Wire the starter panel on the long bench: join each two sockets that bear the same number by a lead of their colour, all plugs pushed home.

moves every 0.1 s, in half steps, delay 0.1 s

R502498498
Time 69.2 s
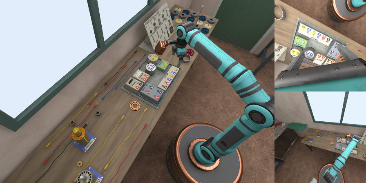C558 R574695439500600500512500401110

E499509
E498533
E496566
E495599
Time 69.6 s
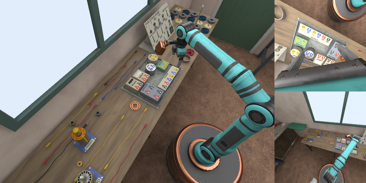C558 R574695439500600500512500401110

E493624
E493637
E493634
E494615
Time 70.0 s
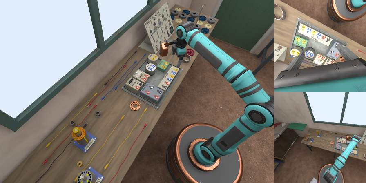C558 R574695439500600500512500401110

E495584
hold
hold
hold
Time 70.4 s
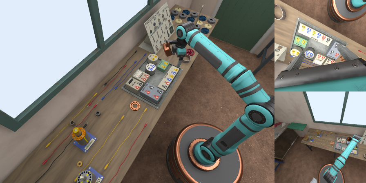C558 R574695439500600500512500401110

hold
hold
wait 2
B501501500
B507504500
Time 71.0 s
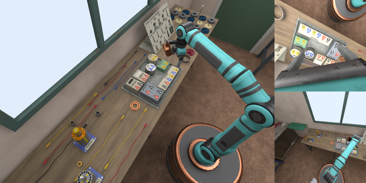C558 R574695439500600500512500401110

B517509500
B528514500
B537518500
B545522500
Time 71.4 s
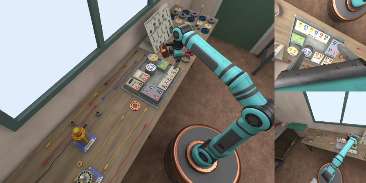C558 R566695433500600500512500401110

B551526501
B556529501
B559531500
B561531500
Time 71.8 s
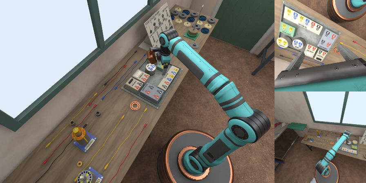C558 R545695419500600500512500401110

B560530501
B558529501
B554527500
B548524500
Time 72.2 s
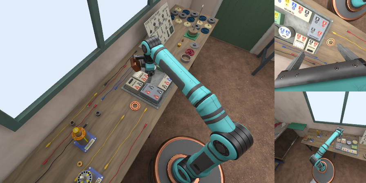C558 R522695403500600500513500401110

B540521500
B531516500
B522511500
B512506501
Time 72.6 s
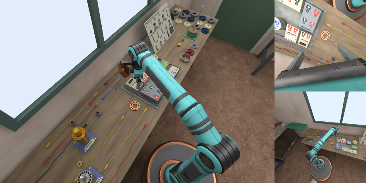C558 R507695393500600500513500401110

hold
hold
hold
hold
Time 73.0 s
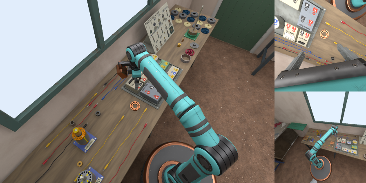C558 R506695392500600500513500401110

hold
hold
hold
R488498484500496500460
R472498468500492502460
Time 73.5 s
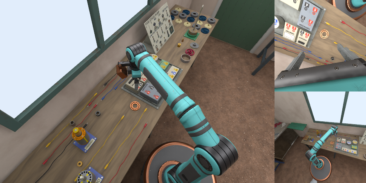C558 R505695392500600500513500401110

R447496443500484502460
R430496423499478506500
R412496406498472510500
R402496397497470514460
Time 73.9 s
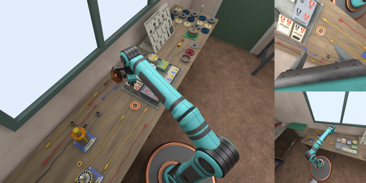C558 R497695384499600500521500402080

R397496391496468518460
R393496386493466523461
R393496386492466525500
R392494385490464526500
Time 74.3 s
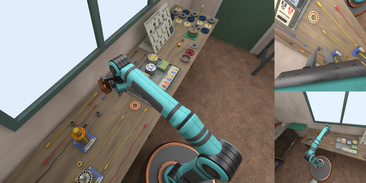C558 R480695367490599497538501408025

R392494384491466526500
R391494383489466526500
R391494384490468526500
R390494385489468526500
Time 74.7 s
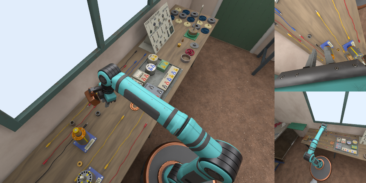C558 R462695349478597489555503416025

R392494385487468525500
R392496384486468525500
R390496385487470525500
R390496386486472525500
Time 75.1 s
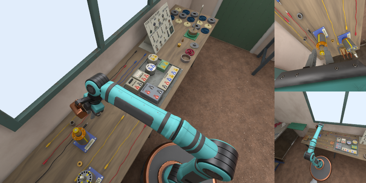C558 R445695331469593479568506427025

R390496386485474524500
R392496385485474522500
R391502385485476522500
R393506386484476521500
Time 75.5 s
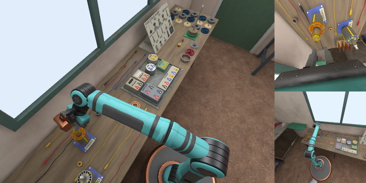C558 R427695313462586467577510437025

R393514388482478519500
R393518390483478518500
R394526391483480517500
R396532391482482517500
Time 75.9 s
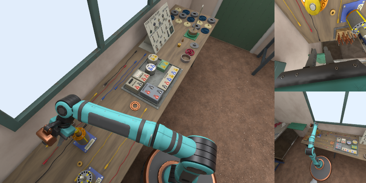C558 R410697295459579455583512446025

R399542393482484513500
R400550397481486511500
R402560399482488508500
R405570404482490508500
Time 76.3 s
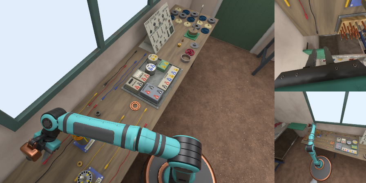C558 R394704279458572444587513452025

R412578409482492505500
R416588413482494505500
R421596417483496502500
R424602422485496501500
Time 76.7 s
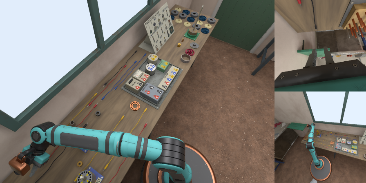C558 R379717264459565436589511455025

R429606426487496497500
R432608431489496496500
R441610440492496493500
R452610448493496490500
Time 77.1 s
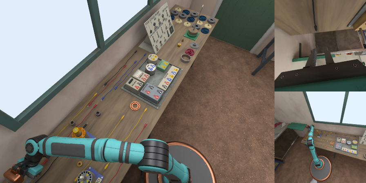C558 R367734253462561431590507456025

R467596465497496490500
R480578476498498490500
R492548488
hold
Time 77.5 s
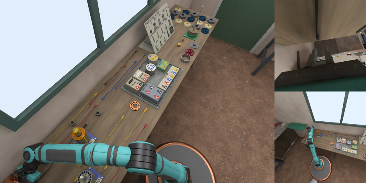C558 R362750247466561429591501458025

hold
hold
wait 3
R504494498
hold
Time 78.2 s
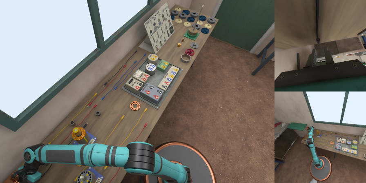C558 R361752247467561428591500458025

hold
hold
hold
R502510499
R502524499
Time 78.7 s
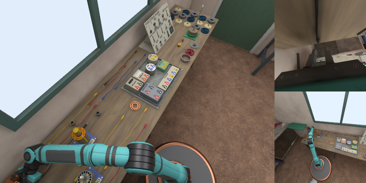C558 R362752247467562428591500458025

R502534499
R502534499
R502528499
R502520499
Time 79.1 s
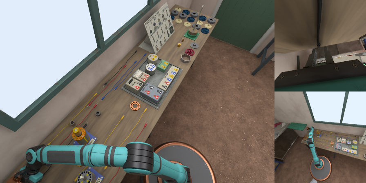C558 R362757247467561428591500458025

R502512499
hold
hold
hold
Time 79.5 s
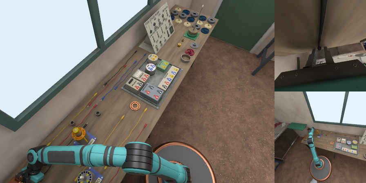C558 R362759247467561428591500458025

R501498497500498500475
hold
hold
R502498499
hold
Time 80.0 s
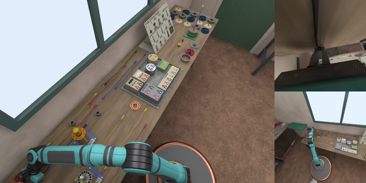C558 R362759247468561428591500459011

hold
R503482501
R504468505
R510446513
R517434523503502501500
R525422535
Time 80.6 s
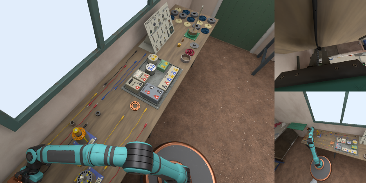C558 R362756248467561428591500459011

R532414547505504497500
R539406561509508496500
R547402573513512494500
R553398583518518491500
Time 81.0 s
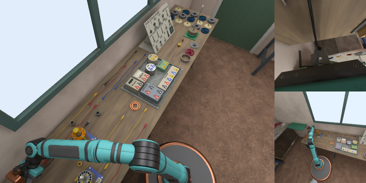C558 R366743254467563430590500457011

R558398589521522487500
R560400595526526484500
R560404597528530481500
R559410595530534479500
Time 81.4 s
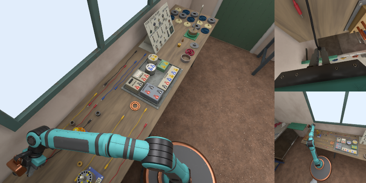C558 R375728268464572441585500447011

R558414593529536478500
R557418592528538477500
R557420593526540475500
R559420593525540474500
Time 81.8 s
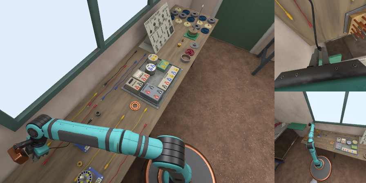C558 R384714284463584460574499432011

R559420597522540474500
R562418599519542475500
R566418601517542475500
R571418602515544474500
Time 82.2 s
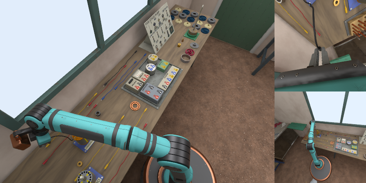C558 R393702299469592478557499418011

R574416605513544475500
R579416603510546476500
R586418602510546478500
R592420596508546479500
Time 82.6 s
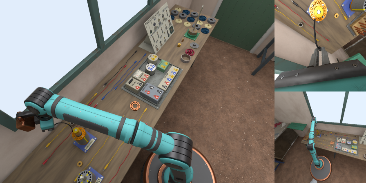C558 R404689316478597491535499406011

R597422594506546481500
R603424588504546484500
R607426585502544486500
R613430578499544486500
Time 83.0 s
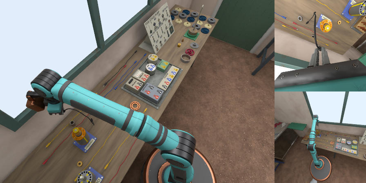C558 R419676331486599499510500401011

R619432573500544488500
R623438568500544490500
R629442562499544492500
R635444553499544494500
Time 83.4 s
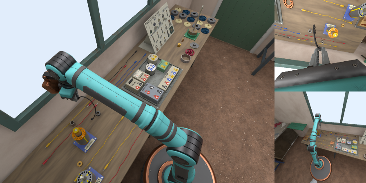C558 R437666344493600501486500401011

R636450547499544494500
R639454539499544496500
R642460532501544497500
R647462526502544499500
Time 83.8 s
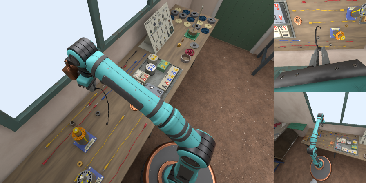C558 R458658352496600501462500407011

R649466519503544501500
R649472512501544502500
R652478507501544502500
R652482500501544502500
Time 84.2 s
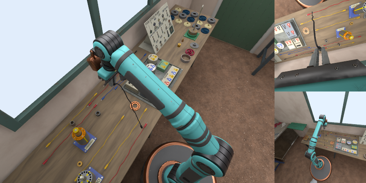C558 R481653356496600503441500420011

R652484495501544502500
R652488491501544501500
R653492492500544503500
R653496491500542503500
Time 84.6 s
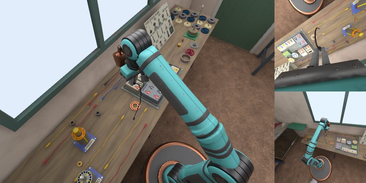C558 R505650356495600504423499436011

R654498493500542503500
R652502495502544501500
R652506498500544500500
R652512502498544499500
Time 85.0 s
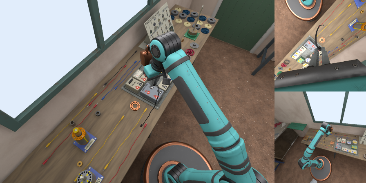C558 R529650355494600505410497456011

R650520507494544500500
R649530515492544499500
R643540522488544497500
R632552531484542497500
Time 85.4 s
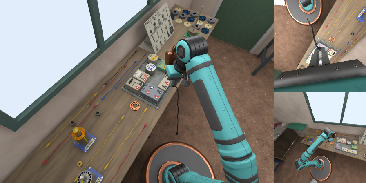C558 R552653356495600504402496480011

R618562539482540497500
R595576548478538500500
R573586556476536501500
R546596565474536505500
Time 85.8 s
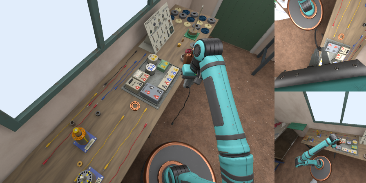C558 R571662361495600496400495503011

R526602568471538509500
R512602571469538510500
R500604573468538512500
R491604577467536515500
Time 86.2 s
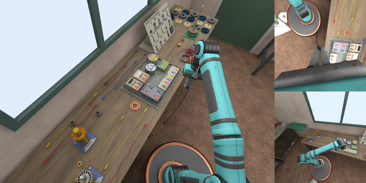C558 R577678372489598482403494525011

R481604581467534515500
R470602586468530516500
R457594588470526515500
R443580588473522513500
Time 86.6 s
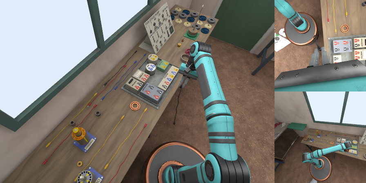C558 R574695385477592468410493544011

R430566585474516511500
R422556577478512510500
R422554569479506508500
R430564558483502506500
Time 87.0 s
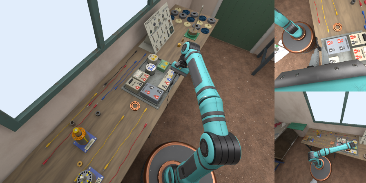C558 R564707399468584457416495553011

R439578549483500504500
R455592537487498501500
R466598525489498502500
R479594516493498500500
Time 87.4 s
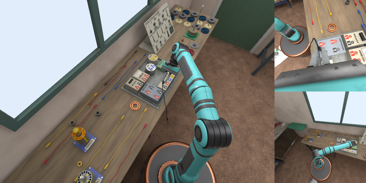C558 R553719408465579449416498554011

R488586508496498500500
R495572503
R498556501
R500536500
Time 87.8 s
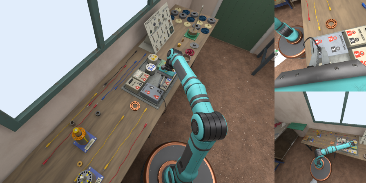C558 R550733410466577446415500553011

hold
R502504499500500500500
hold
hold
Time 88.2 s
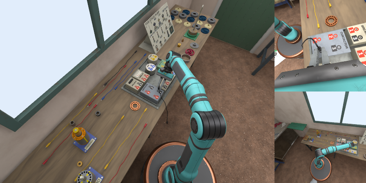C558 R550738410466577446415500553011

hold
hold
hold
hold
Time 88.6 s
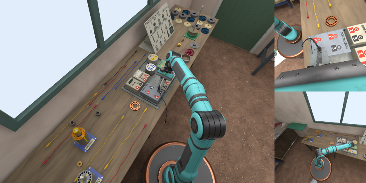C558 R550738410466577446415500553011

hold
hold
hold
hold
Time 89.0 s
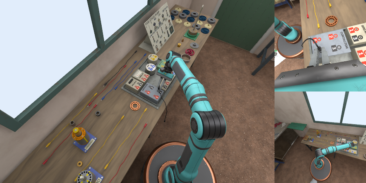C558 R550738410466577446415500553011

hold
hold
hold
hold
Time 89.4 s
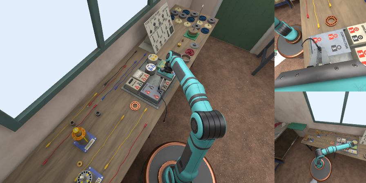C558 R550738410466577446415500553011

hold
hold
hold
hold
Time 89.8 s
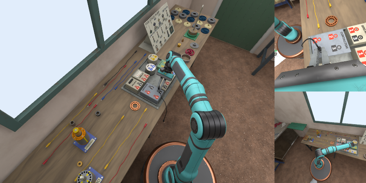C558 R550738410466577446415500553011

hold
hold
R502506499
R502514499
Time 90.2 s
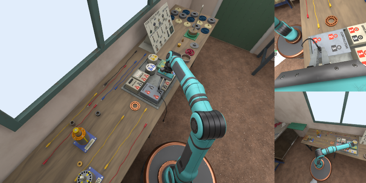C558 R550738410466577446415500553010

R502518499
R502516499
R503514498
R503512498
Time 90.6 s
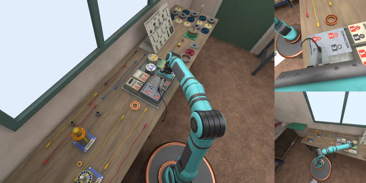C558 R550741410466577446415500553010

R502510499
hold
R502502499
hold
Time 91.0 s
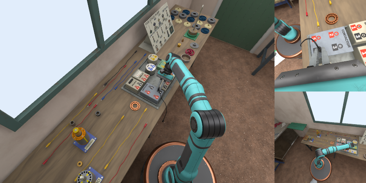C558 R550742410466577446415500553010

hold
R502508499
R502516499
R502522499
R502522499
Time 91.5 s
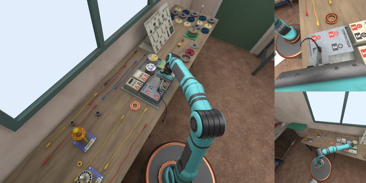C558 R550743410466577446415500553010

R502524499
R502522499
hold
hold
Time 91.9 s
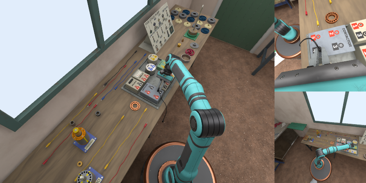C558 R550745410465576445415500553011

hold
hold
R502506499
R502496499
hold
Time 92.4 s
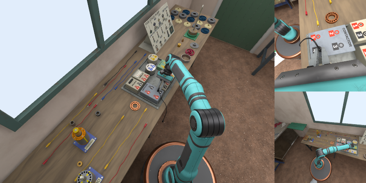C558 R550745410465576445415500553010

R502494499
hold
hold
R502498499
hold
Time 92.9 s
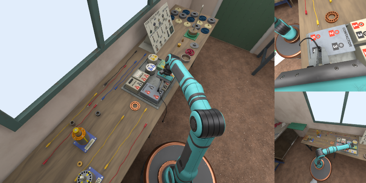C558 R550745410466577446415500553010

hold
hold
R502498499500500500513
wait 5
R509480506
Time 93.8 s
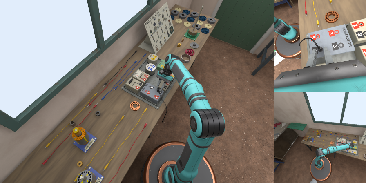C558 R550745410466577446415500553023

R514460519
R522432531
R526412538
R524396535503500501500
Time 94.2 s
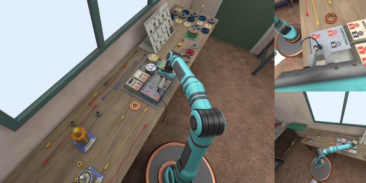C558 R552739413466577446415500553023

R523390526506502501500
R526402507
R534424486504502500500
R551460461
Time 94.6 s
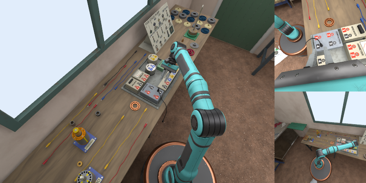C558 R556723417466578448416499554023

R567492438
R582522421498500501500
R588544412496502500500
R590562411496510498500
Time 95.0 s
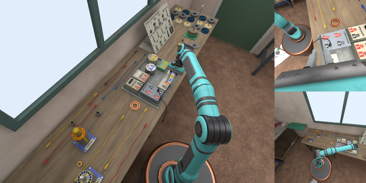C558 R566722408465578448416498554023

R585574414498520497500
R578590422499528496500
R568602430502534496500
R556616441504538495500
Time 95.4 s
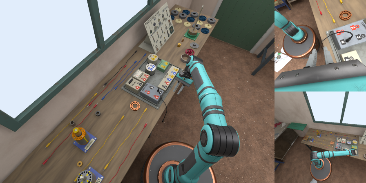C558 R579734395460578451423500563023

R545624451503540495500
R535632461503540494500
R527636468504540493500
R520640475505540494500
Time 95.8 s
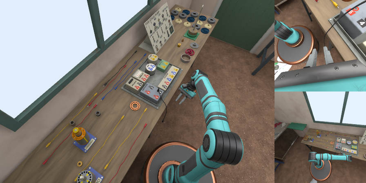C558 R586754387453579462438501579023

R514642481505540494500
R509644487504540493500
R505642491504538493500
R501636494505532496500
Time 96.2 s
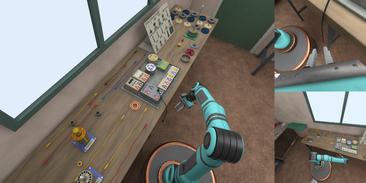C558 R589777385448581474457501590023

R499626497503524497500
R496604499
R497580501
R498548499
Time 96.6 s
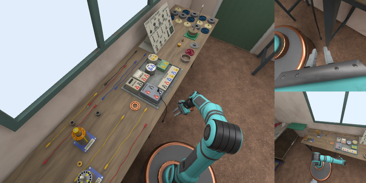C558 R588797385446582482469500595023

hold
R501508498
hold
hold
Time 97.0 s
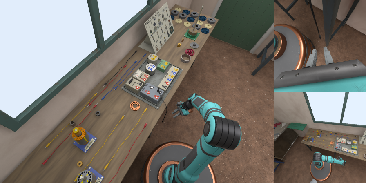C558 R588802385446583483469500595023

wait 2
R490512497500500500513
R481528494
R470546490501506498500
R462556488503512497500
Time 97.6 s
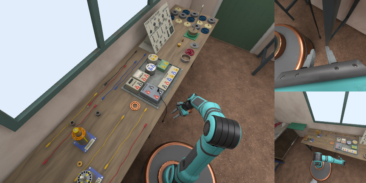C558 R587803384447583482469500595036

R455562483503518497500
R453562484505522497500
R447560483505522497500
R444552484505522497500
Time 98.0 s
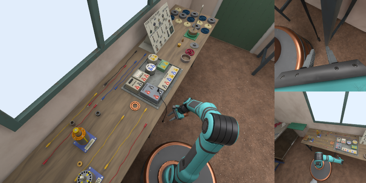C558 R580813382447584488477499597036

R444540484
R448528487
R465514491
R481506493
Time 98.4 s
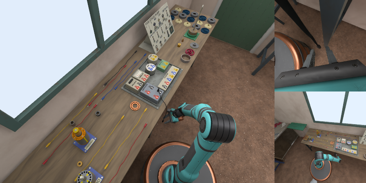C558 R571821380447585494486498599036

hold
hold
R500498500
hold
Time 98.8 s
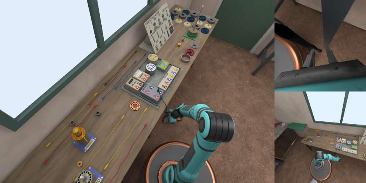C558 R569822379447585495486498599036

hold
hold
R500498498500500498464
hold
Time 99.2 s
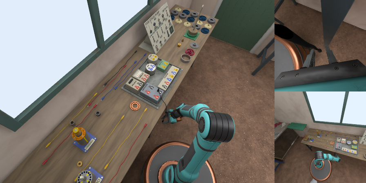C558 R569822380447585495486498599036

hold
hold
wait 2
R513484492
R524468485
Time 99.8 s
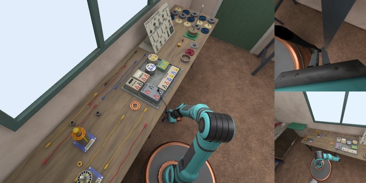C558 R569822379448585495486498599011

R533438479
R536410477
R533384478500496502500
R527366482500494502500
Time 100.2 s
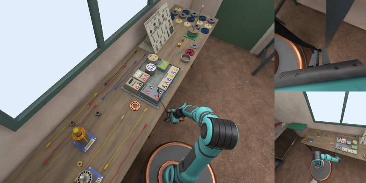C558 R573814377448585495486497599011

R520356487498492502500
R514352490498490502500
R509350493498490502500
R505350497498490502500
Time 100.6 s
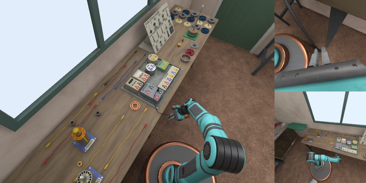C558 R577792375447585493483498598011

R502350500498490502500
R499350504498490502500
R495352513497490503500
R493354523497490503500
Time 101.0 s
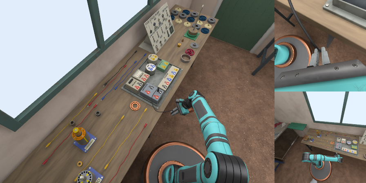C558 R577769375448584489478498597011

R487358538497490503500
R482366555498490501500
R475382576498492501500
R468402597499492502500
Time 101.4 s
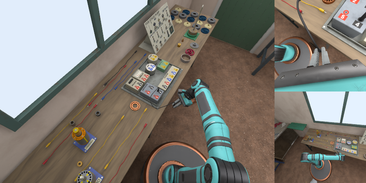C558 R576746380448584486473500596011

R463432616
R460460630
R456486639
R457504639499500502500
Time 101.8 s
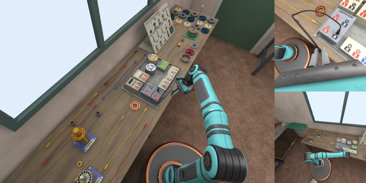C558 R570733397448584483469500595011

R458522629
R464536615
R472546585
R482548553
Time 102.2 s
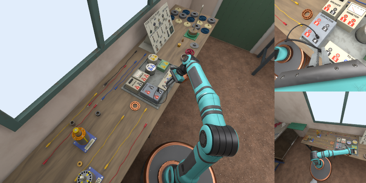C558 R564736418448584482469501595011

R491536527
R497520510
hold
hold
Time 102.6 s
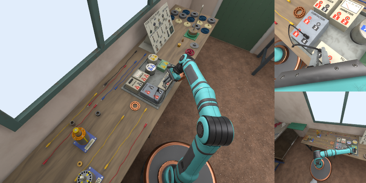C558 R561742425447583483469500595011

hold
hold
hold
hold
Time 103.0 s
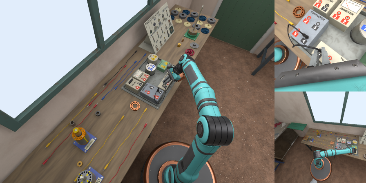C558 R561743425448583483469500595011

hold
R503506499
R503512499
R503516499
R501516498
R501516498
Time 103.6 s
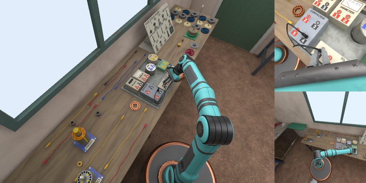C558 R561744425448583483469500595011

R501514498
hold
R503504499
hold
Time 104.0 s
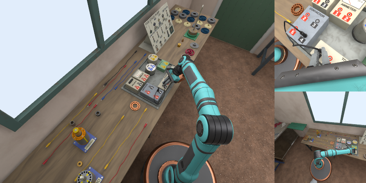C558 R561747425447583483469500595011

hold
hold
R501508498
R501516498
R501522498
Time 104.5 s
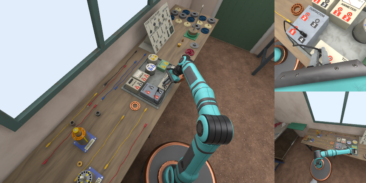C558 R561747425447583483469500595011

R501522498
R501522498
R501522498
hold
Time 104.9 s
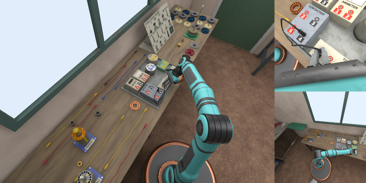C558 R561749425447583483469500595011

hold
hold
R501506498
R501498498
R501496498
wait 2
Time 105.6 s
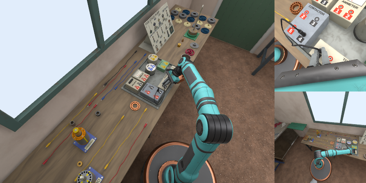C558 R561749425447583482469500595011

hold
hold
R503496499500500500512
hold
hold
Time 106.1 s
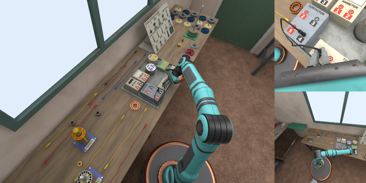C558 R561749425448583483469500595019

hold
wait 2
R510480501504502501500
R522460505508504501500
R533428509515506501500
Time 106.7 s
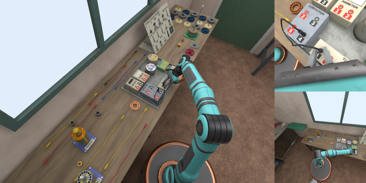C558 R562749425448583483469500595023

R540402513521508498500
R538376512526508498500
R531362509529506494500
R521356506529504487500
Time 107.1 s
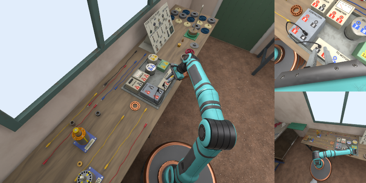C558 R567736427447585493473491596023

R514360502527504478500
R505378497524504473500
R496402486519502470500
R475428464516500465500
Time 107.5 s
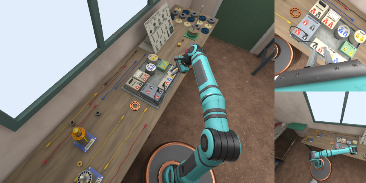C558 R570714428456589507473479594023

R455450441514498460500
R435462418513496456500
R426474405515492454500
R421482399516490453500
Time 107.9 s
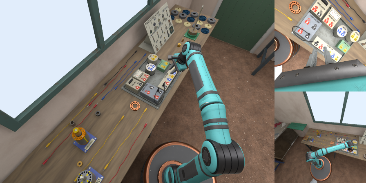C558 R564704420475596515468478592023

R419488397519488454500
R419492396523486455500
R421494397525484459500
R420500399527480462500
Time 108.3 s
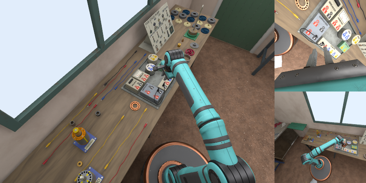C558 R551702404500597524457479588023

R421510401529478463500
R424522404529474466500
R428534410529474466500
R436554418529474467500
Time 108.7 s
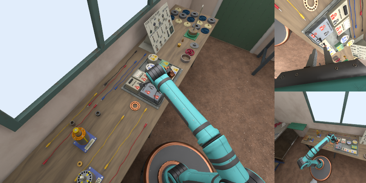C558 R538704389517590539443476578023

R445576432528474466500
R461598451526476465500
R476614470524480462500
R489628485523482460500
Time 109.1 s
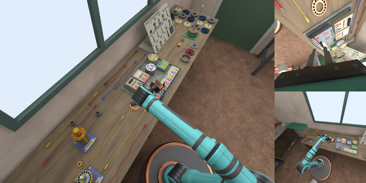C558 R528714377527579556428478566023

R495634494519482460500
R500634497513484465500
R500628497502488469500
R502610499496494476500
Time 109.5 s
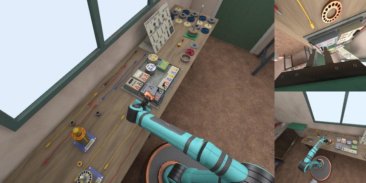C558 R526735376536565567418488556023

R502586499492496481500
R502552499
hold
hold
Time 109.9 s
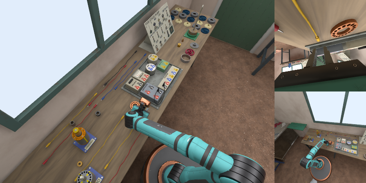C558 R526751376542561567416499554023

hold
hold
R501512502
R502524503
R502534503
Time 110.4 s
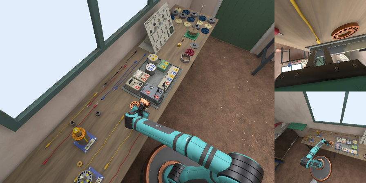C558 R526752376542562567415500553023

R503534501
R502528499
R502522499
hold
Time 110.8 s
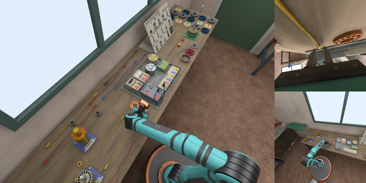C558 R526758376542561567415500553023

R502506499
hold
hold
hold
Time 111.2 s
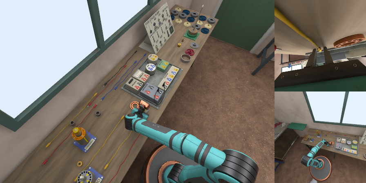C558 R526760376542562567415500553023

R502498499500500500477
hold
hold
hold
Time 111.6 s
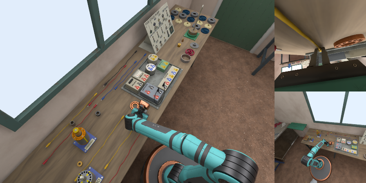C558 R526760376542562567415500553011

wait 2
R497486492
R494472483
R489452476
R489436471
R489418471496498498500
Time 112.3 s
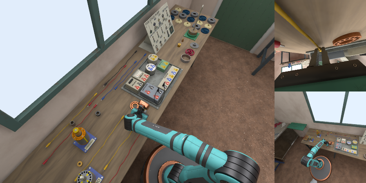C558 R525757374542562567415500553011

R491404470493496497500
R495386473490492495500
R500372477488486491500
R506360482484480489500
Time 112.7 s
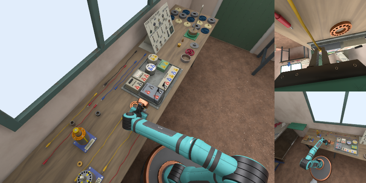C558 R523743370542563566414503552011

R511356487478476485500
R514352492474472485500
R518352496471468481500
R522352499470466481500
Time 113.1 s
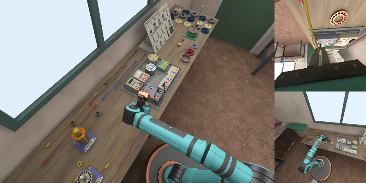C558 R524720368538567563409514540011

R523352504471466479500
R525352507470466478500
R529354509470466479500
R533356512469464480500
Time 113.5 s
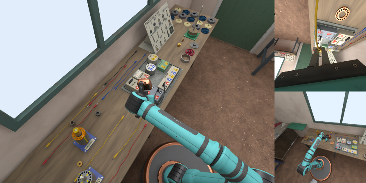C558 R527697368535574558406529519011

R536358515469464480500
R544360519468464478500
R552364525468466478500
R564370534467466478500
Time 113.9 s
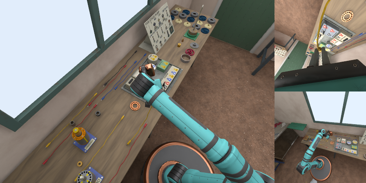C558 R533675370533580551409541495011

R575380542469466478500
R588394549468466479500
R598410557469464479500
R608430565470464478500
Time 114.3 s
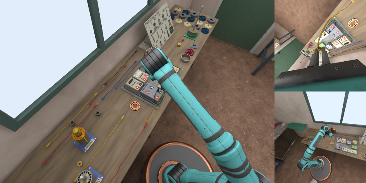C558 R543655376533584542417548470011

R616450573471464478500
R622472577469466478500
R625492579468466479500
R625510580469466478500
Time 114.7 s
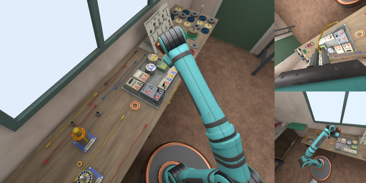C558 R560646387535587534431549446011

R624524581469466477500
R621532581468466478500
R618538582468464477500
R616542585468464478500
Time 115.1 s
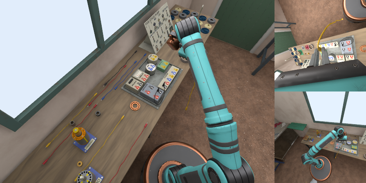C558 R580648400540588526449545427011

R613544589468464477500
R609544593469466478500
R604546599469466478500
R598548602468466479500
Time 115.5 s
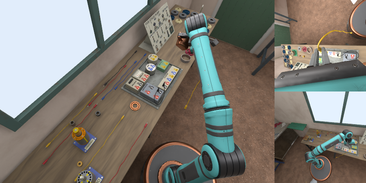C558 R597655414545587518470535411011

R592550607467466478500
R583550611469466478500
R575550616470466478500
R564550620472468481500
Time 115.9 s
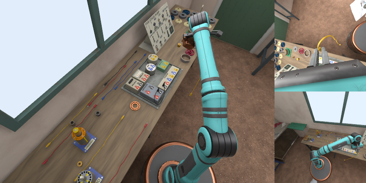C558 R612663431552584512490520403011

R552552626475472483500
R538554630480476486500
R522558631485482487500
R498558626489488491500
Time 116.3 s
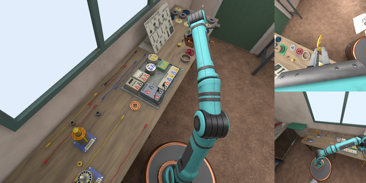C558 R621671451558581509508506400011

R477560622
R452560613496496498500
R430562604
R410560589
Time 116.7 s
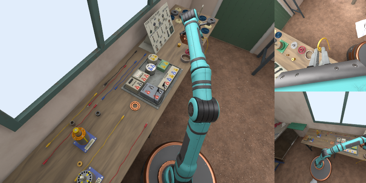C558 R619681472561579508513500401011

R393558576
R382556565
R374552553
R369550543
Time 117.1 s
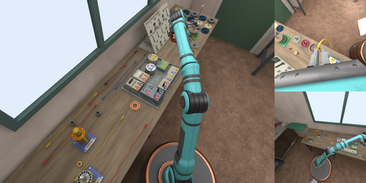C558 R603691485561579508513500401011

R366548536
R364550532
R365554530
R369560526
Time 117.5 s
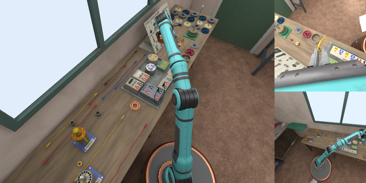C558 R582699492561579508514500401011

R375566525
R382576524
R392584522
R411592518
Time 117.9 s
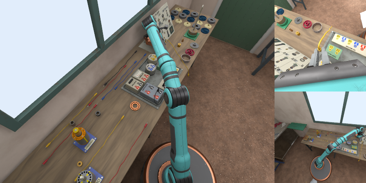C558 R561710497561579508514500401011

R428592512
R450588509
R465578505
R481568504
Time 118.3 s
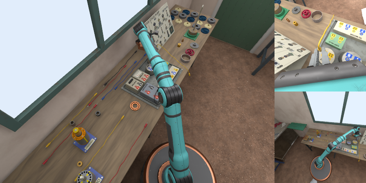C558 R548724500561579508513500401011

R492554501
R498536500
hold
hold
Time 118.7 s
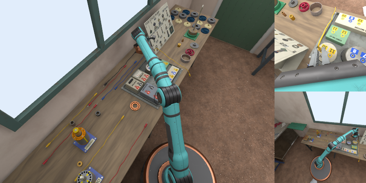C558 R545735500561579508513500401011

hold
hold
hold
R503502494
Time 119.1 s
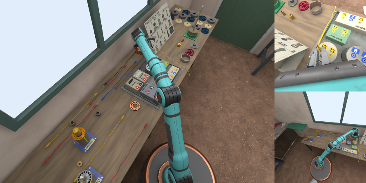C558 R545736500561579508514500401011

R505508491
R505512491
R505512495
R503512496
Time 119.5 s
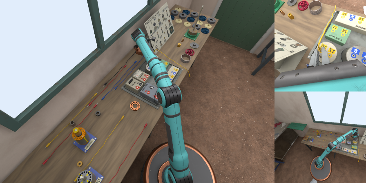C558 R545737499561579508514500401011

R502512498
R502510498
R502510498
R502514498
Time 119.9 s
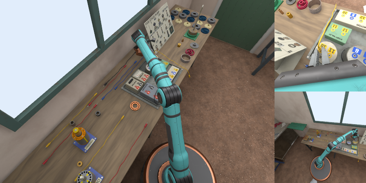C558 R545739499561579508514500401011

R502518498
R502522498
R502524498
R502524498
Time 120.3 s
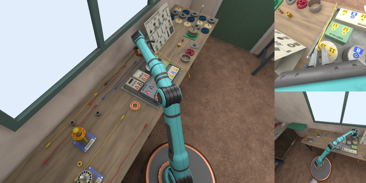C558 R545741499562578509514500401011

R502526498
hold
hold
hold
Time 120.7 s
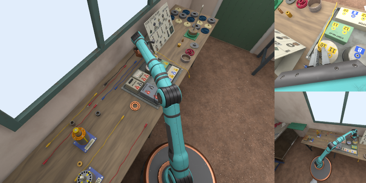C558 R545742499562578509514500401011

hold
R502506498
R502498498
R502496498
R502494498
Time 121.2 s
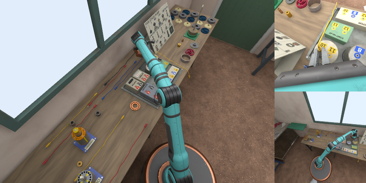C558 R545742499562578508514500401011

hold
hold
R502494498502500500512
hold
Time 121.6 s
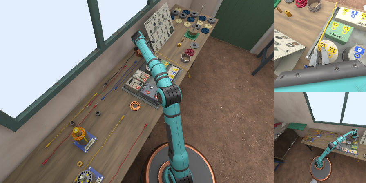C558 R545742499561579508513499401011

hold
hold
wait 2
R490482497502498502500
R478462495506496503500
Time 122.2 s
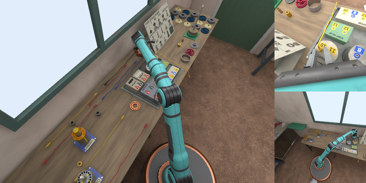C558 R545742499561579508513500401023

R465430493512494504500
R457404492517496507500
R461380492523500510500
R473372494528506513500
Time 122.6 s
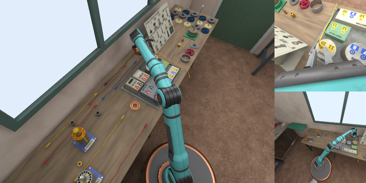C558 R541734499560579514516505401023

R495382491532516517500
R516402486532526519500
R535428480530534520500
R546452478528538520500
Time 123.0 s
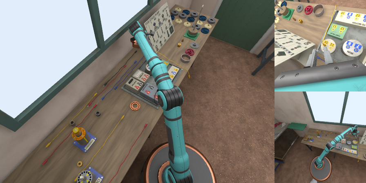C558 R538715498554581522508522403023

R553470475525540521500
R555480474525542521500
R556488474522542520500
R558494474522544519500
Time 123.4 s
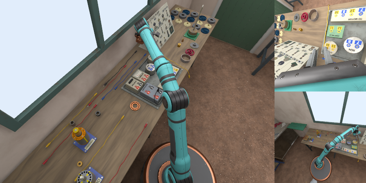C558 R545709494550583523484535408023

R556496476521544519500
R557496475521544518500
R556494474519544518500
R557496475519544519500
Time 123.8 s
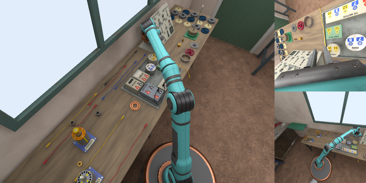C558 R554708490547586522459543420023

R555494475519546519500
R557496476519546519500
R556496476519546518500
R556496474520546517500
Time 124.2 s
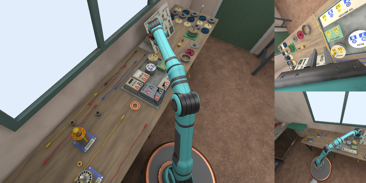C558 R562708487543588519436545438023

R556496473517546517500
R554496474517546517500
R556496475518546517500
R556496476518546518500
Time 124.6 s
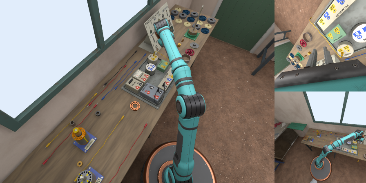C558 R571708483539590518419543461023

R555496474518546515500
R554496474516546515500
R553496475515548516500
R554496475516548516500
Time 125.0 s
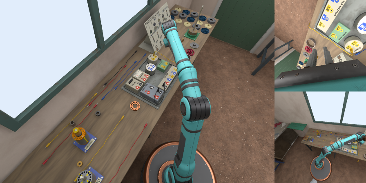C558 R579708479535592517408538487023

R556496475515548517500
R556494473516546516500
R554498473515548515500
R552500473514548514500
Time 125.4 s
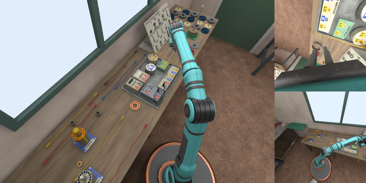C558 R588708476531594516405529515023

R553500473514548515500
R552502473513548515500
R553504475512548515500
R553506475513548514500
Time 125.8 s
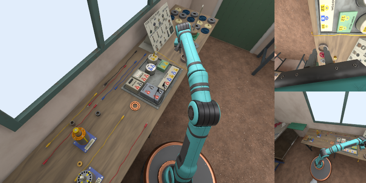C558 R596708472528595516411519542023

R552508474512548514500
R551510472511548514500
R550512473511548514500
R549514474510550515500
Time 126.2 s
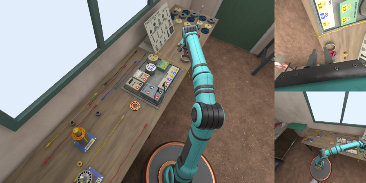C558 R604710468524596515424509565023

R550516474510550516500
R548516473508550515500
R548520474507550513500
R545522475507550514500
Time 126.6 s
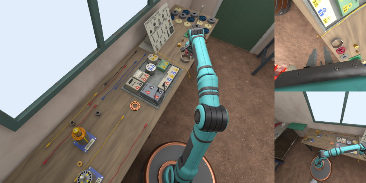C558 R612712464520597514445499583023

R543526476506550513500
R543528476506550514500
R541530478506550513500
R539532477504550514500
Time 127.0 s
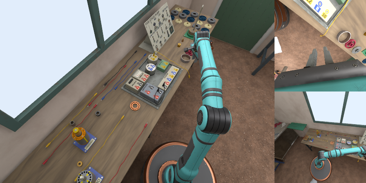C558 R619717460517598513470492595023

R536534478503550513500
R536536478504550515500
R534538479503550514500
R532540479502550514500
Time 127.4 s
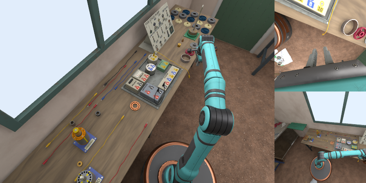C558 R625722457512599511498489599023

R531542480501550512500
R532546480500550512500
R533554479498550513500
R533564478497548513500
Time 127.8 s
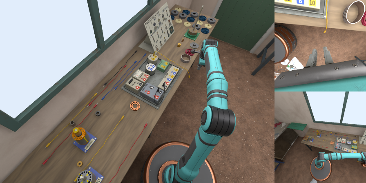C558 R630729454508599509526489596023

R529582481493542511500
R525592487489534509500
R512590494486522507500
R500576500487510505500
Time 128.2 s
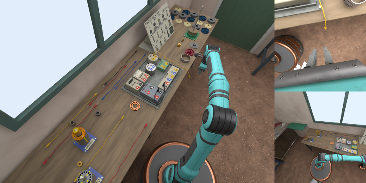C558 R635742451503600505549494587023

R496548500
hold
hold
hold
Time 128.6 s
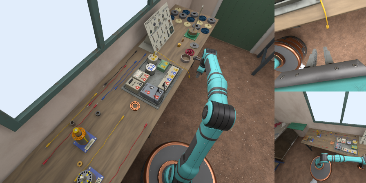C558 R635752452501600499553500585023

hold
hold
hold
R497498499
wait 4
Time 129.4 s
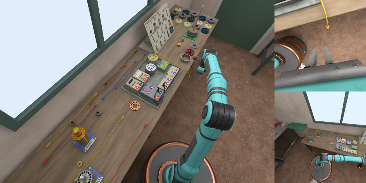C558 R635752452501600499553500585023

R500512507500500500513
R500530519501500502500
R500552533509500506500
R498564542517498513500
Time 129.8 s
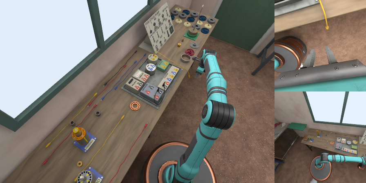C558 R635755453500600499553500585036

R496572547525498517500
R493572549530496521500
R489572551530496522500
R482568551529496520500
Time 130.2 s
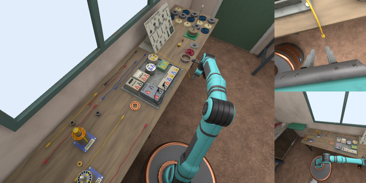C558 R634766461491599512552495585036

R474558546520498514500
R470544539
R476526526
hold
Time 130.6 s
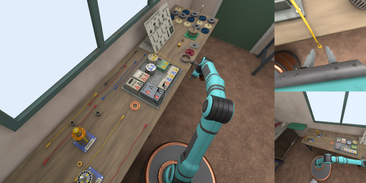C558 R630776469483596522552490585036

hold
hold
hold
R499496498501500502464
hold
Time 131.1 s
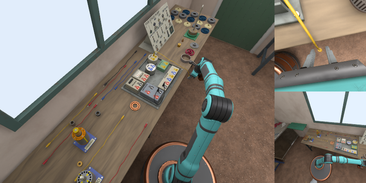C558 R629777470483596522552490585036

hold
hold
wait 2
R501478497
R501456497
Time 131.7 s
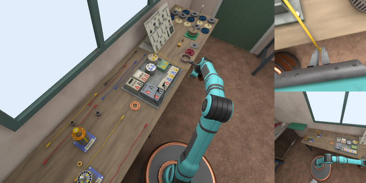C558 R629777470482596522552490585010

R502424496500496500500
R501402495499490503500
R497392495498478508500
R494390494498468513500
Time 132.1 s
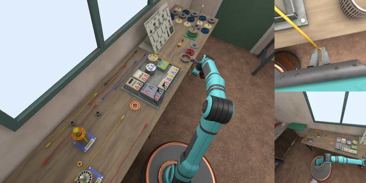C558 R630767469482596522550490586010

R488392495498460517500
R480392496496456520500
R471394497496454521500
R459398498497452520500
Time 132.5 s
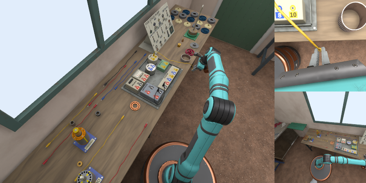C558 R628750469471594516533494594010

R443410498495452520500
R426426498496452519500
R409448499495452521500
R398470500496452520500
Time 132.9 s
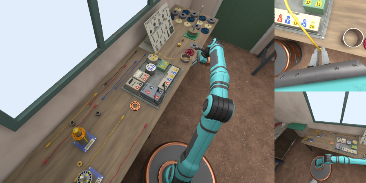C558 R620736469458591505508499600010

R394488502496454522500
R396502503497456520500
R397518502498462518500
R404534501498470514500
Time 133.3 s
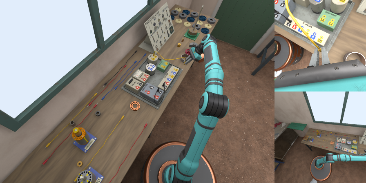C558 R604733469449586491482500598010

R424546499
R451548499
R475536499
hold
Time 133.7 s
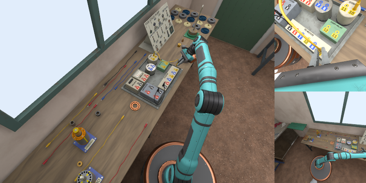C558 R591739470446582483470500595010

hold
R499500497
hold
hold
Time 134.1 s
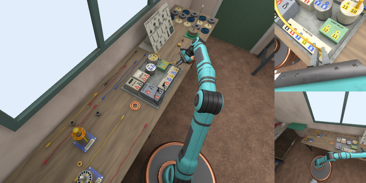C558 R590742470446582483470500595010

hold
hold
R501504498
R501512498
R501516498
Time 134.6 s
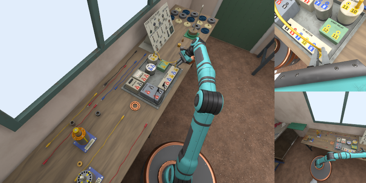C558 R590742470446582483470500595010

R501516498
R499516497
R499516497
R499516497
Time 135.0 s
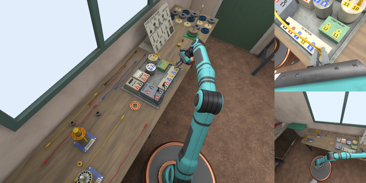C558 R590745470446582483470500595010

R501518498
R501522498
R501526498
R501524498
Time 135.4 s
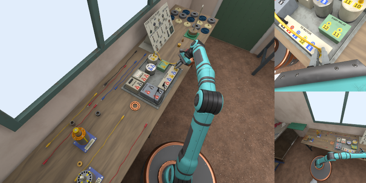C558 R590747470445582483470500595010

R500524500
hold
R499518497
R499516497
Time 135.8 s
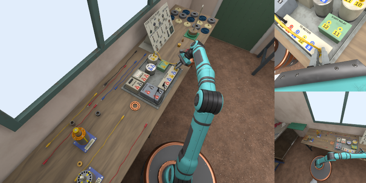C558 R590749470445582483470500595010

hold
hold
R499506497
R499498497
R499496497
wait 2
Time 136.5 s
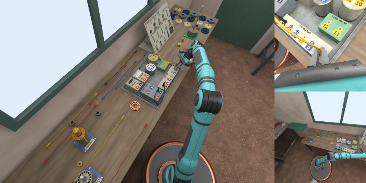C558 R590749470446582482470500595010

R501496498500500500513
hold
hold
hold
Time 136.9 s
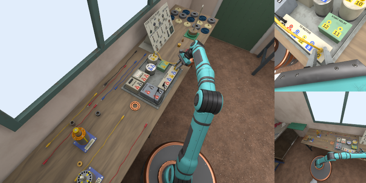C558 R590749470446582483470500595023

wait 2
R510480501504500499506
R520460504509502499500
R533428508514504496500
R538402512518506495500
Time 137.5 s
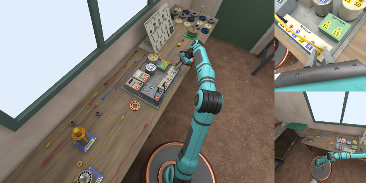C558 R591747470446583484470499595023

R536380511522506496500
R524370505525504495500
R494372492523500492500
R461384476520496487500
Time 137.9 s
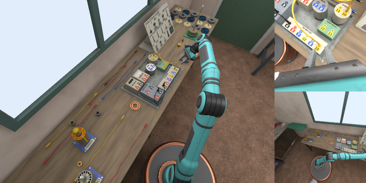C558 R597730472448585494472489595029

R429400458518494482500
R406418446515492477500
R392434436515492471500
R383448433515490467500
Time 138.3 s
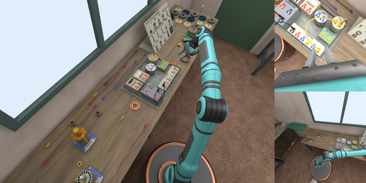C558 R588714467455589502469482593029

R380458431517490466500
R379466430518488464500
R379472430521486465500
R378476430522484466500
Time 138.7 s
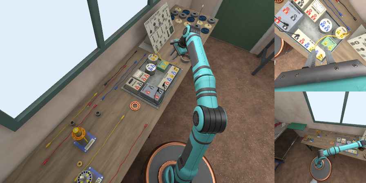C558 R569706457472596508460481590029

R378478430523482467500
R378480431523482469500
R376484431526480471500
R376486430527478472500
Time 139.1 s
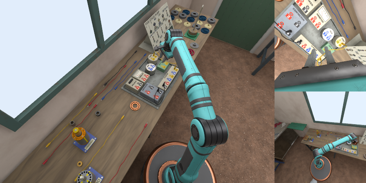C558 R550703446490598518448479583029

R376488430528476473500
R375490430529474474500
R375492428529474477500
R373494429530472479500
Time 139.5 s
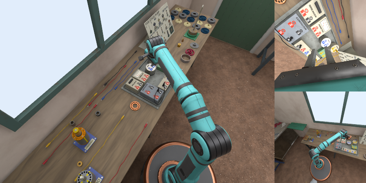C558 R529702435502595532435477572029

R374496428531470480500
R373500429532468482500
R372504428531466485500
R371508427531464485500
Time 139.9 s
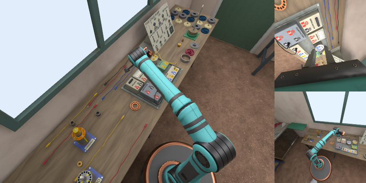C558 R509702424507587549421475556029

R371514427529464486500
R371522427529464486500
R371528428529462486500
R374536427527462487500
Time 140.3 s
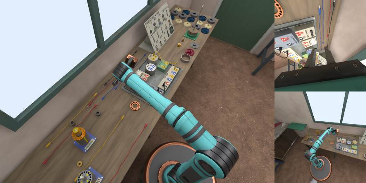C558 R488704413503577564410474536029

R376544429525460487500
R379554432526460487500
R383564433524460485500
R387576436520462485500
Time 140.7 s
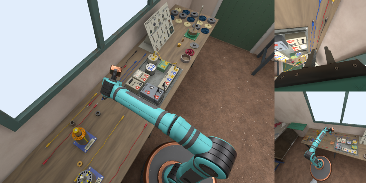C558 R468710402494567574403478512029

R392586439517462485500
R398594443516462486500
R405602443511466485500
R411608447508470485500
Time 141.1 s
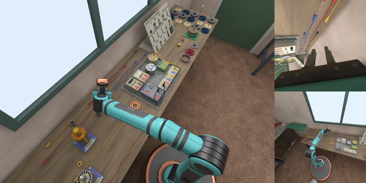C558 R450724392484559579401487490029

R420610453502476484500
R434610463499482485500
R455596473497488487500
R473578483494492490500
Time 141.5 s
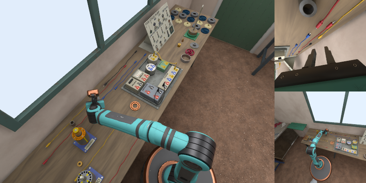C558 R436741385478559578403496475029

R490550491496496493500
hold
hold
hold
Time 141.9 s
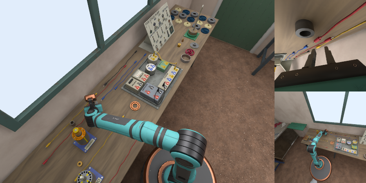C558 R433752383478561576404500472029

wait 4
R502496499
hold
hold
R504502501500500500508
R504506501
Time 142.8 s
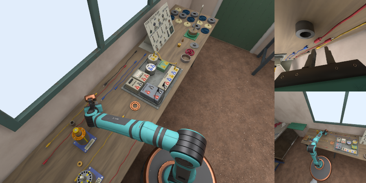C558 R433752383478562576404500472029

R502514501
R502518501
R501524498
R502528499
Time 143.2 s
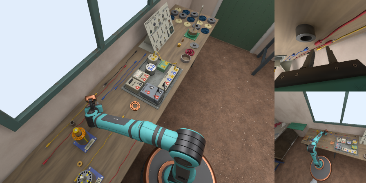C558 R433755383478562576404501472037

R502526499
R501520498
R491512502
R483504501
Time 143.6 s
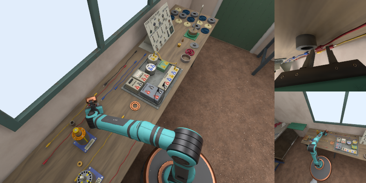C558 R433759383478562576404500472037

R482500503
hold
hold
hold
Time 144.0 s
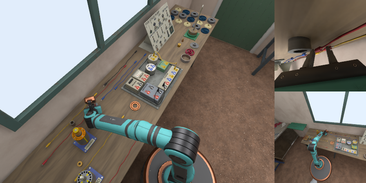C558 R430760384478562576404501472037

hold
hold
hold
R502496499500502500463
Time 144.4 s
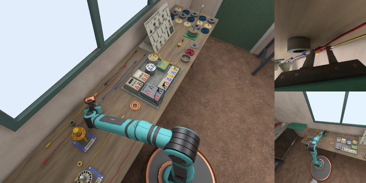C558 R430760384478562576404500472037

hold
hold
hold
hold
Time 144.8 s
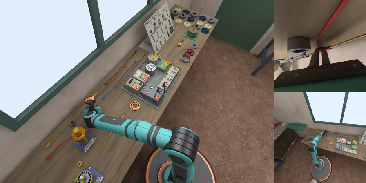C558 R430760384479562576404501473011

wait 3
R502482499501500502500
R503464497503500505500
R507442496504500507500
R512426495506498510500
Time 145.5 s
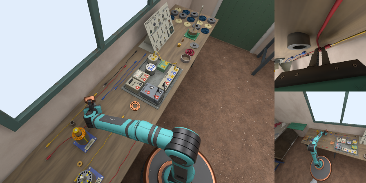C558 R430757384478561576404499473011

R518410495508498508500
R523396494509498507500
R530380490510496501500
R537368488512496495500
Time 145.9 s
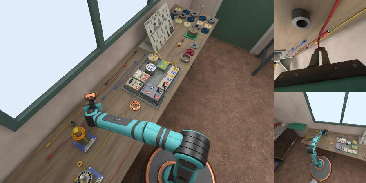C558 R433743383475557578404496472011

R544358486515492486500
R548354485517492480500
R551352485517490474500
R552352483514490471500
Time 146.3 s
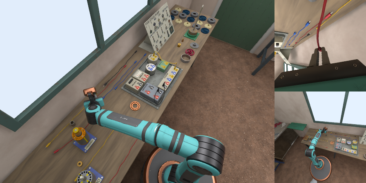C558 R439721381476553581405506468011

R555354483513490469500
R557354482512490468500
R560358482509490469500
R563358482508490469500
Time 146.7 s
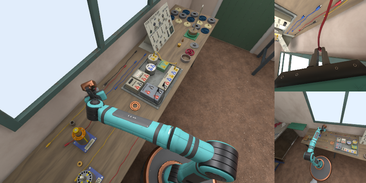C558 R448698378480551584410524464011

R570362481507490468500
R577366479505490467500
R586372475503490469500
R593378473500488467500
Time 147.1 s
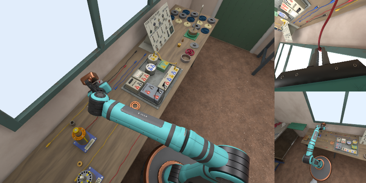C558 R458677376484551584418541460011

R602386471499488466500
R610394468498488465500
R620406465497488466500
R627418464493488465500
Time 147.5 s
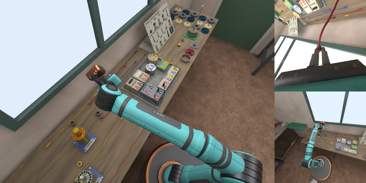C558 R474659371488554583430555454011

R634430463491486463500
R640444462489486462500
R645458459488486461500
R650468459486486459500
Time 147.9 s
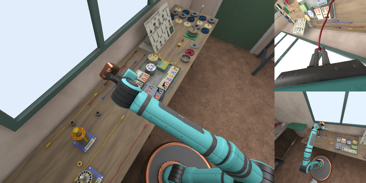C558 R495649366493560580446565447011

R652480460483486459500
R653490462481486458500
R654500465478488459500
R657508471476490459500
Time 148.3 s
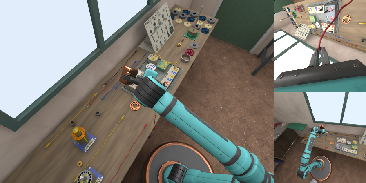C558 R519646359501567574466570437011

R659516479472494460500
R656528486468498461500
R652540499465504463500
R646554510465510465500
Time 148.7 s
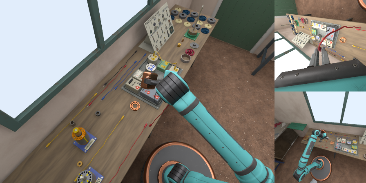C558 R544649356514576563484565426011

R638568526464518472500
R624582539466524477500
R607594553469530480500
R591604562471530482500
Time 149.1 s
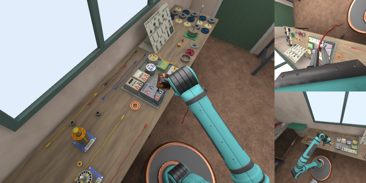C558 R565659360531583546486552416011

R570610571473528485500
R548610576474522485500
R518608578475516487500
R492604576474508488500
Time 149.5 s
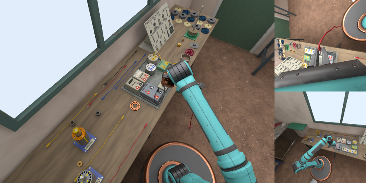C558 R575676370543586528478540411011

R462598576477500489500
R438594572479492491500
R416588570479486491500
R404584565480484492500
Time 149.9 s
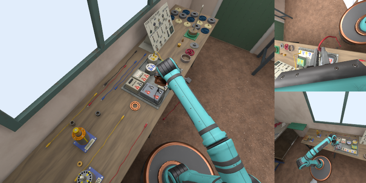C558 R569692382549586517480530407011

R398586561480484492500
R402592555480486491500
R412602547480488489500
R426608539478490488500
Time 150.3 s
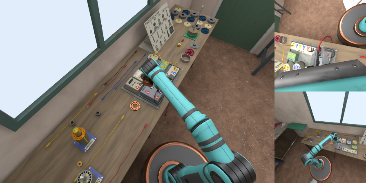C558 R553707392552585512489520403011

R443610530479492488500
R458606522479494488500
R473596512481496489500
R484586507481498491500
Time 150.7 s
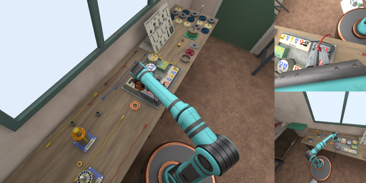C558 R544724398558581504495509401011

R492572502486498493500
R498556500488498493500
R500534498
R502516498
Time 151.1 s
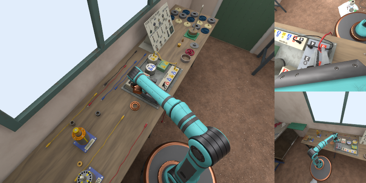C558 R542736398562579498496501400011

hold
hold
hold
hold
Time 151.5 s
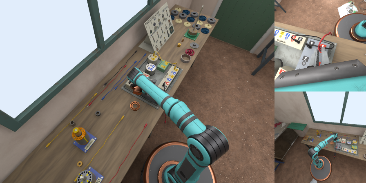C558 R542737398562578498496500400011

hold
hold
hold
hold
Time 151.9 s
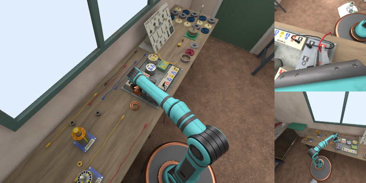C558 R542737398562578498496500400011

hold
hold
hold
hold
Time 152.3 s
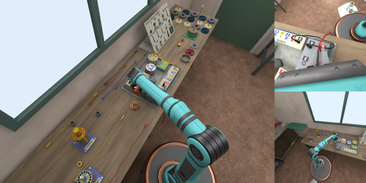C558 R542737398562578498496500400011

hold
hold
hold
hold
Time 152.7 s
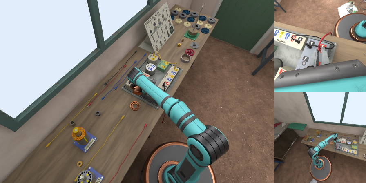C558 R542737398562578498496500400011

hold
hold
hold
hold
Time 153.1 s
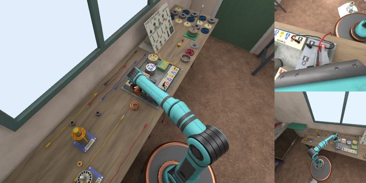C558 R542737398562578498496500400011

hold
R502508498
R504516496
R504520496
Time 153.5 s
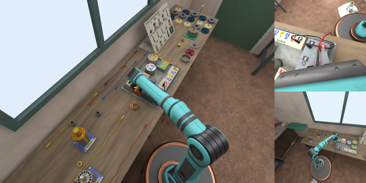C558 R542738398562578498496500400011

R504518498
R502514498
R502514498
R502516498
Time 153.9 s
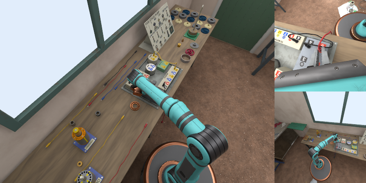C558 R542741398562578498496500400011

R502518498
R502522498
R502522498
R502522498
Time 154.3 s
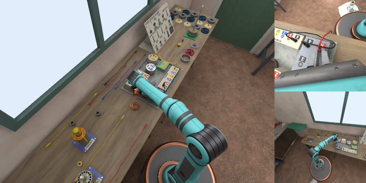C558 R542744398563578498496500400011

R502518498
hold
hold
hold
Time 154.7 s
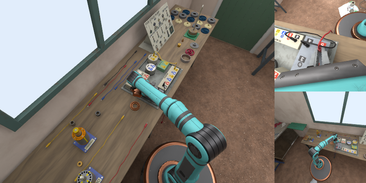C558 R542744398564577498496501400011

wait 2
R502504498
R502498498
R502496496
hold
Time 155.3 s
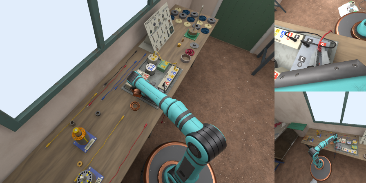C558 R542745398563578498496500400011

hold
R502496498500500500500
hold
hold
hold
R502498498
hold
hold
hold
R502498498500500500512
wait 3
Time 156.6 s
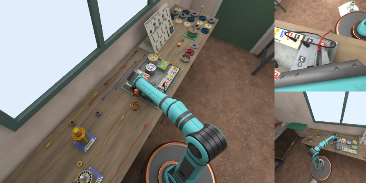C558 R542745398563578498497500400011

hold
hold
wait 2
R490480498500502502500
R478460499
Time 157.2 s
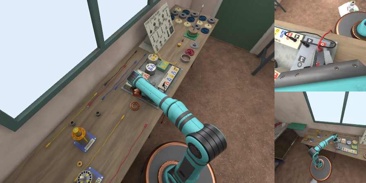C558 R542745398563578498497500400023

R464430499
R458406498
R460382500500502502500
R466368499502506502500
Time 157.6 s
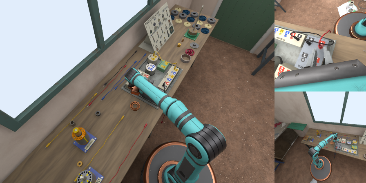C558 R537736398562578498496500400023

R476358499504516504500
R488360499508524508500
R502378498511530509500
R519400494511534509500
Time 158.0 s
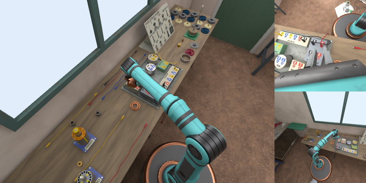C558 R532715398560580495489502401023

R545428487511538508500
R567450479512542510500
R588468474511546510500
R595478470511548509500
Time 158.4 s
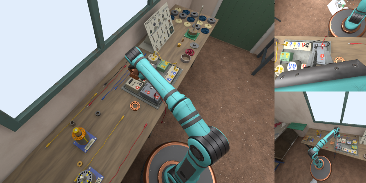C558 R537702397554583489470507405023

R598486470510548509500
R598490469509550509500
R598494470507550508500
R598498471506550506500
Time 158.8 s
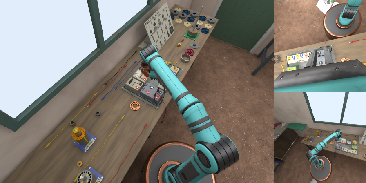C558 R552699393545587481445510417023

R596502471505550506500
R594506470504550504500
R593514471501552504500
R590522471500552506500
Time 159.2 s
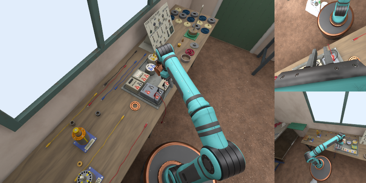C558 R567700388535589472424510436023

R584532472499550504500
R579544476498550503500
R566558478494550503500
R554568482492550503500
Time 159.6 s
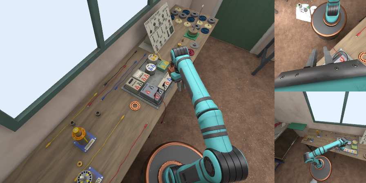C558 R581705384524590463409507460023

R539576486489550502500
R526582491487550503500
R515586495485548503500
R508588497485548504500
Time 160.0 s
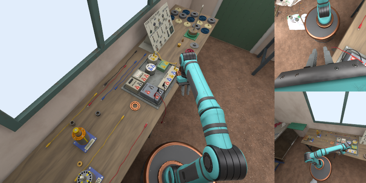C558 R588716382510588453401504486023

R504590498488548503500
R500594498488550502500
R500596498492550502500
R498598500494552503500
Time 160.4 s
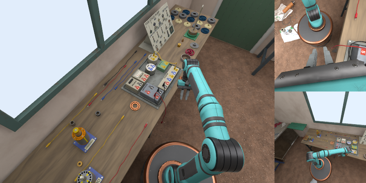C558 R589731382495584446401503513023

R498598500498552502500
R498600501501552502500
R498598501503552501500
R498598501503550501500
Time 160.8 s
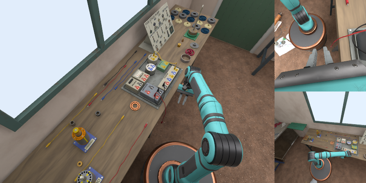C558 R588747382479582447409502540023

R496598502503552501500
R497600502503550501500
R496600501503552500500
R496604501503552500500
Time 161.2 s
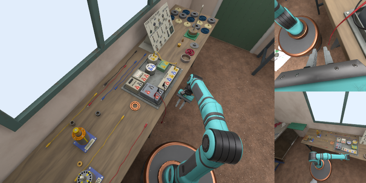C558 R588763382464582456423501564023

R496614501503550500500
R495626503503546500500
R492630504503536500500
R493626503501526498500
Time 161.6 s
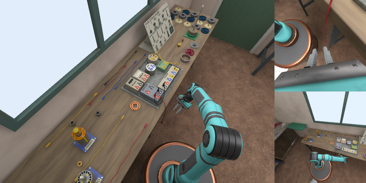C558 R587781383454583468444500583023

R495606501
R496584503
R497552501
hold
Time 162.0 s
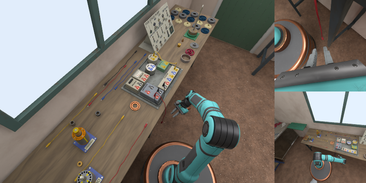C558 R586800384451583473453501588023

hold
hold
hold
hold
hold
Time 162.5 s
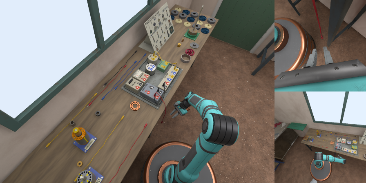C558 R585803384451583474454500589023

hold
R498498499
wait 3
R494514495502500501513
R484532492502502501500
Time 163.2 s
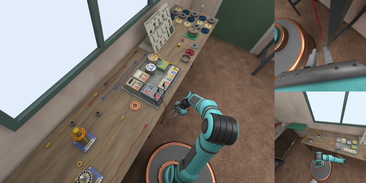C558 R585803384451583474454500589023

R473552488502512501500
R465562484502524501500
R462566483504536502500
R457566482504542502500
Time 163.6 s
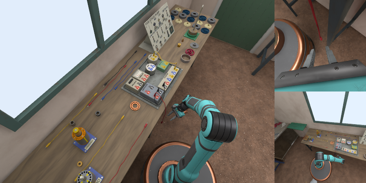C558 R581811382449583478460499592036

R453562483504544501500
R447556482503540503500
R446544483503530503500
R448532487
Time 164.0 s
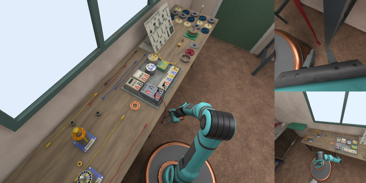C558 R573822379444582492482497598036

R463516492
R479506495
hold
hold
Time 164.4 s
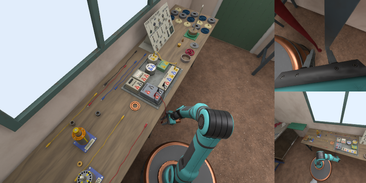C558 R567825378443582495487497599036

hold
hold
R500498498500500500464
hold
hold
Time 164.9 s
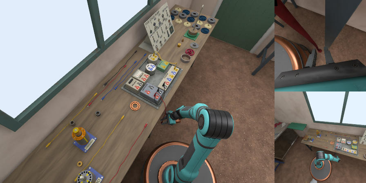C558 R567825378443582495487497599015

hold
R502498500
hold
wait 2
R511486491
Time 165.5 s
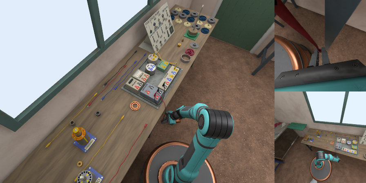C558 R567825378443582495487497599010

R522468485
R533438478
R537410477500498500500
R533386478500496500500
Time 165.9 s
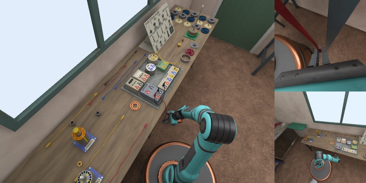C558 R570819376443582495487497599010

R527368481498494498500
R518360486498492498500
R513354492498492500500
R509352493498490500500
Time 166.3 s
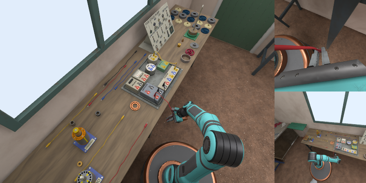C558 R575799373444583494484497599010

R507352497498490500500
R502352498498490500500
R500352502498490500500
R498352510498490502500
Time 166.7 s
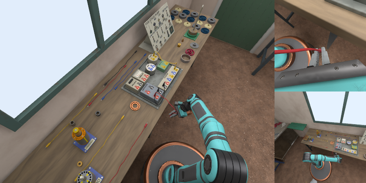C558 R576776373445583490479498598010

R498354520498490502500
R496358534498492501500
R494362550498492500500
R490374570498492499500
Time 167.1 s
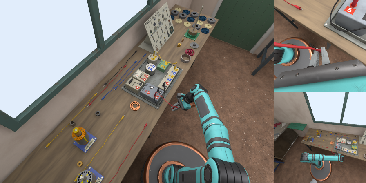C558 R575753377446583487474499597010

R486390589498492501500
R484414610498492501500
R482438626499494502500
R481464638
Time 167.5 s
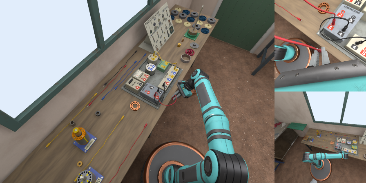C558 R573736391447583483470500595010

R478484644
R479500644
R479510642
R480524632
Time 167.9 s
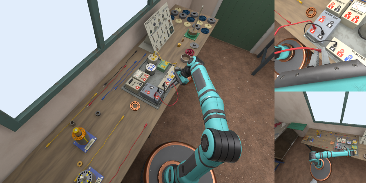C558 R570733413447583483469500595010

R482536618
R489546587
R492548556
R497534528
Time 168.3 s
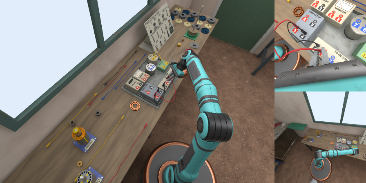C558 R567739431447583483469500595010

R499518510
hold
hold
hold
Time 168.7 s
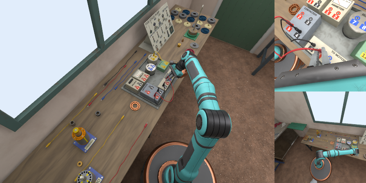C558 R567743434447583483469500595010

hold
R501506498
R501512498
R503516499
R503516499
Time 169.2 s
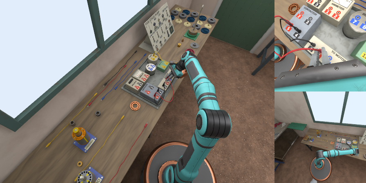C558 R567744434447583483469500595010

R503516499
R501516498
R501516498
R501520498
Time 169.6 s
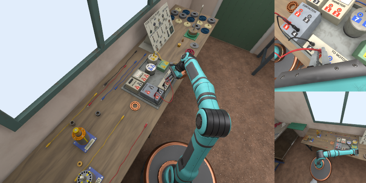C558 R567747434447583483469500595011

R501522498
R501524498
R501524498
R500524500
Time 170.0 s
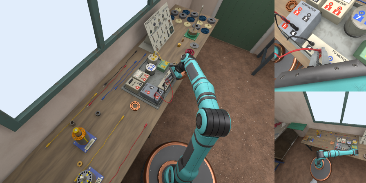C558 R567748434446583483469499595010

hold
R501518498
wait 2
R501506498
R501498498
R501496498
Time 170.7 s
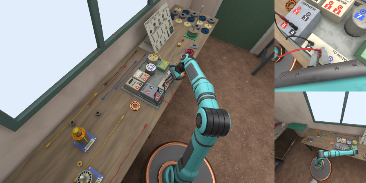C558 R567749434446582483469500595010

hold
hold
hold
hold
hold
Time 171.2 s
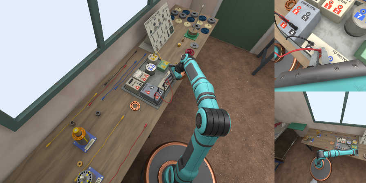C558 R567749434447583483469500595010

R503494499
hold
hold
R501498498
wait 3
R501498498500500500513
hold
hold
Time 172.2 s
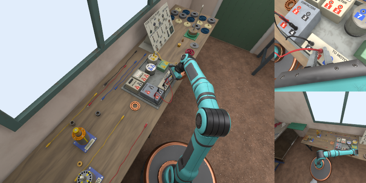C558 R567749434447583483469500595023

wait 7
R512480502504502499500
R523458505508504501500
R535426509515506499500
R541398511520506498500
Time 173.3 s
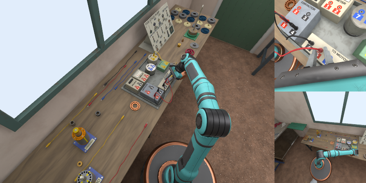C558 R568747434447583485470498595023

R537376509524506497500
R529362502524504495500
R507360481524502488500
R489368457521502479500
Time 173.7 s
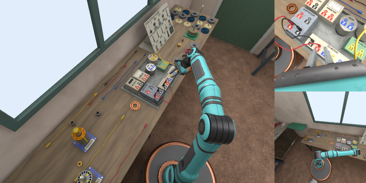C558 R574730436448585496473488596023

R468386429517500469500
R454406406514500460500
R445428390509500455500
R440444381508500452500
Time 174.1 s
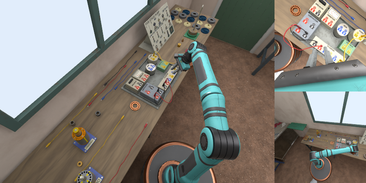C558 R570711427461592505471482594023

R438460377509500452500
R437470374511498453500
R436478372516494455500
R435484373517492457500
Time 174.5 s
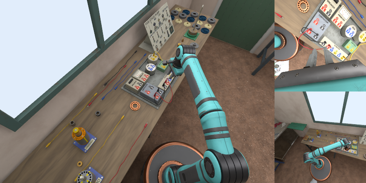C558 R560704408486599510467486593023

R436492375519488460500
R437500378522486461500
R439512383522484464500
R441522384525482465500
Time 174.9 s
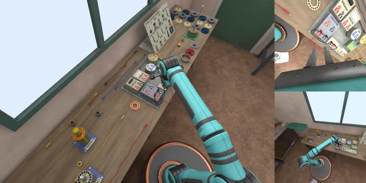C558 R549703388509597520458485590023

R443536391523478467500
R446548395524476468500
R450564405524474468500
R453578411526472467500
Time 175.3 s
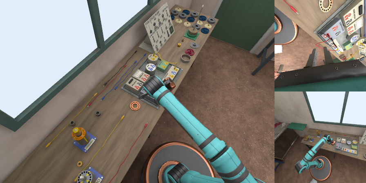C558 R540707370525590535446483582023

R458590422526472467500
R461596430528472469500
R467604438526470467500
R468610441525470469500
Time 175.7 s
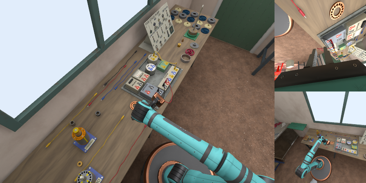C558 R532721357534578552431483570023

R471616448517470468500
R476620455509474470500
R483610468501482472500
R489594481496488476500
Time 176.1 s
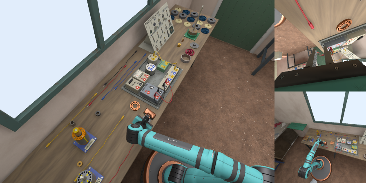C558 R527739349537564567418489556023

R495564489495494484500
hold
R501514497498500497500
R502504499
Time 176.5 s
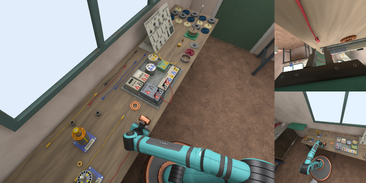C558 R526751346541561568415499552023

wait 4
R503498501
hold
hold
hold
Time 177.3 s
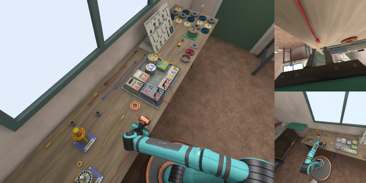C558 R526752346541561567415500552023

R504510502
R505522504
R505532504
R504534502
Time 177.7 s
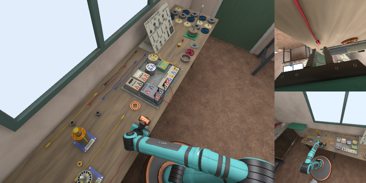C558 R526754347541561567415500552023

R503528501
R502522499
R502514499
hold
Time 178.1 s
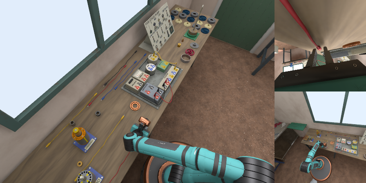C558 R526759347541561567415500552023

hold
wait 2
R502498499500500500477
hold
hold
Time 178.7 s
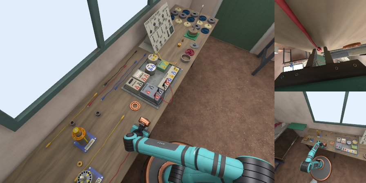C558 R526760347541561567415500552023

hold
hold
hold
R502484499
R502468499
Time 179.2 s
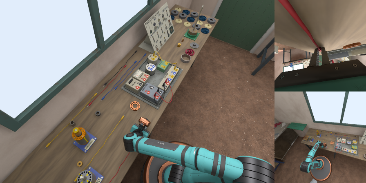C558 R526760347541561567415500552010

R502446499498500501500
R502432499
R502414499497500502500
R502400499495500503500
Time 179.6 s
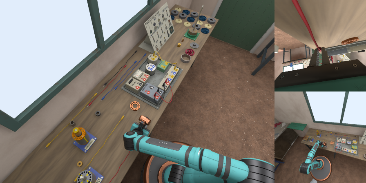C558 R526752347541562567415500552010

R502386496490500506500
R501372494486500508500
R501364494480500513500
R503358493474500516500
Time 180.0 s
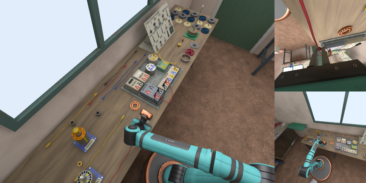C558 R526734346539567563415500552010

R503356493471500518500
R505356492470500521500
R513356494470500521500
R522358498469500519500
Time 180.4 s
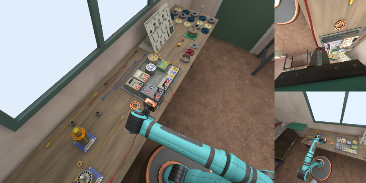C558 R526711345532580551415500552010

R537362503468500520500
R551366506468500520500
R568374512468500520500
R579382515469500519500
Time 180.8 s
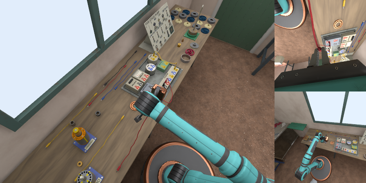C558 R532689345522591536415500552010

R587398519471502518500
R591412522473502517500
R593426525474500516500
R595436528476500515500
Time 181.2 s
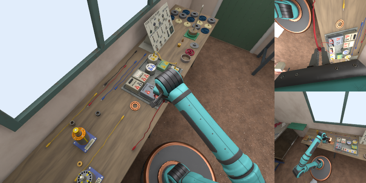C558 R545673348512597520415500553010

R594444531476500515500
R594456538476500515500
R591466545478500514500
R585484551480500513500
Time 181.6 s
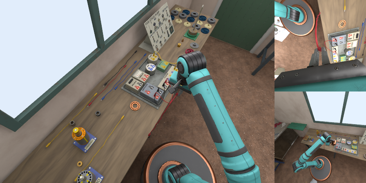C558 R560665353503600507415499552010

R574500556480502510500
R559524562480502510500
R542542568479500511500
R522564573478500514500
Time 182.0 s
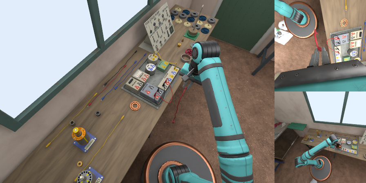C558 R571665362497600496415499553010

R505578580476500515500
R481588583474500519500
R460590586472500520500
R438590586470502521500
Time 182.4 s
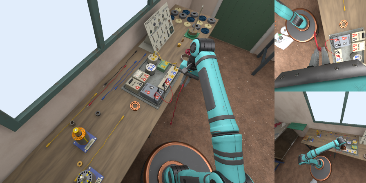C558 R571677375488598482415499553010

R424586582470502521500
R412580578470502521500
R405574574471502521500
R400572570472502520500
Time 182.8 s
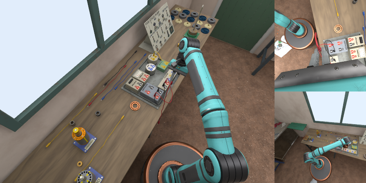C558 R558691388478592467415499553010

R400574566474502519500
R402582562475500516500
R409590558480500513500
R417600553484498508500
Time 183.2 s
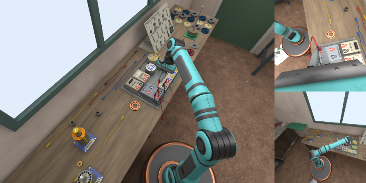C558 R542704399469583454416499554010

R429606545489498505500
R446608534
R461606524497500502500
R475596516
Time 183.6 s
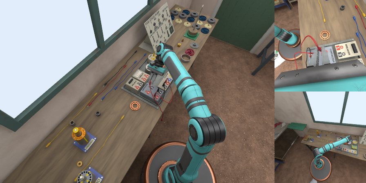C558 R531721407468579448415500553010

R485584510
R492568505
R497554502
R500534500
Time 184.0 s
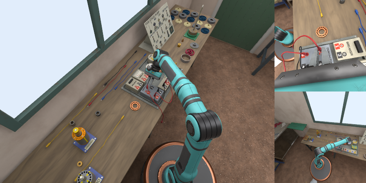C558 R528735408467579448415500553010

R502518499
hold
hold
hold
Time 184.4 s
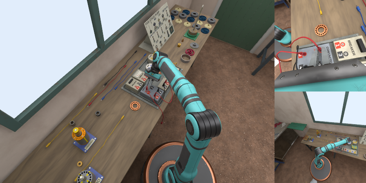C558 R528738409467579448415500553010

hold
hold
hold
R503496498
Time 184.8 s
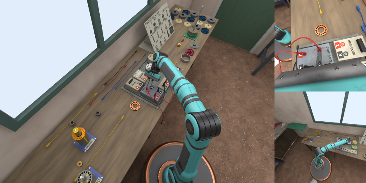C558 R528738409467579448415500553010

hold
hold
R502504496
R501512497
R501516497
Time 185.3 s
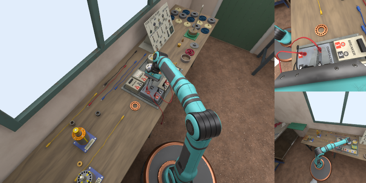C558 R528739408467579448415500553010

R502516499
R503514498
R503514498
R502516499
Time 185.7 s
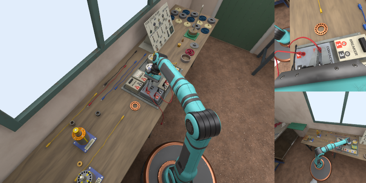C558 R528741408467579448415500553010

R502520499
R502522499
R502522496
R502522496
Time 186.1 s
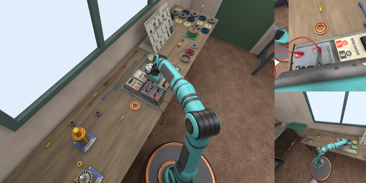C558 R528744408467578448415500553010

R502520496
hold
hold
R501504497
R502496496
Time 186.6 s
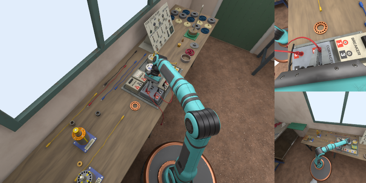C558 R528745408466578447415499553010

R502494496
hold
hold
hold
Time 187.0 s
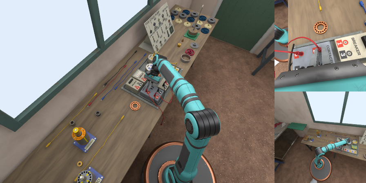C558 R528745408467579448415500553010

R503496498
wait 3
R503496498500500500513
hold
hold
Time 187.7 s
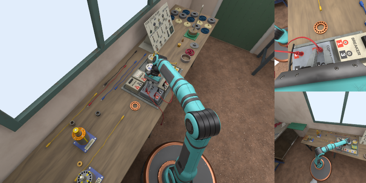C558 R528745408467579448415500553023

hold
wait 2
R507480507
R515458519
R522428531
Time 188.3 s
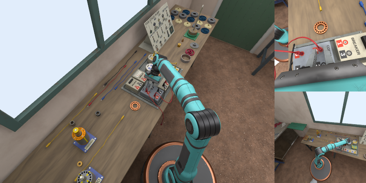C558 R528743409467579448415500553023

R527404535
R526380533
R525364524500504500500
R532358506503508501500
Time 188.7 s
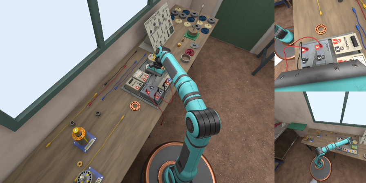C558 R532728414467579448416500554023

R544362484503514501500
R564378458503518501500
R582398439503522501500
R598424427503524500500
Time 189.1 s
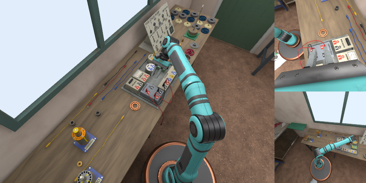C558 R539708412463580452420499560023

R608446417503524500500
R613470411501524502500
R616488408500522500500
R615512409497522500500
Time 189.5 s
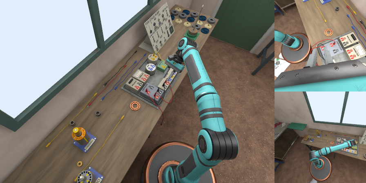C558 R556699399457580459429497570023

R611538413496520499500
R599568423496520499500
R587592430496518499500
R573614443496520499500
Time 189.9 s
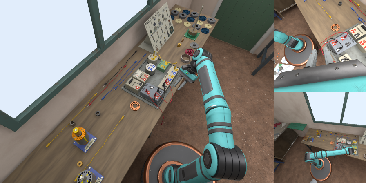C558 R573706386452579463438499578023

R560628453496520499500
R547636463498522499500
R535640471500522500500
R524644477501522498500
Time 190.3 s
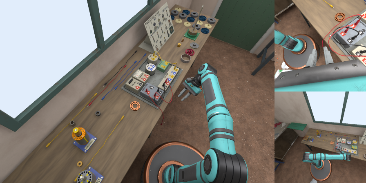C558 R582726379447578467447500585023

R518648483501522498500
R511650488501524498500
R508650493501524498500
R502648496501522498500
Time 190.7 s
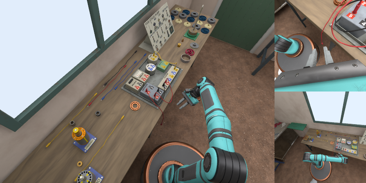C558 R585750377444578474458500591023

R499648497501518498500
R496642499501514498500
R495634502501510498500
R495610502
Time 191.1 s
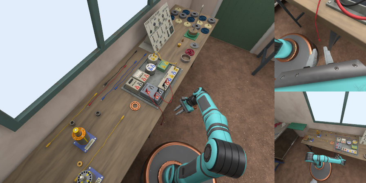C558 R584774377441578480467500595023

R495586503
R496552501
hold
hold
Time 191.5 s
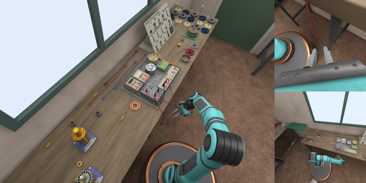C558 R583787377442579480469501595023

R501500498
hold
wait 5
R490512492500500500513
R479528487
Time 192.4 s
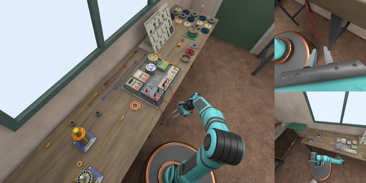C558 R583788377442579481469500595023

R464544480
R457554476499500502500
R451556471499500508500
R447556470497502516500
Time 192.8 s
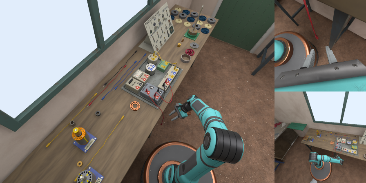C558 R579794375442579480469501595036

R443554469498500518500
R440548470498502518500
R440536472498500512500
R445526476
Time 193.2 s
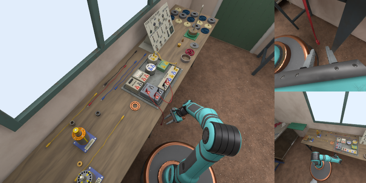C558 R570803370435573480469499595036

R463514484
hold
hold
R499498497
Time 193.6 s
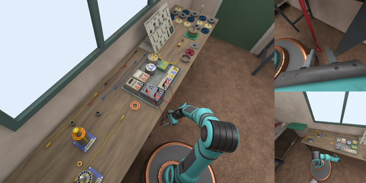C558 R563806367433571479469499595036

hold
hold
R501498498501500503464
hold
hold
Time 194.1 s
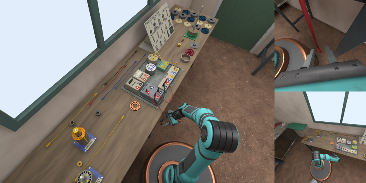C558 R562806367433571479469499595031

R503498499500500500500
hold
hold
R500498500
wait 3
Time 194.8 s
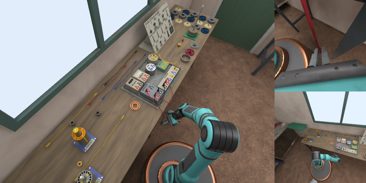C558 R562806367433571479469499595010

R513484492
R524466485
R535436478
R535408476
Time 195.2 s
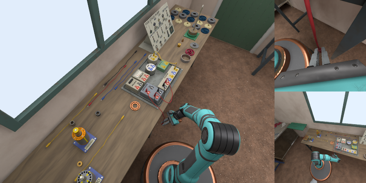C558 R565803366433571479469498595010

R532382479
R527366481
R519356485
R514352490
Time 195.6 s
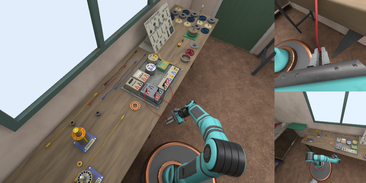C558 R569786363433571480469498595010

R508350494
R506348496
R500348500499500502500
R496348505499502502500
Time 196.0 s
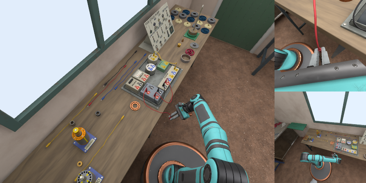C558 R571762362433571480469498595010

R490350518499506502500
R484354531499508502500
R474362549499512502500
R464372565499512504500
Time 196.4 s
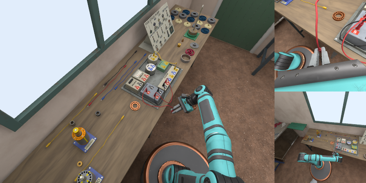C558 R569739365433572482472498596010

R456386583499514504500
R447402600499514504500
R440422613500514502500
R434440623500514502500
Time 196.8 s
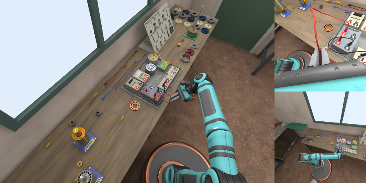C558 R562721378431571486479499598010

R431458629500514502500
R431474634499516504500
R429486636499516504500
R430496635499516504500
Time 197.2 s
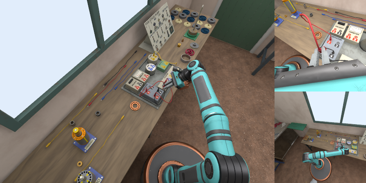C558 R552714398430571491487500599010

R429504634500514502500
R428512633500514502500
R428522634500514502500
R431532632500516502500
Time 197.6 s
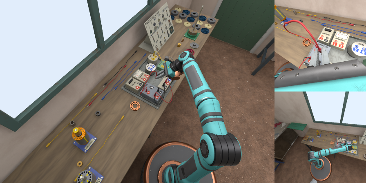C558 R541715419429570496494500600010

R433550627502514502500
R438566616502514502500
R449584597
R460596576500508502500
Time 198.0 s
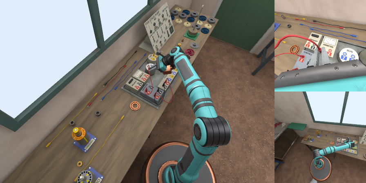C558 R530723439428570501501500600010

R475592548
R487578526
R496548510
R500526502
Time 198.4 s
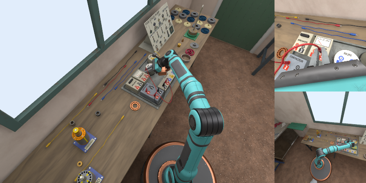C558 R526737447428569503504500600010

hold
hold
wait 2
R504504500
R504512500
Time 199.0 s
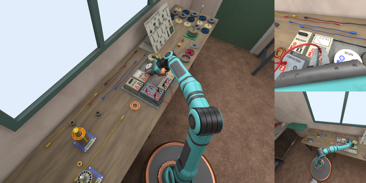C558 R526739447428569503504500600010

R504516500
R502516500
R502514498
R502514498
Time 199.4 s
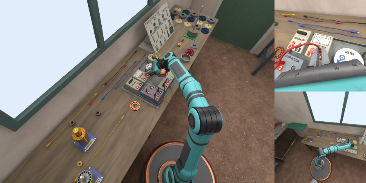C558 R526741448428569503504500600010

R502516498
R502518498
R502522500
R502522500
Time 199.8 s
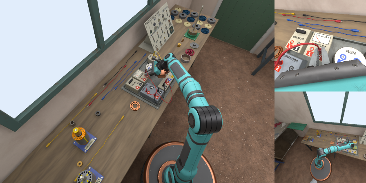C558 R526744447428569503504500600010

R502522500
R502520500
hold
hold
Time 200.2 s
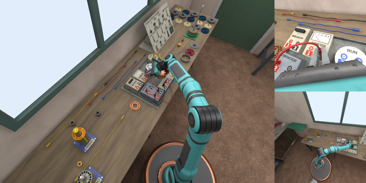C558 R526745447427568503504500600010

R502506498
R502498498
R502496498
hold
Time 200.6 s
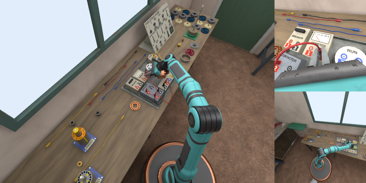C558 R526746447427568503504500600010

hold
R502496500500500500513
hold
hold
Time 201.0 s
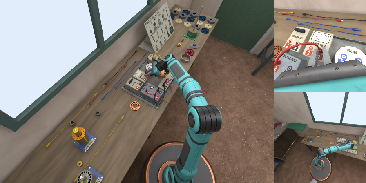C558 R526745447428569503504500600023

R502496498
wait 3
R516482497500500500506
R530464497
R548434496
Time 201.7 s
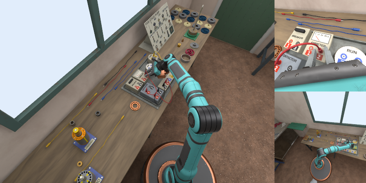C558 R526745447428569503504500600029

R554408498
R550382498502500498500
R540366502504498496500
R523360515510492492500
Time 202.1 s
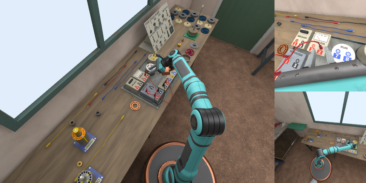C558 R534733447428569503504500600029

R507362532515486485500
R495374546521480477500
R486390554526476472500
R481406558531472471500
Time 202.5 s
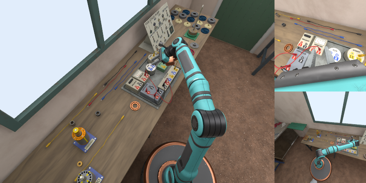C558 R536711451433574504498493600029

R478418563532472470500
R476428570532472469500
R474438575531472468500
R471448582531472470500
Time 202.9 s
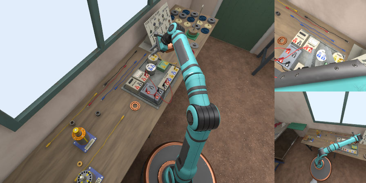C558 R533698461446584507480479596029

R467456584531472469500
R467466588531472468500
R466474590531472469500
R467484593534472469500
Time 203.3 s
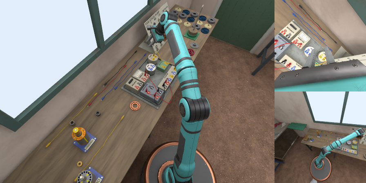C558 R528690475460590514461469587029

R467490593532472469500
R466500594532474470500
R466510591532474468500
R466522588532472469500
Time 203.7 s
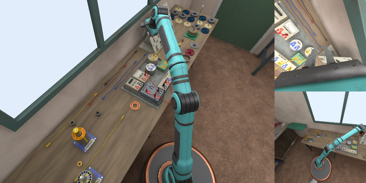C558 R522689490473593525442463573029

R469534582532472470500
R471546579531472469500
R475556572532472470500
R476564564531472469500
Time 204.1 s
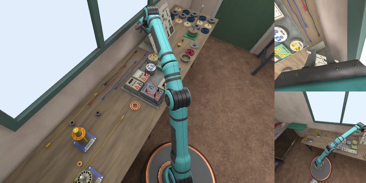C558 R517694504484591537426464556029

R477572556532472469500
R482576548533472469500
R483580542534472469500
R485584537532472469500
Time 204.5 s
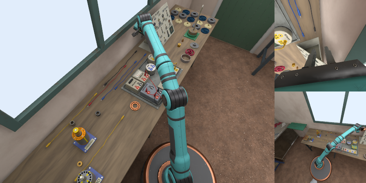C558 R513705514492586551413470538029

R486586533533472469500
R487590531532472469500
R487590530531472469500
R485598529531472469500
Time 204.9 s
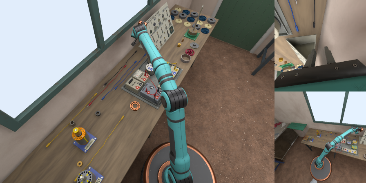C558 R510719520498576564404481519029

R486606530530474469500
R487616528526478475500
R490618525519484483500
R494604516
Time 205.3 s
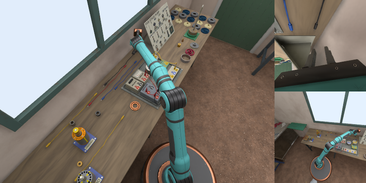C558 R507736526500565576400496503029

R498584510
R500550502
hold
R502506498500500500500
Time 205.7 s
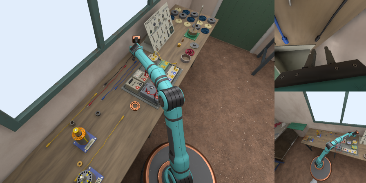C558 R506751528499562579400500499029

hold
R502498500
hold
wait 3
R504496498
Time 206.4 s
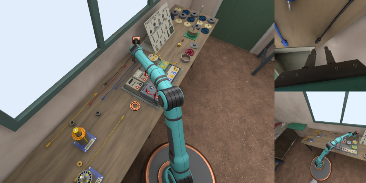C558 R506752528499562579400500499029

hold
hold
R502500500500502500504
R500504502
R500512502
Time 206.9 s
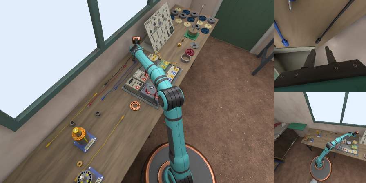C558 R507752528499562579400500499033

R500518500
R502524498
R502528498
R502526498
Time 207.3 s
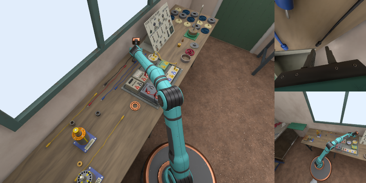C558 R506756528500562579400500500033

R502520498
R502512498
hold
hold
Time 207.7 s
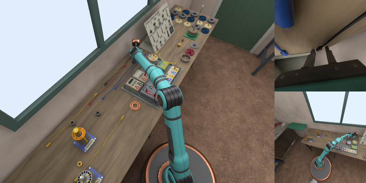C558 R506759528500562579400500500033

hold
hold
R502496498500500500467
hold
hold
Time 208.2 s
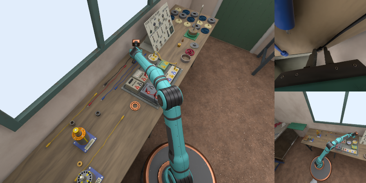C558 R506760528500562579400500500014

hold
hold
hold
hold
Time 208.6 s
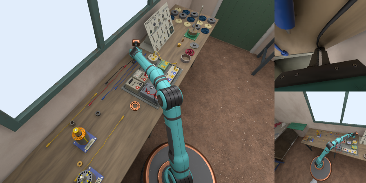C558 R506760528500562579400500500010

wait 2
R500482498502500502500
R498464496504500502500
R496442490506500502500
R492428482508500502500
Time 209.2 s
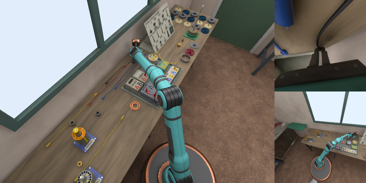C558 R506758528499561579400500500010

R486414474508498504500
R482402464508498504500
R476388454508498506500
R470380446508498506500
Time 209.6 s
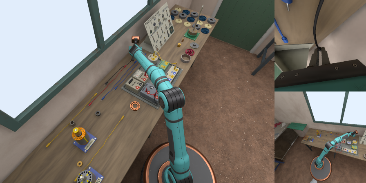C558 R504746525498558581400498499010

R465372440508498508500
R463368433508498508500
R461368429506498510500
R459368427504498510500
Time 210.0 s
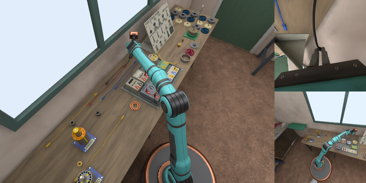C558 R499727516495554584400495498010

R458370427502500510500
R458372425502500512500
R456372423502500512500
R456374421500500514500
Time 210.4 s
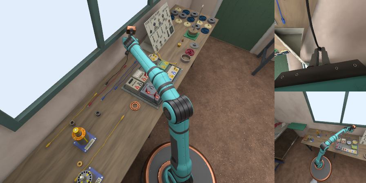C558 R492706505492552585401489497010

R456372421500500514500
R454376421500500514500
R456374421500498514500
R458376417498498514500
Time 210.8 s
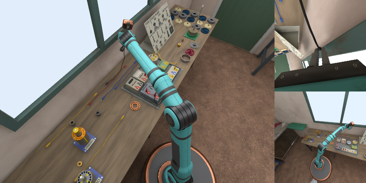C558 R484687493488552585402482498010

R462374417498496516500
R466374415498496516500
R473374413500496516500
R479374411499496516500
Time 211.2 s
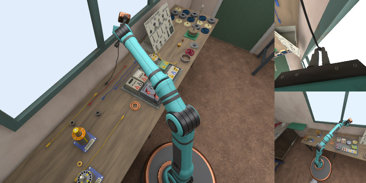C558 R478667480483551584404474497010

R488374409497496516500
R496376408497496516500
R507378406497496516500
R517380405497496514500
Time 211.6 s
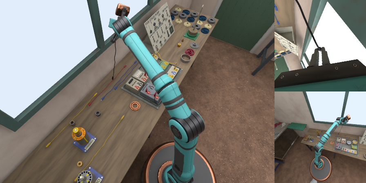C558 R475648466477551583406466495010

R531382404495498514500
R544388404495498514500
R560394406495500514500
R572402406495500512500
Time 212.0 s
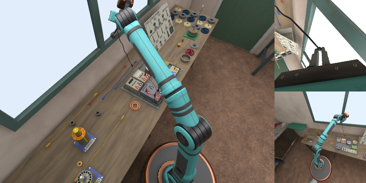C558 R478630451472550582409458494010

R588410409493502512500
R599420413491504510500
R610432417492506510500
R619440423490508510500
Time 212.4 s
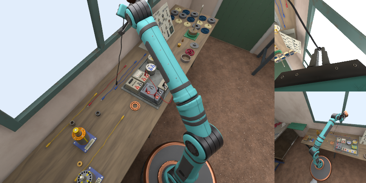C558 R490615437469551580412452497010

R628450427490510508500
R632458431488512508500
R635468432488512506500
R637472432488514506500
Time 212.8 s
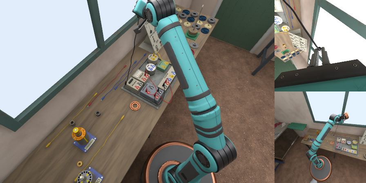C558 R509607425470554579415448503010

R640480430486514507500
R640486430487516507500
R640494428485516506500
R638502427485518505500
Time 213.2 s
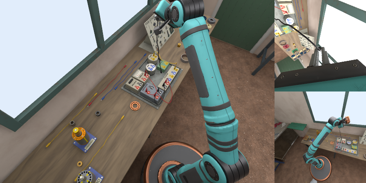C558 R531604414474558577418445513010

R636514424483518505500
R634524423482520504500
R629540420479520506500
R625554419477520506500
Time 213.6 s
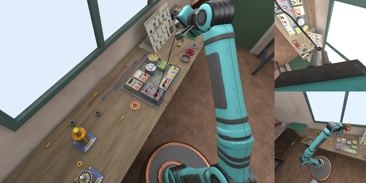C558 R553605403479564574421444526011

R616570422474520505500
R606586423472520506500
R593602427468518507500
R582614429465516508500
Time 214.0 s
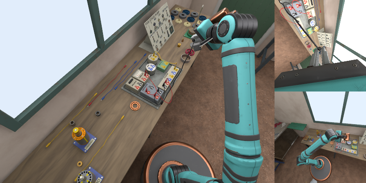C558 R571615391484572567427445541011

R567624437463512509500
R554634445462510512500
R538638461460506513500
R521640475459502513500
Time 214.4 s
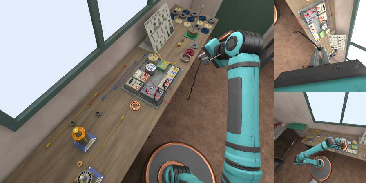C558 R583635380484583554433451556011

R500638494457496515500
R483636511456492515500
R462630530456486516500
R447624543456482516500
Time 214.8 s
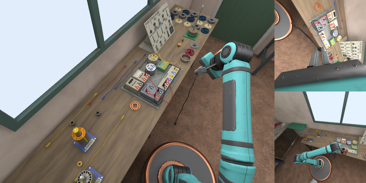C558 R584657378477591534437460566011

R434614555457478517500
R425604564459476516500
R417594570461474515500
R412586573465474513500
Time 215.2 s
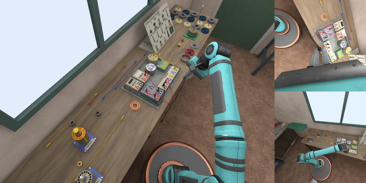C558 R574676386467594509432470567011

R412582576467476512500
R412582575470478511500
R413584573471480509500
R417588572472480507500
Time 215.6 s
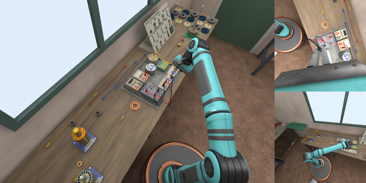C558 R560690398461591486425478562011

R420594569473482504500
R424600566474484502500
R429606559476488501500
R438608551477490499500
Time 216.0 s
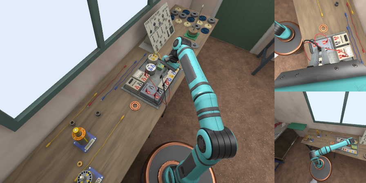C558 R547705410461586468419485557011

R451608541477492499500
R463604532479494497500
R474594522482496498500
R483582514484496498500
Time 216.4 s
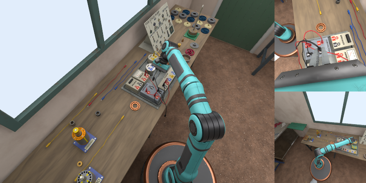C558 R538723417464582455416493554011

R491568508486498497500
R498556504487500499500
R500536500
hold
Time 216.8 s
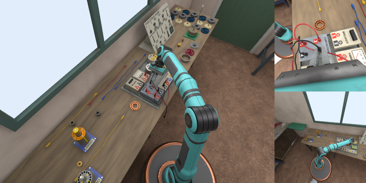C558 R535735419466578448415499553011

hold
hold
hold
hold
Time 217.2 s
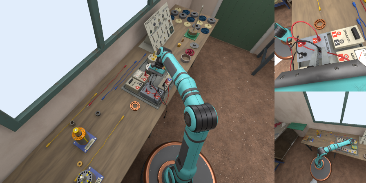C558 R535738419466577446416500554011

R502506499
R503514498
R503518498
R504518500
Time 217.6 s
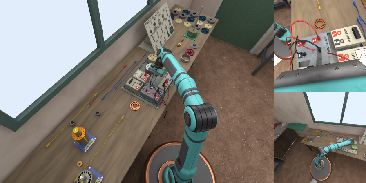C558 R535739419466577446416500554011

R502516499
R502516499
R502516499
R502518499
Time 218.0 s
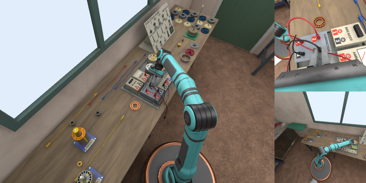C558 R535742419466577446416500554011

R502522499
R502524499
R502522499
R502524499
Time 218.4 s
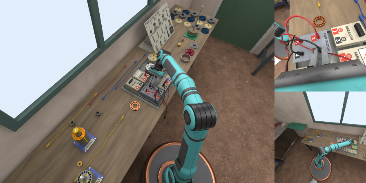C558 R535744420465576446416499554011

hold
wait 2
R503506498
R503496498
hold
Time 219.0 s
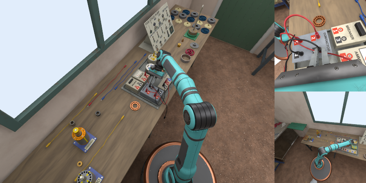C558 R535745420465576445416500554010

R503494498
hold
hold
R503496498
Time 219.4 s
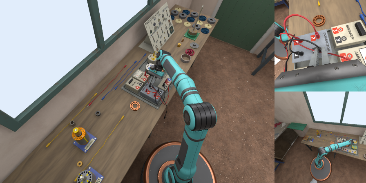C558 R535745420466577446416500554011

hold
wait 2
R503496498500500500513
hold
hold
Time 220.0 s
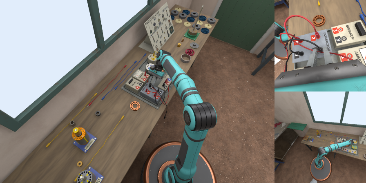C558 R535745419465577447416500554024

hold
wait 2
R508482509
R515460519
R523430533
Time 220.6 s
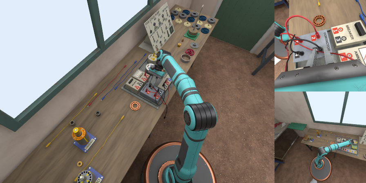C558 R535744420466577447416500554024

R526404538502500499500
R527382535504502500500
R525366524507506500500
R531360504508512502500
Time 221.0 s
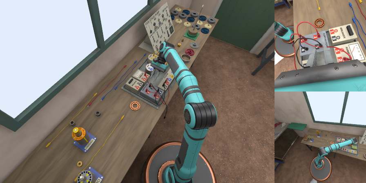C558 R539729426466578448416499554024

R542362484508516502500
R561378459507520500500
R578396437506522501500
R593424420503524500500
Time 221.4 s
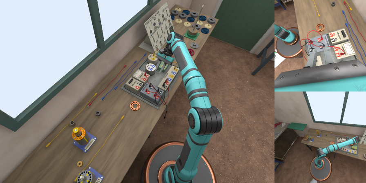C558 R546708424461580455421497561024

R603446412503524500500
R609468406500522500500
R613486404499522499500
R610512403496520499500
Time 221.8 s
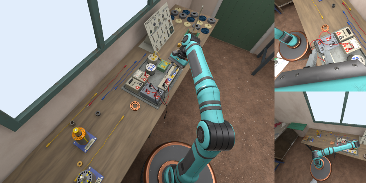C558 R562700410455581461430495571024

R605536407496520499500
R595566416493518499500
R585590425493518499500
R570612438493518499500
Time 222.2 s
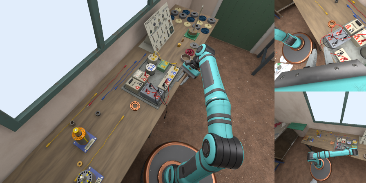C558 R578706396451579464439497579024

R559624449496518499500
R546634459496520499500
R534640468498522499500
R525646476499522497500
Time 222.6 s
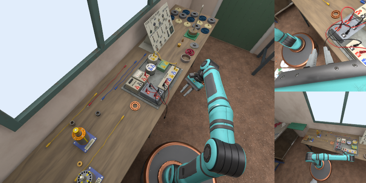C558 R587726388447578467447500585024

R517646482501522498500
R511648488501522498500
R506648492501524498500
R503648495502522496500
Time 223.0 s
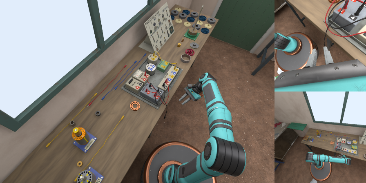C558 R590750385443578474458500591024

R497648497502520496500
R494642498501514498500
R494632500501510498500
R493610502
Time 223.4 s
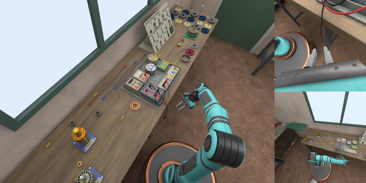C558 R590773385442579480468501595024

R495584503
R497552501
hold
hold
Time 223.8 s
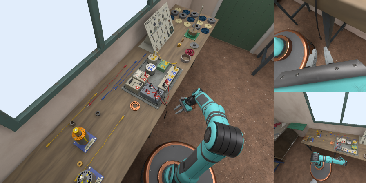C558 R589787386442579481469501595024

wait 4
R498500499
hold
hold
hold
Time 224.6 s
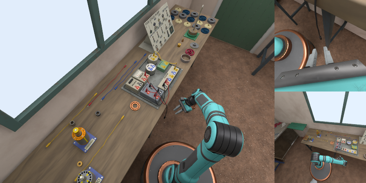C558 R589787386442579481469500595024

hold
R493512496500500500512
R483526494
R473542491499506504500
R466552489499512510500
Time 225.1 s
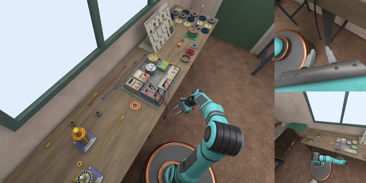C558 R587789385442579481469500595036

R458556487497518516500
R454556486496522520500
R448554486497524520500
R446548485496522518500
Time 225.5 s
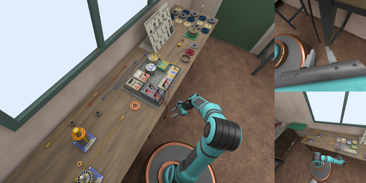C558 R581798384435575484477500597036

R446536487498514512500
R449524487
R465510493
hold
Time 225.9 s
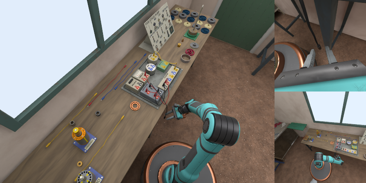C558 R573805382428569489486501599036

hold
hold
hold
R500498500500500500465
hold
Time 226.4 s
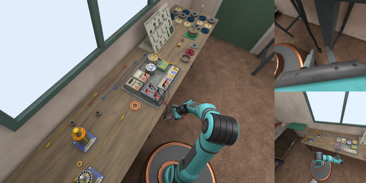C558 R570805381428569490486500599036

hold
hold
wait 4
R514484490
R525466483
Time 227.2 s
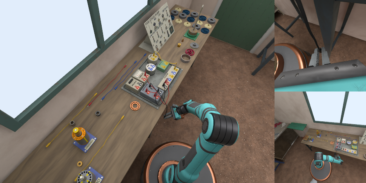C558 R570805382428569490486501599011

R534436476
R536408477
R533380478500496500500
R527362483500492500500
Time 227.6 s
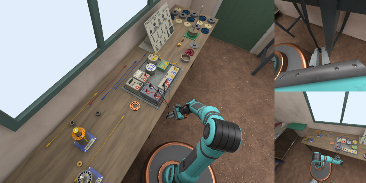C558 R574798379428569490486500599011

R520354487500488500500
R514350490500486500500
R507348493500484502500
R503346496500484502500
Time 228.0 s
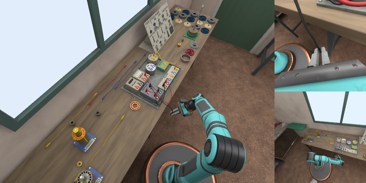C558 R578776377429569487482500598011

R498346500500484502500
R493346503500484500500
R485350511500484500500
R474352518500486500500
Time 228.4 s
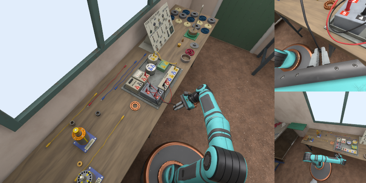C558 R578751377431570481473500596011

R460360530499486502500
R445368541499486502500
R427384553499484502500
R413400564499484502500
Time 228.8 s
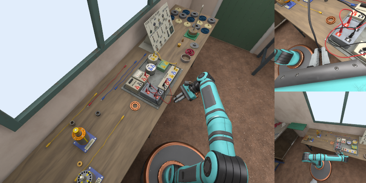C558 R573729381433570476466500594011

R399422572501484503500
R391442580501486503500
R384462584501488503500
R382478588499490502500
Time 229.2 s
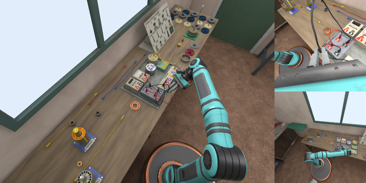C558 R559715391436570470458500591011

R378492590
R378504591
R377516589501498503500
R379528588
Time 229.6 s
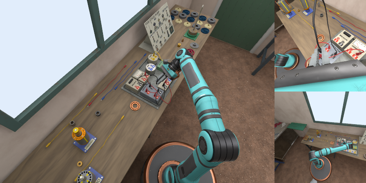C558 R540713405437570466454501589011

R384548586
R394568579
R413588565
R432600550
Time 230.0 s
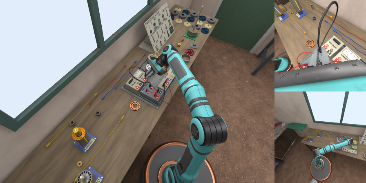C558 R522719419437570466453500588011

R458596532
R477580517
R492550507
hold
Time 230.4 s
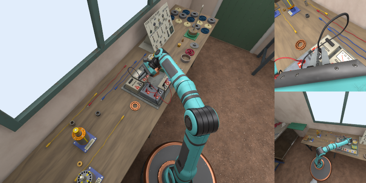C558 R513734426436569466453500588011

R501508498
hold
hold
hold
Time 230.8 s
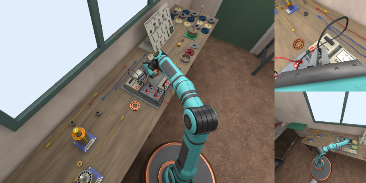C558 R512738426436569466453500588011

hold
R503506499
R503512499
R503516499
R503516499
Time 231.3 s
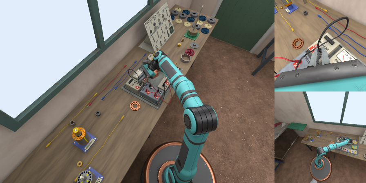C558 R512739426436570466453500588011

R503514499
R503514499
R501516498
R501520498
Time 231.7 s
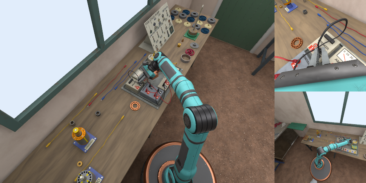C558 R512742426436569466453500588011

R501522498
R501522498
R501524498
R501522498
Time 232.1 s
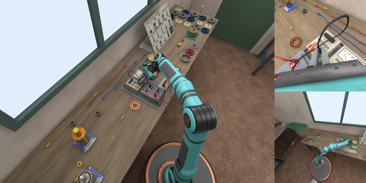C558 R513744426436569466453500588011

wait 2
R501506498
R501498498
R501496498
hold
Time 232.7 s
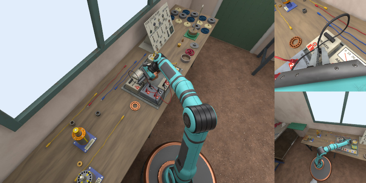C558 R512744426436569466453500588011

hold
hold
R503496499501500498512
hold
hold
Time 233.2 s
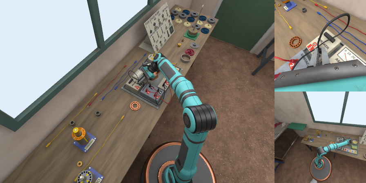C558 R512744426437570466453500588017

hold
hold
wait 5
R514482503504502502500
R527464512507506504500
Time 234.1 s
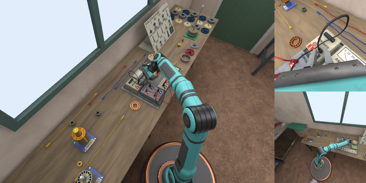C558 R513744426437570466453500588023

R542434520512508504500
R549408523518510505500
R543384522523506503500
R532368516529502505500
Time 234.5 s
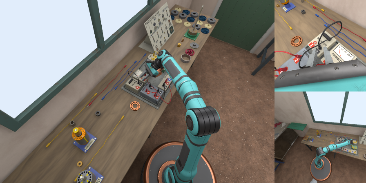C558 R518734429434571474457493590023

R514370509534492507500
R496382500538482509500
R483402494539474510500
R475418491538468509500
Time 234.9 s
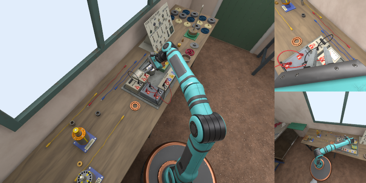C558 R520714431433572484453475585023

R472432488539466509500
R472442489537464510500
R471448489536464509500
R471452488536464509500
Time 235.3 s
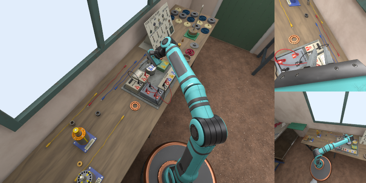C558 R516704429432572486440457568023

R468454487536462509500
R467456485535462508500
R465458485535462508500
R461460483535462508500
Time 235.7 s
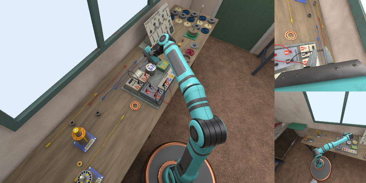C558 R510697428432572486431443544023

R459462482533462509500
R457466480533462509500
R456470480533460509500
R454472478534460509500
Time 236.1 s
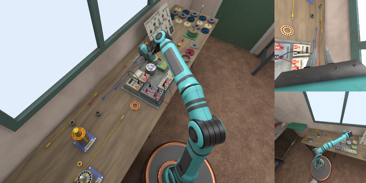C558 R503692425432572485427434517023

R453474478532460510500
R452478476531460509500
R450482477530460510500
R450484476531458510500
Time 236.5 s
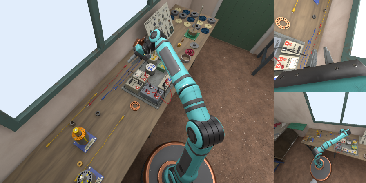C558 R496688422432571483429430489023

R450486475530458511500
R449488475530458512500
R448492475528458510500
R448494475528458511500
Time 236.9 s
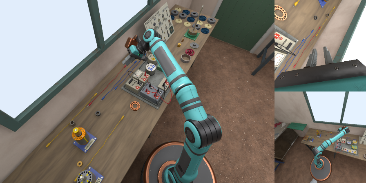C558 R487686418433571479439431461023

R448498473528458512500
R448500474528458513500
R450504474528458512500
R449510474527458512500
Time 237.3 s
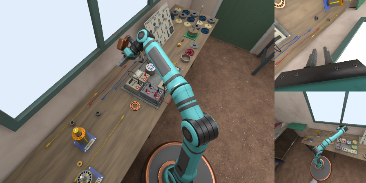C558 R478687414434570474455435438023

R449516474525456512500
R452522474525456512500
R452528475524456514500
R455532475524456513500
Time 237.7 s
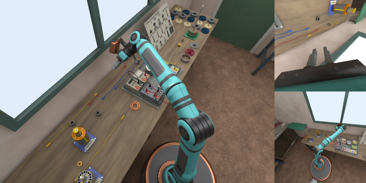C558 R470690411436571469476444421023

R458538474522456515500
R459542477523456514500
R464548478522454516500
R465550479521454517500
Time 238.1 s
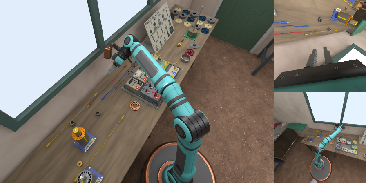C558 R463696407439570463501454411023

R469554481521454517500
R472556482520456519500
R473560482519456518500
R476562483518456519500
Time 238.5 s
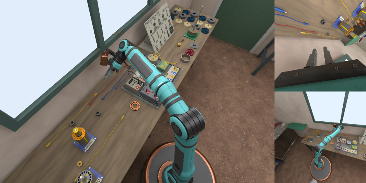C558 R457705404443569456527465410023

R478562484519456519500
R480562485519456521500
R480564486518456522500
R481566485516456523500
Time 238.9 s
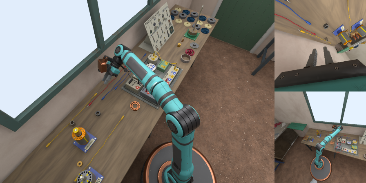C558 R453716402447568450552479417023

R483566486515456524500
R483570487515456524500
R482578487513458525500
R480588486511458523500
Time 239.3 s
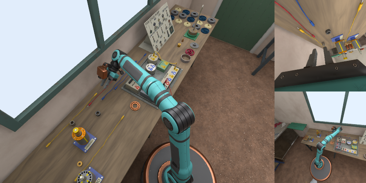C558 R450727400451566443572494431023

R479602486505464517500
R480608488499472511500
R486600490492484503500
R491580494492492498500
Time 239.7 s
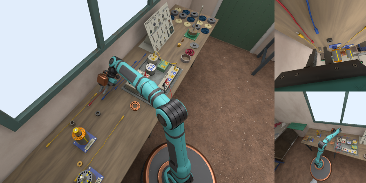C558 R447743398457563436584503446023

R498548497
hold
hold
R502500499
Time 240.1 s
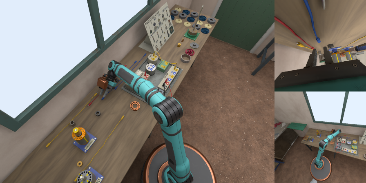C558 R446752398459562433585500448023

hold
R502498499
R502504499
R503518498
R503528498
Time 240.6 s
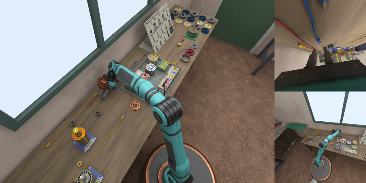C558 R446752398459562433585500448023

R503534498
R502530499
R502524499
R502516499
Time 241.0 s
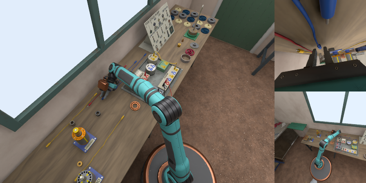C558 R446758398459562433585500448023

hold
hold
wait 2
R502496499500500500477
hold
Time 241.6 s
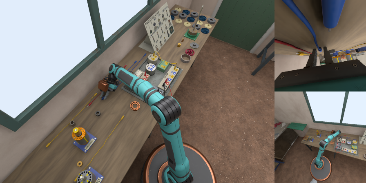C558 R446760398459562433585500448023

hold
hold
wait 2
R502482499
R502466499
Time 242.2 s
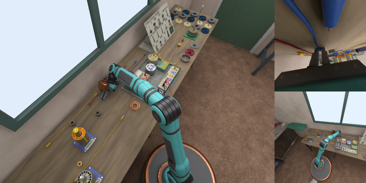C558 R446760398459562433585500448011

R501444497
R500428496
R497410495
R496396493
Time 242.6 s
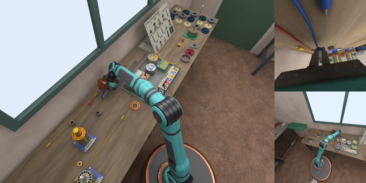C558 R446753398459562433585500448011

R493382493
R492368491
R490356487
R487350487
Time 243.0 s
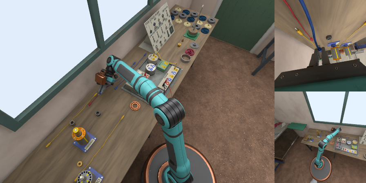C558 R444736397459562433585500448011

R486350485
R486348485501502502500
R486348485
R486346485502504503500
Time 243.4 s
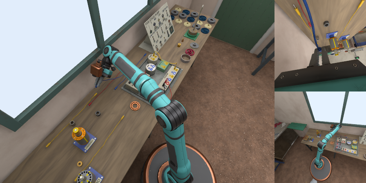C558 R442713395459562433585500448011

R489348483503506505500
R498350482503508505500
R512352478503510505500
R530354476505512504500
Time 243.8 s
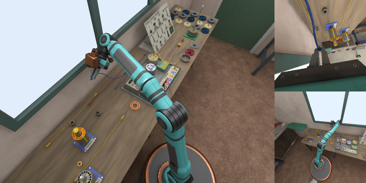C558 R440689393456563435584502445010

R550364471507514500500
R572374467510516498500
R593390465513520491500
R608404463515522486500
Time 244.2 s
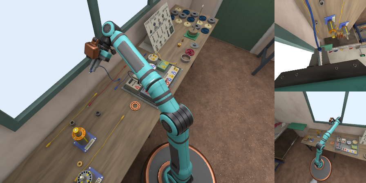C558 R446667389452565441580504440010

R621422462518524481500
R628436462520524477500
R636450463521526476500
R641460461523526475500
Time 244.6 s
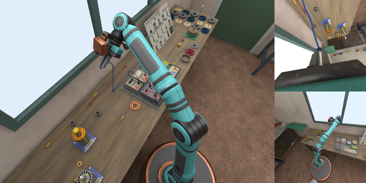C558 R464654383451574453572504430010

R646470463524526473500
R648478464524524470500
R650484464524522471500
R651490466523522470500
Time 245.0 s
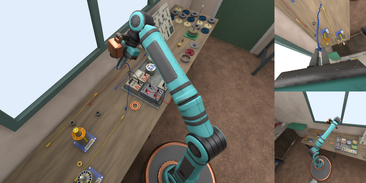C558 R486649378457585470562503421010

R654496467524522468500
R655500469524522466500
R657502471523520465500
R660506476523520462500
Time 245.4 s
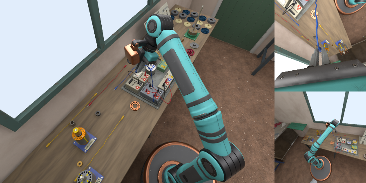C558 R510648373469594486552504415010

R662508483522520462500
R662512490520520459500
R663516498517518457500
R662520505516518457500
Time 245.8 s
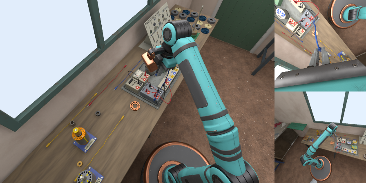C558 R535649370487599500543505410010

R660524515513520457500
R658528528510520456500
R651534543504522457500
R644540555502522458500
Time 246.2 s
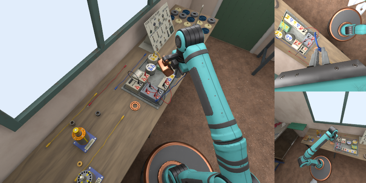C558 R560653371510599507534504406010

R633548570501524460500
R623552583499524462500
R609556595500526463500
R595560606500526465500
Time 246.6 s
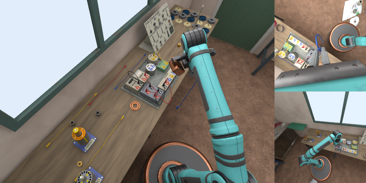C558 R581660381532595505522498402010

R581562613502526466500
R568564619505524468500
R555566625505522470500
R545568627506518474500
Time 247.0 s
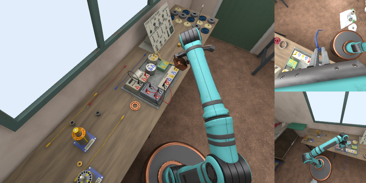C558 R595670398549587500507496400010

R531570629507514478500
R519572630506508484500
R500572628504506490500
R479572625504502494500
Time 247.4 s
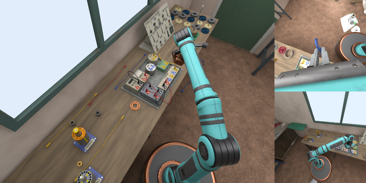C558 R601681418559580497497499400010

R456570618
R434564607
R412560594500500500500
R393552580
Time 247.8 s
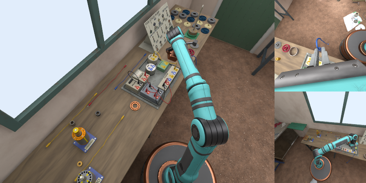C558 R596692438562579497496500400010

R381546567
R372542555
R368540548
R366542542
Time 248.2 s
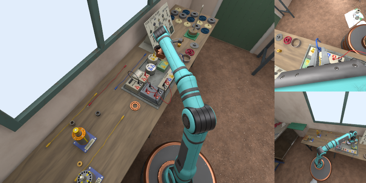C558 R577700450562579497496500400010

R368548539
R369556537
R377568535
R387576533
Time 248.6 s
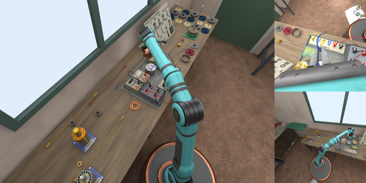C558 R556708457562579497496500400010

R407584526
R427586519
R449584514
R464578509
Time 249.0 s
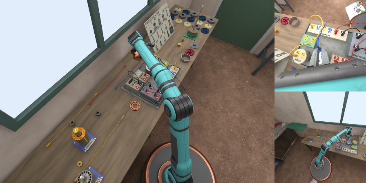C558 R539721462562578497496500400010

R480568505
R490556502
R498534498
R500518498
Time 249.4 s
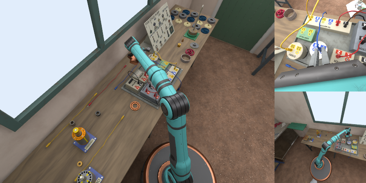C558 R534733463562579497496500400010

hold
hold
hold
hold
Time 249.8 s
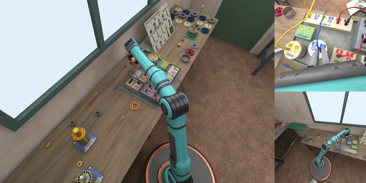C558 R534735463562579497496500400010

hold
hold
hold
hold
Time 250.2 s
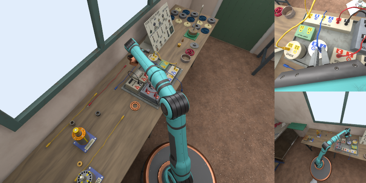C558 R534735463562579497496500400010

hold
hold
hold
hold
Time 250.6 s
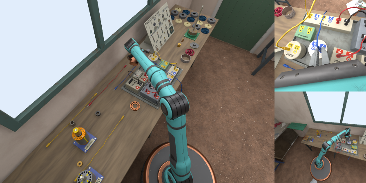C558 R534735463562579497496500400010

R504504500
R504510500
R504516500
R502516498
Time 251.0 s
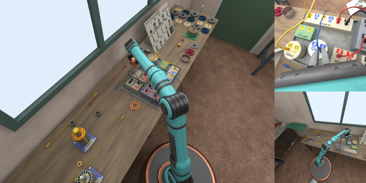C558 R534736463562579497496500400010

R502514498
R502514498
R502516498
R502518498
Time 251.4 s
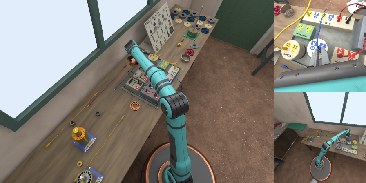C558 R534739463562579497496500400010

R502522498
R502522498
R502522500
R502522500
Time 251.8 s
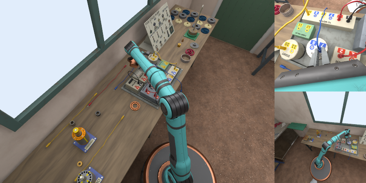C558 R534741463562578498496500400010

hold
R504516498
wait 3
R504506498
R504498498
R504496498
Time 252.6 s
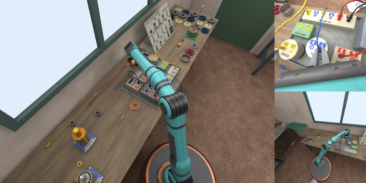C558 R534742463563578498496500400010

hold
hold
R502494498500500502513
hold
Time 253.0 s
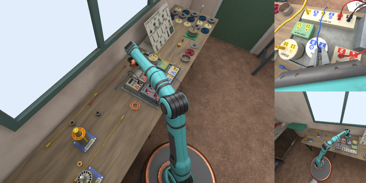C558 R534742463562579497496500400010

hold
hold
hold
hold
R492482500
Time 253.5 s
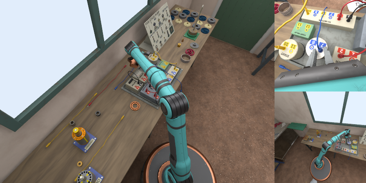C558 R534741463561579497496500400023

R478462501
R464430501
R456404500502500500500
R462382498504502502500
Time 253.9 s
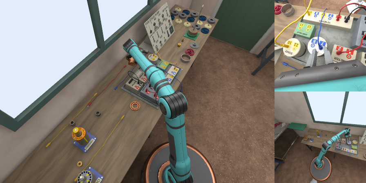C558 R531735464561579497496499400023

R476372495506508504500
R503382486508516506500
R531400476511526509500
R552428466513536511500
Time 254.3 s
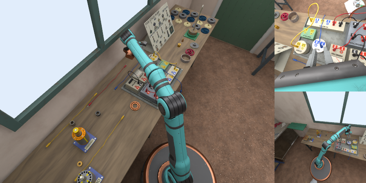C558 R527717463559580497491503400023

R564452463513544513500
R567472461512548512500
R565484462511550514500
R562492464510550514500
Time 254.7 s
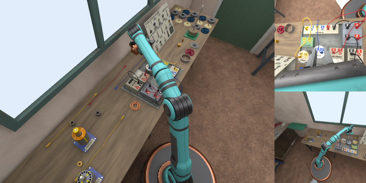C558 R536709457552585490468508406023

R562494466509550514500
R559496466508550512500
R559496467507550512500
R558496469506550513500
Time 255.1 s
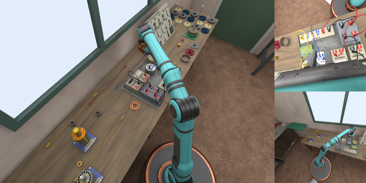C558 R546709452542589481443510419023

R561496468506552511500
R560498468505552512500
R559498468504552510500
R558496468504552511500
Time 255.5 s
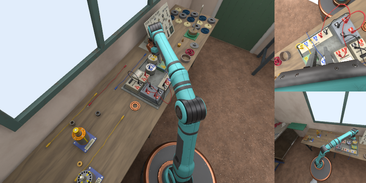C558 R555709447530592474421508439023

R558496468503550510500
R559496469502550508500
R560496468503552508500
R559496469500552509500
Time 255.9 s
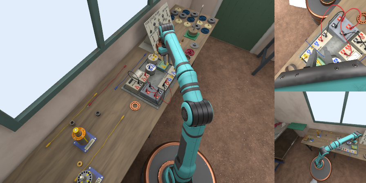C558 R564708442517593469407504463023

R560498468499552508500
R560498469498552508500
R562498467499552506500
R562498467497552506500
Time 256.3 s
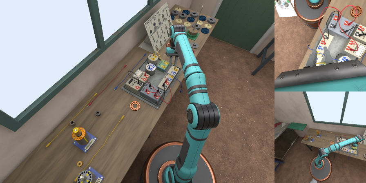C558 R573708438503594465400500491023

R564498467496552504500
R561496467496552504500
R561498466494552505500
R563498467494552503500
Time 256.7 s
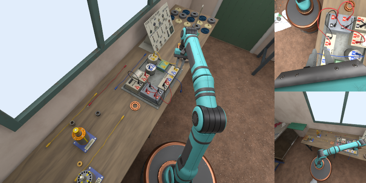C558 R583708433490593465402497520023

R564498466494552501500
R565498466494552502500
R564498465494552502500
R565502465494552501500
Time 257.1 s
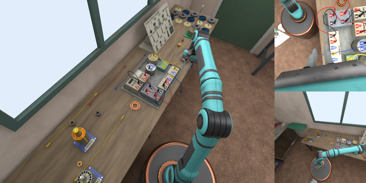C558 R593709428479592466412497548023

R565502464496552500500
R564506463494552499500
R565508463496552498500
R565510464499552499500
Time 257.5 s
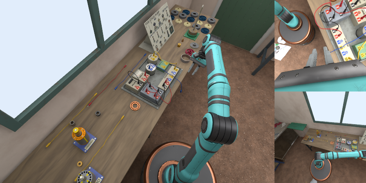C558 R603709422469591471430499571023

R564512466500552497500
R562520467500552497500
R557524469501552496500
R551534472500552496500
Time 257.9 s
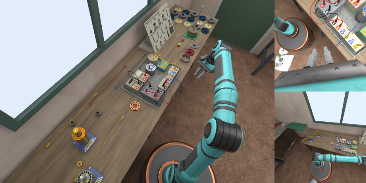C558 R613712417463591480453500588023

R545542475503552495500
R533552481502552494500
R523558488502552494500
R507562496501552496500
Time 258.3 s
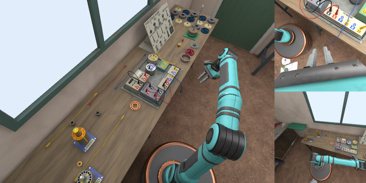C558 R620719414461592492480500598023

R498564502501552494500
R492566503501552494500
R490566504500552494500
R488566505500552496500
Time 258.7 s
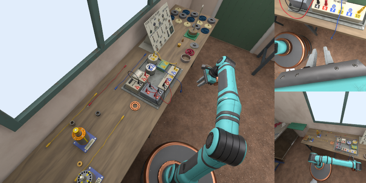C558 R620730414463593503509500600023

R487570506499552496500
R485580507499552496500
R484592509498550494500
R482604509499542496500
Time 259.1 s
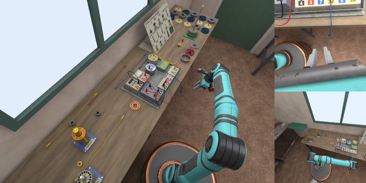C558 R618742415467594513537500593023

R479612511498532496500
R480602510499520498500
R486582508
R490550503
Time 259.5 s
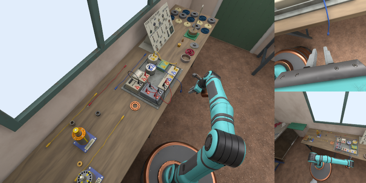C558 R615759417471594517552500585023

R496524500
hold
hold
hold
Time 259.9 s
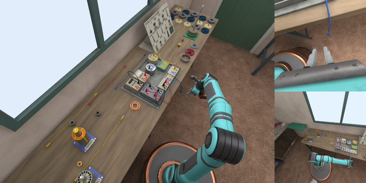C558 R614764418472594518553500585023

hold
hold
R499498498
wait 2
R501514509500500500513
R501530521
R501550535
R499562543503500501500
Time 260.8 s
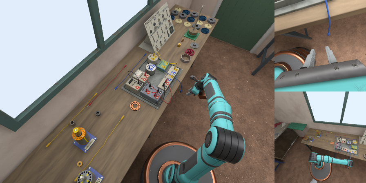C558 R614766419472594517553500585036

R498568549508500505500
R494570551514500510500
R489568554517500513500
R482564554517500513500
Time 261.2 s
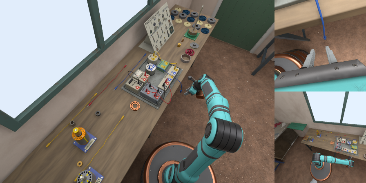C558 R613776426470593520553499585036

R474552549513500509500
R469538541508500505500
R475522528
hold
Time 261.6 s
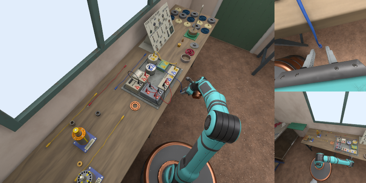C558 R610786435465590527553496585036

hold
hold
hold
R499498498500500500464
hold
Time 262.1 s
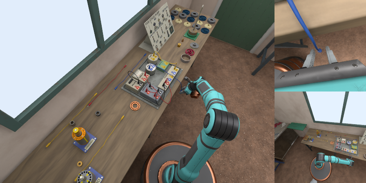C558 R608787437464589527553495585036

hold
hold
hold
hold
R502478499
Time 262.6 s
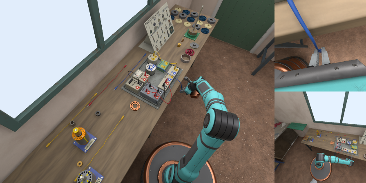C558 R608787437464589527553495585011

R503458498
R505426497500496500500
R502402496501492502500
R501386497499480503500
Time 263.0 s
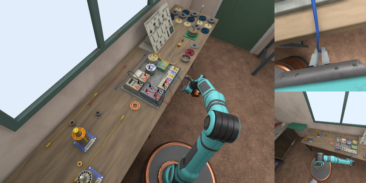C558 R608780436464589527552495585011

R498380497499470505500
R495378499500460507500
R490378498497454508500
R485378500498452510500
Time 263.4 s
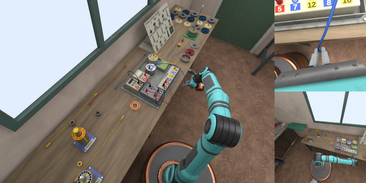C558 R608762436458589520538497592011

R477378500497450510500
R464382505498450509500
R448390508498450509500
R427412511499452508500
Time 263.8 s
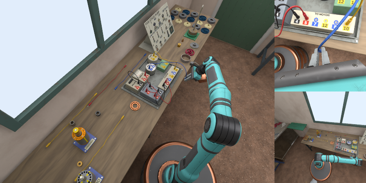C558 R604743437451587507512499599011

R409436516499452508500
R394466518498452510500
R387490521498454510500
R389516519499462508500
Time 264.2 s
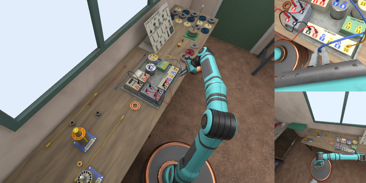C558 R590733439447585492485500599011

R397536518499472506500
R423548512499482504500
R452550507
R478536504
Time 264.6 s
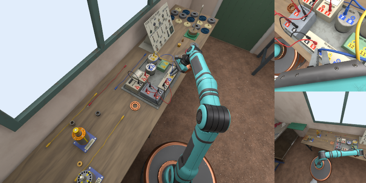C558 R574739442447583483470500595011

R492518499
hold
hold
hold
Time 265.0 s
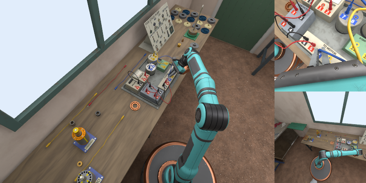C558 R573743443447583483469500595011

hold
R501506498
R501512498
R501516498
R501516498
R501516498
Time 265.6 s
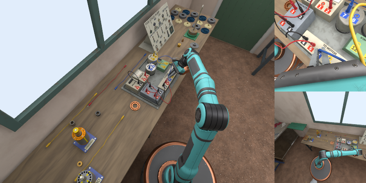C558 R572744443447583483469500595011

R501516498
R500516500
R500518500
R501522498
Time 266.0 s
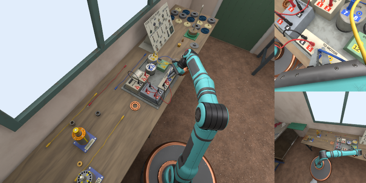C558 R572747443447583483469500595011

R501524498
R501524498
R501522498
hold
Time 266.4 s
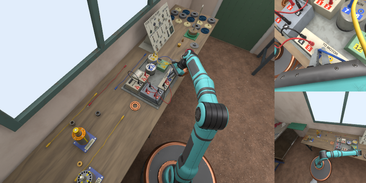C558 R572749443446582483469500595011

hold
R501506498
R501498498
R501496498
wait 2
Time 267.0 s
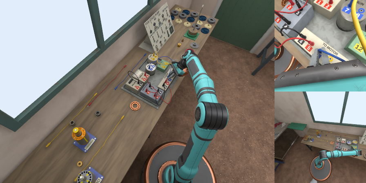C558 R572749443446583482469500595011

hold
hold
R503494499
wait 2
R503494499500500500512
hold
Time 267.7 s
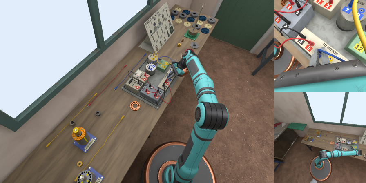C558 R572749443447583482469500595011

hold
hold
hold
hold
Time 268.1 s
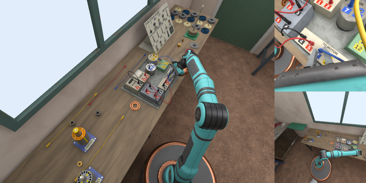C558 R573749443447583482469500595023

hold
hold
R499498497
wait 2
R510482501504502499500
R522462505509504499500
R532430510515506499500
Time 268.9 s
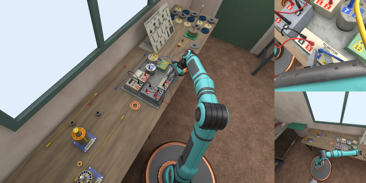C558 R573748443447583483470500595023

R538404512520506498500
R536380511524506497500
R528368504525504495500
R503366488524502490500
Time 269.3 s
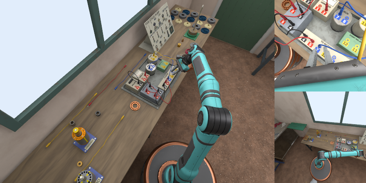C558 R579733445448585494473490596023

R478374469521498485500
R448392448515498477500
R429410431510496472500
R414430417507496464500
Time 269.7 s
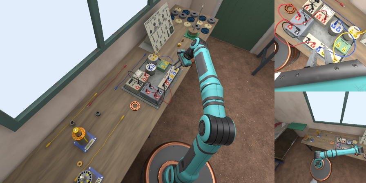C558 R575714440455589503471482594023

R406444412506496462500
R403458406507496460500
R400466406508494460500
R401474404510492461500
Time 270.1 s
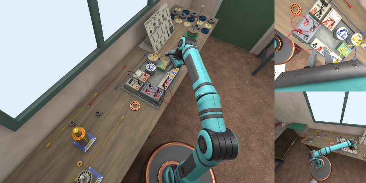C558 R560706426475597505465486593023

R400478404511492461500
R399484403512490464500
R399486405515490465500
R398492404517488466500
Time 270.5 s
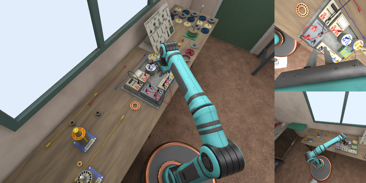C558 R543703411496599511458488590023

R399496405520486467500
R398502404522484469500
R399508405525482470500
R400520406526482471500
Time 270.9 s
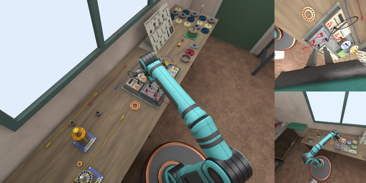C558 R527703397514597522449487585023

R401530409525480471500
R405542411526478472500
R408554415525478471500
R414568419526478472500
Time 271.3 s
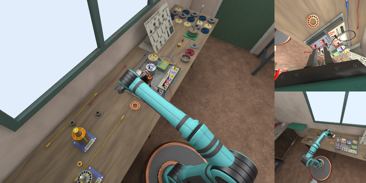C558 R511708382526589538438485577023

R418580424527478471500
R426592430528478472500
R431600436528476471500
R436608442525476471500
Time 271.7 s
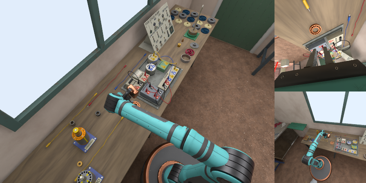C558 R497721371534576555427485567023

R441612445520478472500
R450616453511480473500
R461612462504484475500
R474598474498490480500
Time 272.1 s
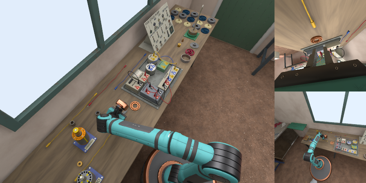C558 R488739362538564567418491556023

R486578483496494483500
R495548492
hold
R501506497
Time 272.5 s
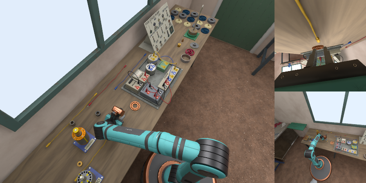C558 R485751360541561567415499553023

hold
hold
R502498499
hold
hold
R504498500
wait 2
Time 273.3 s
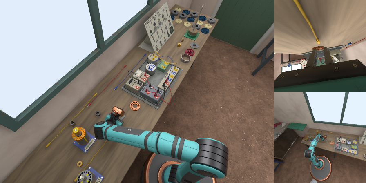C558 R485752360542562567415500553023

hold
hold
R501510502
R502522503
R502532503
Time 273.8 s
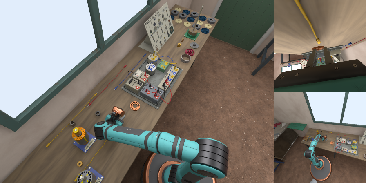C558 R485752360541562567415500553023

R501534502
R503528501
R502522499
hold
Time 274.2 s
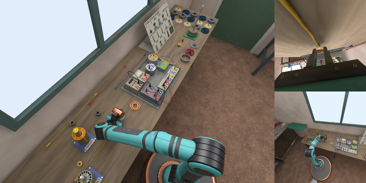C558 R485758361542562567415500553023

R502504499500500500500
hold
hold
R502498499500500500478
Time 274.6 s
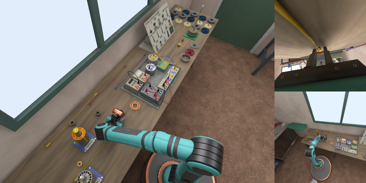C558 R485760361542562567415500553023

hold
hold
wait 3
R503482498
R506466499
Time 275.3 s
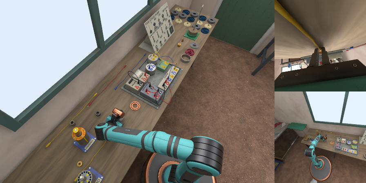C558 R485760361542561567415500553011

R512446500
R520434502498500501500
R531424504497502502500
R545414507492502505500
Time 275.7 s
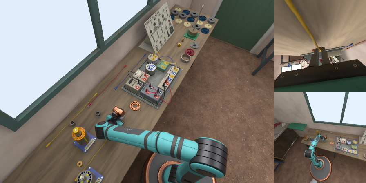C558 R487753361542562567415500553011

R561406511486502508500
R578402515480504513500
R593404517474506519500
R602410518469506522500
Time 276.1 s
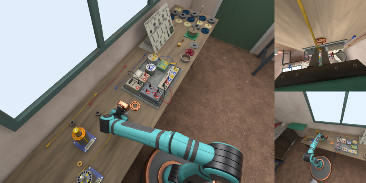C558 R495739363540568562416500554011

R606416519464506526500
R607420520462508526500
R610422520460508527500
R613422519463510528500
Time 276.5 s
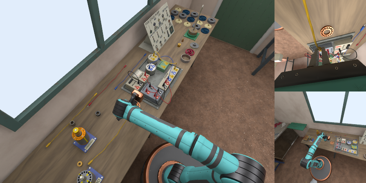C558 R511726366532583546418500557011

R616422521465510527500
R615420522469510525500
R614418524471510522500
R614416526475510520500
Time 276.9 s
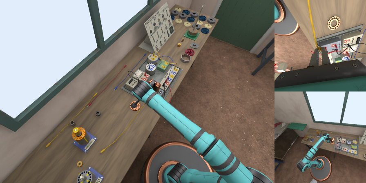C558 R529714369520594526421500561011

R612412525478510517500
R614410525481510515500
R614410527483510514500
R613410529486510512500
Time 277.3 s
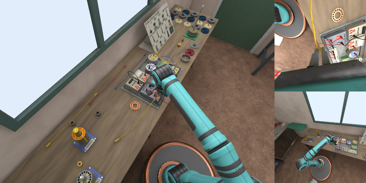C558 R547701374511599513424500566011

R613408531490510509500
R612408530491510508500
R612408535491510505500
R613410539493510504500
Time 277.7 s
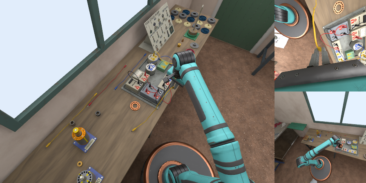C558 R564686378504600506428499570011

R613416548494510503500
R614424558494510503500
R611438572494510503500
R608452584494510503500
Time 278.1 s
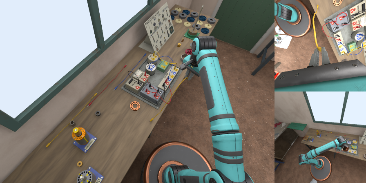C558 R581673385501600502432499573011

R598470597496510504500
R590488606496510505500
R577510613495510506500
R566526620495510506500
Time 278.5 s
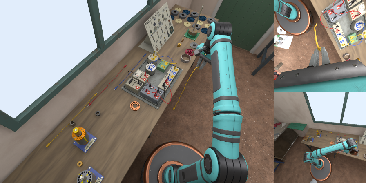C558 R597666400498600499436500577011

R549542624492510509500
R535552627491510511500
R517560626489510514500
R500564624490510517500
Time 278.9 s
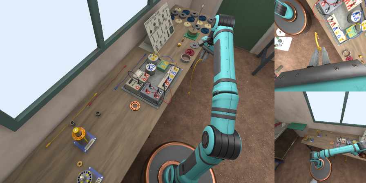C558 R606672420494600495440500580011

R476568621488510521500
R458570615487510525500
R440570609485510529500
R425570602483512532500
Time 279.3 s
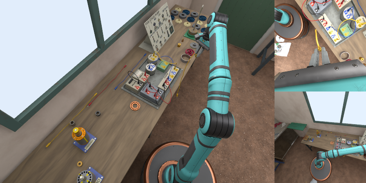C558 R604683440483598489445500583011

R413570591482512536500
R403570584481510538500
R398572577482510538500
R398576573482508536500
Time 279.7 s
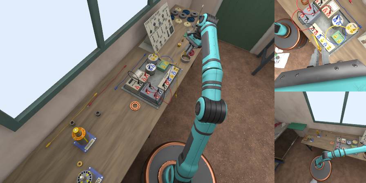C558 R591694455465592482450498587011

R403584567482506531500
R410594560484504525500
R422604553489502517500
R432610543493500510500
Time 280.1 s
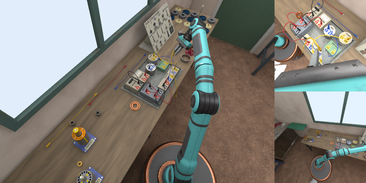C558 R576708467449582474453499588011

R448610534
R462604525498500504500
R475596516
R486584509
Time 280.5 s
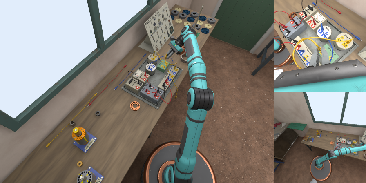C558 R566726473445579471453500588011

R494570503500500500500
R497554501
R500534500
hold
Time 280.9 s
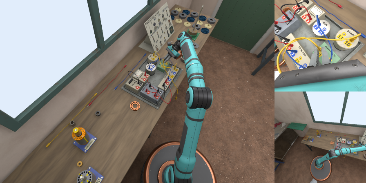C558 R564738475445578471453500588011

R501506498
hold
hold
hold
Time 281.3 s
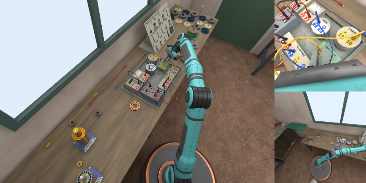C558 R564741475445578471453500588011

hold
hold
R499496497
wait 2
R499504497
R498512499
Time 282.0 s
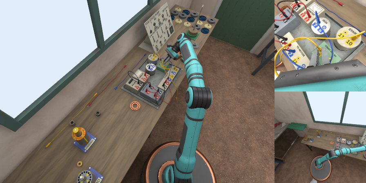C558 R564741475445578471453500588011

R498516499
R501516498
R501514498
R501514498
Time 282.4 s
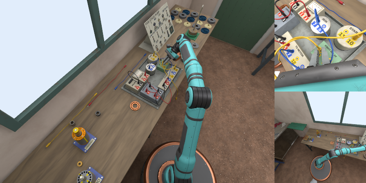C558 R564743475445578471453500588011

hold
hold
hold
hold
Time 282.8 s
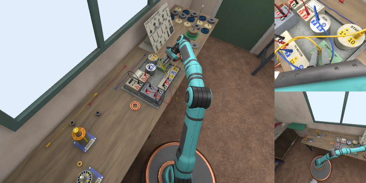C558 R564745475445578471453500588011

hold
hold
R501508498
R501514498
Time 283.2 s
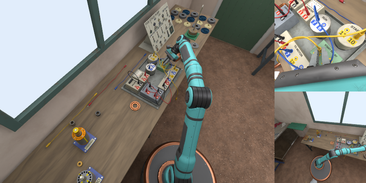C558 R564745475445578471453500588011

R501520498
R499522497
R499522497
R499520497
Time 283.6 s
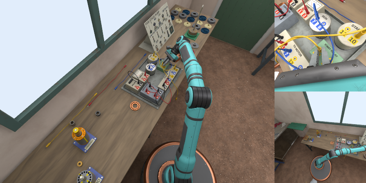C558 R564746475444578471453500588011

R499516497
hold
hold
R499504497
R499496497
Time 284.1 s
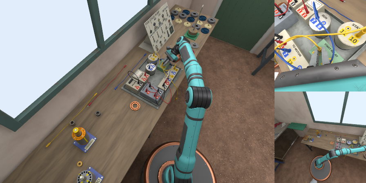C558 R564747475444577471453500588011

R499494497
hold
hold
hold
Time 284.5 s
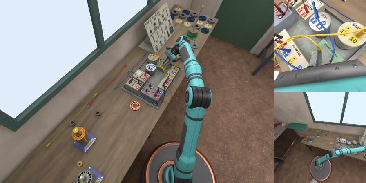C558 R564747475445578471453500588011

R499494497500500500512
hold
hold
hold
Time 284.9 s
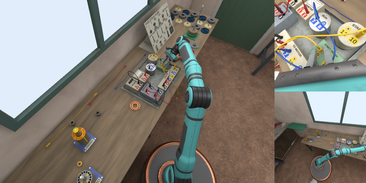C558 R564747475445578471453500588023

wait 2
R512482504504502500500
R522462509507502499500
R536430517514504499500
R542406519519506499500
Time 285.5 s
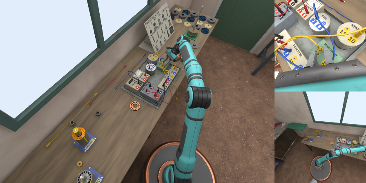C558 R565745475445579472454499589023

R540382518523506499500
R535370511528506498500
R535374497525508499500
R545392477523512498500
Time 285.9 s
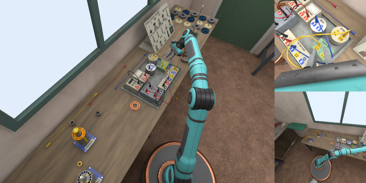C558 R571729479445582483456489589023

R565422454516518499500
R584448431512524499500
R602468415509530500500
R615476403508534501500
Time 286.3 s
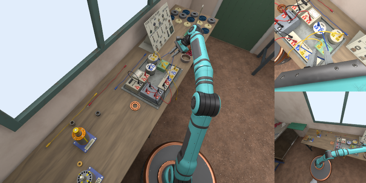C558 R576717472445583494461481590023

R603494395506534500500
R598500390507532498500
R599508392505532497500
R598518390505534497500
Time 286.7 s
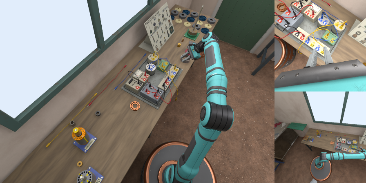C558 R595714457445583508479477595023

R596538395500534498500
R589556401498532500500
R579580412496530500500
R569602424492528500500
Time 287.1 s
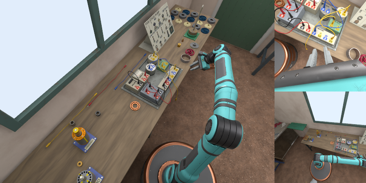C558 R610718440448583519497476597023

R551620440490526500500
R538634454486522501500
R523640468486518501500
R514646478486516502500
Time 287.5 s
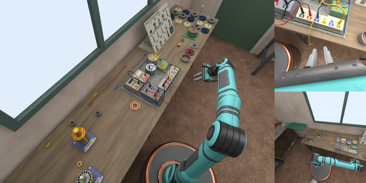C558 R619736430450584523511481597023

R504648485484514502500
R499648492484510503500
R493642497482506503500
R492630500481504506500
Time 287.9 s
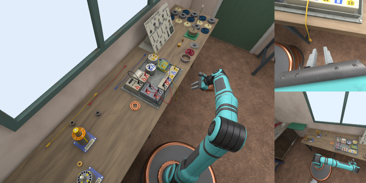C558 R621760428450584520520489597023

R492608500483502506500
R492584500487500505500
R494550499
R498524498496500501500
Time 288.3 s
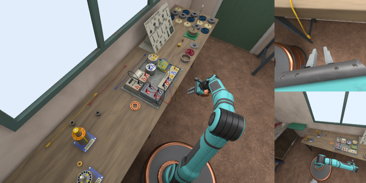C558 R620779428448584512521499598023

hold
hold
hold
hold
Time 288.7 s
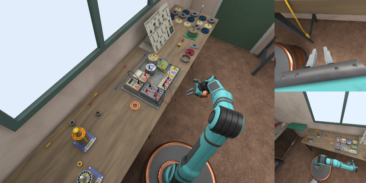C558 R620783428447584511521501598023

R488506492500500500513
R476516485
R460528476
R449534472
R442536470
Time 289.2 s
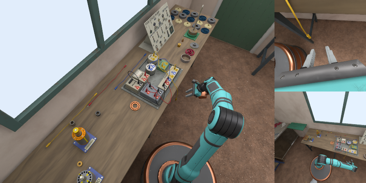C558 R617785426447584511521501598036

R438536470498500502500
R435534473
R432532478
R435524485
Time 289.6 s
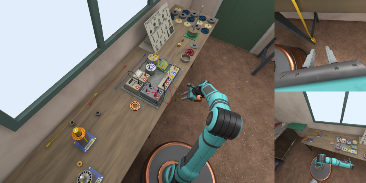C558 R607791422447584510521502598036

R445514491
R462506496
hold
hold
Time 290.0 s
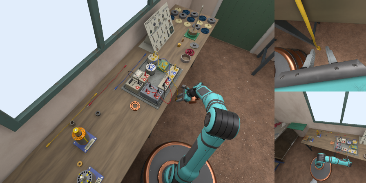C558 R598794420447584510521502598036

hold
hold
R500498500500500500464
hold
hold
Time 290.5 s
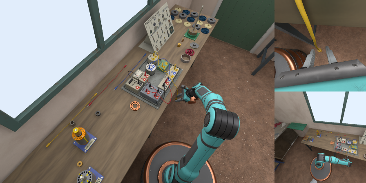C558 R597795420446584510521502598035

hold
R500498498
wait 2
R500480498
R502458498
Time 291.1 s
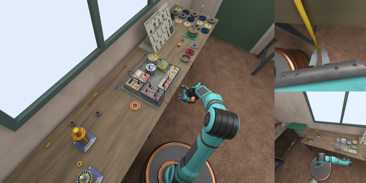C558 R597795420446584510521502598011

R503426497500498502500
R503402497500494502500
R504380499500488502500
R502368502500480502500
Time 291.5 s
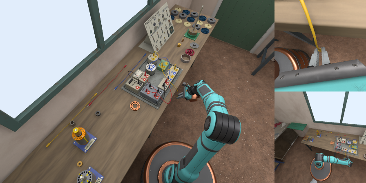C558 R597783420446584509520502598011

R501360504501476504500
R497358509501474504500
R494356515501472506500
R490356521502472504500
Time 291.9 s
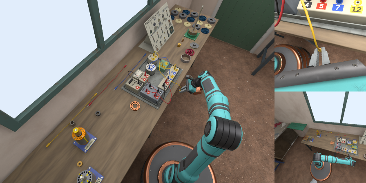C558 R598762421444583503507502600011

R484362531502472504500
R475370542502472504500
R465394557502478504500
R453420573500482504500
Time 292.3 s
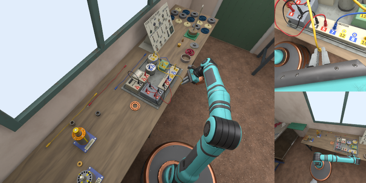C558 R595740427443582495492501600011

R441454589
R434486601
R432514600
R439536590502500502500
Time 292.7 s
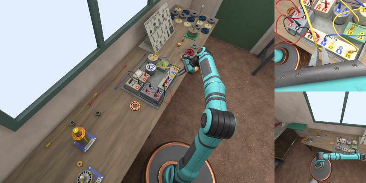C558 R586733441443581491486501599011

R454548564
R472550540
R487534518
hold
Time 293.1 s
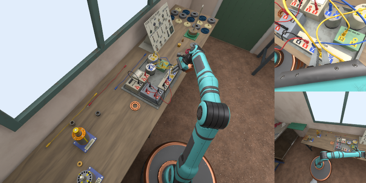C558 R579741451442581491486501599011

R500506500
hold
hold
R500498498
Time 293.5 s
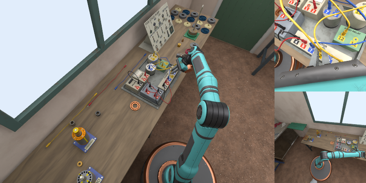C558 R578742452442581492486500599011

hold
R500500498
R500508498
R500514498
R500516498
R500516498
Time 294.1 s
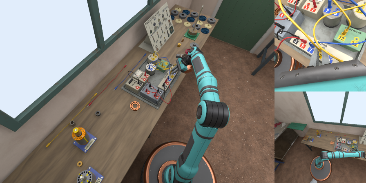C558 R578744452442581492486500599011

R500514498
R500516498
R500518498
R500520498
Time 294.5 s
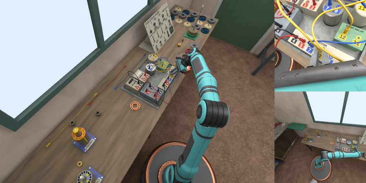C558 R578747452442581492486500599011

R500522498
R500522498
R500520498
R500516498
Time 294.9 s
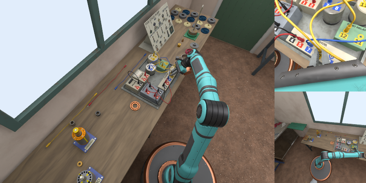C558 R578749452441581492486500599011

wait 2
R500506498
R500498498
R500496498
hold
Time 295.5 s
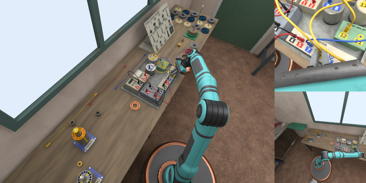C558 R579749452441580492486500599011

hold
R500494498500500500512
hold
R500496498
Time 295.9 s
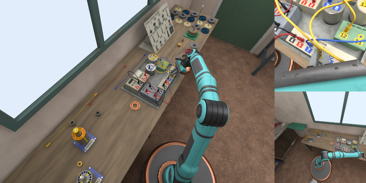C558 R578749452442581492486500599021

hold
R500498498
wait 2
R512480500504502499505
R522460501508504499500
R536428503512506498500
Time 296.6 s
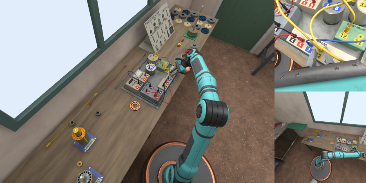C558 R579748452442581492486500599028

R542402506519506496500
R538378505523504495500
R526364503527500495500
R504364498531490495500
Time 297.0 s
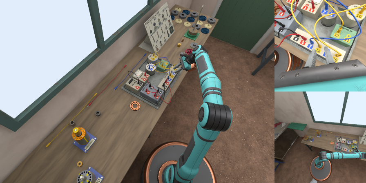C558 R585735453443582500489492599028

R481374494533478496500
R463396491533466496500
R455414491533460497500
R453432490531458497500
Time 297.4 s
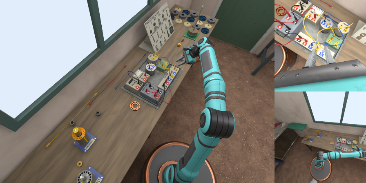C558 R583715452445583509479476595028

R453442489530456496500
R453450488529456497500
R453456488528456497500
R452458488526456498500
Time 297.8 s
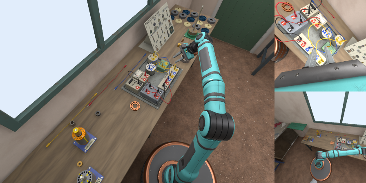C558 R576705451444583510457461582028

R451460488525454497500
R451464487525454496500
R448466487525454498500
R446468486525454500500
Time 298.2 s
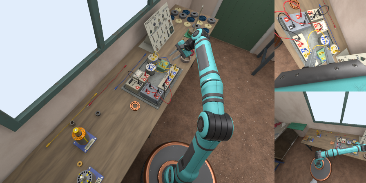C558 R568699449444582508438452562028

R446470486526454499500
R445474486524454500500
R444476485525454499500
R443478484524454499500
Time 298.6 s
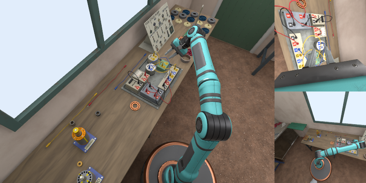C558 R559695448443582505425446537028

R442480484523454499500
R443482484523452499500
R441484484521452502500
R442486483520452502500
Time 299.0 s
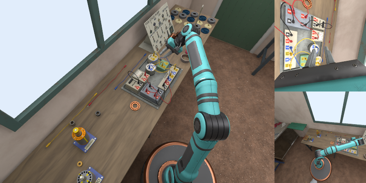C558 R550692445443582501418443510028

R441486482522452503500
R441488483522452503500
R440490481522452503500
R441492482522452503500
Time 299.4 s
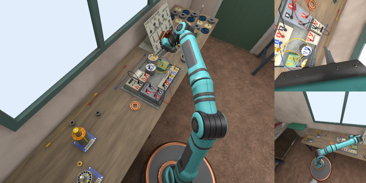C558 R540690443443582495420443481028

R441492482522452505500
R441492481520452504500
R442494480520452504500
R441496481520452506500
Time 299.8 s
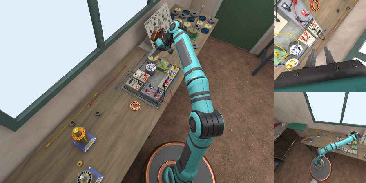C558 R530689440444582490430446454028

R442498480519452508500
R441500481519452506500
R441504480518452508500
R441506480519452508500
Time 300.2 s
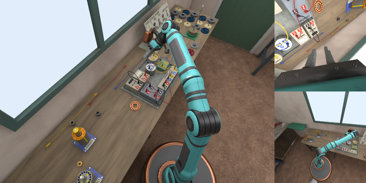C558 R521689438445582484447450432028

R442508481517452508500
R443510479516452509500
R443514480516452510500
R444518480515452512500
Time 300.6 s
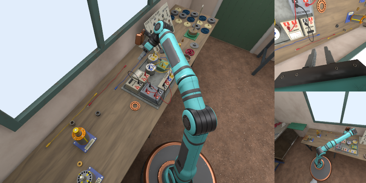C558 R511691435447582478469457415028

R445520480515450510500
R445522480515450511500
R447526480514450512500
R449530480513452513500
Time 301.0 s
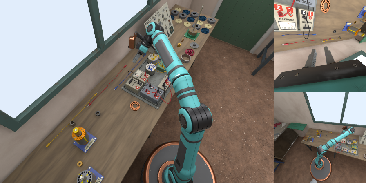C558 R501694432449581470496463407028

R451534482512452512500
R452536483511450513500
R454540482510450514500
R455544482508450517500
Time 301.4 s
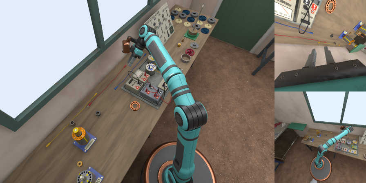C558 R493700429453580462523470407028

R459548484507452517500
R461550484506452518500
R463552484506452519500
R464556486505452519500
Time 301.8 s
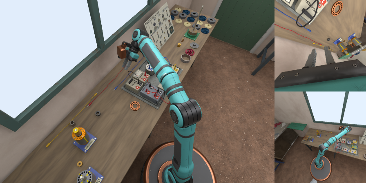C558 R486708427458578454550478416028

R466556486505452521500
R467560486502452523500
R470560488502452524500
R469562488501452524500
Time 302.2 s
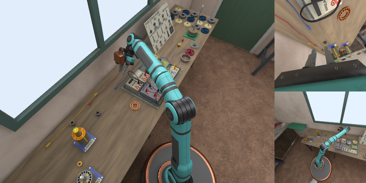C558 R480717425463575445573486433028

R469568487500454523500
R465578485497454524500
R464592487495456522500
R464604487490462519500
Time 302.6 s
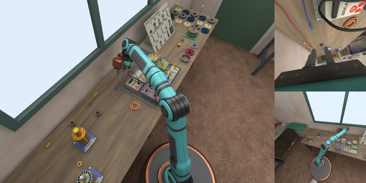C558 R475728423469571436589497454028

R466610487487472510500
R475598490486484503500
R485580494487492500500
R492548496
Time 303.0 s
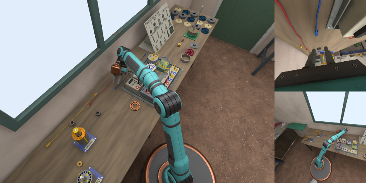C558 R469745421476564427595502470028

R498524499496498499500
R501506498
hold
hold
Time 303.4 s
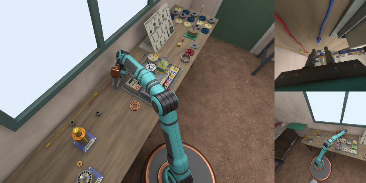C558 R468752421477561424596500472028

hold
R502510499
R504522499
R504532499
R504534499
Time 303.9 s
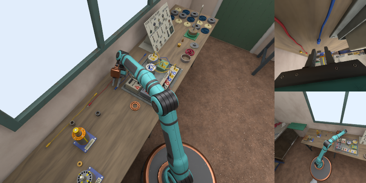C558 R468753421478561424596500472028

R502528499
R502520499
hold
hold
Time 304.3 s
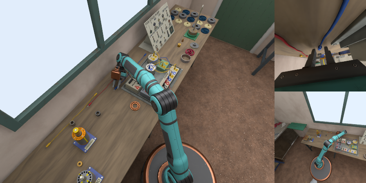C558 R468759421478561424596500472028

hold
R501498498
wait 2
R502498499500500500472
hold
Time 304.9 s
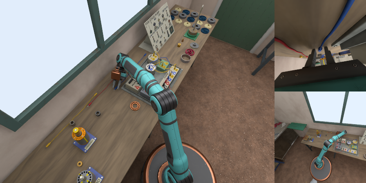C558 R468760421478561424596500472027

hold
hold
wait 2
R501482498
R501466498502502499500
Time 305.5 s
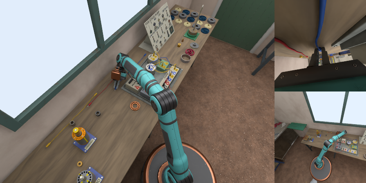C558 R468760421478561424596500472011

R501444496
R499428496504502501500
R494412495504504501500
R493398496504506501500
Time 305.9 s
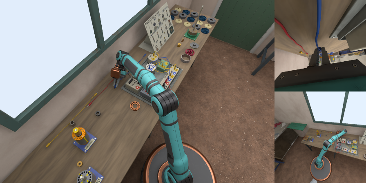C558 R468752421477562425596500471011

R490382495507512502500
R487368494509516501500
R485360492509520501500
R482354492508524499500
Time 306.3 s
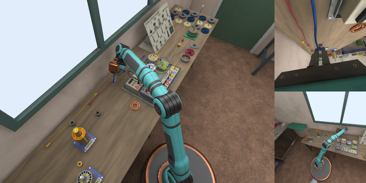C558 R466733420472565429594502465011

R482352492510526498500
R479350492509530496500
R478350491511534495500
R477352491511538492500
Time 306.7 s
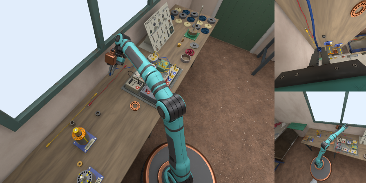C558 R462710420464569438588502452011

R479352492511542491500
R478352493512544490500
R481352492512546489500
R484352490512546487500
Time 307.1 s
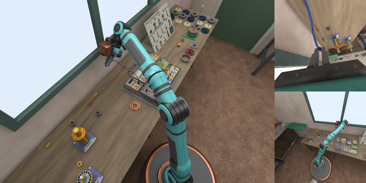C558 R458687419456575452574501433011

R490354487513546488500
R499354486514548488500
R511358483513548490500
R523360482513550492500
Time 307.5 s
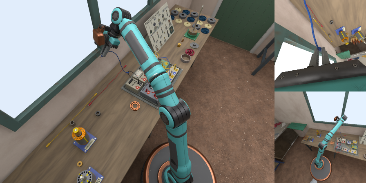C558 R457664417451582469555501417011

R536368480513550494500
R548372478513550496500
R563380475514550497500
R575384474514550496500
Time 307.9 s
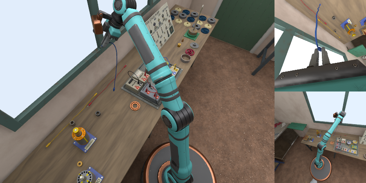C558 R462644414449585489530506405011

R591394472513550497500
R602402470513550499500
R614412467512550500500
R623418464510550499500
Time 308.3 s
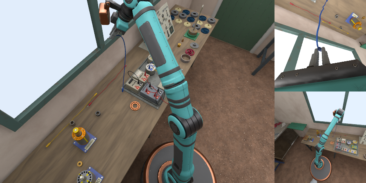C558 R476627410449586509503512401011

R632428464508550496500
R636438464508550495500
R642446464505550495500
R646454463505548495500
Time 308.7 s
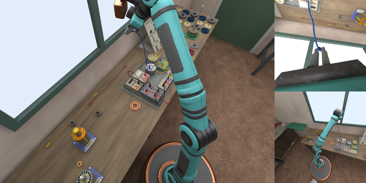C558 R496616405455586526476517404011

R647460463502548493500
R650468463499548492500
R653474465498548490500
R655480466495548489500
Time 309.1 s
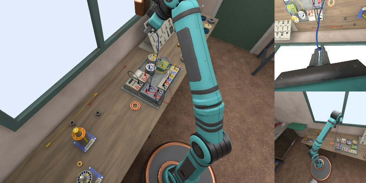C558 R519610399466587537453518414011

R656486468493548488500
R657494471490550490500
R657504474489550489500
R657516478487550488500
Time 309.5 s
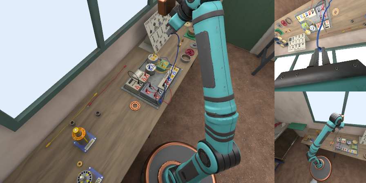C558 R543608395481589541432518429011

R654530483483548489500
R650542490482548490500
R642558498479546491500
R634572506478546493500
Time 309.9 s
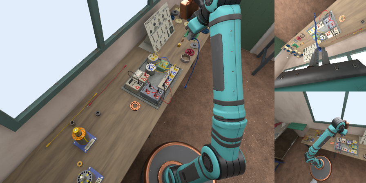C558 R567613393496593536417517447011

R618588512476546497500
R604600520476546499500
R587608525475544502500
R572614531473544505500
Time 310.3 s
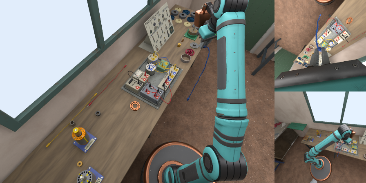C558 R585627395505597524406513468011

R557618534472544508500
R544618538473544510500
R536618539473542511500
R527616540474542511500
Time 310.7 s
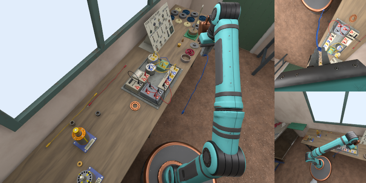C558 R594646401505600508401505491011

R521616543473542512500
R516614544474542514500
R510614548475542513500
R504612552475542515500
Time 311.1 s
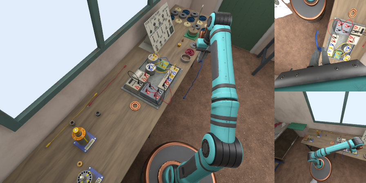C558 R597665408498600493401499514011

R495608556474542516500
R487604560475542516500
R477600565476542517500
R469594568476542517500
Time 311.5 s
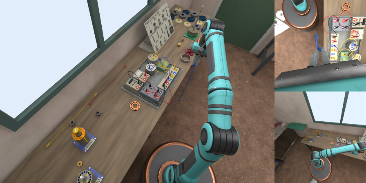C558 R596682417486597480407494537011

R457586571477542517500
R445580577476542519500
R430570583476540519500
R418560589477540520500
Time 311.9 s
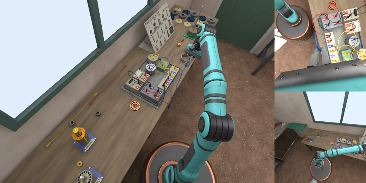C558 R589697429472592473419492558011

R403548591479536519500
R393538594480534517500
R386532592481528515500
R385530592483522515500
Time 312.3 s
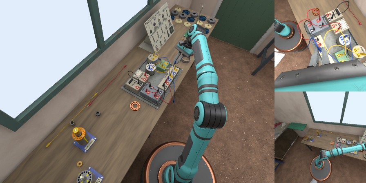C558 R574705444458585469433493574011

R387534590485516511500
R390542586487510510500
R396554581488504506500
R404566575489500504500
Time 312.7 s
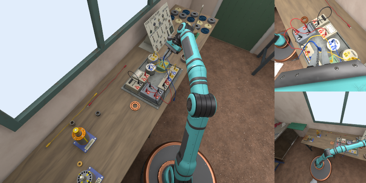C558 R556711459450580466440496580011

R420574562
R437580550494498501500
R456580534
R470576522497498500500
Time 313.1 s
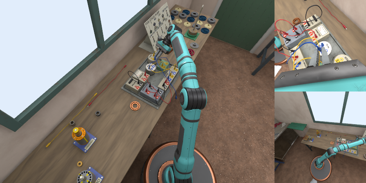C558 R543723469450578462439499579011

R483566512
R494554505
R499534502
hold
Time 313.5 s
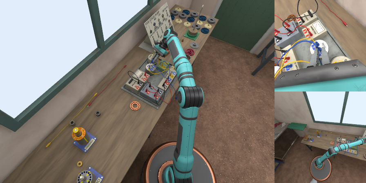C558 R540734471450577461438500579011

hold
R501500498
hold
hold
R502504497
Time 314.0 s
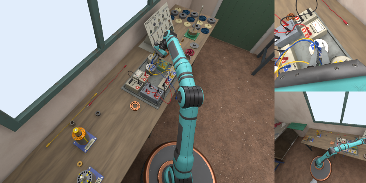C558 R540736471450577461438500579011

R502512497
R502516497
R501516498
R501514498
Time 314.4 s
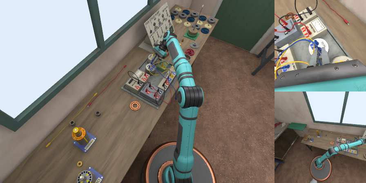C558 R540738471450577461438500579011

R501514498
R502516497
R501520498
R501522498
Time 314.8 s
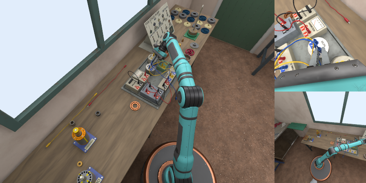C558 R540740471450577461438500579011

R501522498
R501522498
R501520498
hold
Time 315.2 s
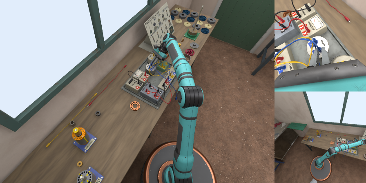C558 R540742471449577461439500579011

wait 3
R502506497
R502498497
R502496497
hold
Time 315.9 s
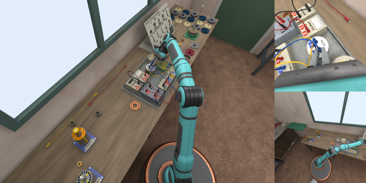C558 R540742471449576460439500579011

R502494497
hold
hold
R502494497500500500512
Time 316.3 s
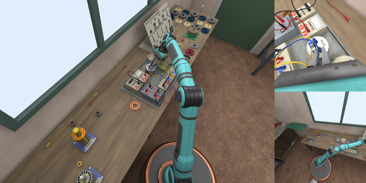C558 R540742471450577461439500579011

hold
hold
hold
hold
hold
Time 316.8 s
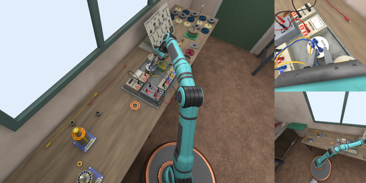C558 R540742471450577461439500579023

R511482506504502501500
R520464513507504501500
R533432523514504501500
R538406529520506500500
R536382525524506501500
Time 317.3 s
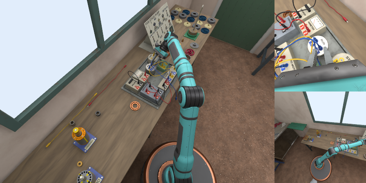C558 R543738473449578464440498580023

R532370517526510499500
R537376497524514498500
R545394476519520494500
R563424444513530492500
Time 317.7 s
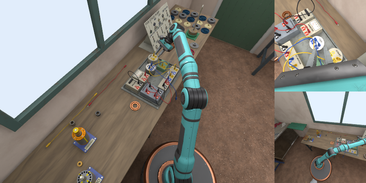C558 R548719476448582477443487581023

R579454420507538490500
R591476403502544489500
R598488394499546488500
R597496390501548489500
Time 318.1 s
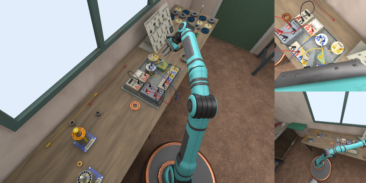C558 R559709466449586491459485590023

R599498388501548487500
R600498389504550489500
R599500388505550489500
R601506387504550489500
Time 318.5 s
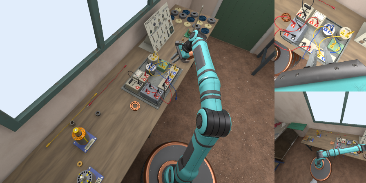C558 R575709449453588504483486598023

R598514387503550490500
R596530391502550490500
R592548395502550490500
R586568401499548492500
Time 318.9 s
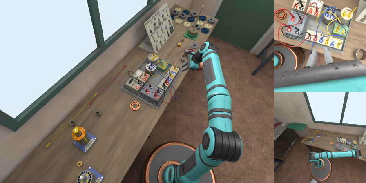C558 R590711431461590518510485598023

R580586409497548492500
R569604420492546494500
R558616430490542495500
R545630444487536494500
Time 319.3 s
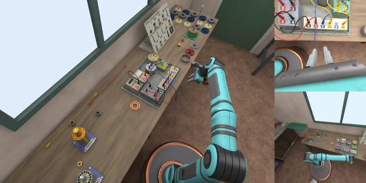C558 R603724417470592526535485592023

R533636457485530496500
R517638471483522497500
R504630482480514502500
R495608491480506502500
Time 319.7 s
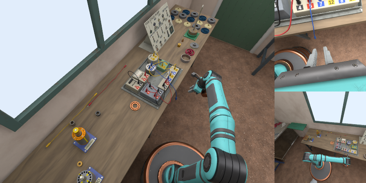C558 R609745409477594524551491585023

R493584497485502502500
R496552500489500502500
hold
R499508498
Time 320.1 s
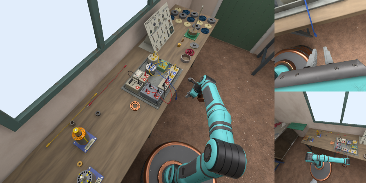C558 R608761409476596516554499584023

hold
hold
hold
R494510502500500500513
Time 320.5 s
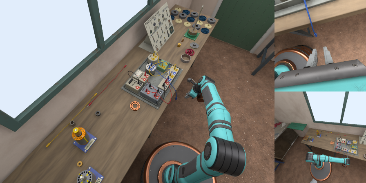C558 R608762409476596515554500584023

R487524501
R477542505
R471552507
R465558508503500505500
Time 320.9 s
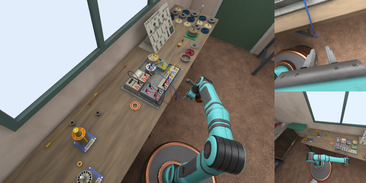C558 R606766409476596515554500584036

R461560510505500511500
R456558513505500516500
R454552517505500516500
R455540519505500511500
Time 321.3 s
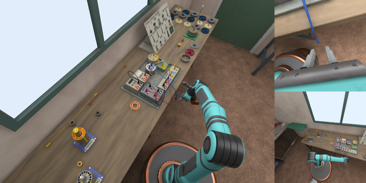C558 R599776411470594517554502584036

R460528518
R473514513
R485506507
hold
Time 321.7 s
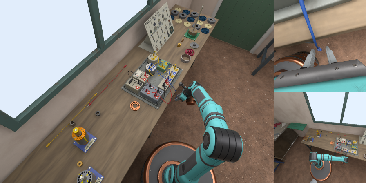C558 R593781414467593518554502584036

hold
hold
R500498500500500500464
hold
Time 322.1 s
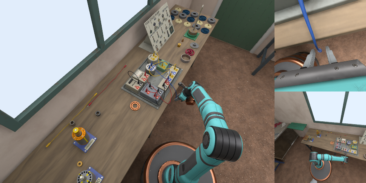C558 R593781414467593518554502584034

hold
R501498497
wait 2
R515490490
R530478481
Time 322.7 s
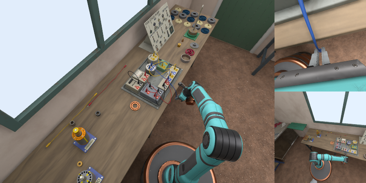C558 R593781414467593518554502584011

R549454469
R557430464
R556402465
R547380470
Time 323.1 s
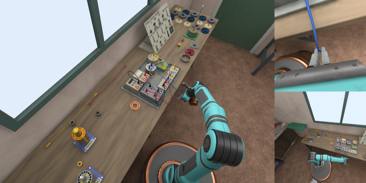C558 R599776411467593518554502584011

R533364477
R519358485501500502500
R506354498504500507500
R499354513506500510500
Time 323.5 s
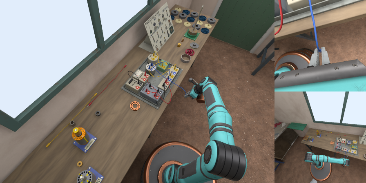C558 R605756407467593519554502584011

R488362536510500512500
R477372557510498512500
R464394585511498514500
R456418606511500514500
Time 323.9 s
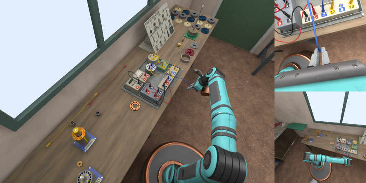C558 R604734411462590522554501584011

R449448622511500514500
R445470631511500514500
R446490636510500512500
R446506636
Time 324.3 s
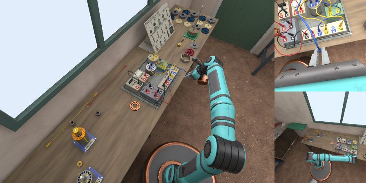C558 R596723429456586527553501585011

R447528630504500507500
R449548622
R459572601
R468586577
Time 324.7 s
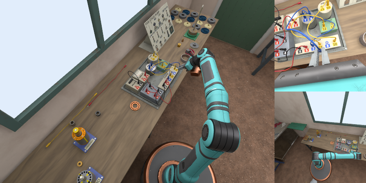C558 R588726450453583529553501585011

R480584548
R489572523
R496546509
hold
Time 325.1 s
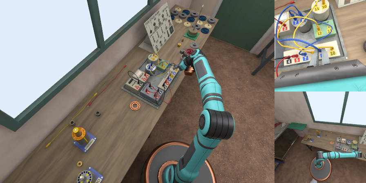C558 R584739460452583529553501585011

hold
hold
hold
hold
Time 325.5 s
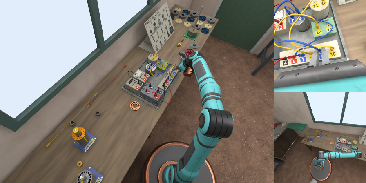C558 R584743461452583529553500585011

R502506499
R502514499
R502518499
R502516499
R502514499
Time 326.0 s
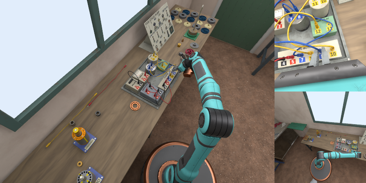C558 R584745461452583529553501585011

R502514499
R502516499
R501520497
R501522497
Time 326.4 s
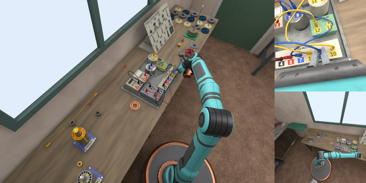C558 R584747461452583529553500585011

R501524497
R501524497
R502524499499500498500
hold
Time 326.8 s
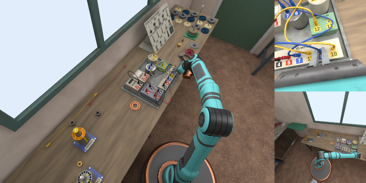C558 R584749461452582530553500585011

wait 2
R501506497
R501498497
R501496497
hold
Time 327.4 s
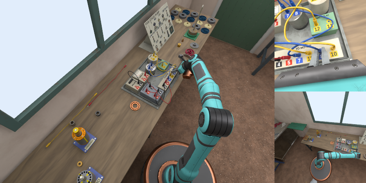C558 R584749461452582530553500585011

hold
R501496497500500500513
hold
hold
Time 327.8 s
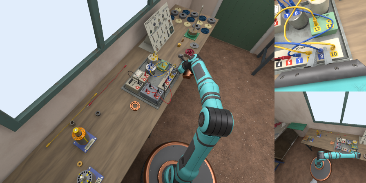C558 R584749461452583530553500585024

hold
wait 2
R510480494500500500507
R519460488
R531428481
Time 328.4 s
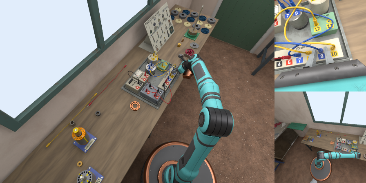C558 R584749461452583530553500585030

R535404476
R531380478501500497500
R520364483502498496500
R495364492504492491500
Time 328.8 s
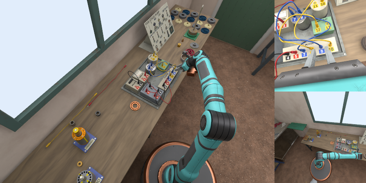C558 R589736458452583530553500585031

R466372502508484483500
R441394510512476477500
R426416515515470470500
R418438516516466467500
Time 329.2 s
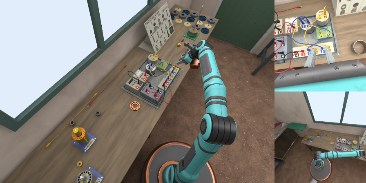C558 R586715458457585529547493588031

R414452519517464465500
R413462519516464465500
R412470520516466467500
R412476519517466466500
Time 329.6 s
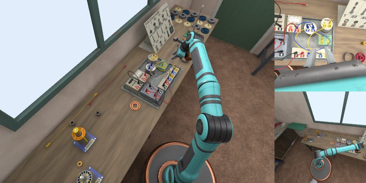C558 R572707461468590530527478594031

R410478520517466466500
R408482521517466465500
R408484521517466466500
R409490521517466465500
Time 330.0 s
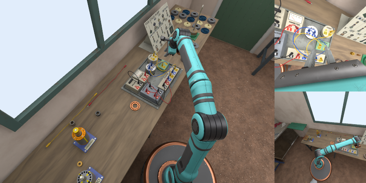C558 R558703464480592533503467594031

R409490519517464466500
R410492519517464466500
R407494521516464466500
R408498521517466465500
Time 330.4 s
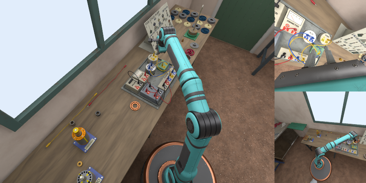C558 R543702468491592538478461589031

R409502521517466466500
R410508520518466466500
R411512519517466466500
R410520519517466466500
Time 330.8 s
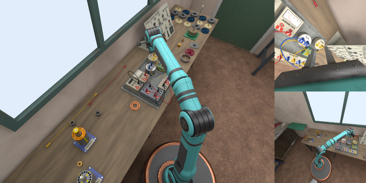C558 R528703471500589546454460579031

R412526520516464465500
R415532517517464465500
R420540517517464467500
R423550515518466466500
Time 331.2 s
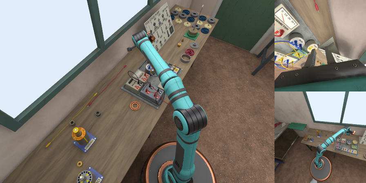C558 R514707475508584554432465565031

R426556515516466466500
R433560514517466465500
R438566511516464466500
R442572512517464465500
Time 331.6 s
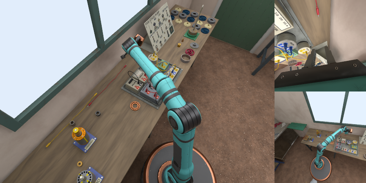C558 R502716477512577563416474547031

R444576509516464465500
R446584510517466467500
R444596509517468469500
R448608509513474473500
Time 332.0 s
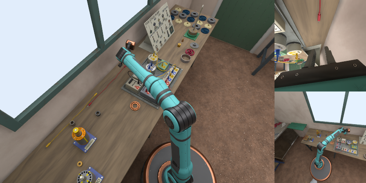C558 R492728479513568572405489528031

R454612507510480481500
R468598504
R484580503501494496500
R494548499
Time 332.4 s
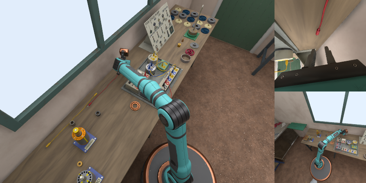C558 R484746481512562578401500516031

hold
R500506498
hold
hold
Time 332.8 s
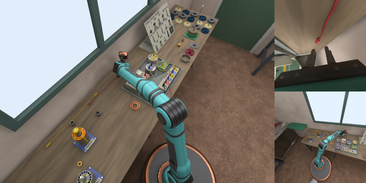C558 R483752481512562578401500515031

hold
R502510500502502500500
R502522502502504500500
R500532502
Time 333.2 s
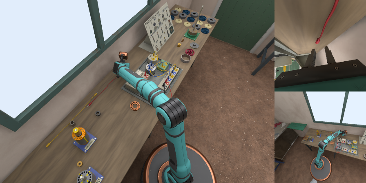C558 R483753481512562578401500515031

R500532500
R502526500
R502520498
hold
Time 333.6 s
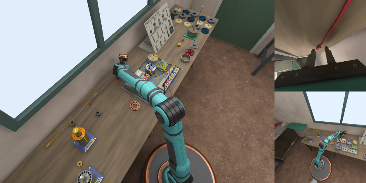C558 R483758482513561578401500516031

hold
hold
hold
R502498500500500500470
hold
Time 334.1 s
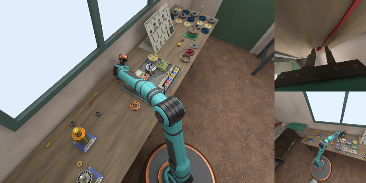C558 R483760482513561578401500516031

hold
hold
hold
hold
R501482496
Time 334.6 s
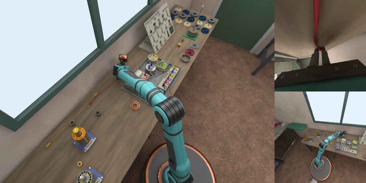C558 R483760482513561578401500516011

R503466491
R501446484
R500432474
R497422460498498500500
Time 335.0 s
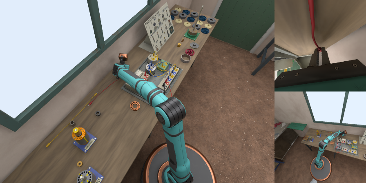C558 R483755480513561578401500516011

R495414446496498501500
R494404428494494501500
R492398414492492501500
R493394402490488502500
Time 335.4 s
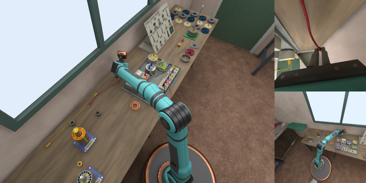C558 R482742472512563577401500514011

R491396394488486502500
R490398388484482502500
R490400384480480502500
R489402383478476502500
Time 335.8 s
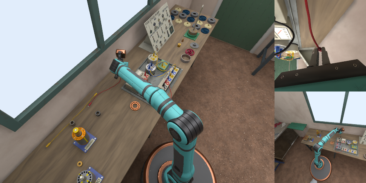C558 R480725455505568573400501507011

R488404380476474501500
R488406378476472500500
R486406376476472500500
R487408373474470499500
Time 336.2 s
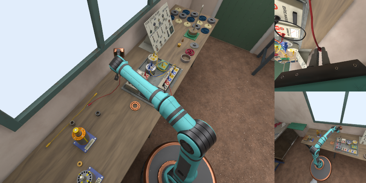C558 R478711437495576564400500493011

R488410372474470496500
R493410374474470495500
R498410374474472495500
R506410372475472494500
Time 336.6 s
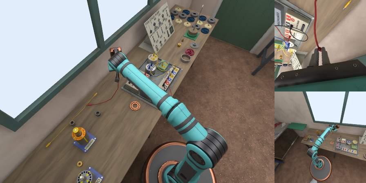C558 R476697417488584552403501476011

R515410374475472493500
R524410373476470491500
R534412376476472490500
R548414379477472489500
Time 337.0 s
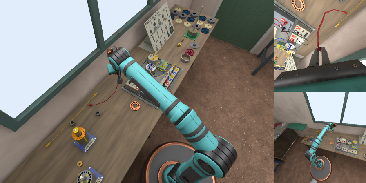C558 R478683397484591538408500461011

R563416383476472489500
R578420389477472489500
R592426397477472488500
R608434408479472485500
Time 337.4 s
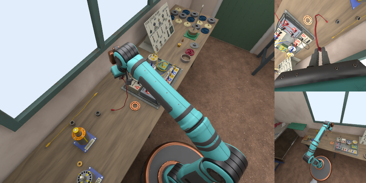C558 R488670378485596525415500447011

R621442419479472484500
R632452431482472485500
R641458444484472485500
R648468457487472484500
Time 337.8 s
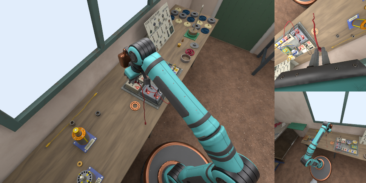C558 R506661366489599512424500434011

R651474467489472485500
R655482476491472483500
R658488484495472483500
R660494489497472479500
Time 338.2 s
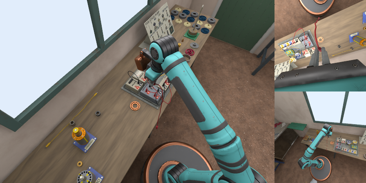C558 R529657360495600505436501423011

R660500495497472477500
R658510506495472474500
R653520516494472473500
R639532527492474472500
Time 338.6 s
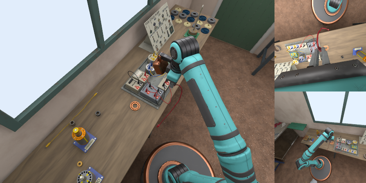C558 R553658360506600503450506414011

R622544538492476473500
R598558551488478472500
R577568562487480473500
R553582575485480474500
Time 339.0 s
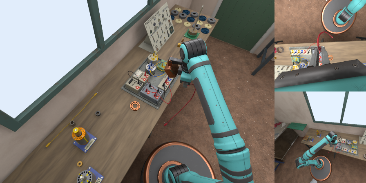C558 R571665365519598500463507407011

R532592584484480474500
R509600592484478474500
R490602595486476475500
R471600596489476474500
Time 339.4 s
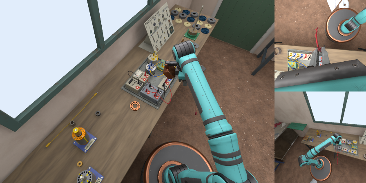C558 R576679379533594494475503403011

R457596595490476476500
R439590590493474475500
R426582586496474476500
R410572577497474476500
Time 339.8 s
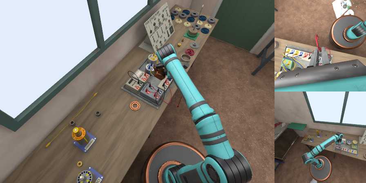C558 R568695394547588494488500401011

R397560571500474478500
R384548564501476480500
R374538556501478482500
R368530547500480486500
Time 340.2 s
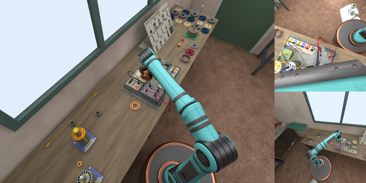C558 R552705406558582501502500400011

R365526541500482488500
R364530536501486490500
R367540533501490492500
R376556531
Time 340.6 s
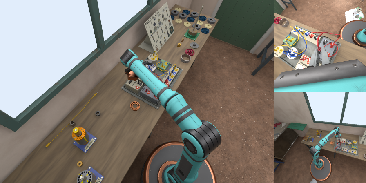C558 R530710413563577507511500401011

R390568527
R413582521
R433588516502498500500
R456588510
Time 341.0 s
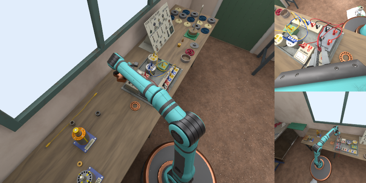C558 R512721417564576508513499401011

R471580506
R486568502
R492556501
R498534500
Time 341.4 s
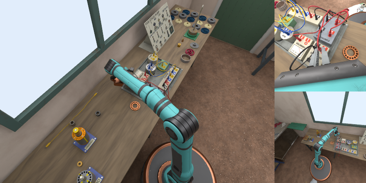C558 R507734418564576509514500401011

hold
hold
hold
R502498498
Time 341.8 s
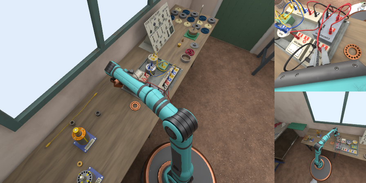C558 R507738419564576509514500401011

hold
hold
R503504496
R503510494
R503514494
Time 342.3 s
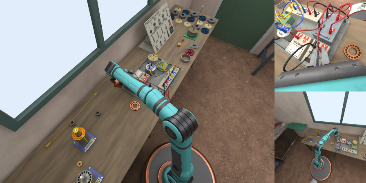C558 R507738418564576509514500401011

R503512496
R503512496
R502512498
R502512498
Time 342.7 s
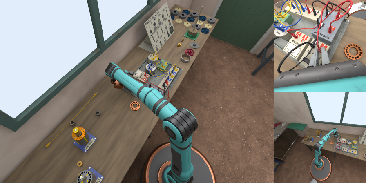C558 R507741418564576509514500401011

R502512498
R502514498
R502518498
R502522498
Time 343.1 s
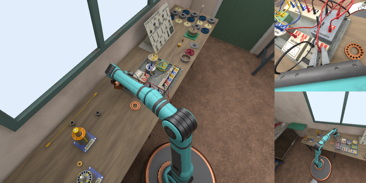C558 R507743418564576509514500401011

R502522498
R502524498
R502524498
hold
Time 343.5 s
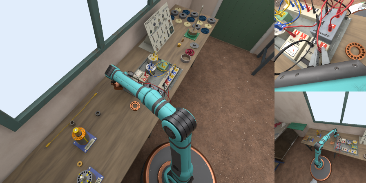C558 R507744418565575509514500401011

hold
R502506498
R502498498
R502496498
R502494498
hold
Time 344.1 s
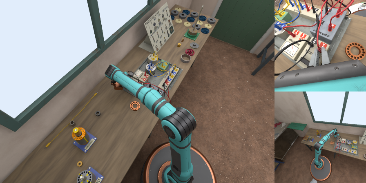C558 R507745418565575509514500401011

hold
R502494498500500500512
hold
hold
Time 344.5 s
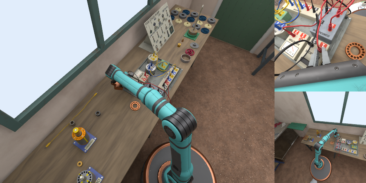C558 R507744418564576509514500401022

hold
hold
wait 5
R490482497
R478464495
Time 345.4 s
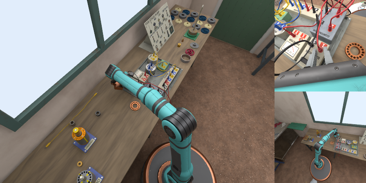C558 R507744418565576509514500401023

R463434493
R457408492
R461382492502506502500
R473366492503512506500
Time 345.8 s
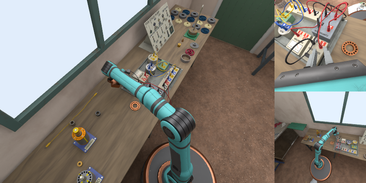C558 R501734417564576509514500401023

R496368487507522511500
R520380482511532513500
R540404479511540515500
R549428478511544516500
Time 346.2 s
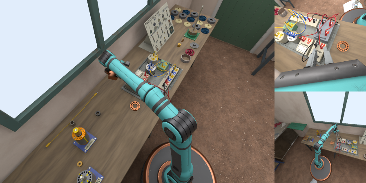C558 R500714415561579504501504400023

R556446477512546518500
R556458475511548517500
R559464475511548517500
R558470477510550516500
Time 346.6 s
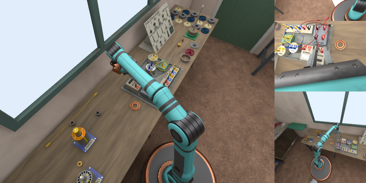C558 R508706412553585495475509404023

R560474476509550516500
R559478476507550514500
R561482474506550513500
R560484476505550513500
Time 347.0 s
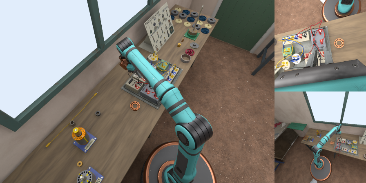C558 R518702408542589486449511415023

R560486475503550512500
R560486477502550513500
R561490476502550511500
R561490476501550510500
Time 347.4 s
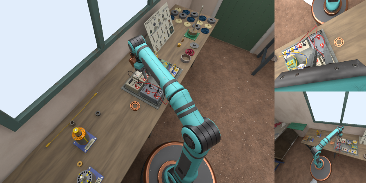C558 R527700405531592477427508432023

R562492474501550508500
R561492476500550507500
R561494475500552507500
R562494475499552506500
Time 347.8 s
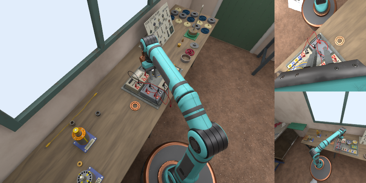C558 R536699401519594471411504455023

R563496474499552506500
R562498472498552506500
R562500474496550505500
R563502473495550503500
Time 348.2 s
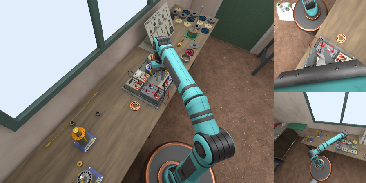C558 R546699397506594466402500482023

R564506473495550503500
R564510473494552502500
R564514472492552502500
R562516474492552501500
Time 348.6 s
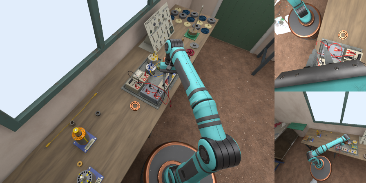C558 R556700393495593463401499511023

R563522475490550501500
R561526472490550500500
R561530474489550499500
R559536474490550497500
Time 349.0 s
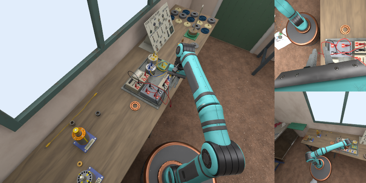C558 R565704389483591461408499538023

R556540474490550498500
R553542476492550498500
R550546478494550499500
R546550478496552498500
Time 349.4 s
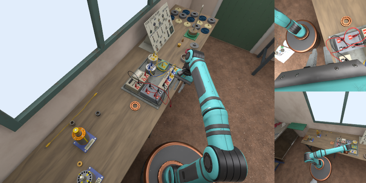C558 R574711386473589463422503562023

R543552479497552497500
R541554479499552496500
R537556482500550494500
R535558484501550496500
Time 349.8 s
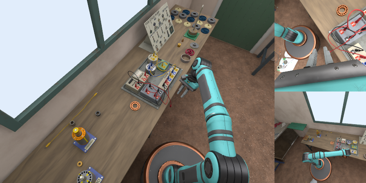C558 R581720383465589470443505582023

R531560485502552494500
R530560487503552495500
R526562488501552494500
R524562488500552494500
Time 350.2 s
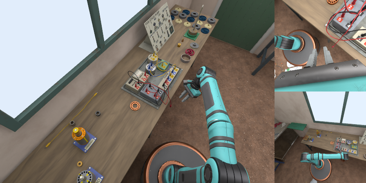C558 R585729380460590481468506595023

R522564490499552496500
R519568490501552496500
R518580490501550496500
R513592493500548494500
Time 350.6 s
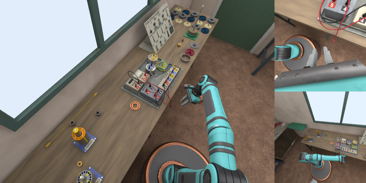C558 R589740379458591493497507600023

R508606496500542496500
R502614500500532496500
R498604502500520498500
R496584503
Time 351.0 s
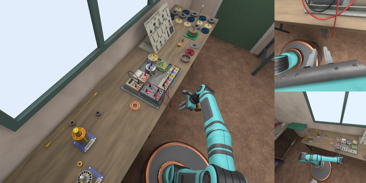C558 R590757379460591501519507598023

R496550503
R498524500
hold
hold
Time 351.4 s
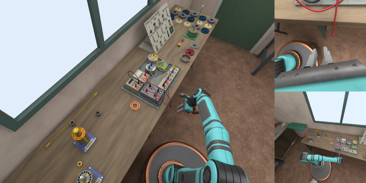C558 R589766379460592502522507597023

hold
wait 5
R499512513500500500513
R494526528500502500500
R490544547504510501500
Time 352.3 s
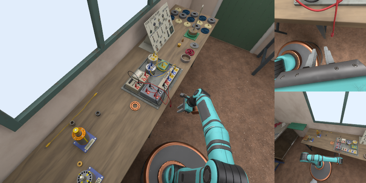C558 R589767380460592503522507597035

R484554557508518500500
R475558561511526502500
R469554562513528503500
R462544555
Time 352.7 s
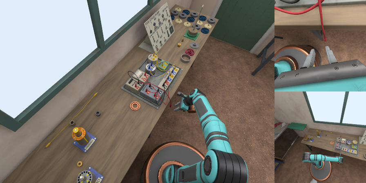C558 R586776389460591509531504595036

R460532543507512502500
R468518527
hold
hold
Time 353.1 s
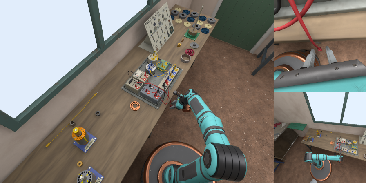C558 R580781396460591515537501593036

hold
hold
R502498499500500500464
hold
hold
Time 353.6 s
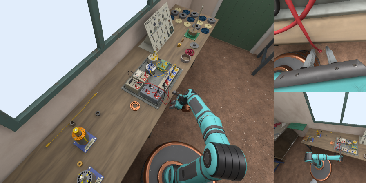C558 R579781396460590516538500593026

hold
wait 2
R501478497
R501454497
R504422498500496500500
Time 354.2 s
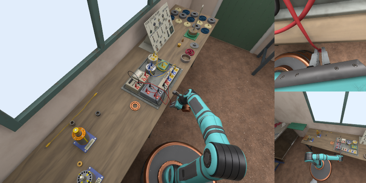C558 R579781396460590516538501593011

R502400499500488500500
R503392501501474502500
R501398502501462502500
R499412503501454502500
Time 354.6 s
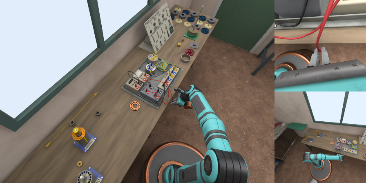C558 R580767396460590514533500594011

R497424503501450502500
R497434503501448504500
R497438505499448504500
R494440506498448504500
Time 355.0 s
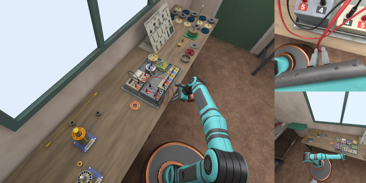C558 R579754397457590503507500600011

R492440508500448504500
R491442507500446504500
R491442507500446502500
R488442508500446502500
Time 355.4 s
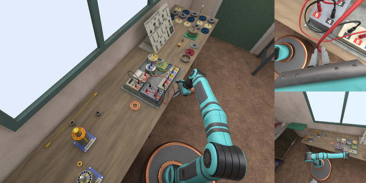C558 R578745398456589490478500598011

R487442509499448502500
R485444511499448504500
R483444512498448504500
R480446514498448503500
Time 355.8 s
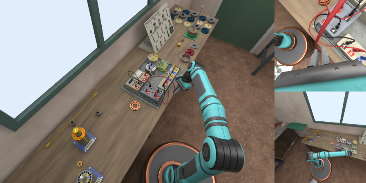C558 R576736400460589477451500587011

R480446515498448503500
R476448517499448502500
R475450518499448501500
R471452519499448501500
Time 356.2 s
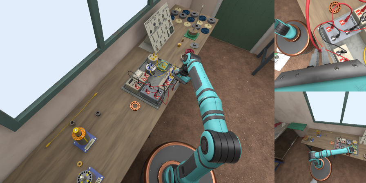C558 R573728403467588466428500569011

R468454521498448501500
R466458524500446500500
R463462527501446502500
R461466529503448501500
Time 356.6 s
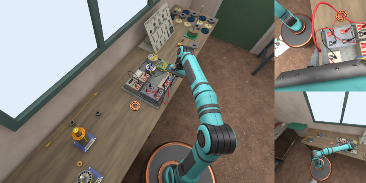C558 R568721406479588458411500545011

R458470530505448502500
R457474529506448500500
R456480530506448500500
R455484530506448499500
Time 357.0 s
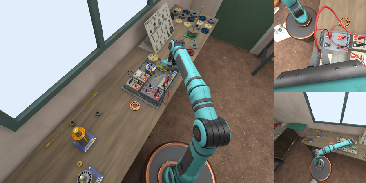C558 R561716411491589455402499518011

R455488533506448499500
R455492531504448498500
R455494532504448498500
R456498531502448498500
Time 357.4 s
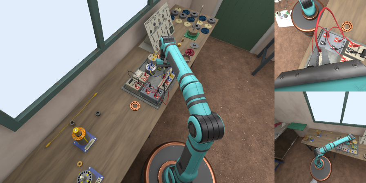C558 R553714417505590457401500488011

R456498530500448498500
R457500530501448496500
R456502529499448496500
R457504529498448495500
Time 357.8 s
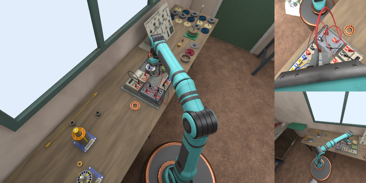C558 R546714422518591461408501461011

R457506530498448495500
R456508529496448495500
R456510530495448494500
R457512529495450493500
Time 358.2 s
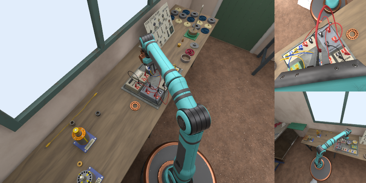C558 R539715427531589467423503436011

R458516529493450493500
R459522529493450493500
R458526528491448492500
R457536529492448491500
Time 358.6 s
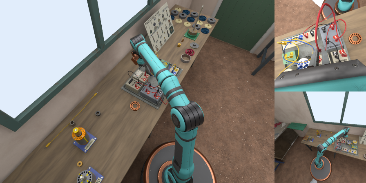C558 R532718432542587475444503417011

R457546529492450493500
R458566529493458494500
R463582525497466497500
R475586519497478499500
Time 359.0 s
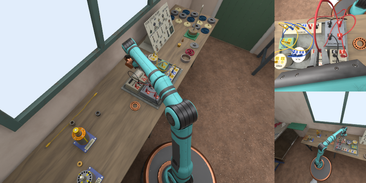C558 R524725437552584484469501405011

R486574510500488500500
R495548503
R500524500500498500500
hold
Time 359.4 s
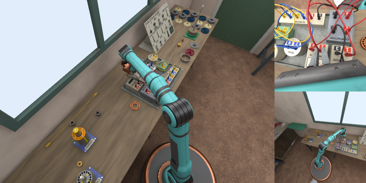C558 R521738439554583488478500402011

hold
hold
hold
hold
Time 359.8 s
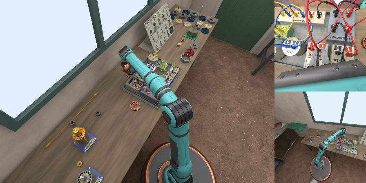C558 R521739439554583488479500402011

R502504498
R503512495
R503516495
R503516497
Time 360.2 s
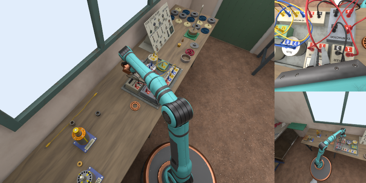C558 R521740439554583488479500402011

R503514497
R502514500
R502516498
R502518498
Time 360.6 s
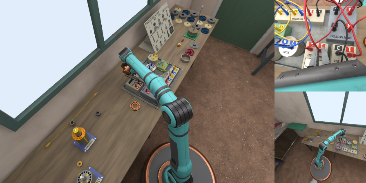C558 R521743439554583488479500402011

R502522498
R502522498
R502522500
R502516500
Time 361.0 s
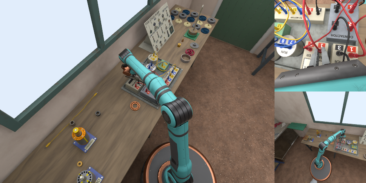C558 R521745439555583488479500402011

R502516500
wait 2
R502506500
R502498498
R502496498
hold
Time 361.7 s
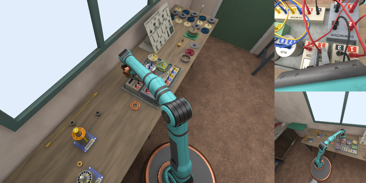C558 R521746439555583488478500402011

hold
hold
R502496498500500502512
hold
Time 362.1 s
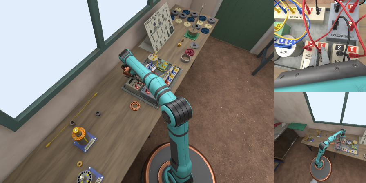C558 R521746439555583488479500402012

hold
hold
R502496500
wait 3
R494480499500500500507
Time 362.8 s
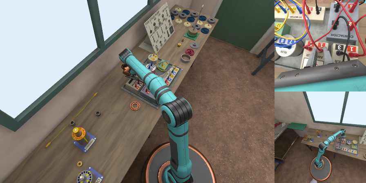C558 R521745439554583488479500402023

R482460502
R471432506
R463406508
R467382507
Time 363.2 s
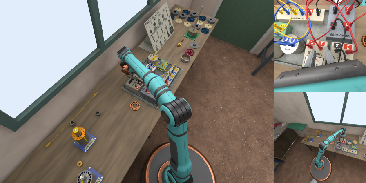C558 R518739440554583488479499402030

R474366502502502502500
R487360487507506505500
R499364467514512509500
R512380444520518516500
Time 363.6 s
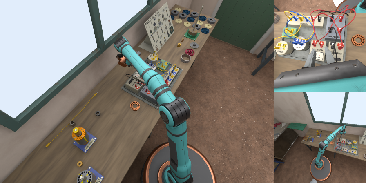C558 R513719440553584488477501403030

R515400428526522520500
R499426419529526523500
R473444420531526526500
R444460426533528527500
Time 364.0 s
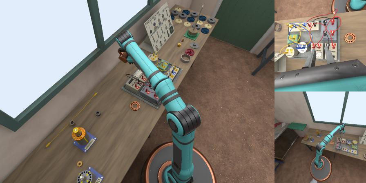C558 R514704429542590495465511407030

R425472433533528528500
R413480439532528527500
R408486444532528526500
R403490448532528528500
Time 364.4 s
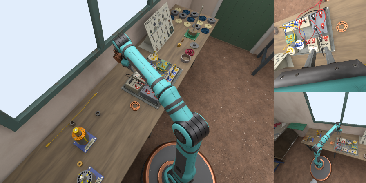C558 R502699419529595507449521417030

R402492452533530529500
R399496457533530528500
R399500459533528527500
R397508462533528527500
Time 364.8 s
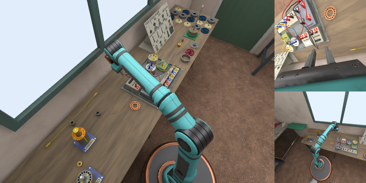C558 R486699411517596520433527431030

R399514463534528528500
R399522467533528529500
R401528471534528529500
R404538478532528527500
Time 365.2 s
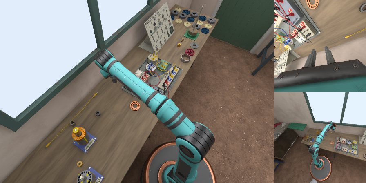C558 R470701406508593536419527448030

R407546483533528527500
R413556490533528527500
R417564494534528527500
R425572500534528529500
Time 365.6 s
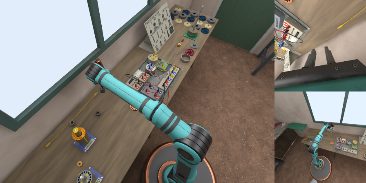C558 R455709404502586551409523466030

R429578503533528528500
R436582507534526528500
R438586510533526526500
R439596509532526526500
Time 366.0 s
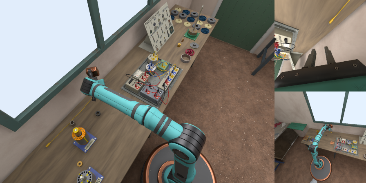C558 R443722405500575566402513484030

R440604510529526524500
R445612509524520520500
R456610508517514515500
R470596505
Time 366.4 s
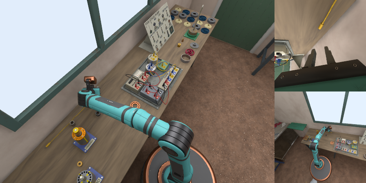C558 R434739407501564577400502499030

R482576502
R494548500
hold
hold
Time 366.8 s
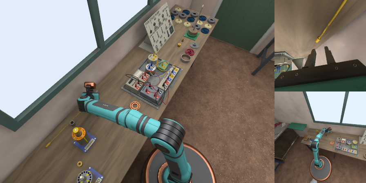C558 R430752407501562579400500501030

hold
hold
R500502500500500500503
R498506502
R498512502
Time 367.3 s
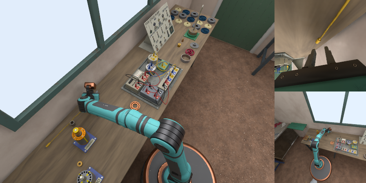C558 R430752407501562579400500501032

R498518500
R500524500
R502528498
R502526498
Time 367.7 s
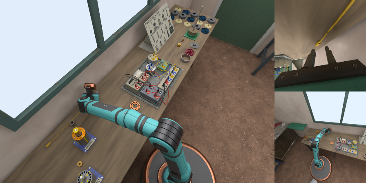C558 R430755408501562579400500501033

R502520498
R502512498
hold
hold
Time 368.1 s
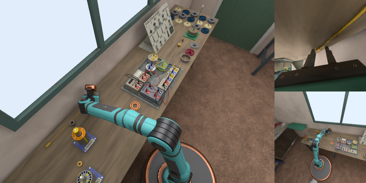C558 R430759408501562579400500501033

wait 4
R502494500
hold
hold
hold
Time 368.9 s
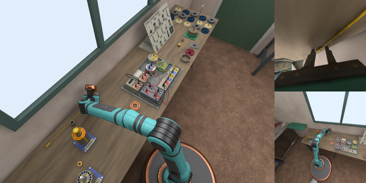C558 R430760408501562579400500501033

R502496498500500500467
hold
hold
hold
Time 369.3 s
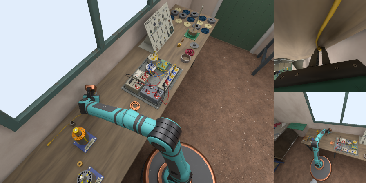C558 R430759408501562579400500501011

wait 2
R502482500
R502466498
R504444498
R506428496
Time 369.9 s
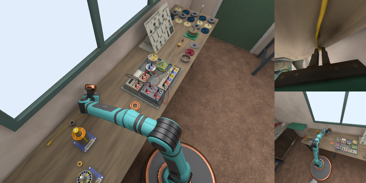C558 R430758408501562579400500501011

R508410494
R510396494
R512378492
R514366490
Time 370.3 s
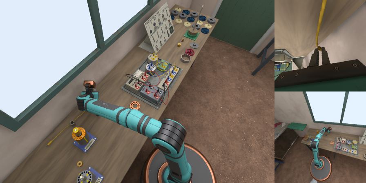C558 R430745407501562579400500501011

R516356488
R518350486
R520348486
R520346486
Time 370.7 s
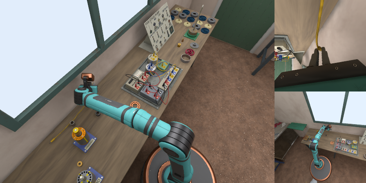C558 R433724406501562578400500501011

R522346486
R524346484
R532348482
R540352478
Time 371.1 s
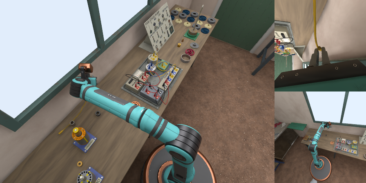C558 R436700404501562578400500501011

R556358475
R570364471
R586376469
R598384465
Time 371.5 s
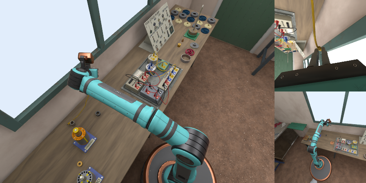C558 R443677400501562579400500501011

R608398463496502500500
R618408459490504500500
R626422459482506500500
R633432458474508500500
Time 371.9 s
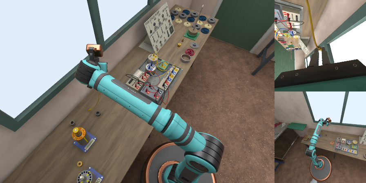C558 R459661395501563577400500501011

R637444459466510501500
R639452457458514501500
R638462457454516504500
R639468457452518505500
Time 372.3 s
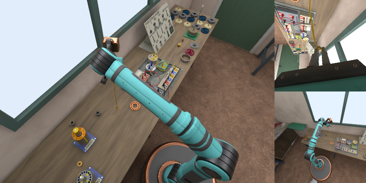C558 R480651389504575566400500506011

R641474457452518506500
R644476456452518505500
R647482455456518506500
R649486457459520507500
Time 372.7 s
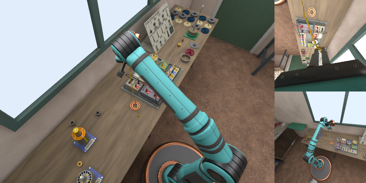C558 R502647382506590544401499516011

R651490460465520507500
R652494465469520507500
R652498471473520507500
R653500477477520508500
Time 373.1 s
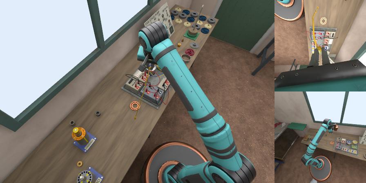C558 R525645376506597524404499526011

R652506486481520508500
R654512493485520505500
R652520503487520505500
R651524514488520502500
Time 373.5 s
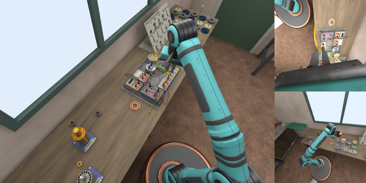C558 R549646373503599512407498536011

R648532527490520502500
R643540540492520501500
R636548552492520502500
R628556564492520502500
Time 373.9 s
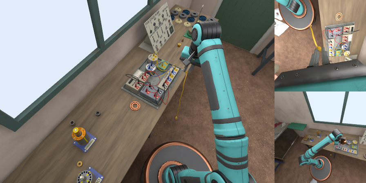C558 R572651376501600506411499546011

R618562576494520501500
R609566587494520501500
R597572595494520501500
R589576602494520502500
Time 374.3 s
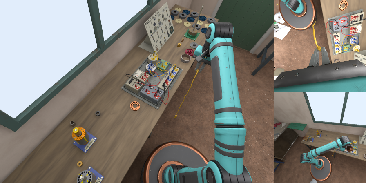C558 R591660387500600502417499555011

R578578607494520502500
R569580609494518505500
R560580611492518506500
R552580613491518508500
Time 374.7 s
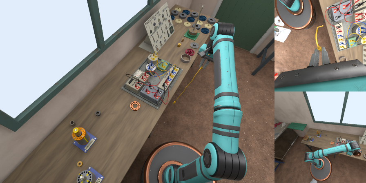C558 R603672404498600498423500564011

R548578615489520509500
R539578616490520512500
R532576619488520514500
R523576620486518517500
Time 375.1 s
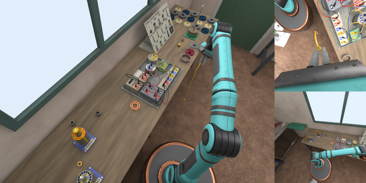C558 R611685423493599492430500572011

R509574623485518519500
R496572624485520524500
R477566624485520527500
R459560620484520530500
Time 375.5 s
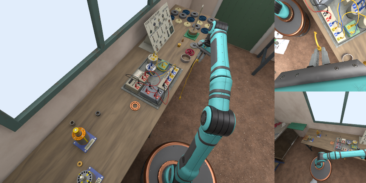C558 R613697442482597486438500579011

R435550614483520533500
R415540604483518535500
R395530594484518532500
R383528585485514531500
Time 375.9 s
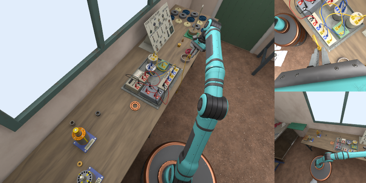C558 R605706461464591480447498585011

R379536580487512527500
R383548574487508523500
R392564567489504517500
R407578557492502511500
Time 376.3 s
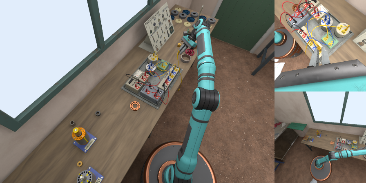C558 R587712475449583476454497589011

R428590544495500506500
R448596532495498504500
R466592518
R478586511
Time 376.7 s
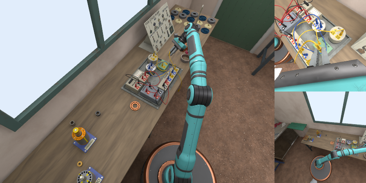C558 R574726483445579472454499589011

R488572505498500499500
R495556502
R498536499
hold
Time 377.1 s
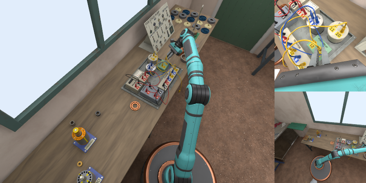C558 R571739485445579471454500589011

hold
hold
hold
hold
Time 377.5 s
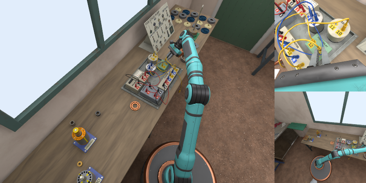C558 R571741485445579471454500589011

hold
hold
R498498499
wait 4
R501498498500486500500
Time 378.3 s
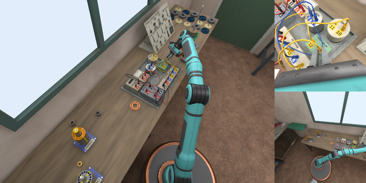C558 R571741485445579471454500589011

R501498498500470500500
R499500497500458500500
R498500499500456500500
R499498497499468502500
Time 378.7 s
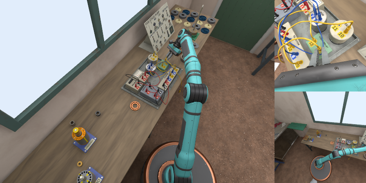C558 R570742485451579463441500580011

hold
hold
R501498499500498500500
hold
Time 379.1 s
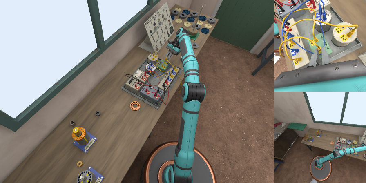C558 R570742485454578458432500574011

hold
R500504497
R500510497
R500514497
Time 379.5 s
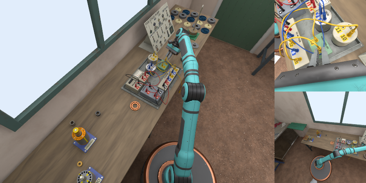C558 R570742485455578458432500573011

R500516500
R500514500
R500514500
hold
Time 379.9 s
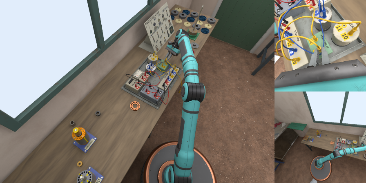C558 R570745485455578458432500573011

hold
R501502499
hold
hold
R500508497501500499500
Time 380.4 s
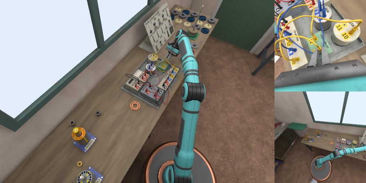C558 R570746485454578458432500573011

R500516497
R500520497
R501522499
R501524499
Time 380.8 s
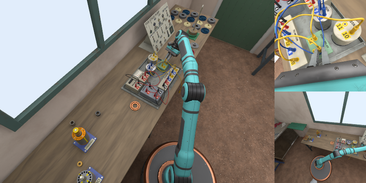C558 R570747485454578458432500574011

R501522499
hold
R500518497
hold
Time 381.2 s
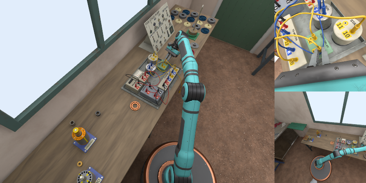C558 R570748485454578458432500574011

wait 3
R500506497
R500498497
R500496497
hold
hold
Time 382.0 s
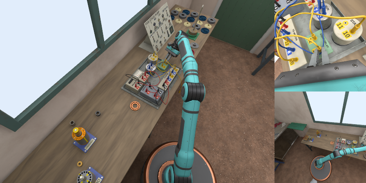C558 R570748485455578458432500573011

hold
R501494499500500500512
hold
hold
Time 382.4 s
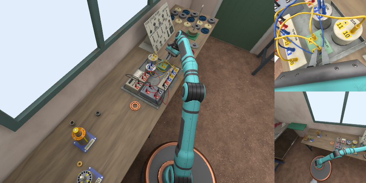C558 R570748485455579458432500574012

hold
R500498497
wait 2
R509482505504500501500
R518464513508502500500
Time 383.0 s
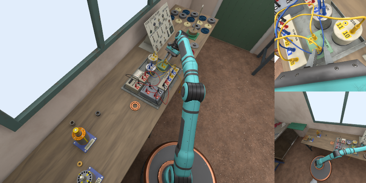C558 R570748485455579458432500574023

R528436523514504499500
R534412528521504498500
R531388528525506499500
R529374521528506498500
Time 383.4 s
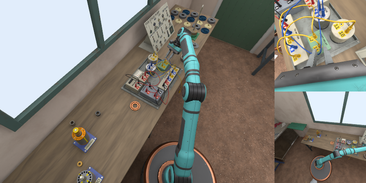C558 R574740488454581464433496574023

R529374504527512500500
R536388486524516500500
R554416462518524500500
R573442443513532500500
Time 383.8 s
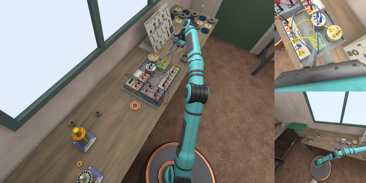C558 R577722489453585477437486577024

R591462424507538501500
R605476410504542501500
R615482400506546499500
R613486393507548499500
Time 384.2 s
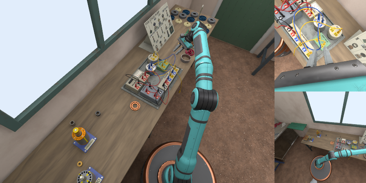C558 R586716479448585490453481586023

R590500390506548501500
R585506389506550500500
R585516394504550501500
R584526396503550503500
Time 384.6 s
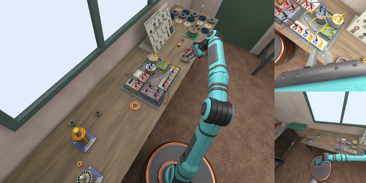C558 R604715462446584507478478595023

R580544401502550502500
R576560406498550504500
R567582415496548504500
R558600427492546504500
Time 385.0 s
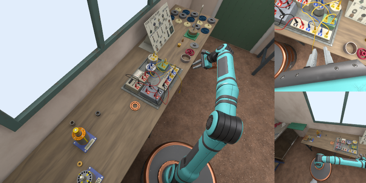C558 R617721447449583523505477597023

R543618440491544505500
R530628456489542506500
R519636468489540507500
R510640478489538506500
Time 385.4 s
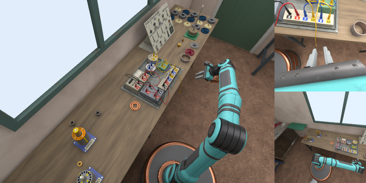C558 R625738437453582532530481594023

R502642484487534505500
R498642490485528505500
R494636496482520505500
R492626498482512505500
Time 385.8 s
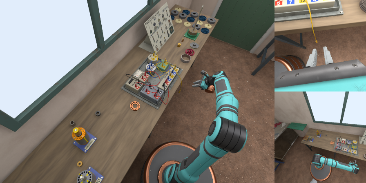C558 R626761434456583535548489587023

R491604501484506505500
R493580500489502505500
R494548499
hold
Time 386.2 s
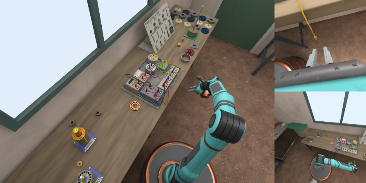C558 R625779434455584530553498585023

R499506498
hold
hold
hold
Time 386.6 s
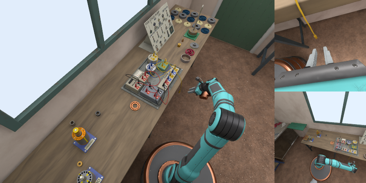C558 R624783434455584529553500585023

R487510501500500500513
R475526506
R460542508
R452550514
R442550517
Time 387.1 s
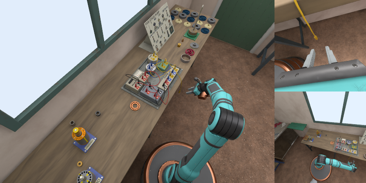C558 R621786435455584529553500585036

R438546522
R439534524
R448522523
R463512516
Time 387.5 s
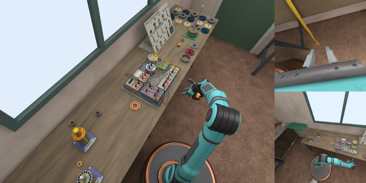C558 R612794438455585528553500585036

hold
hold
hold
hold
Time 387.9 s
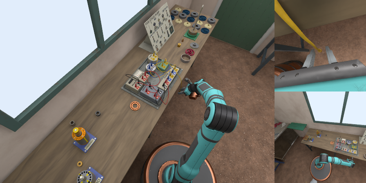C558 R608796441455584528553500585036

R502498499502500499464
hold
hold
R499496498
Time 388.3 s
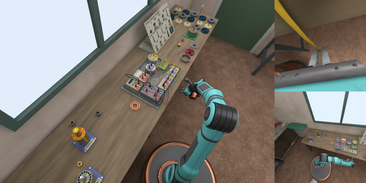C558 R608796441455584529553499585011

hold
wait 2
R502478499
R502456499
R502422499
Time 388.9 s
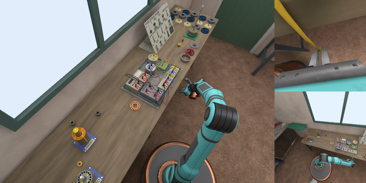C558 R608795441455584529553499585011

R501394497
R499370498
R497358499
R495350503
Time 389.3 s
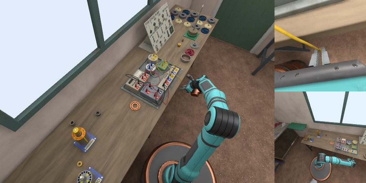C558 R608781441455585529553499585011

R492350505
R488352510497496499500
R484358512498488497500
R482378513496476493500
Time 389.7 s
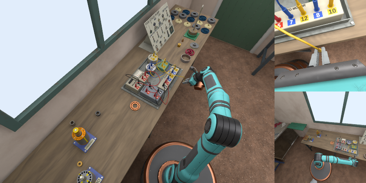C558 R607758441455585529553499585011

R484402512495466491500
R486424512494458490500
R487440511494454487500
R488448512496452484500
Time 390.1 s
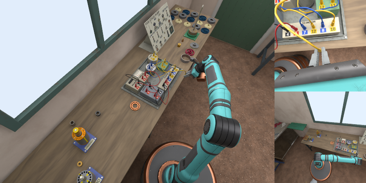C558 R604740444456587519539499592011

R488454508497450484500
R488458509498450484500
R488460511499450484500
R487460512500450484500
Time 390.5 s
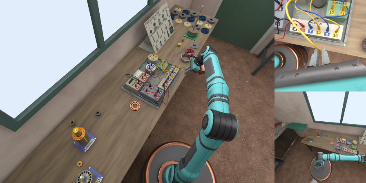C558 R602733446460591506513499599011

R485460513501452484500
R484462514500452486500
R483462513501450486500
R482462514502450486500
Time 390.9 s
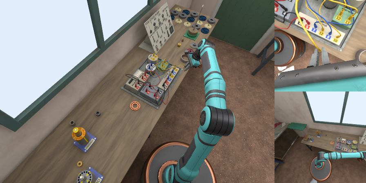C558 R600727448468595496486499599010

R482464515505450489500
R478466517505450489500
R479466518506450489500
R477466518507450490500
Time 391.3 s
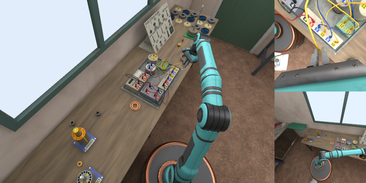C558 R597722451477597490459500591010

R475468521507450490500
R475470520507450493500
R472472521505450494500
R472474521505450494500
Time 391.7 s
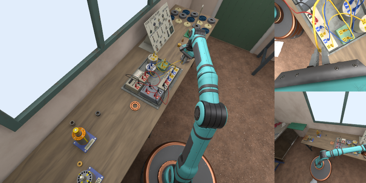C558 R593717454485598488435499576010

R471476522506450494500
R469478522507448496500
R468480524506448498500
R466482525504448499500
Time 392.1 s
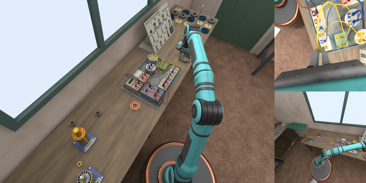C558 R589713458492599488417500555010

R465484524503450498500
R467486524502450499500
R466490524502448499500
R466492525500448500500
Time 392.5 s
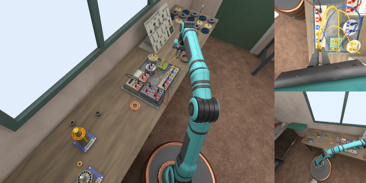C558 R583711462496599489404500529011

R465492525500448500500
R463494524500450500500
R464496523498448500500
R466498522496448500500
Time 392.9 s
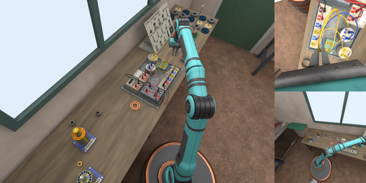C558 R577710466500599488400500501011

R464498524496448500500
R465500523494450499500
R466500524494450499500
R467500522494450498500
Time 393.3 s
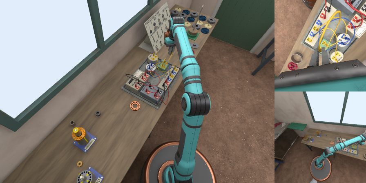C558 R571710470504599486404500473011

R467502522492450497500
R466500522493450497500
R467502523491450495500
R467504522490450494500
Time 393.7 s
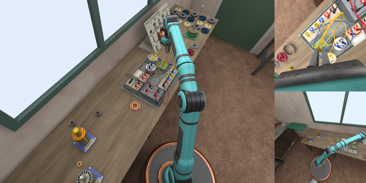C558 R566710474510598485415500447011

R468504521491450491500
R469506521492450491500
R468506519493450490500
R469508520492450488500
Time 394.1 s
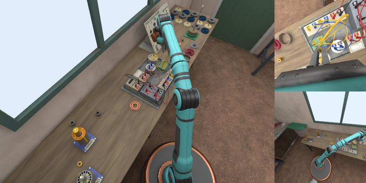C558 R560711478518597484433500426010

R470508521493450488500
R470508520494450487500
R473510520494450485500
R472512520495450485500
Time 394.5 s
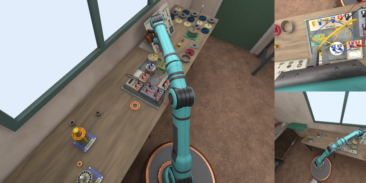C558 R555713481529595486456500410010

R473514519496452484500
R474514517497452484500
R473516517498452484500
R475518517499450482500
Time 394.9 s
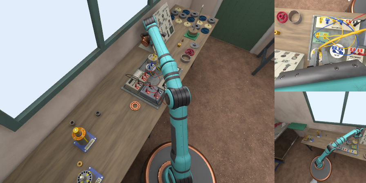C558 R550716485540592493482500402010

R474522519500450482500
R473530519501452482500
R472540521502454484500
R472556522503458486500
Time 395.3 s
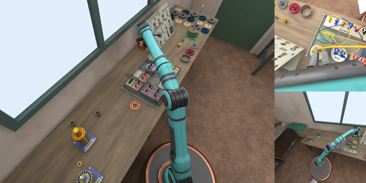C558 R546719488549587504509500400010

R473568520504466488500
R481572514502478492500
R487564509501488496500
R495544503
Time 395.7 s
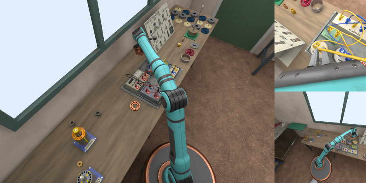C558 R542730491553583516528500404011

hold
hold
hold
hold
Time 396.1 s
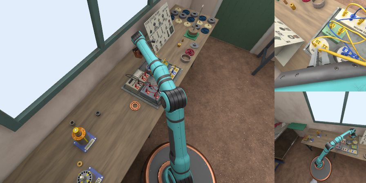C558 R541735492554583517530500405011

hold
hold
hold
R504496499
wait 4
R503504497
R503512497
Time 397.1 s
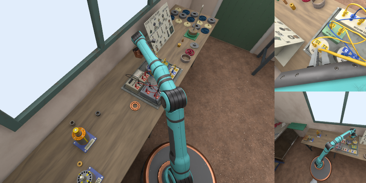C558 R541735492553583517530500405011

R503516497
R503516497
R503514497
R503514497
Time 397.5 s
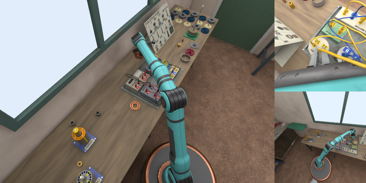C558 R541738492554583517530500405011

R503516499
R503518499
R503524499
R503526499
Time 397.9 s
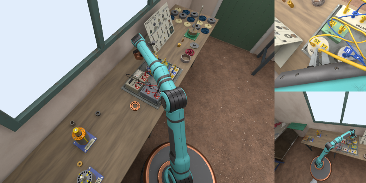C558 R541740492554583517530500405011

R503524499
R503526499
hold
hold
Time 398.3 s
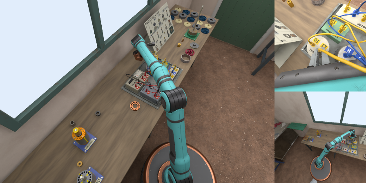C558 R541742492554582518530501405011

hold
R503506499
R503498499
R503496499
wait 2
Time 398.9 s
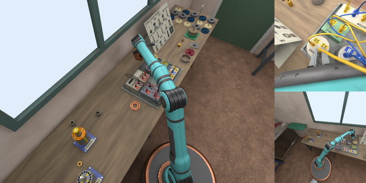C558 R541742492554582517530500405011

hold
R503494499500500500513
hold
hold
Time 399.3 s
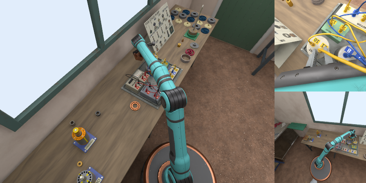C558 R541742492554583517530500405024

hold
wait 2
R493484496
R483468493
R472442489
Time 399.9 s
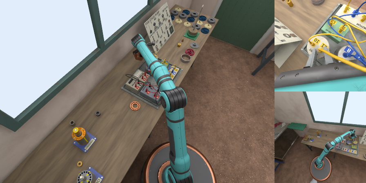C558 R541741492554583517530500405024

R466420487
R468398488
R472382489
R480372491
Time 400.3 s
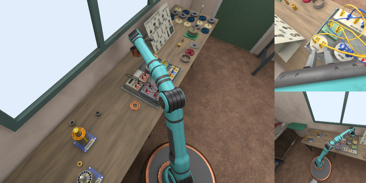C558 R535728490554583517530500405024

R486368491
R494366494
R497366495
R501372496
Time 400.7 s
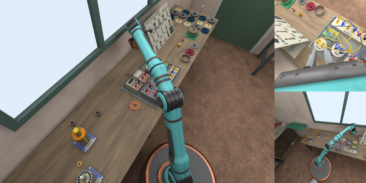C558 R533708489553583517530500405024

R501382496
R503404497
R503426499500500500500
R505454497
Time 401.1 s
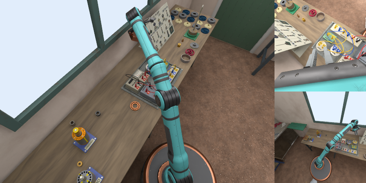C558 R532690489553583517531500405024

R504476499
R505488497
hold
hold
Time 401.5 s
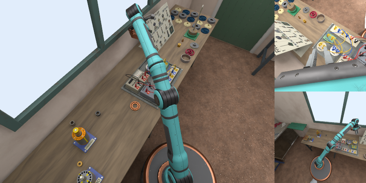C558 R532686489553583517531500405024

hold
hold
hold
hold
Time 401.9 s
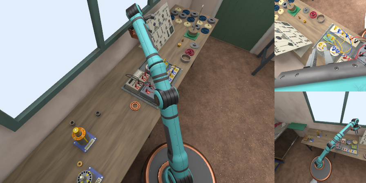C558 R532686489553583517531500405024

hold
hold
hold
hold
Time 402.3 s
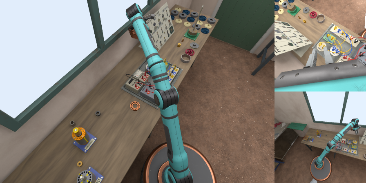C558 R532686489553583517531500405024

done
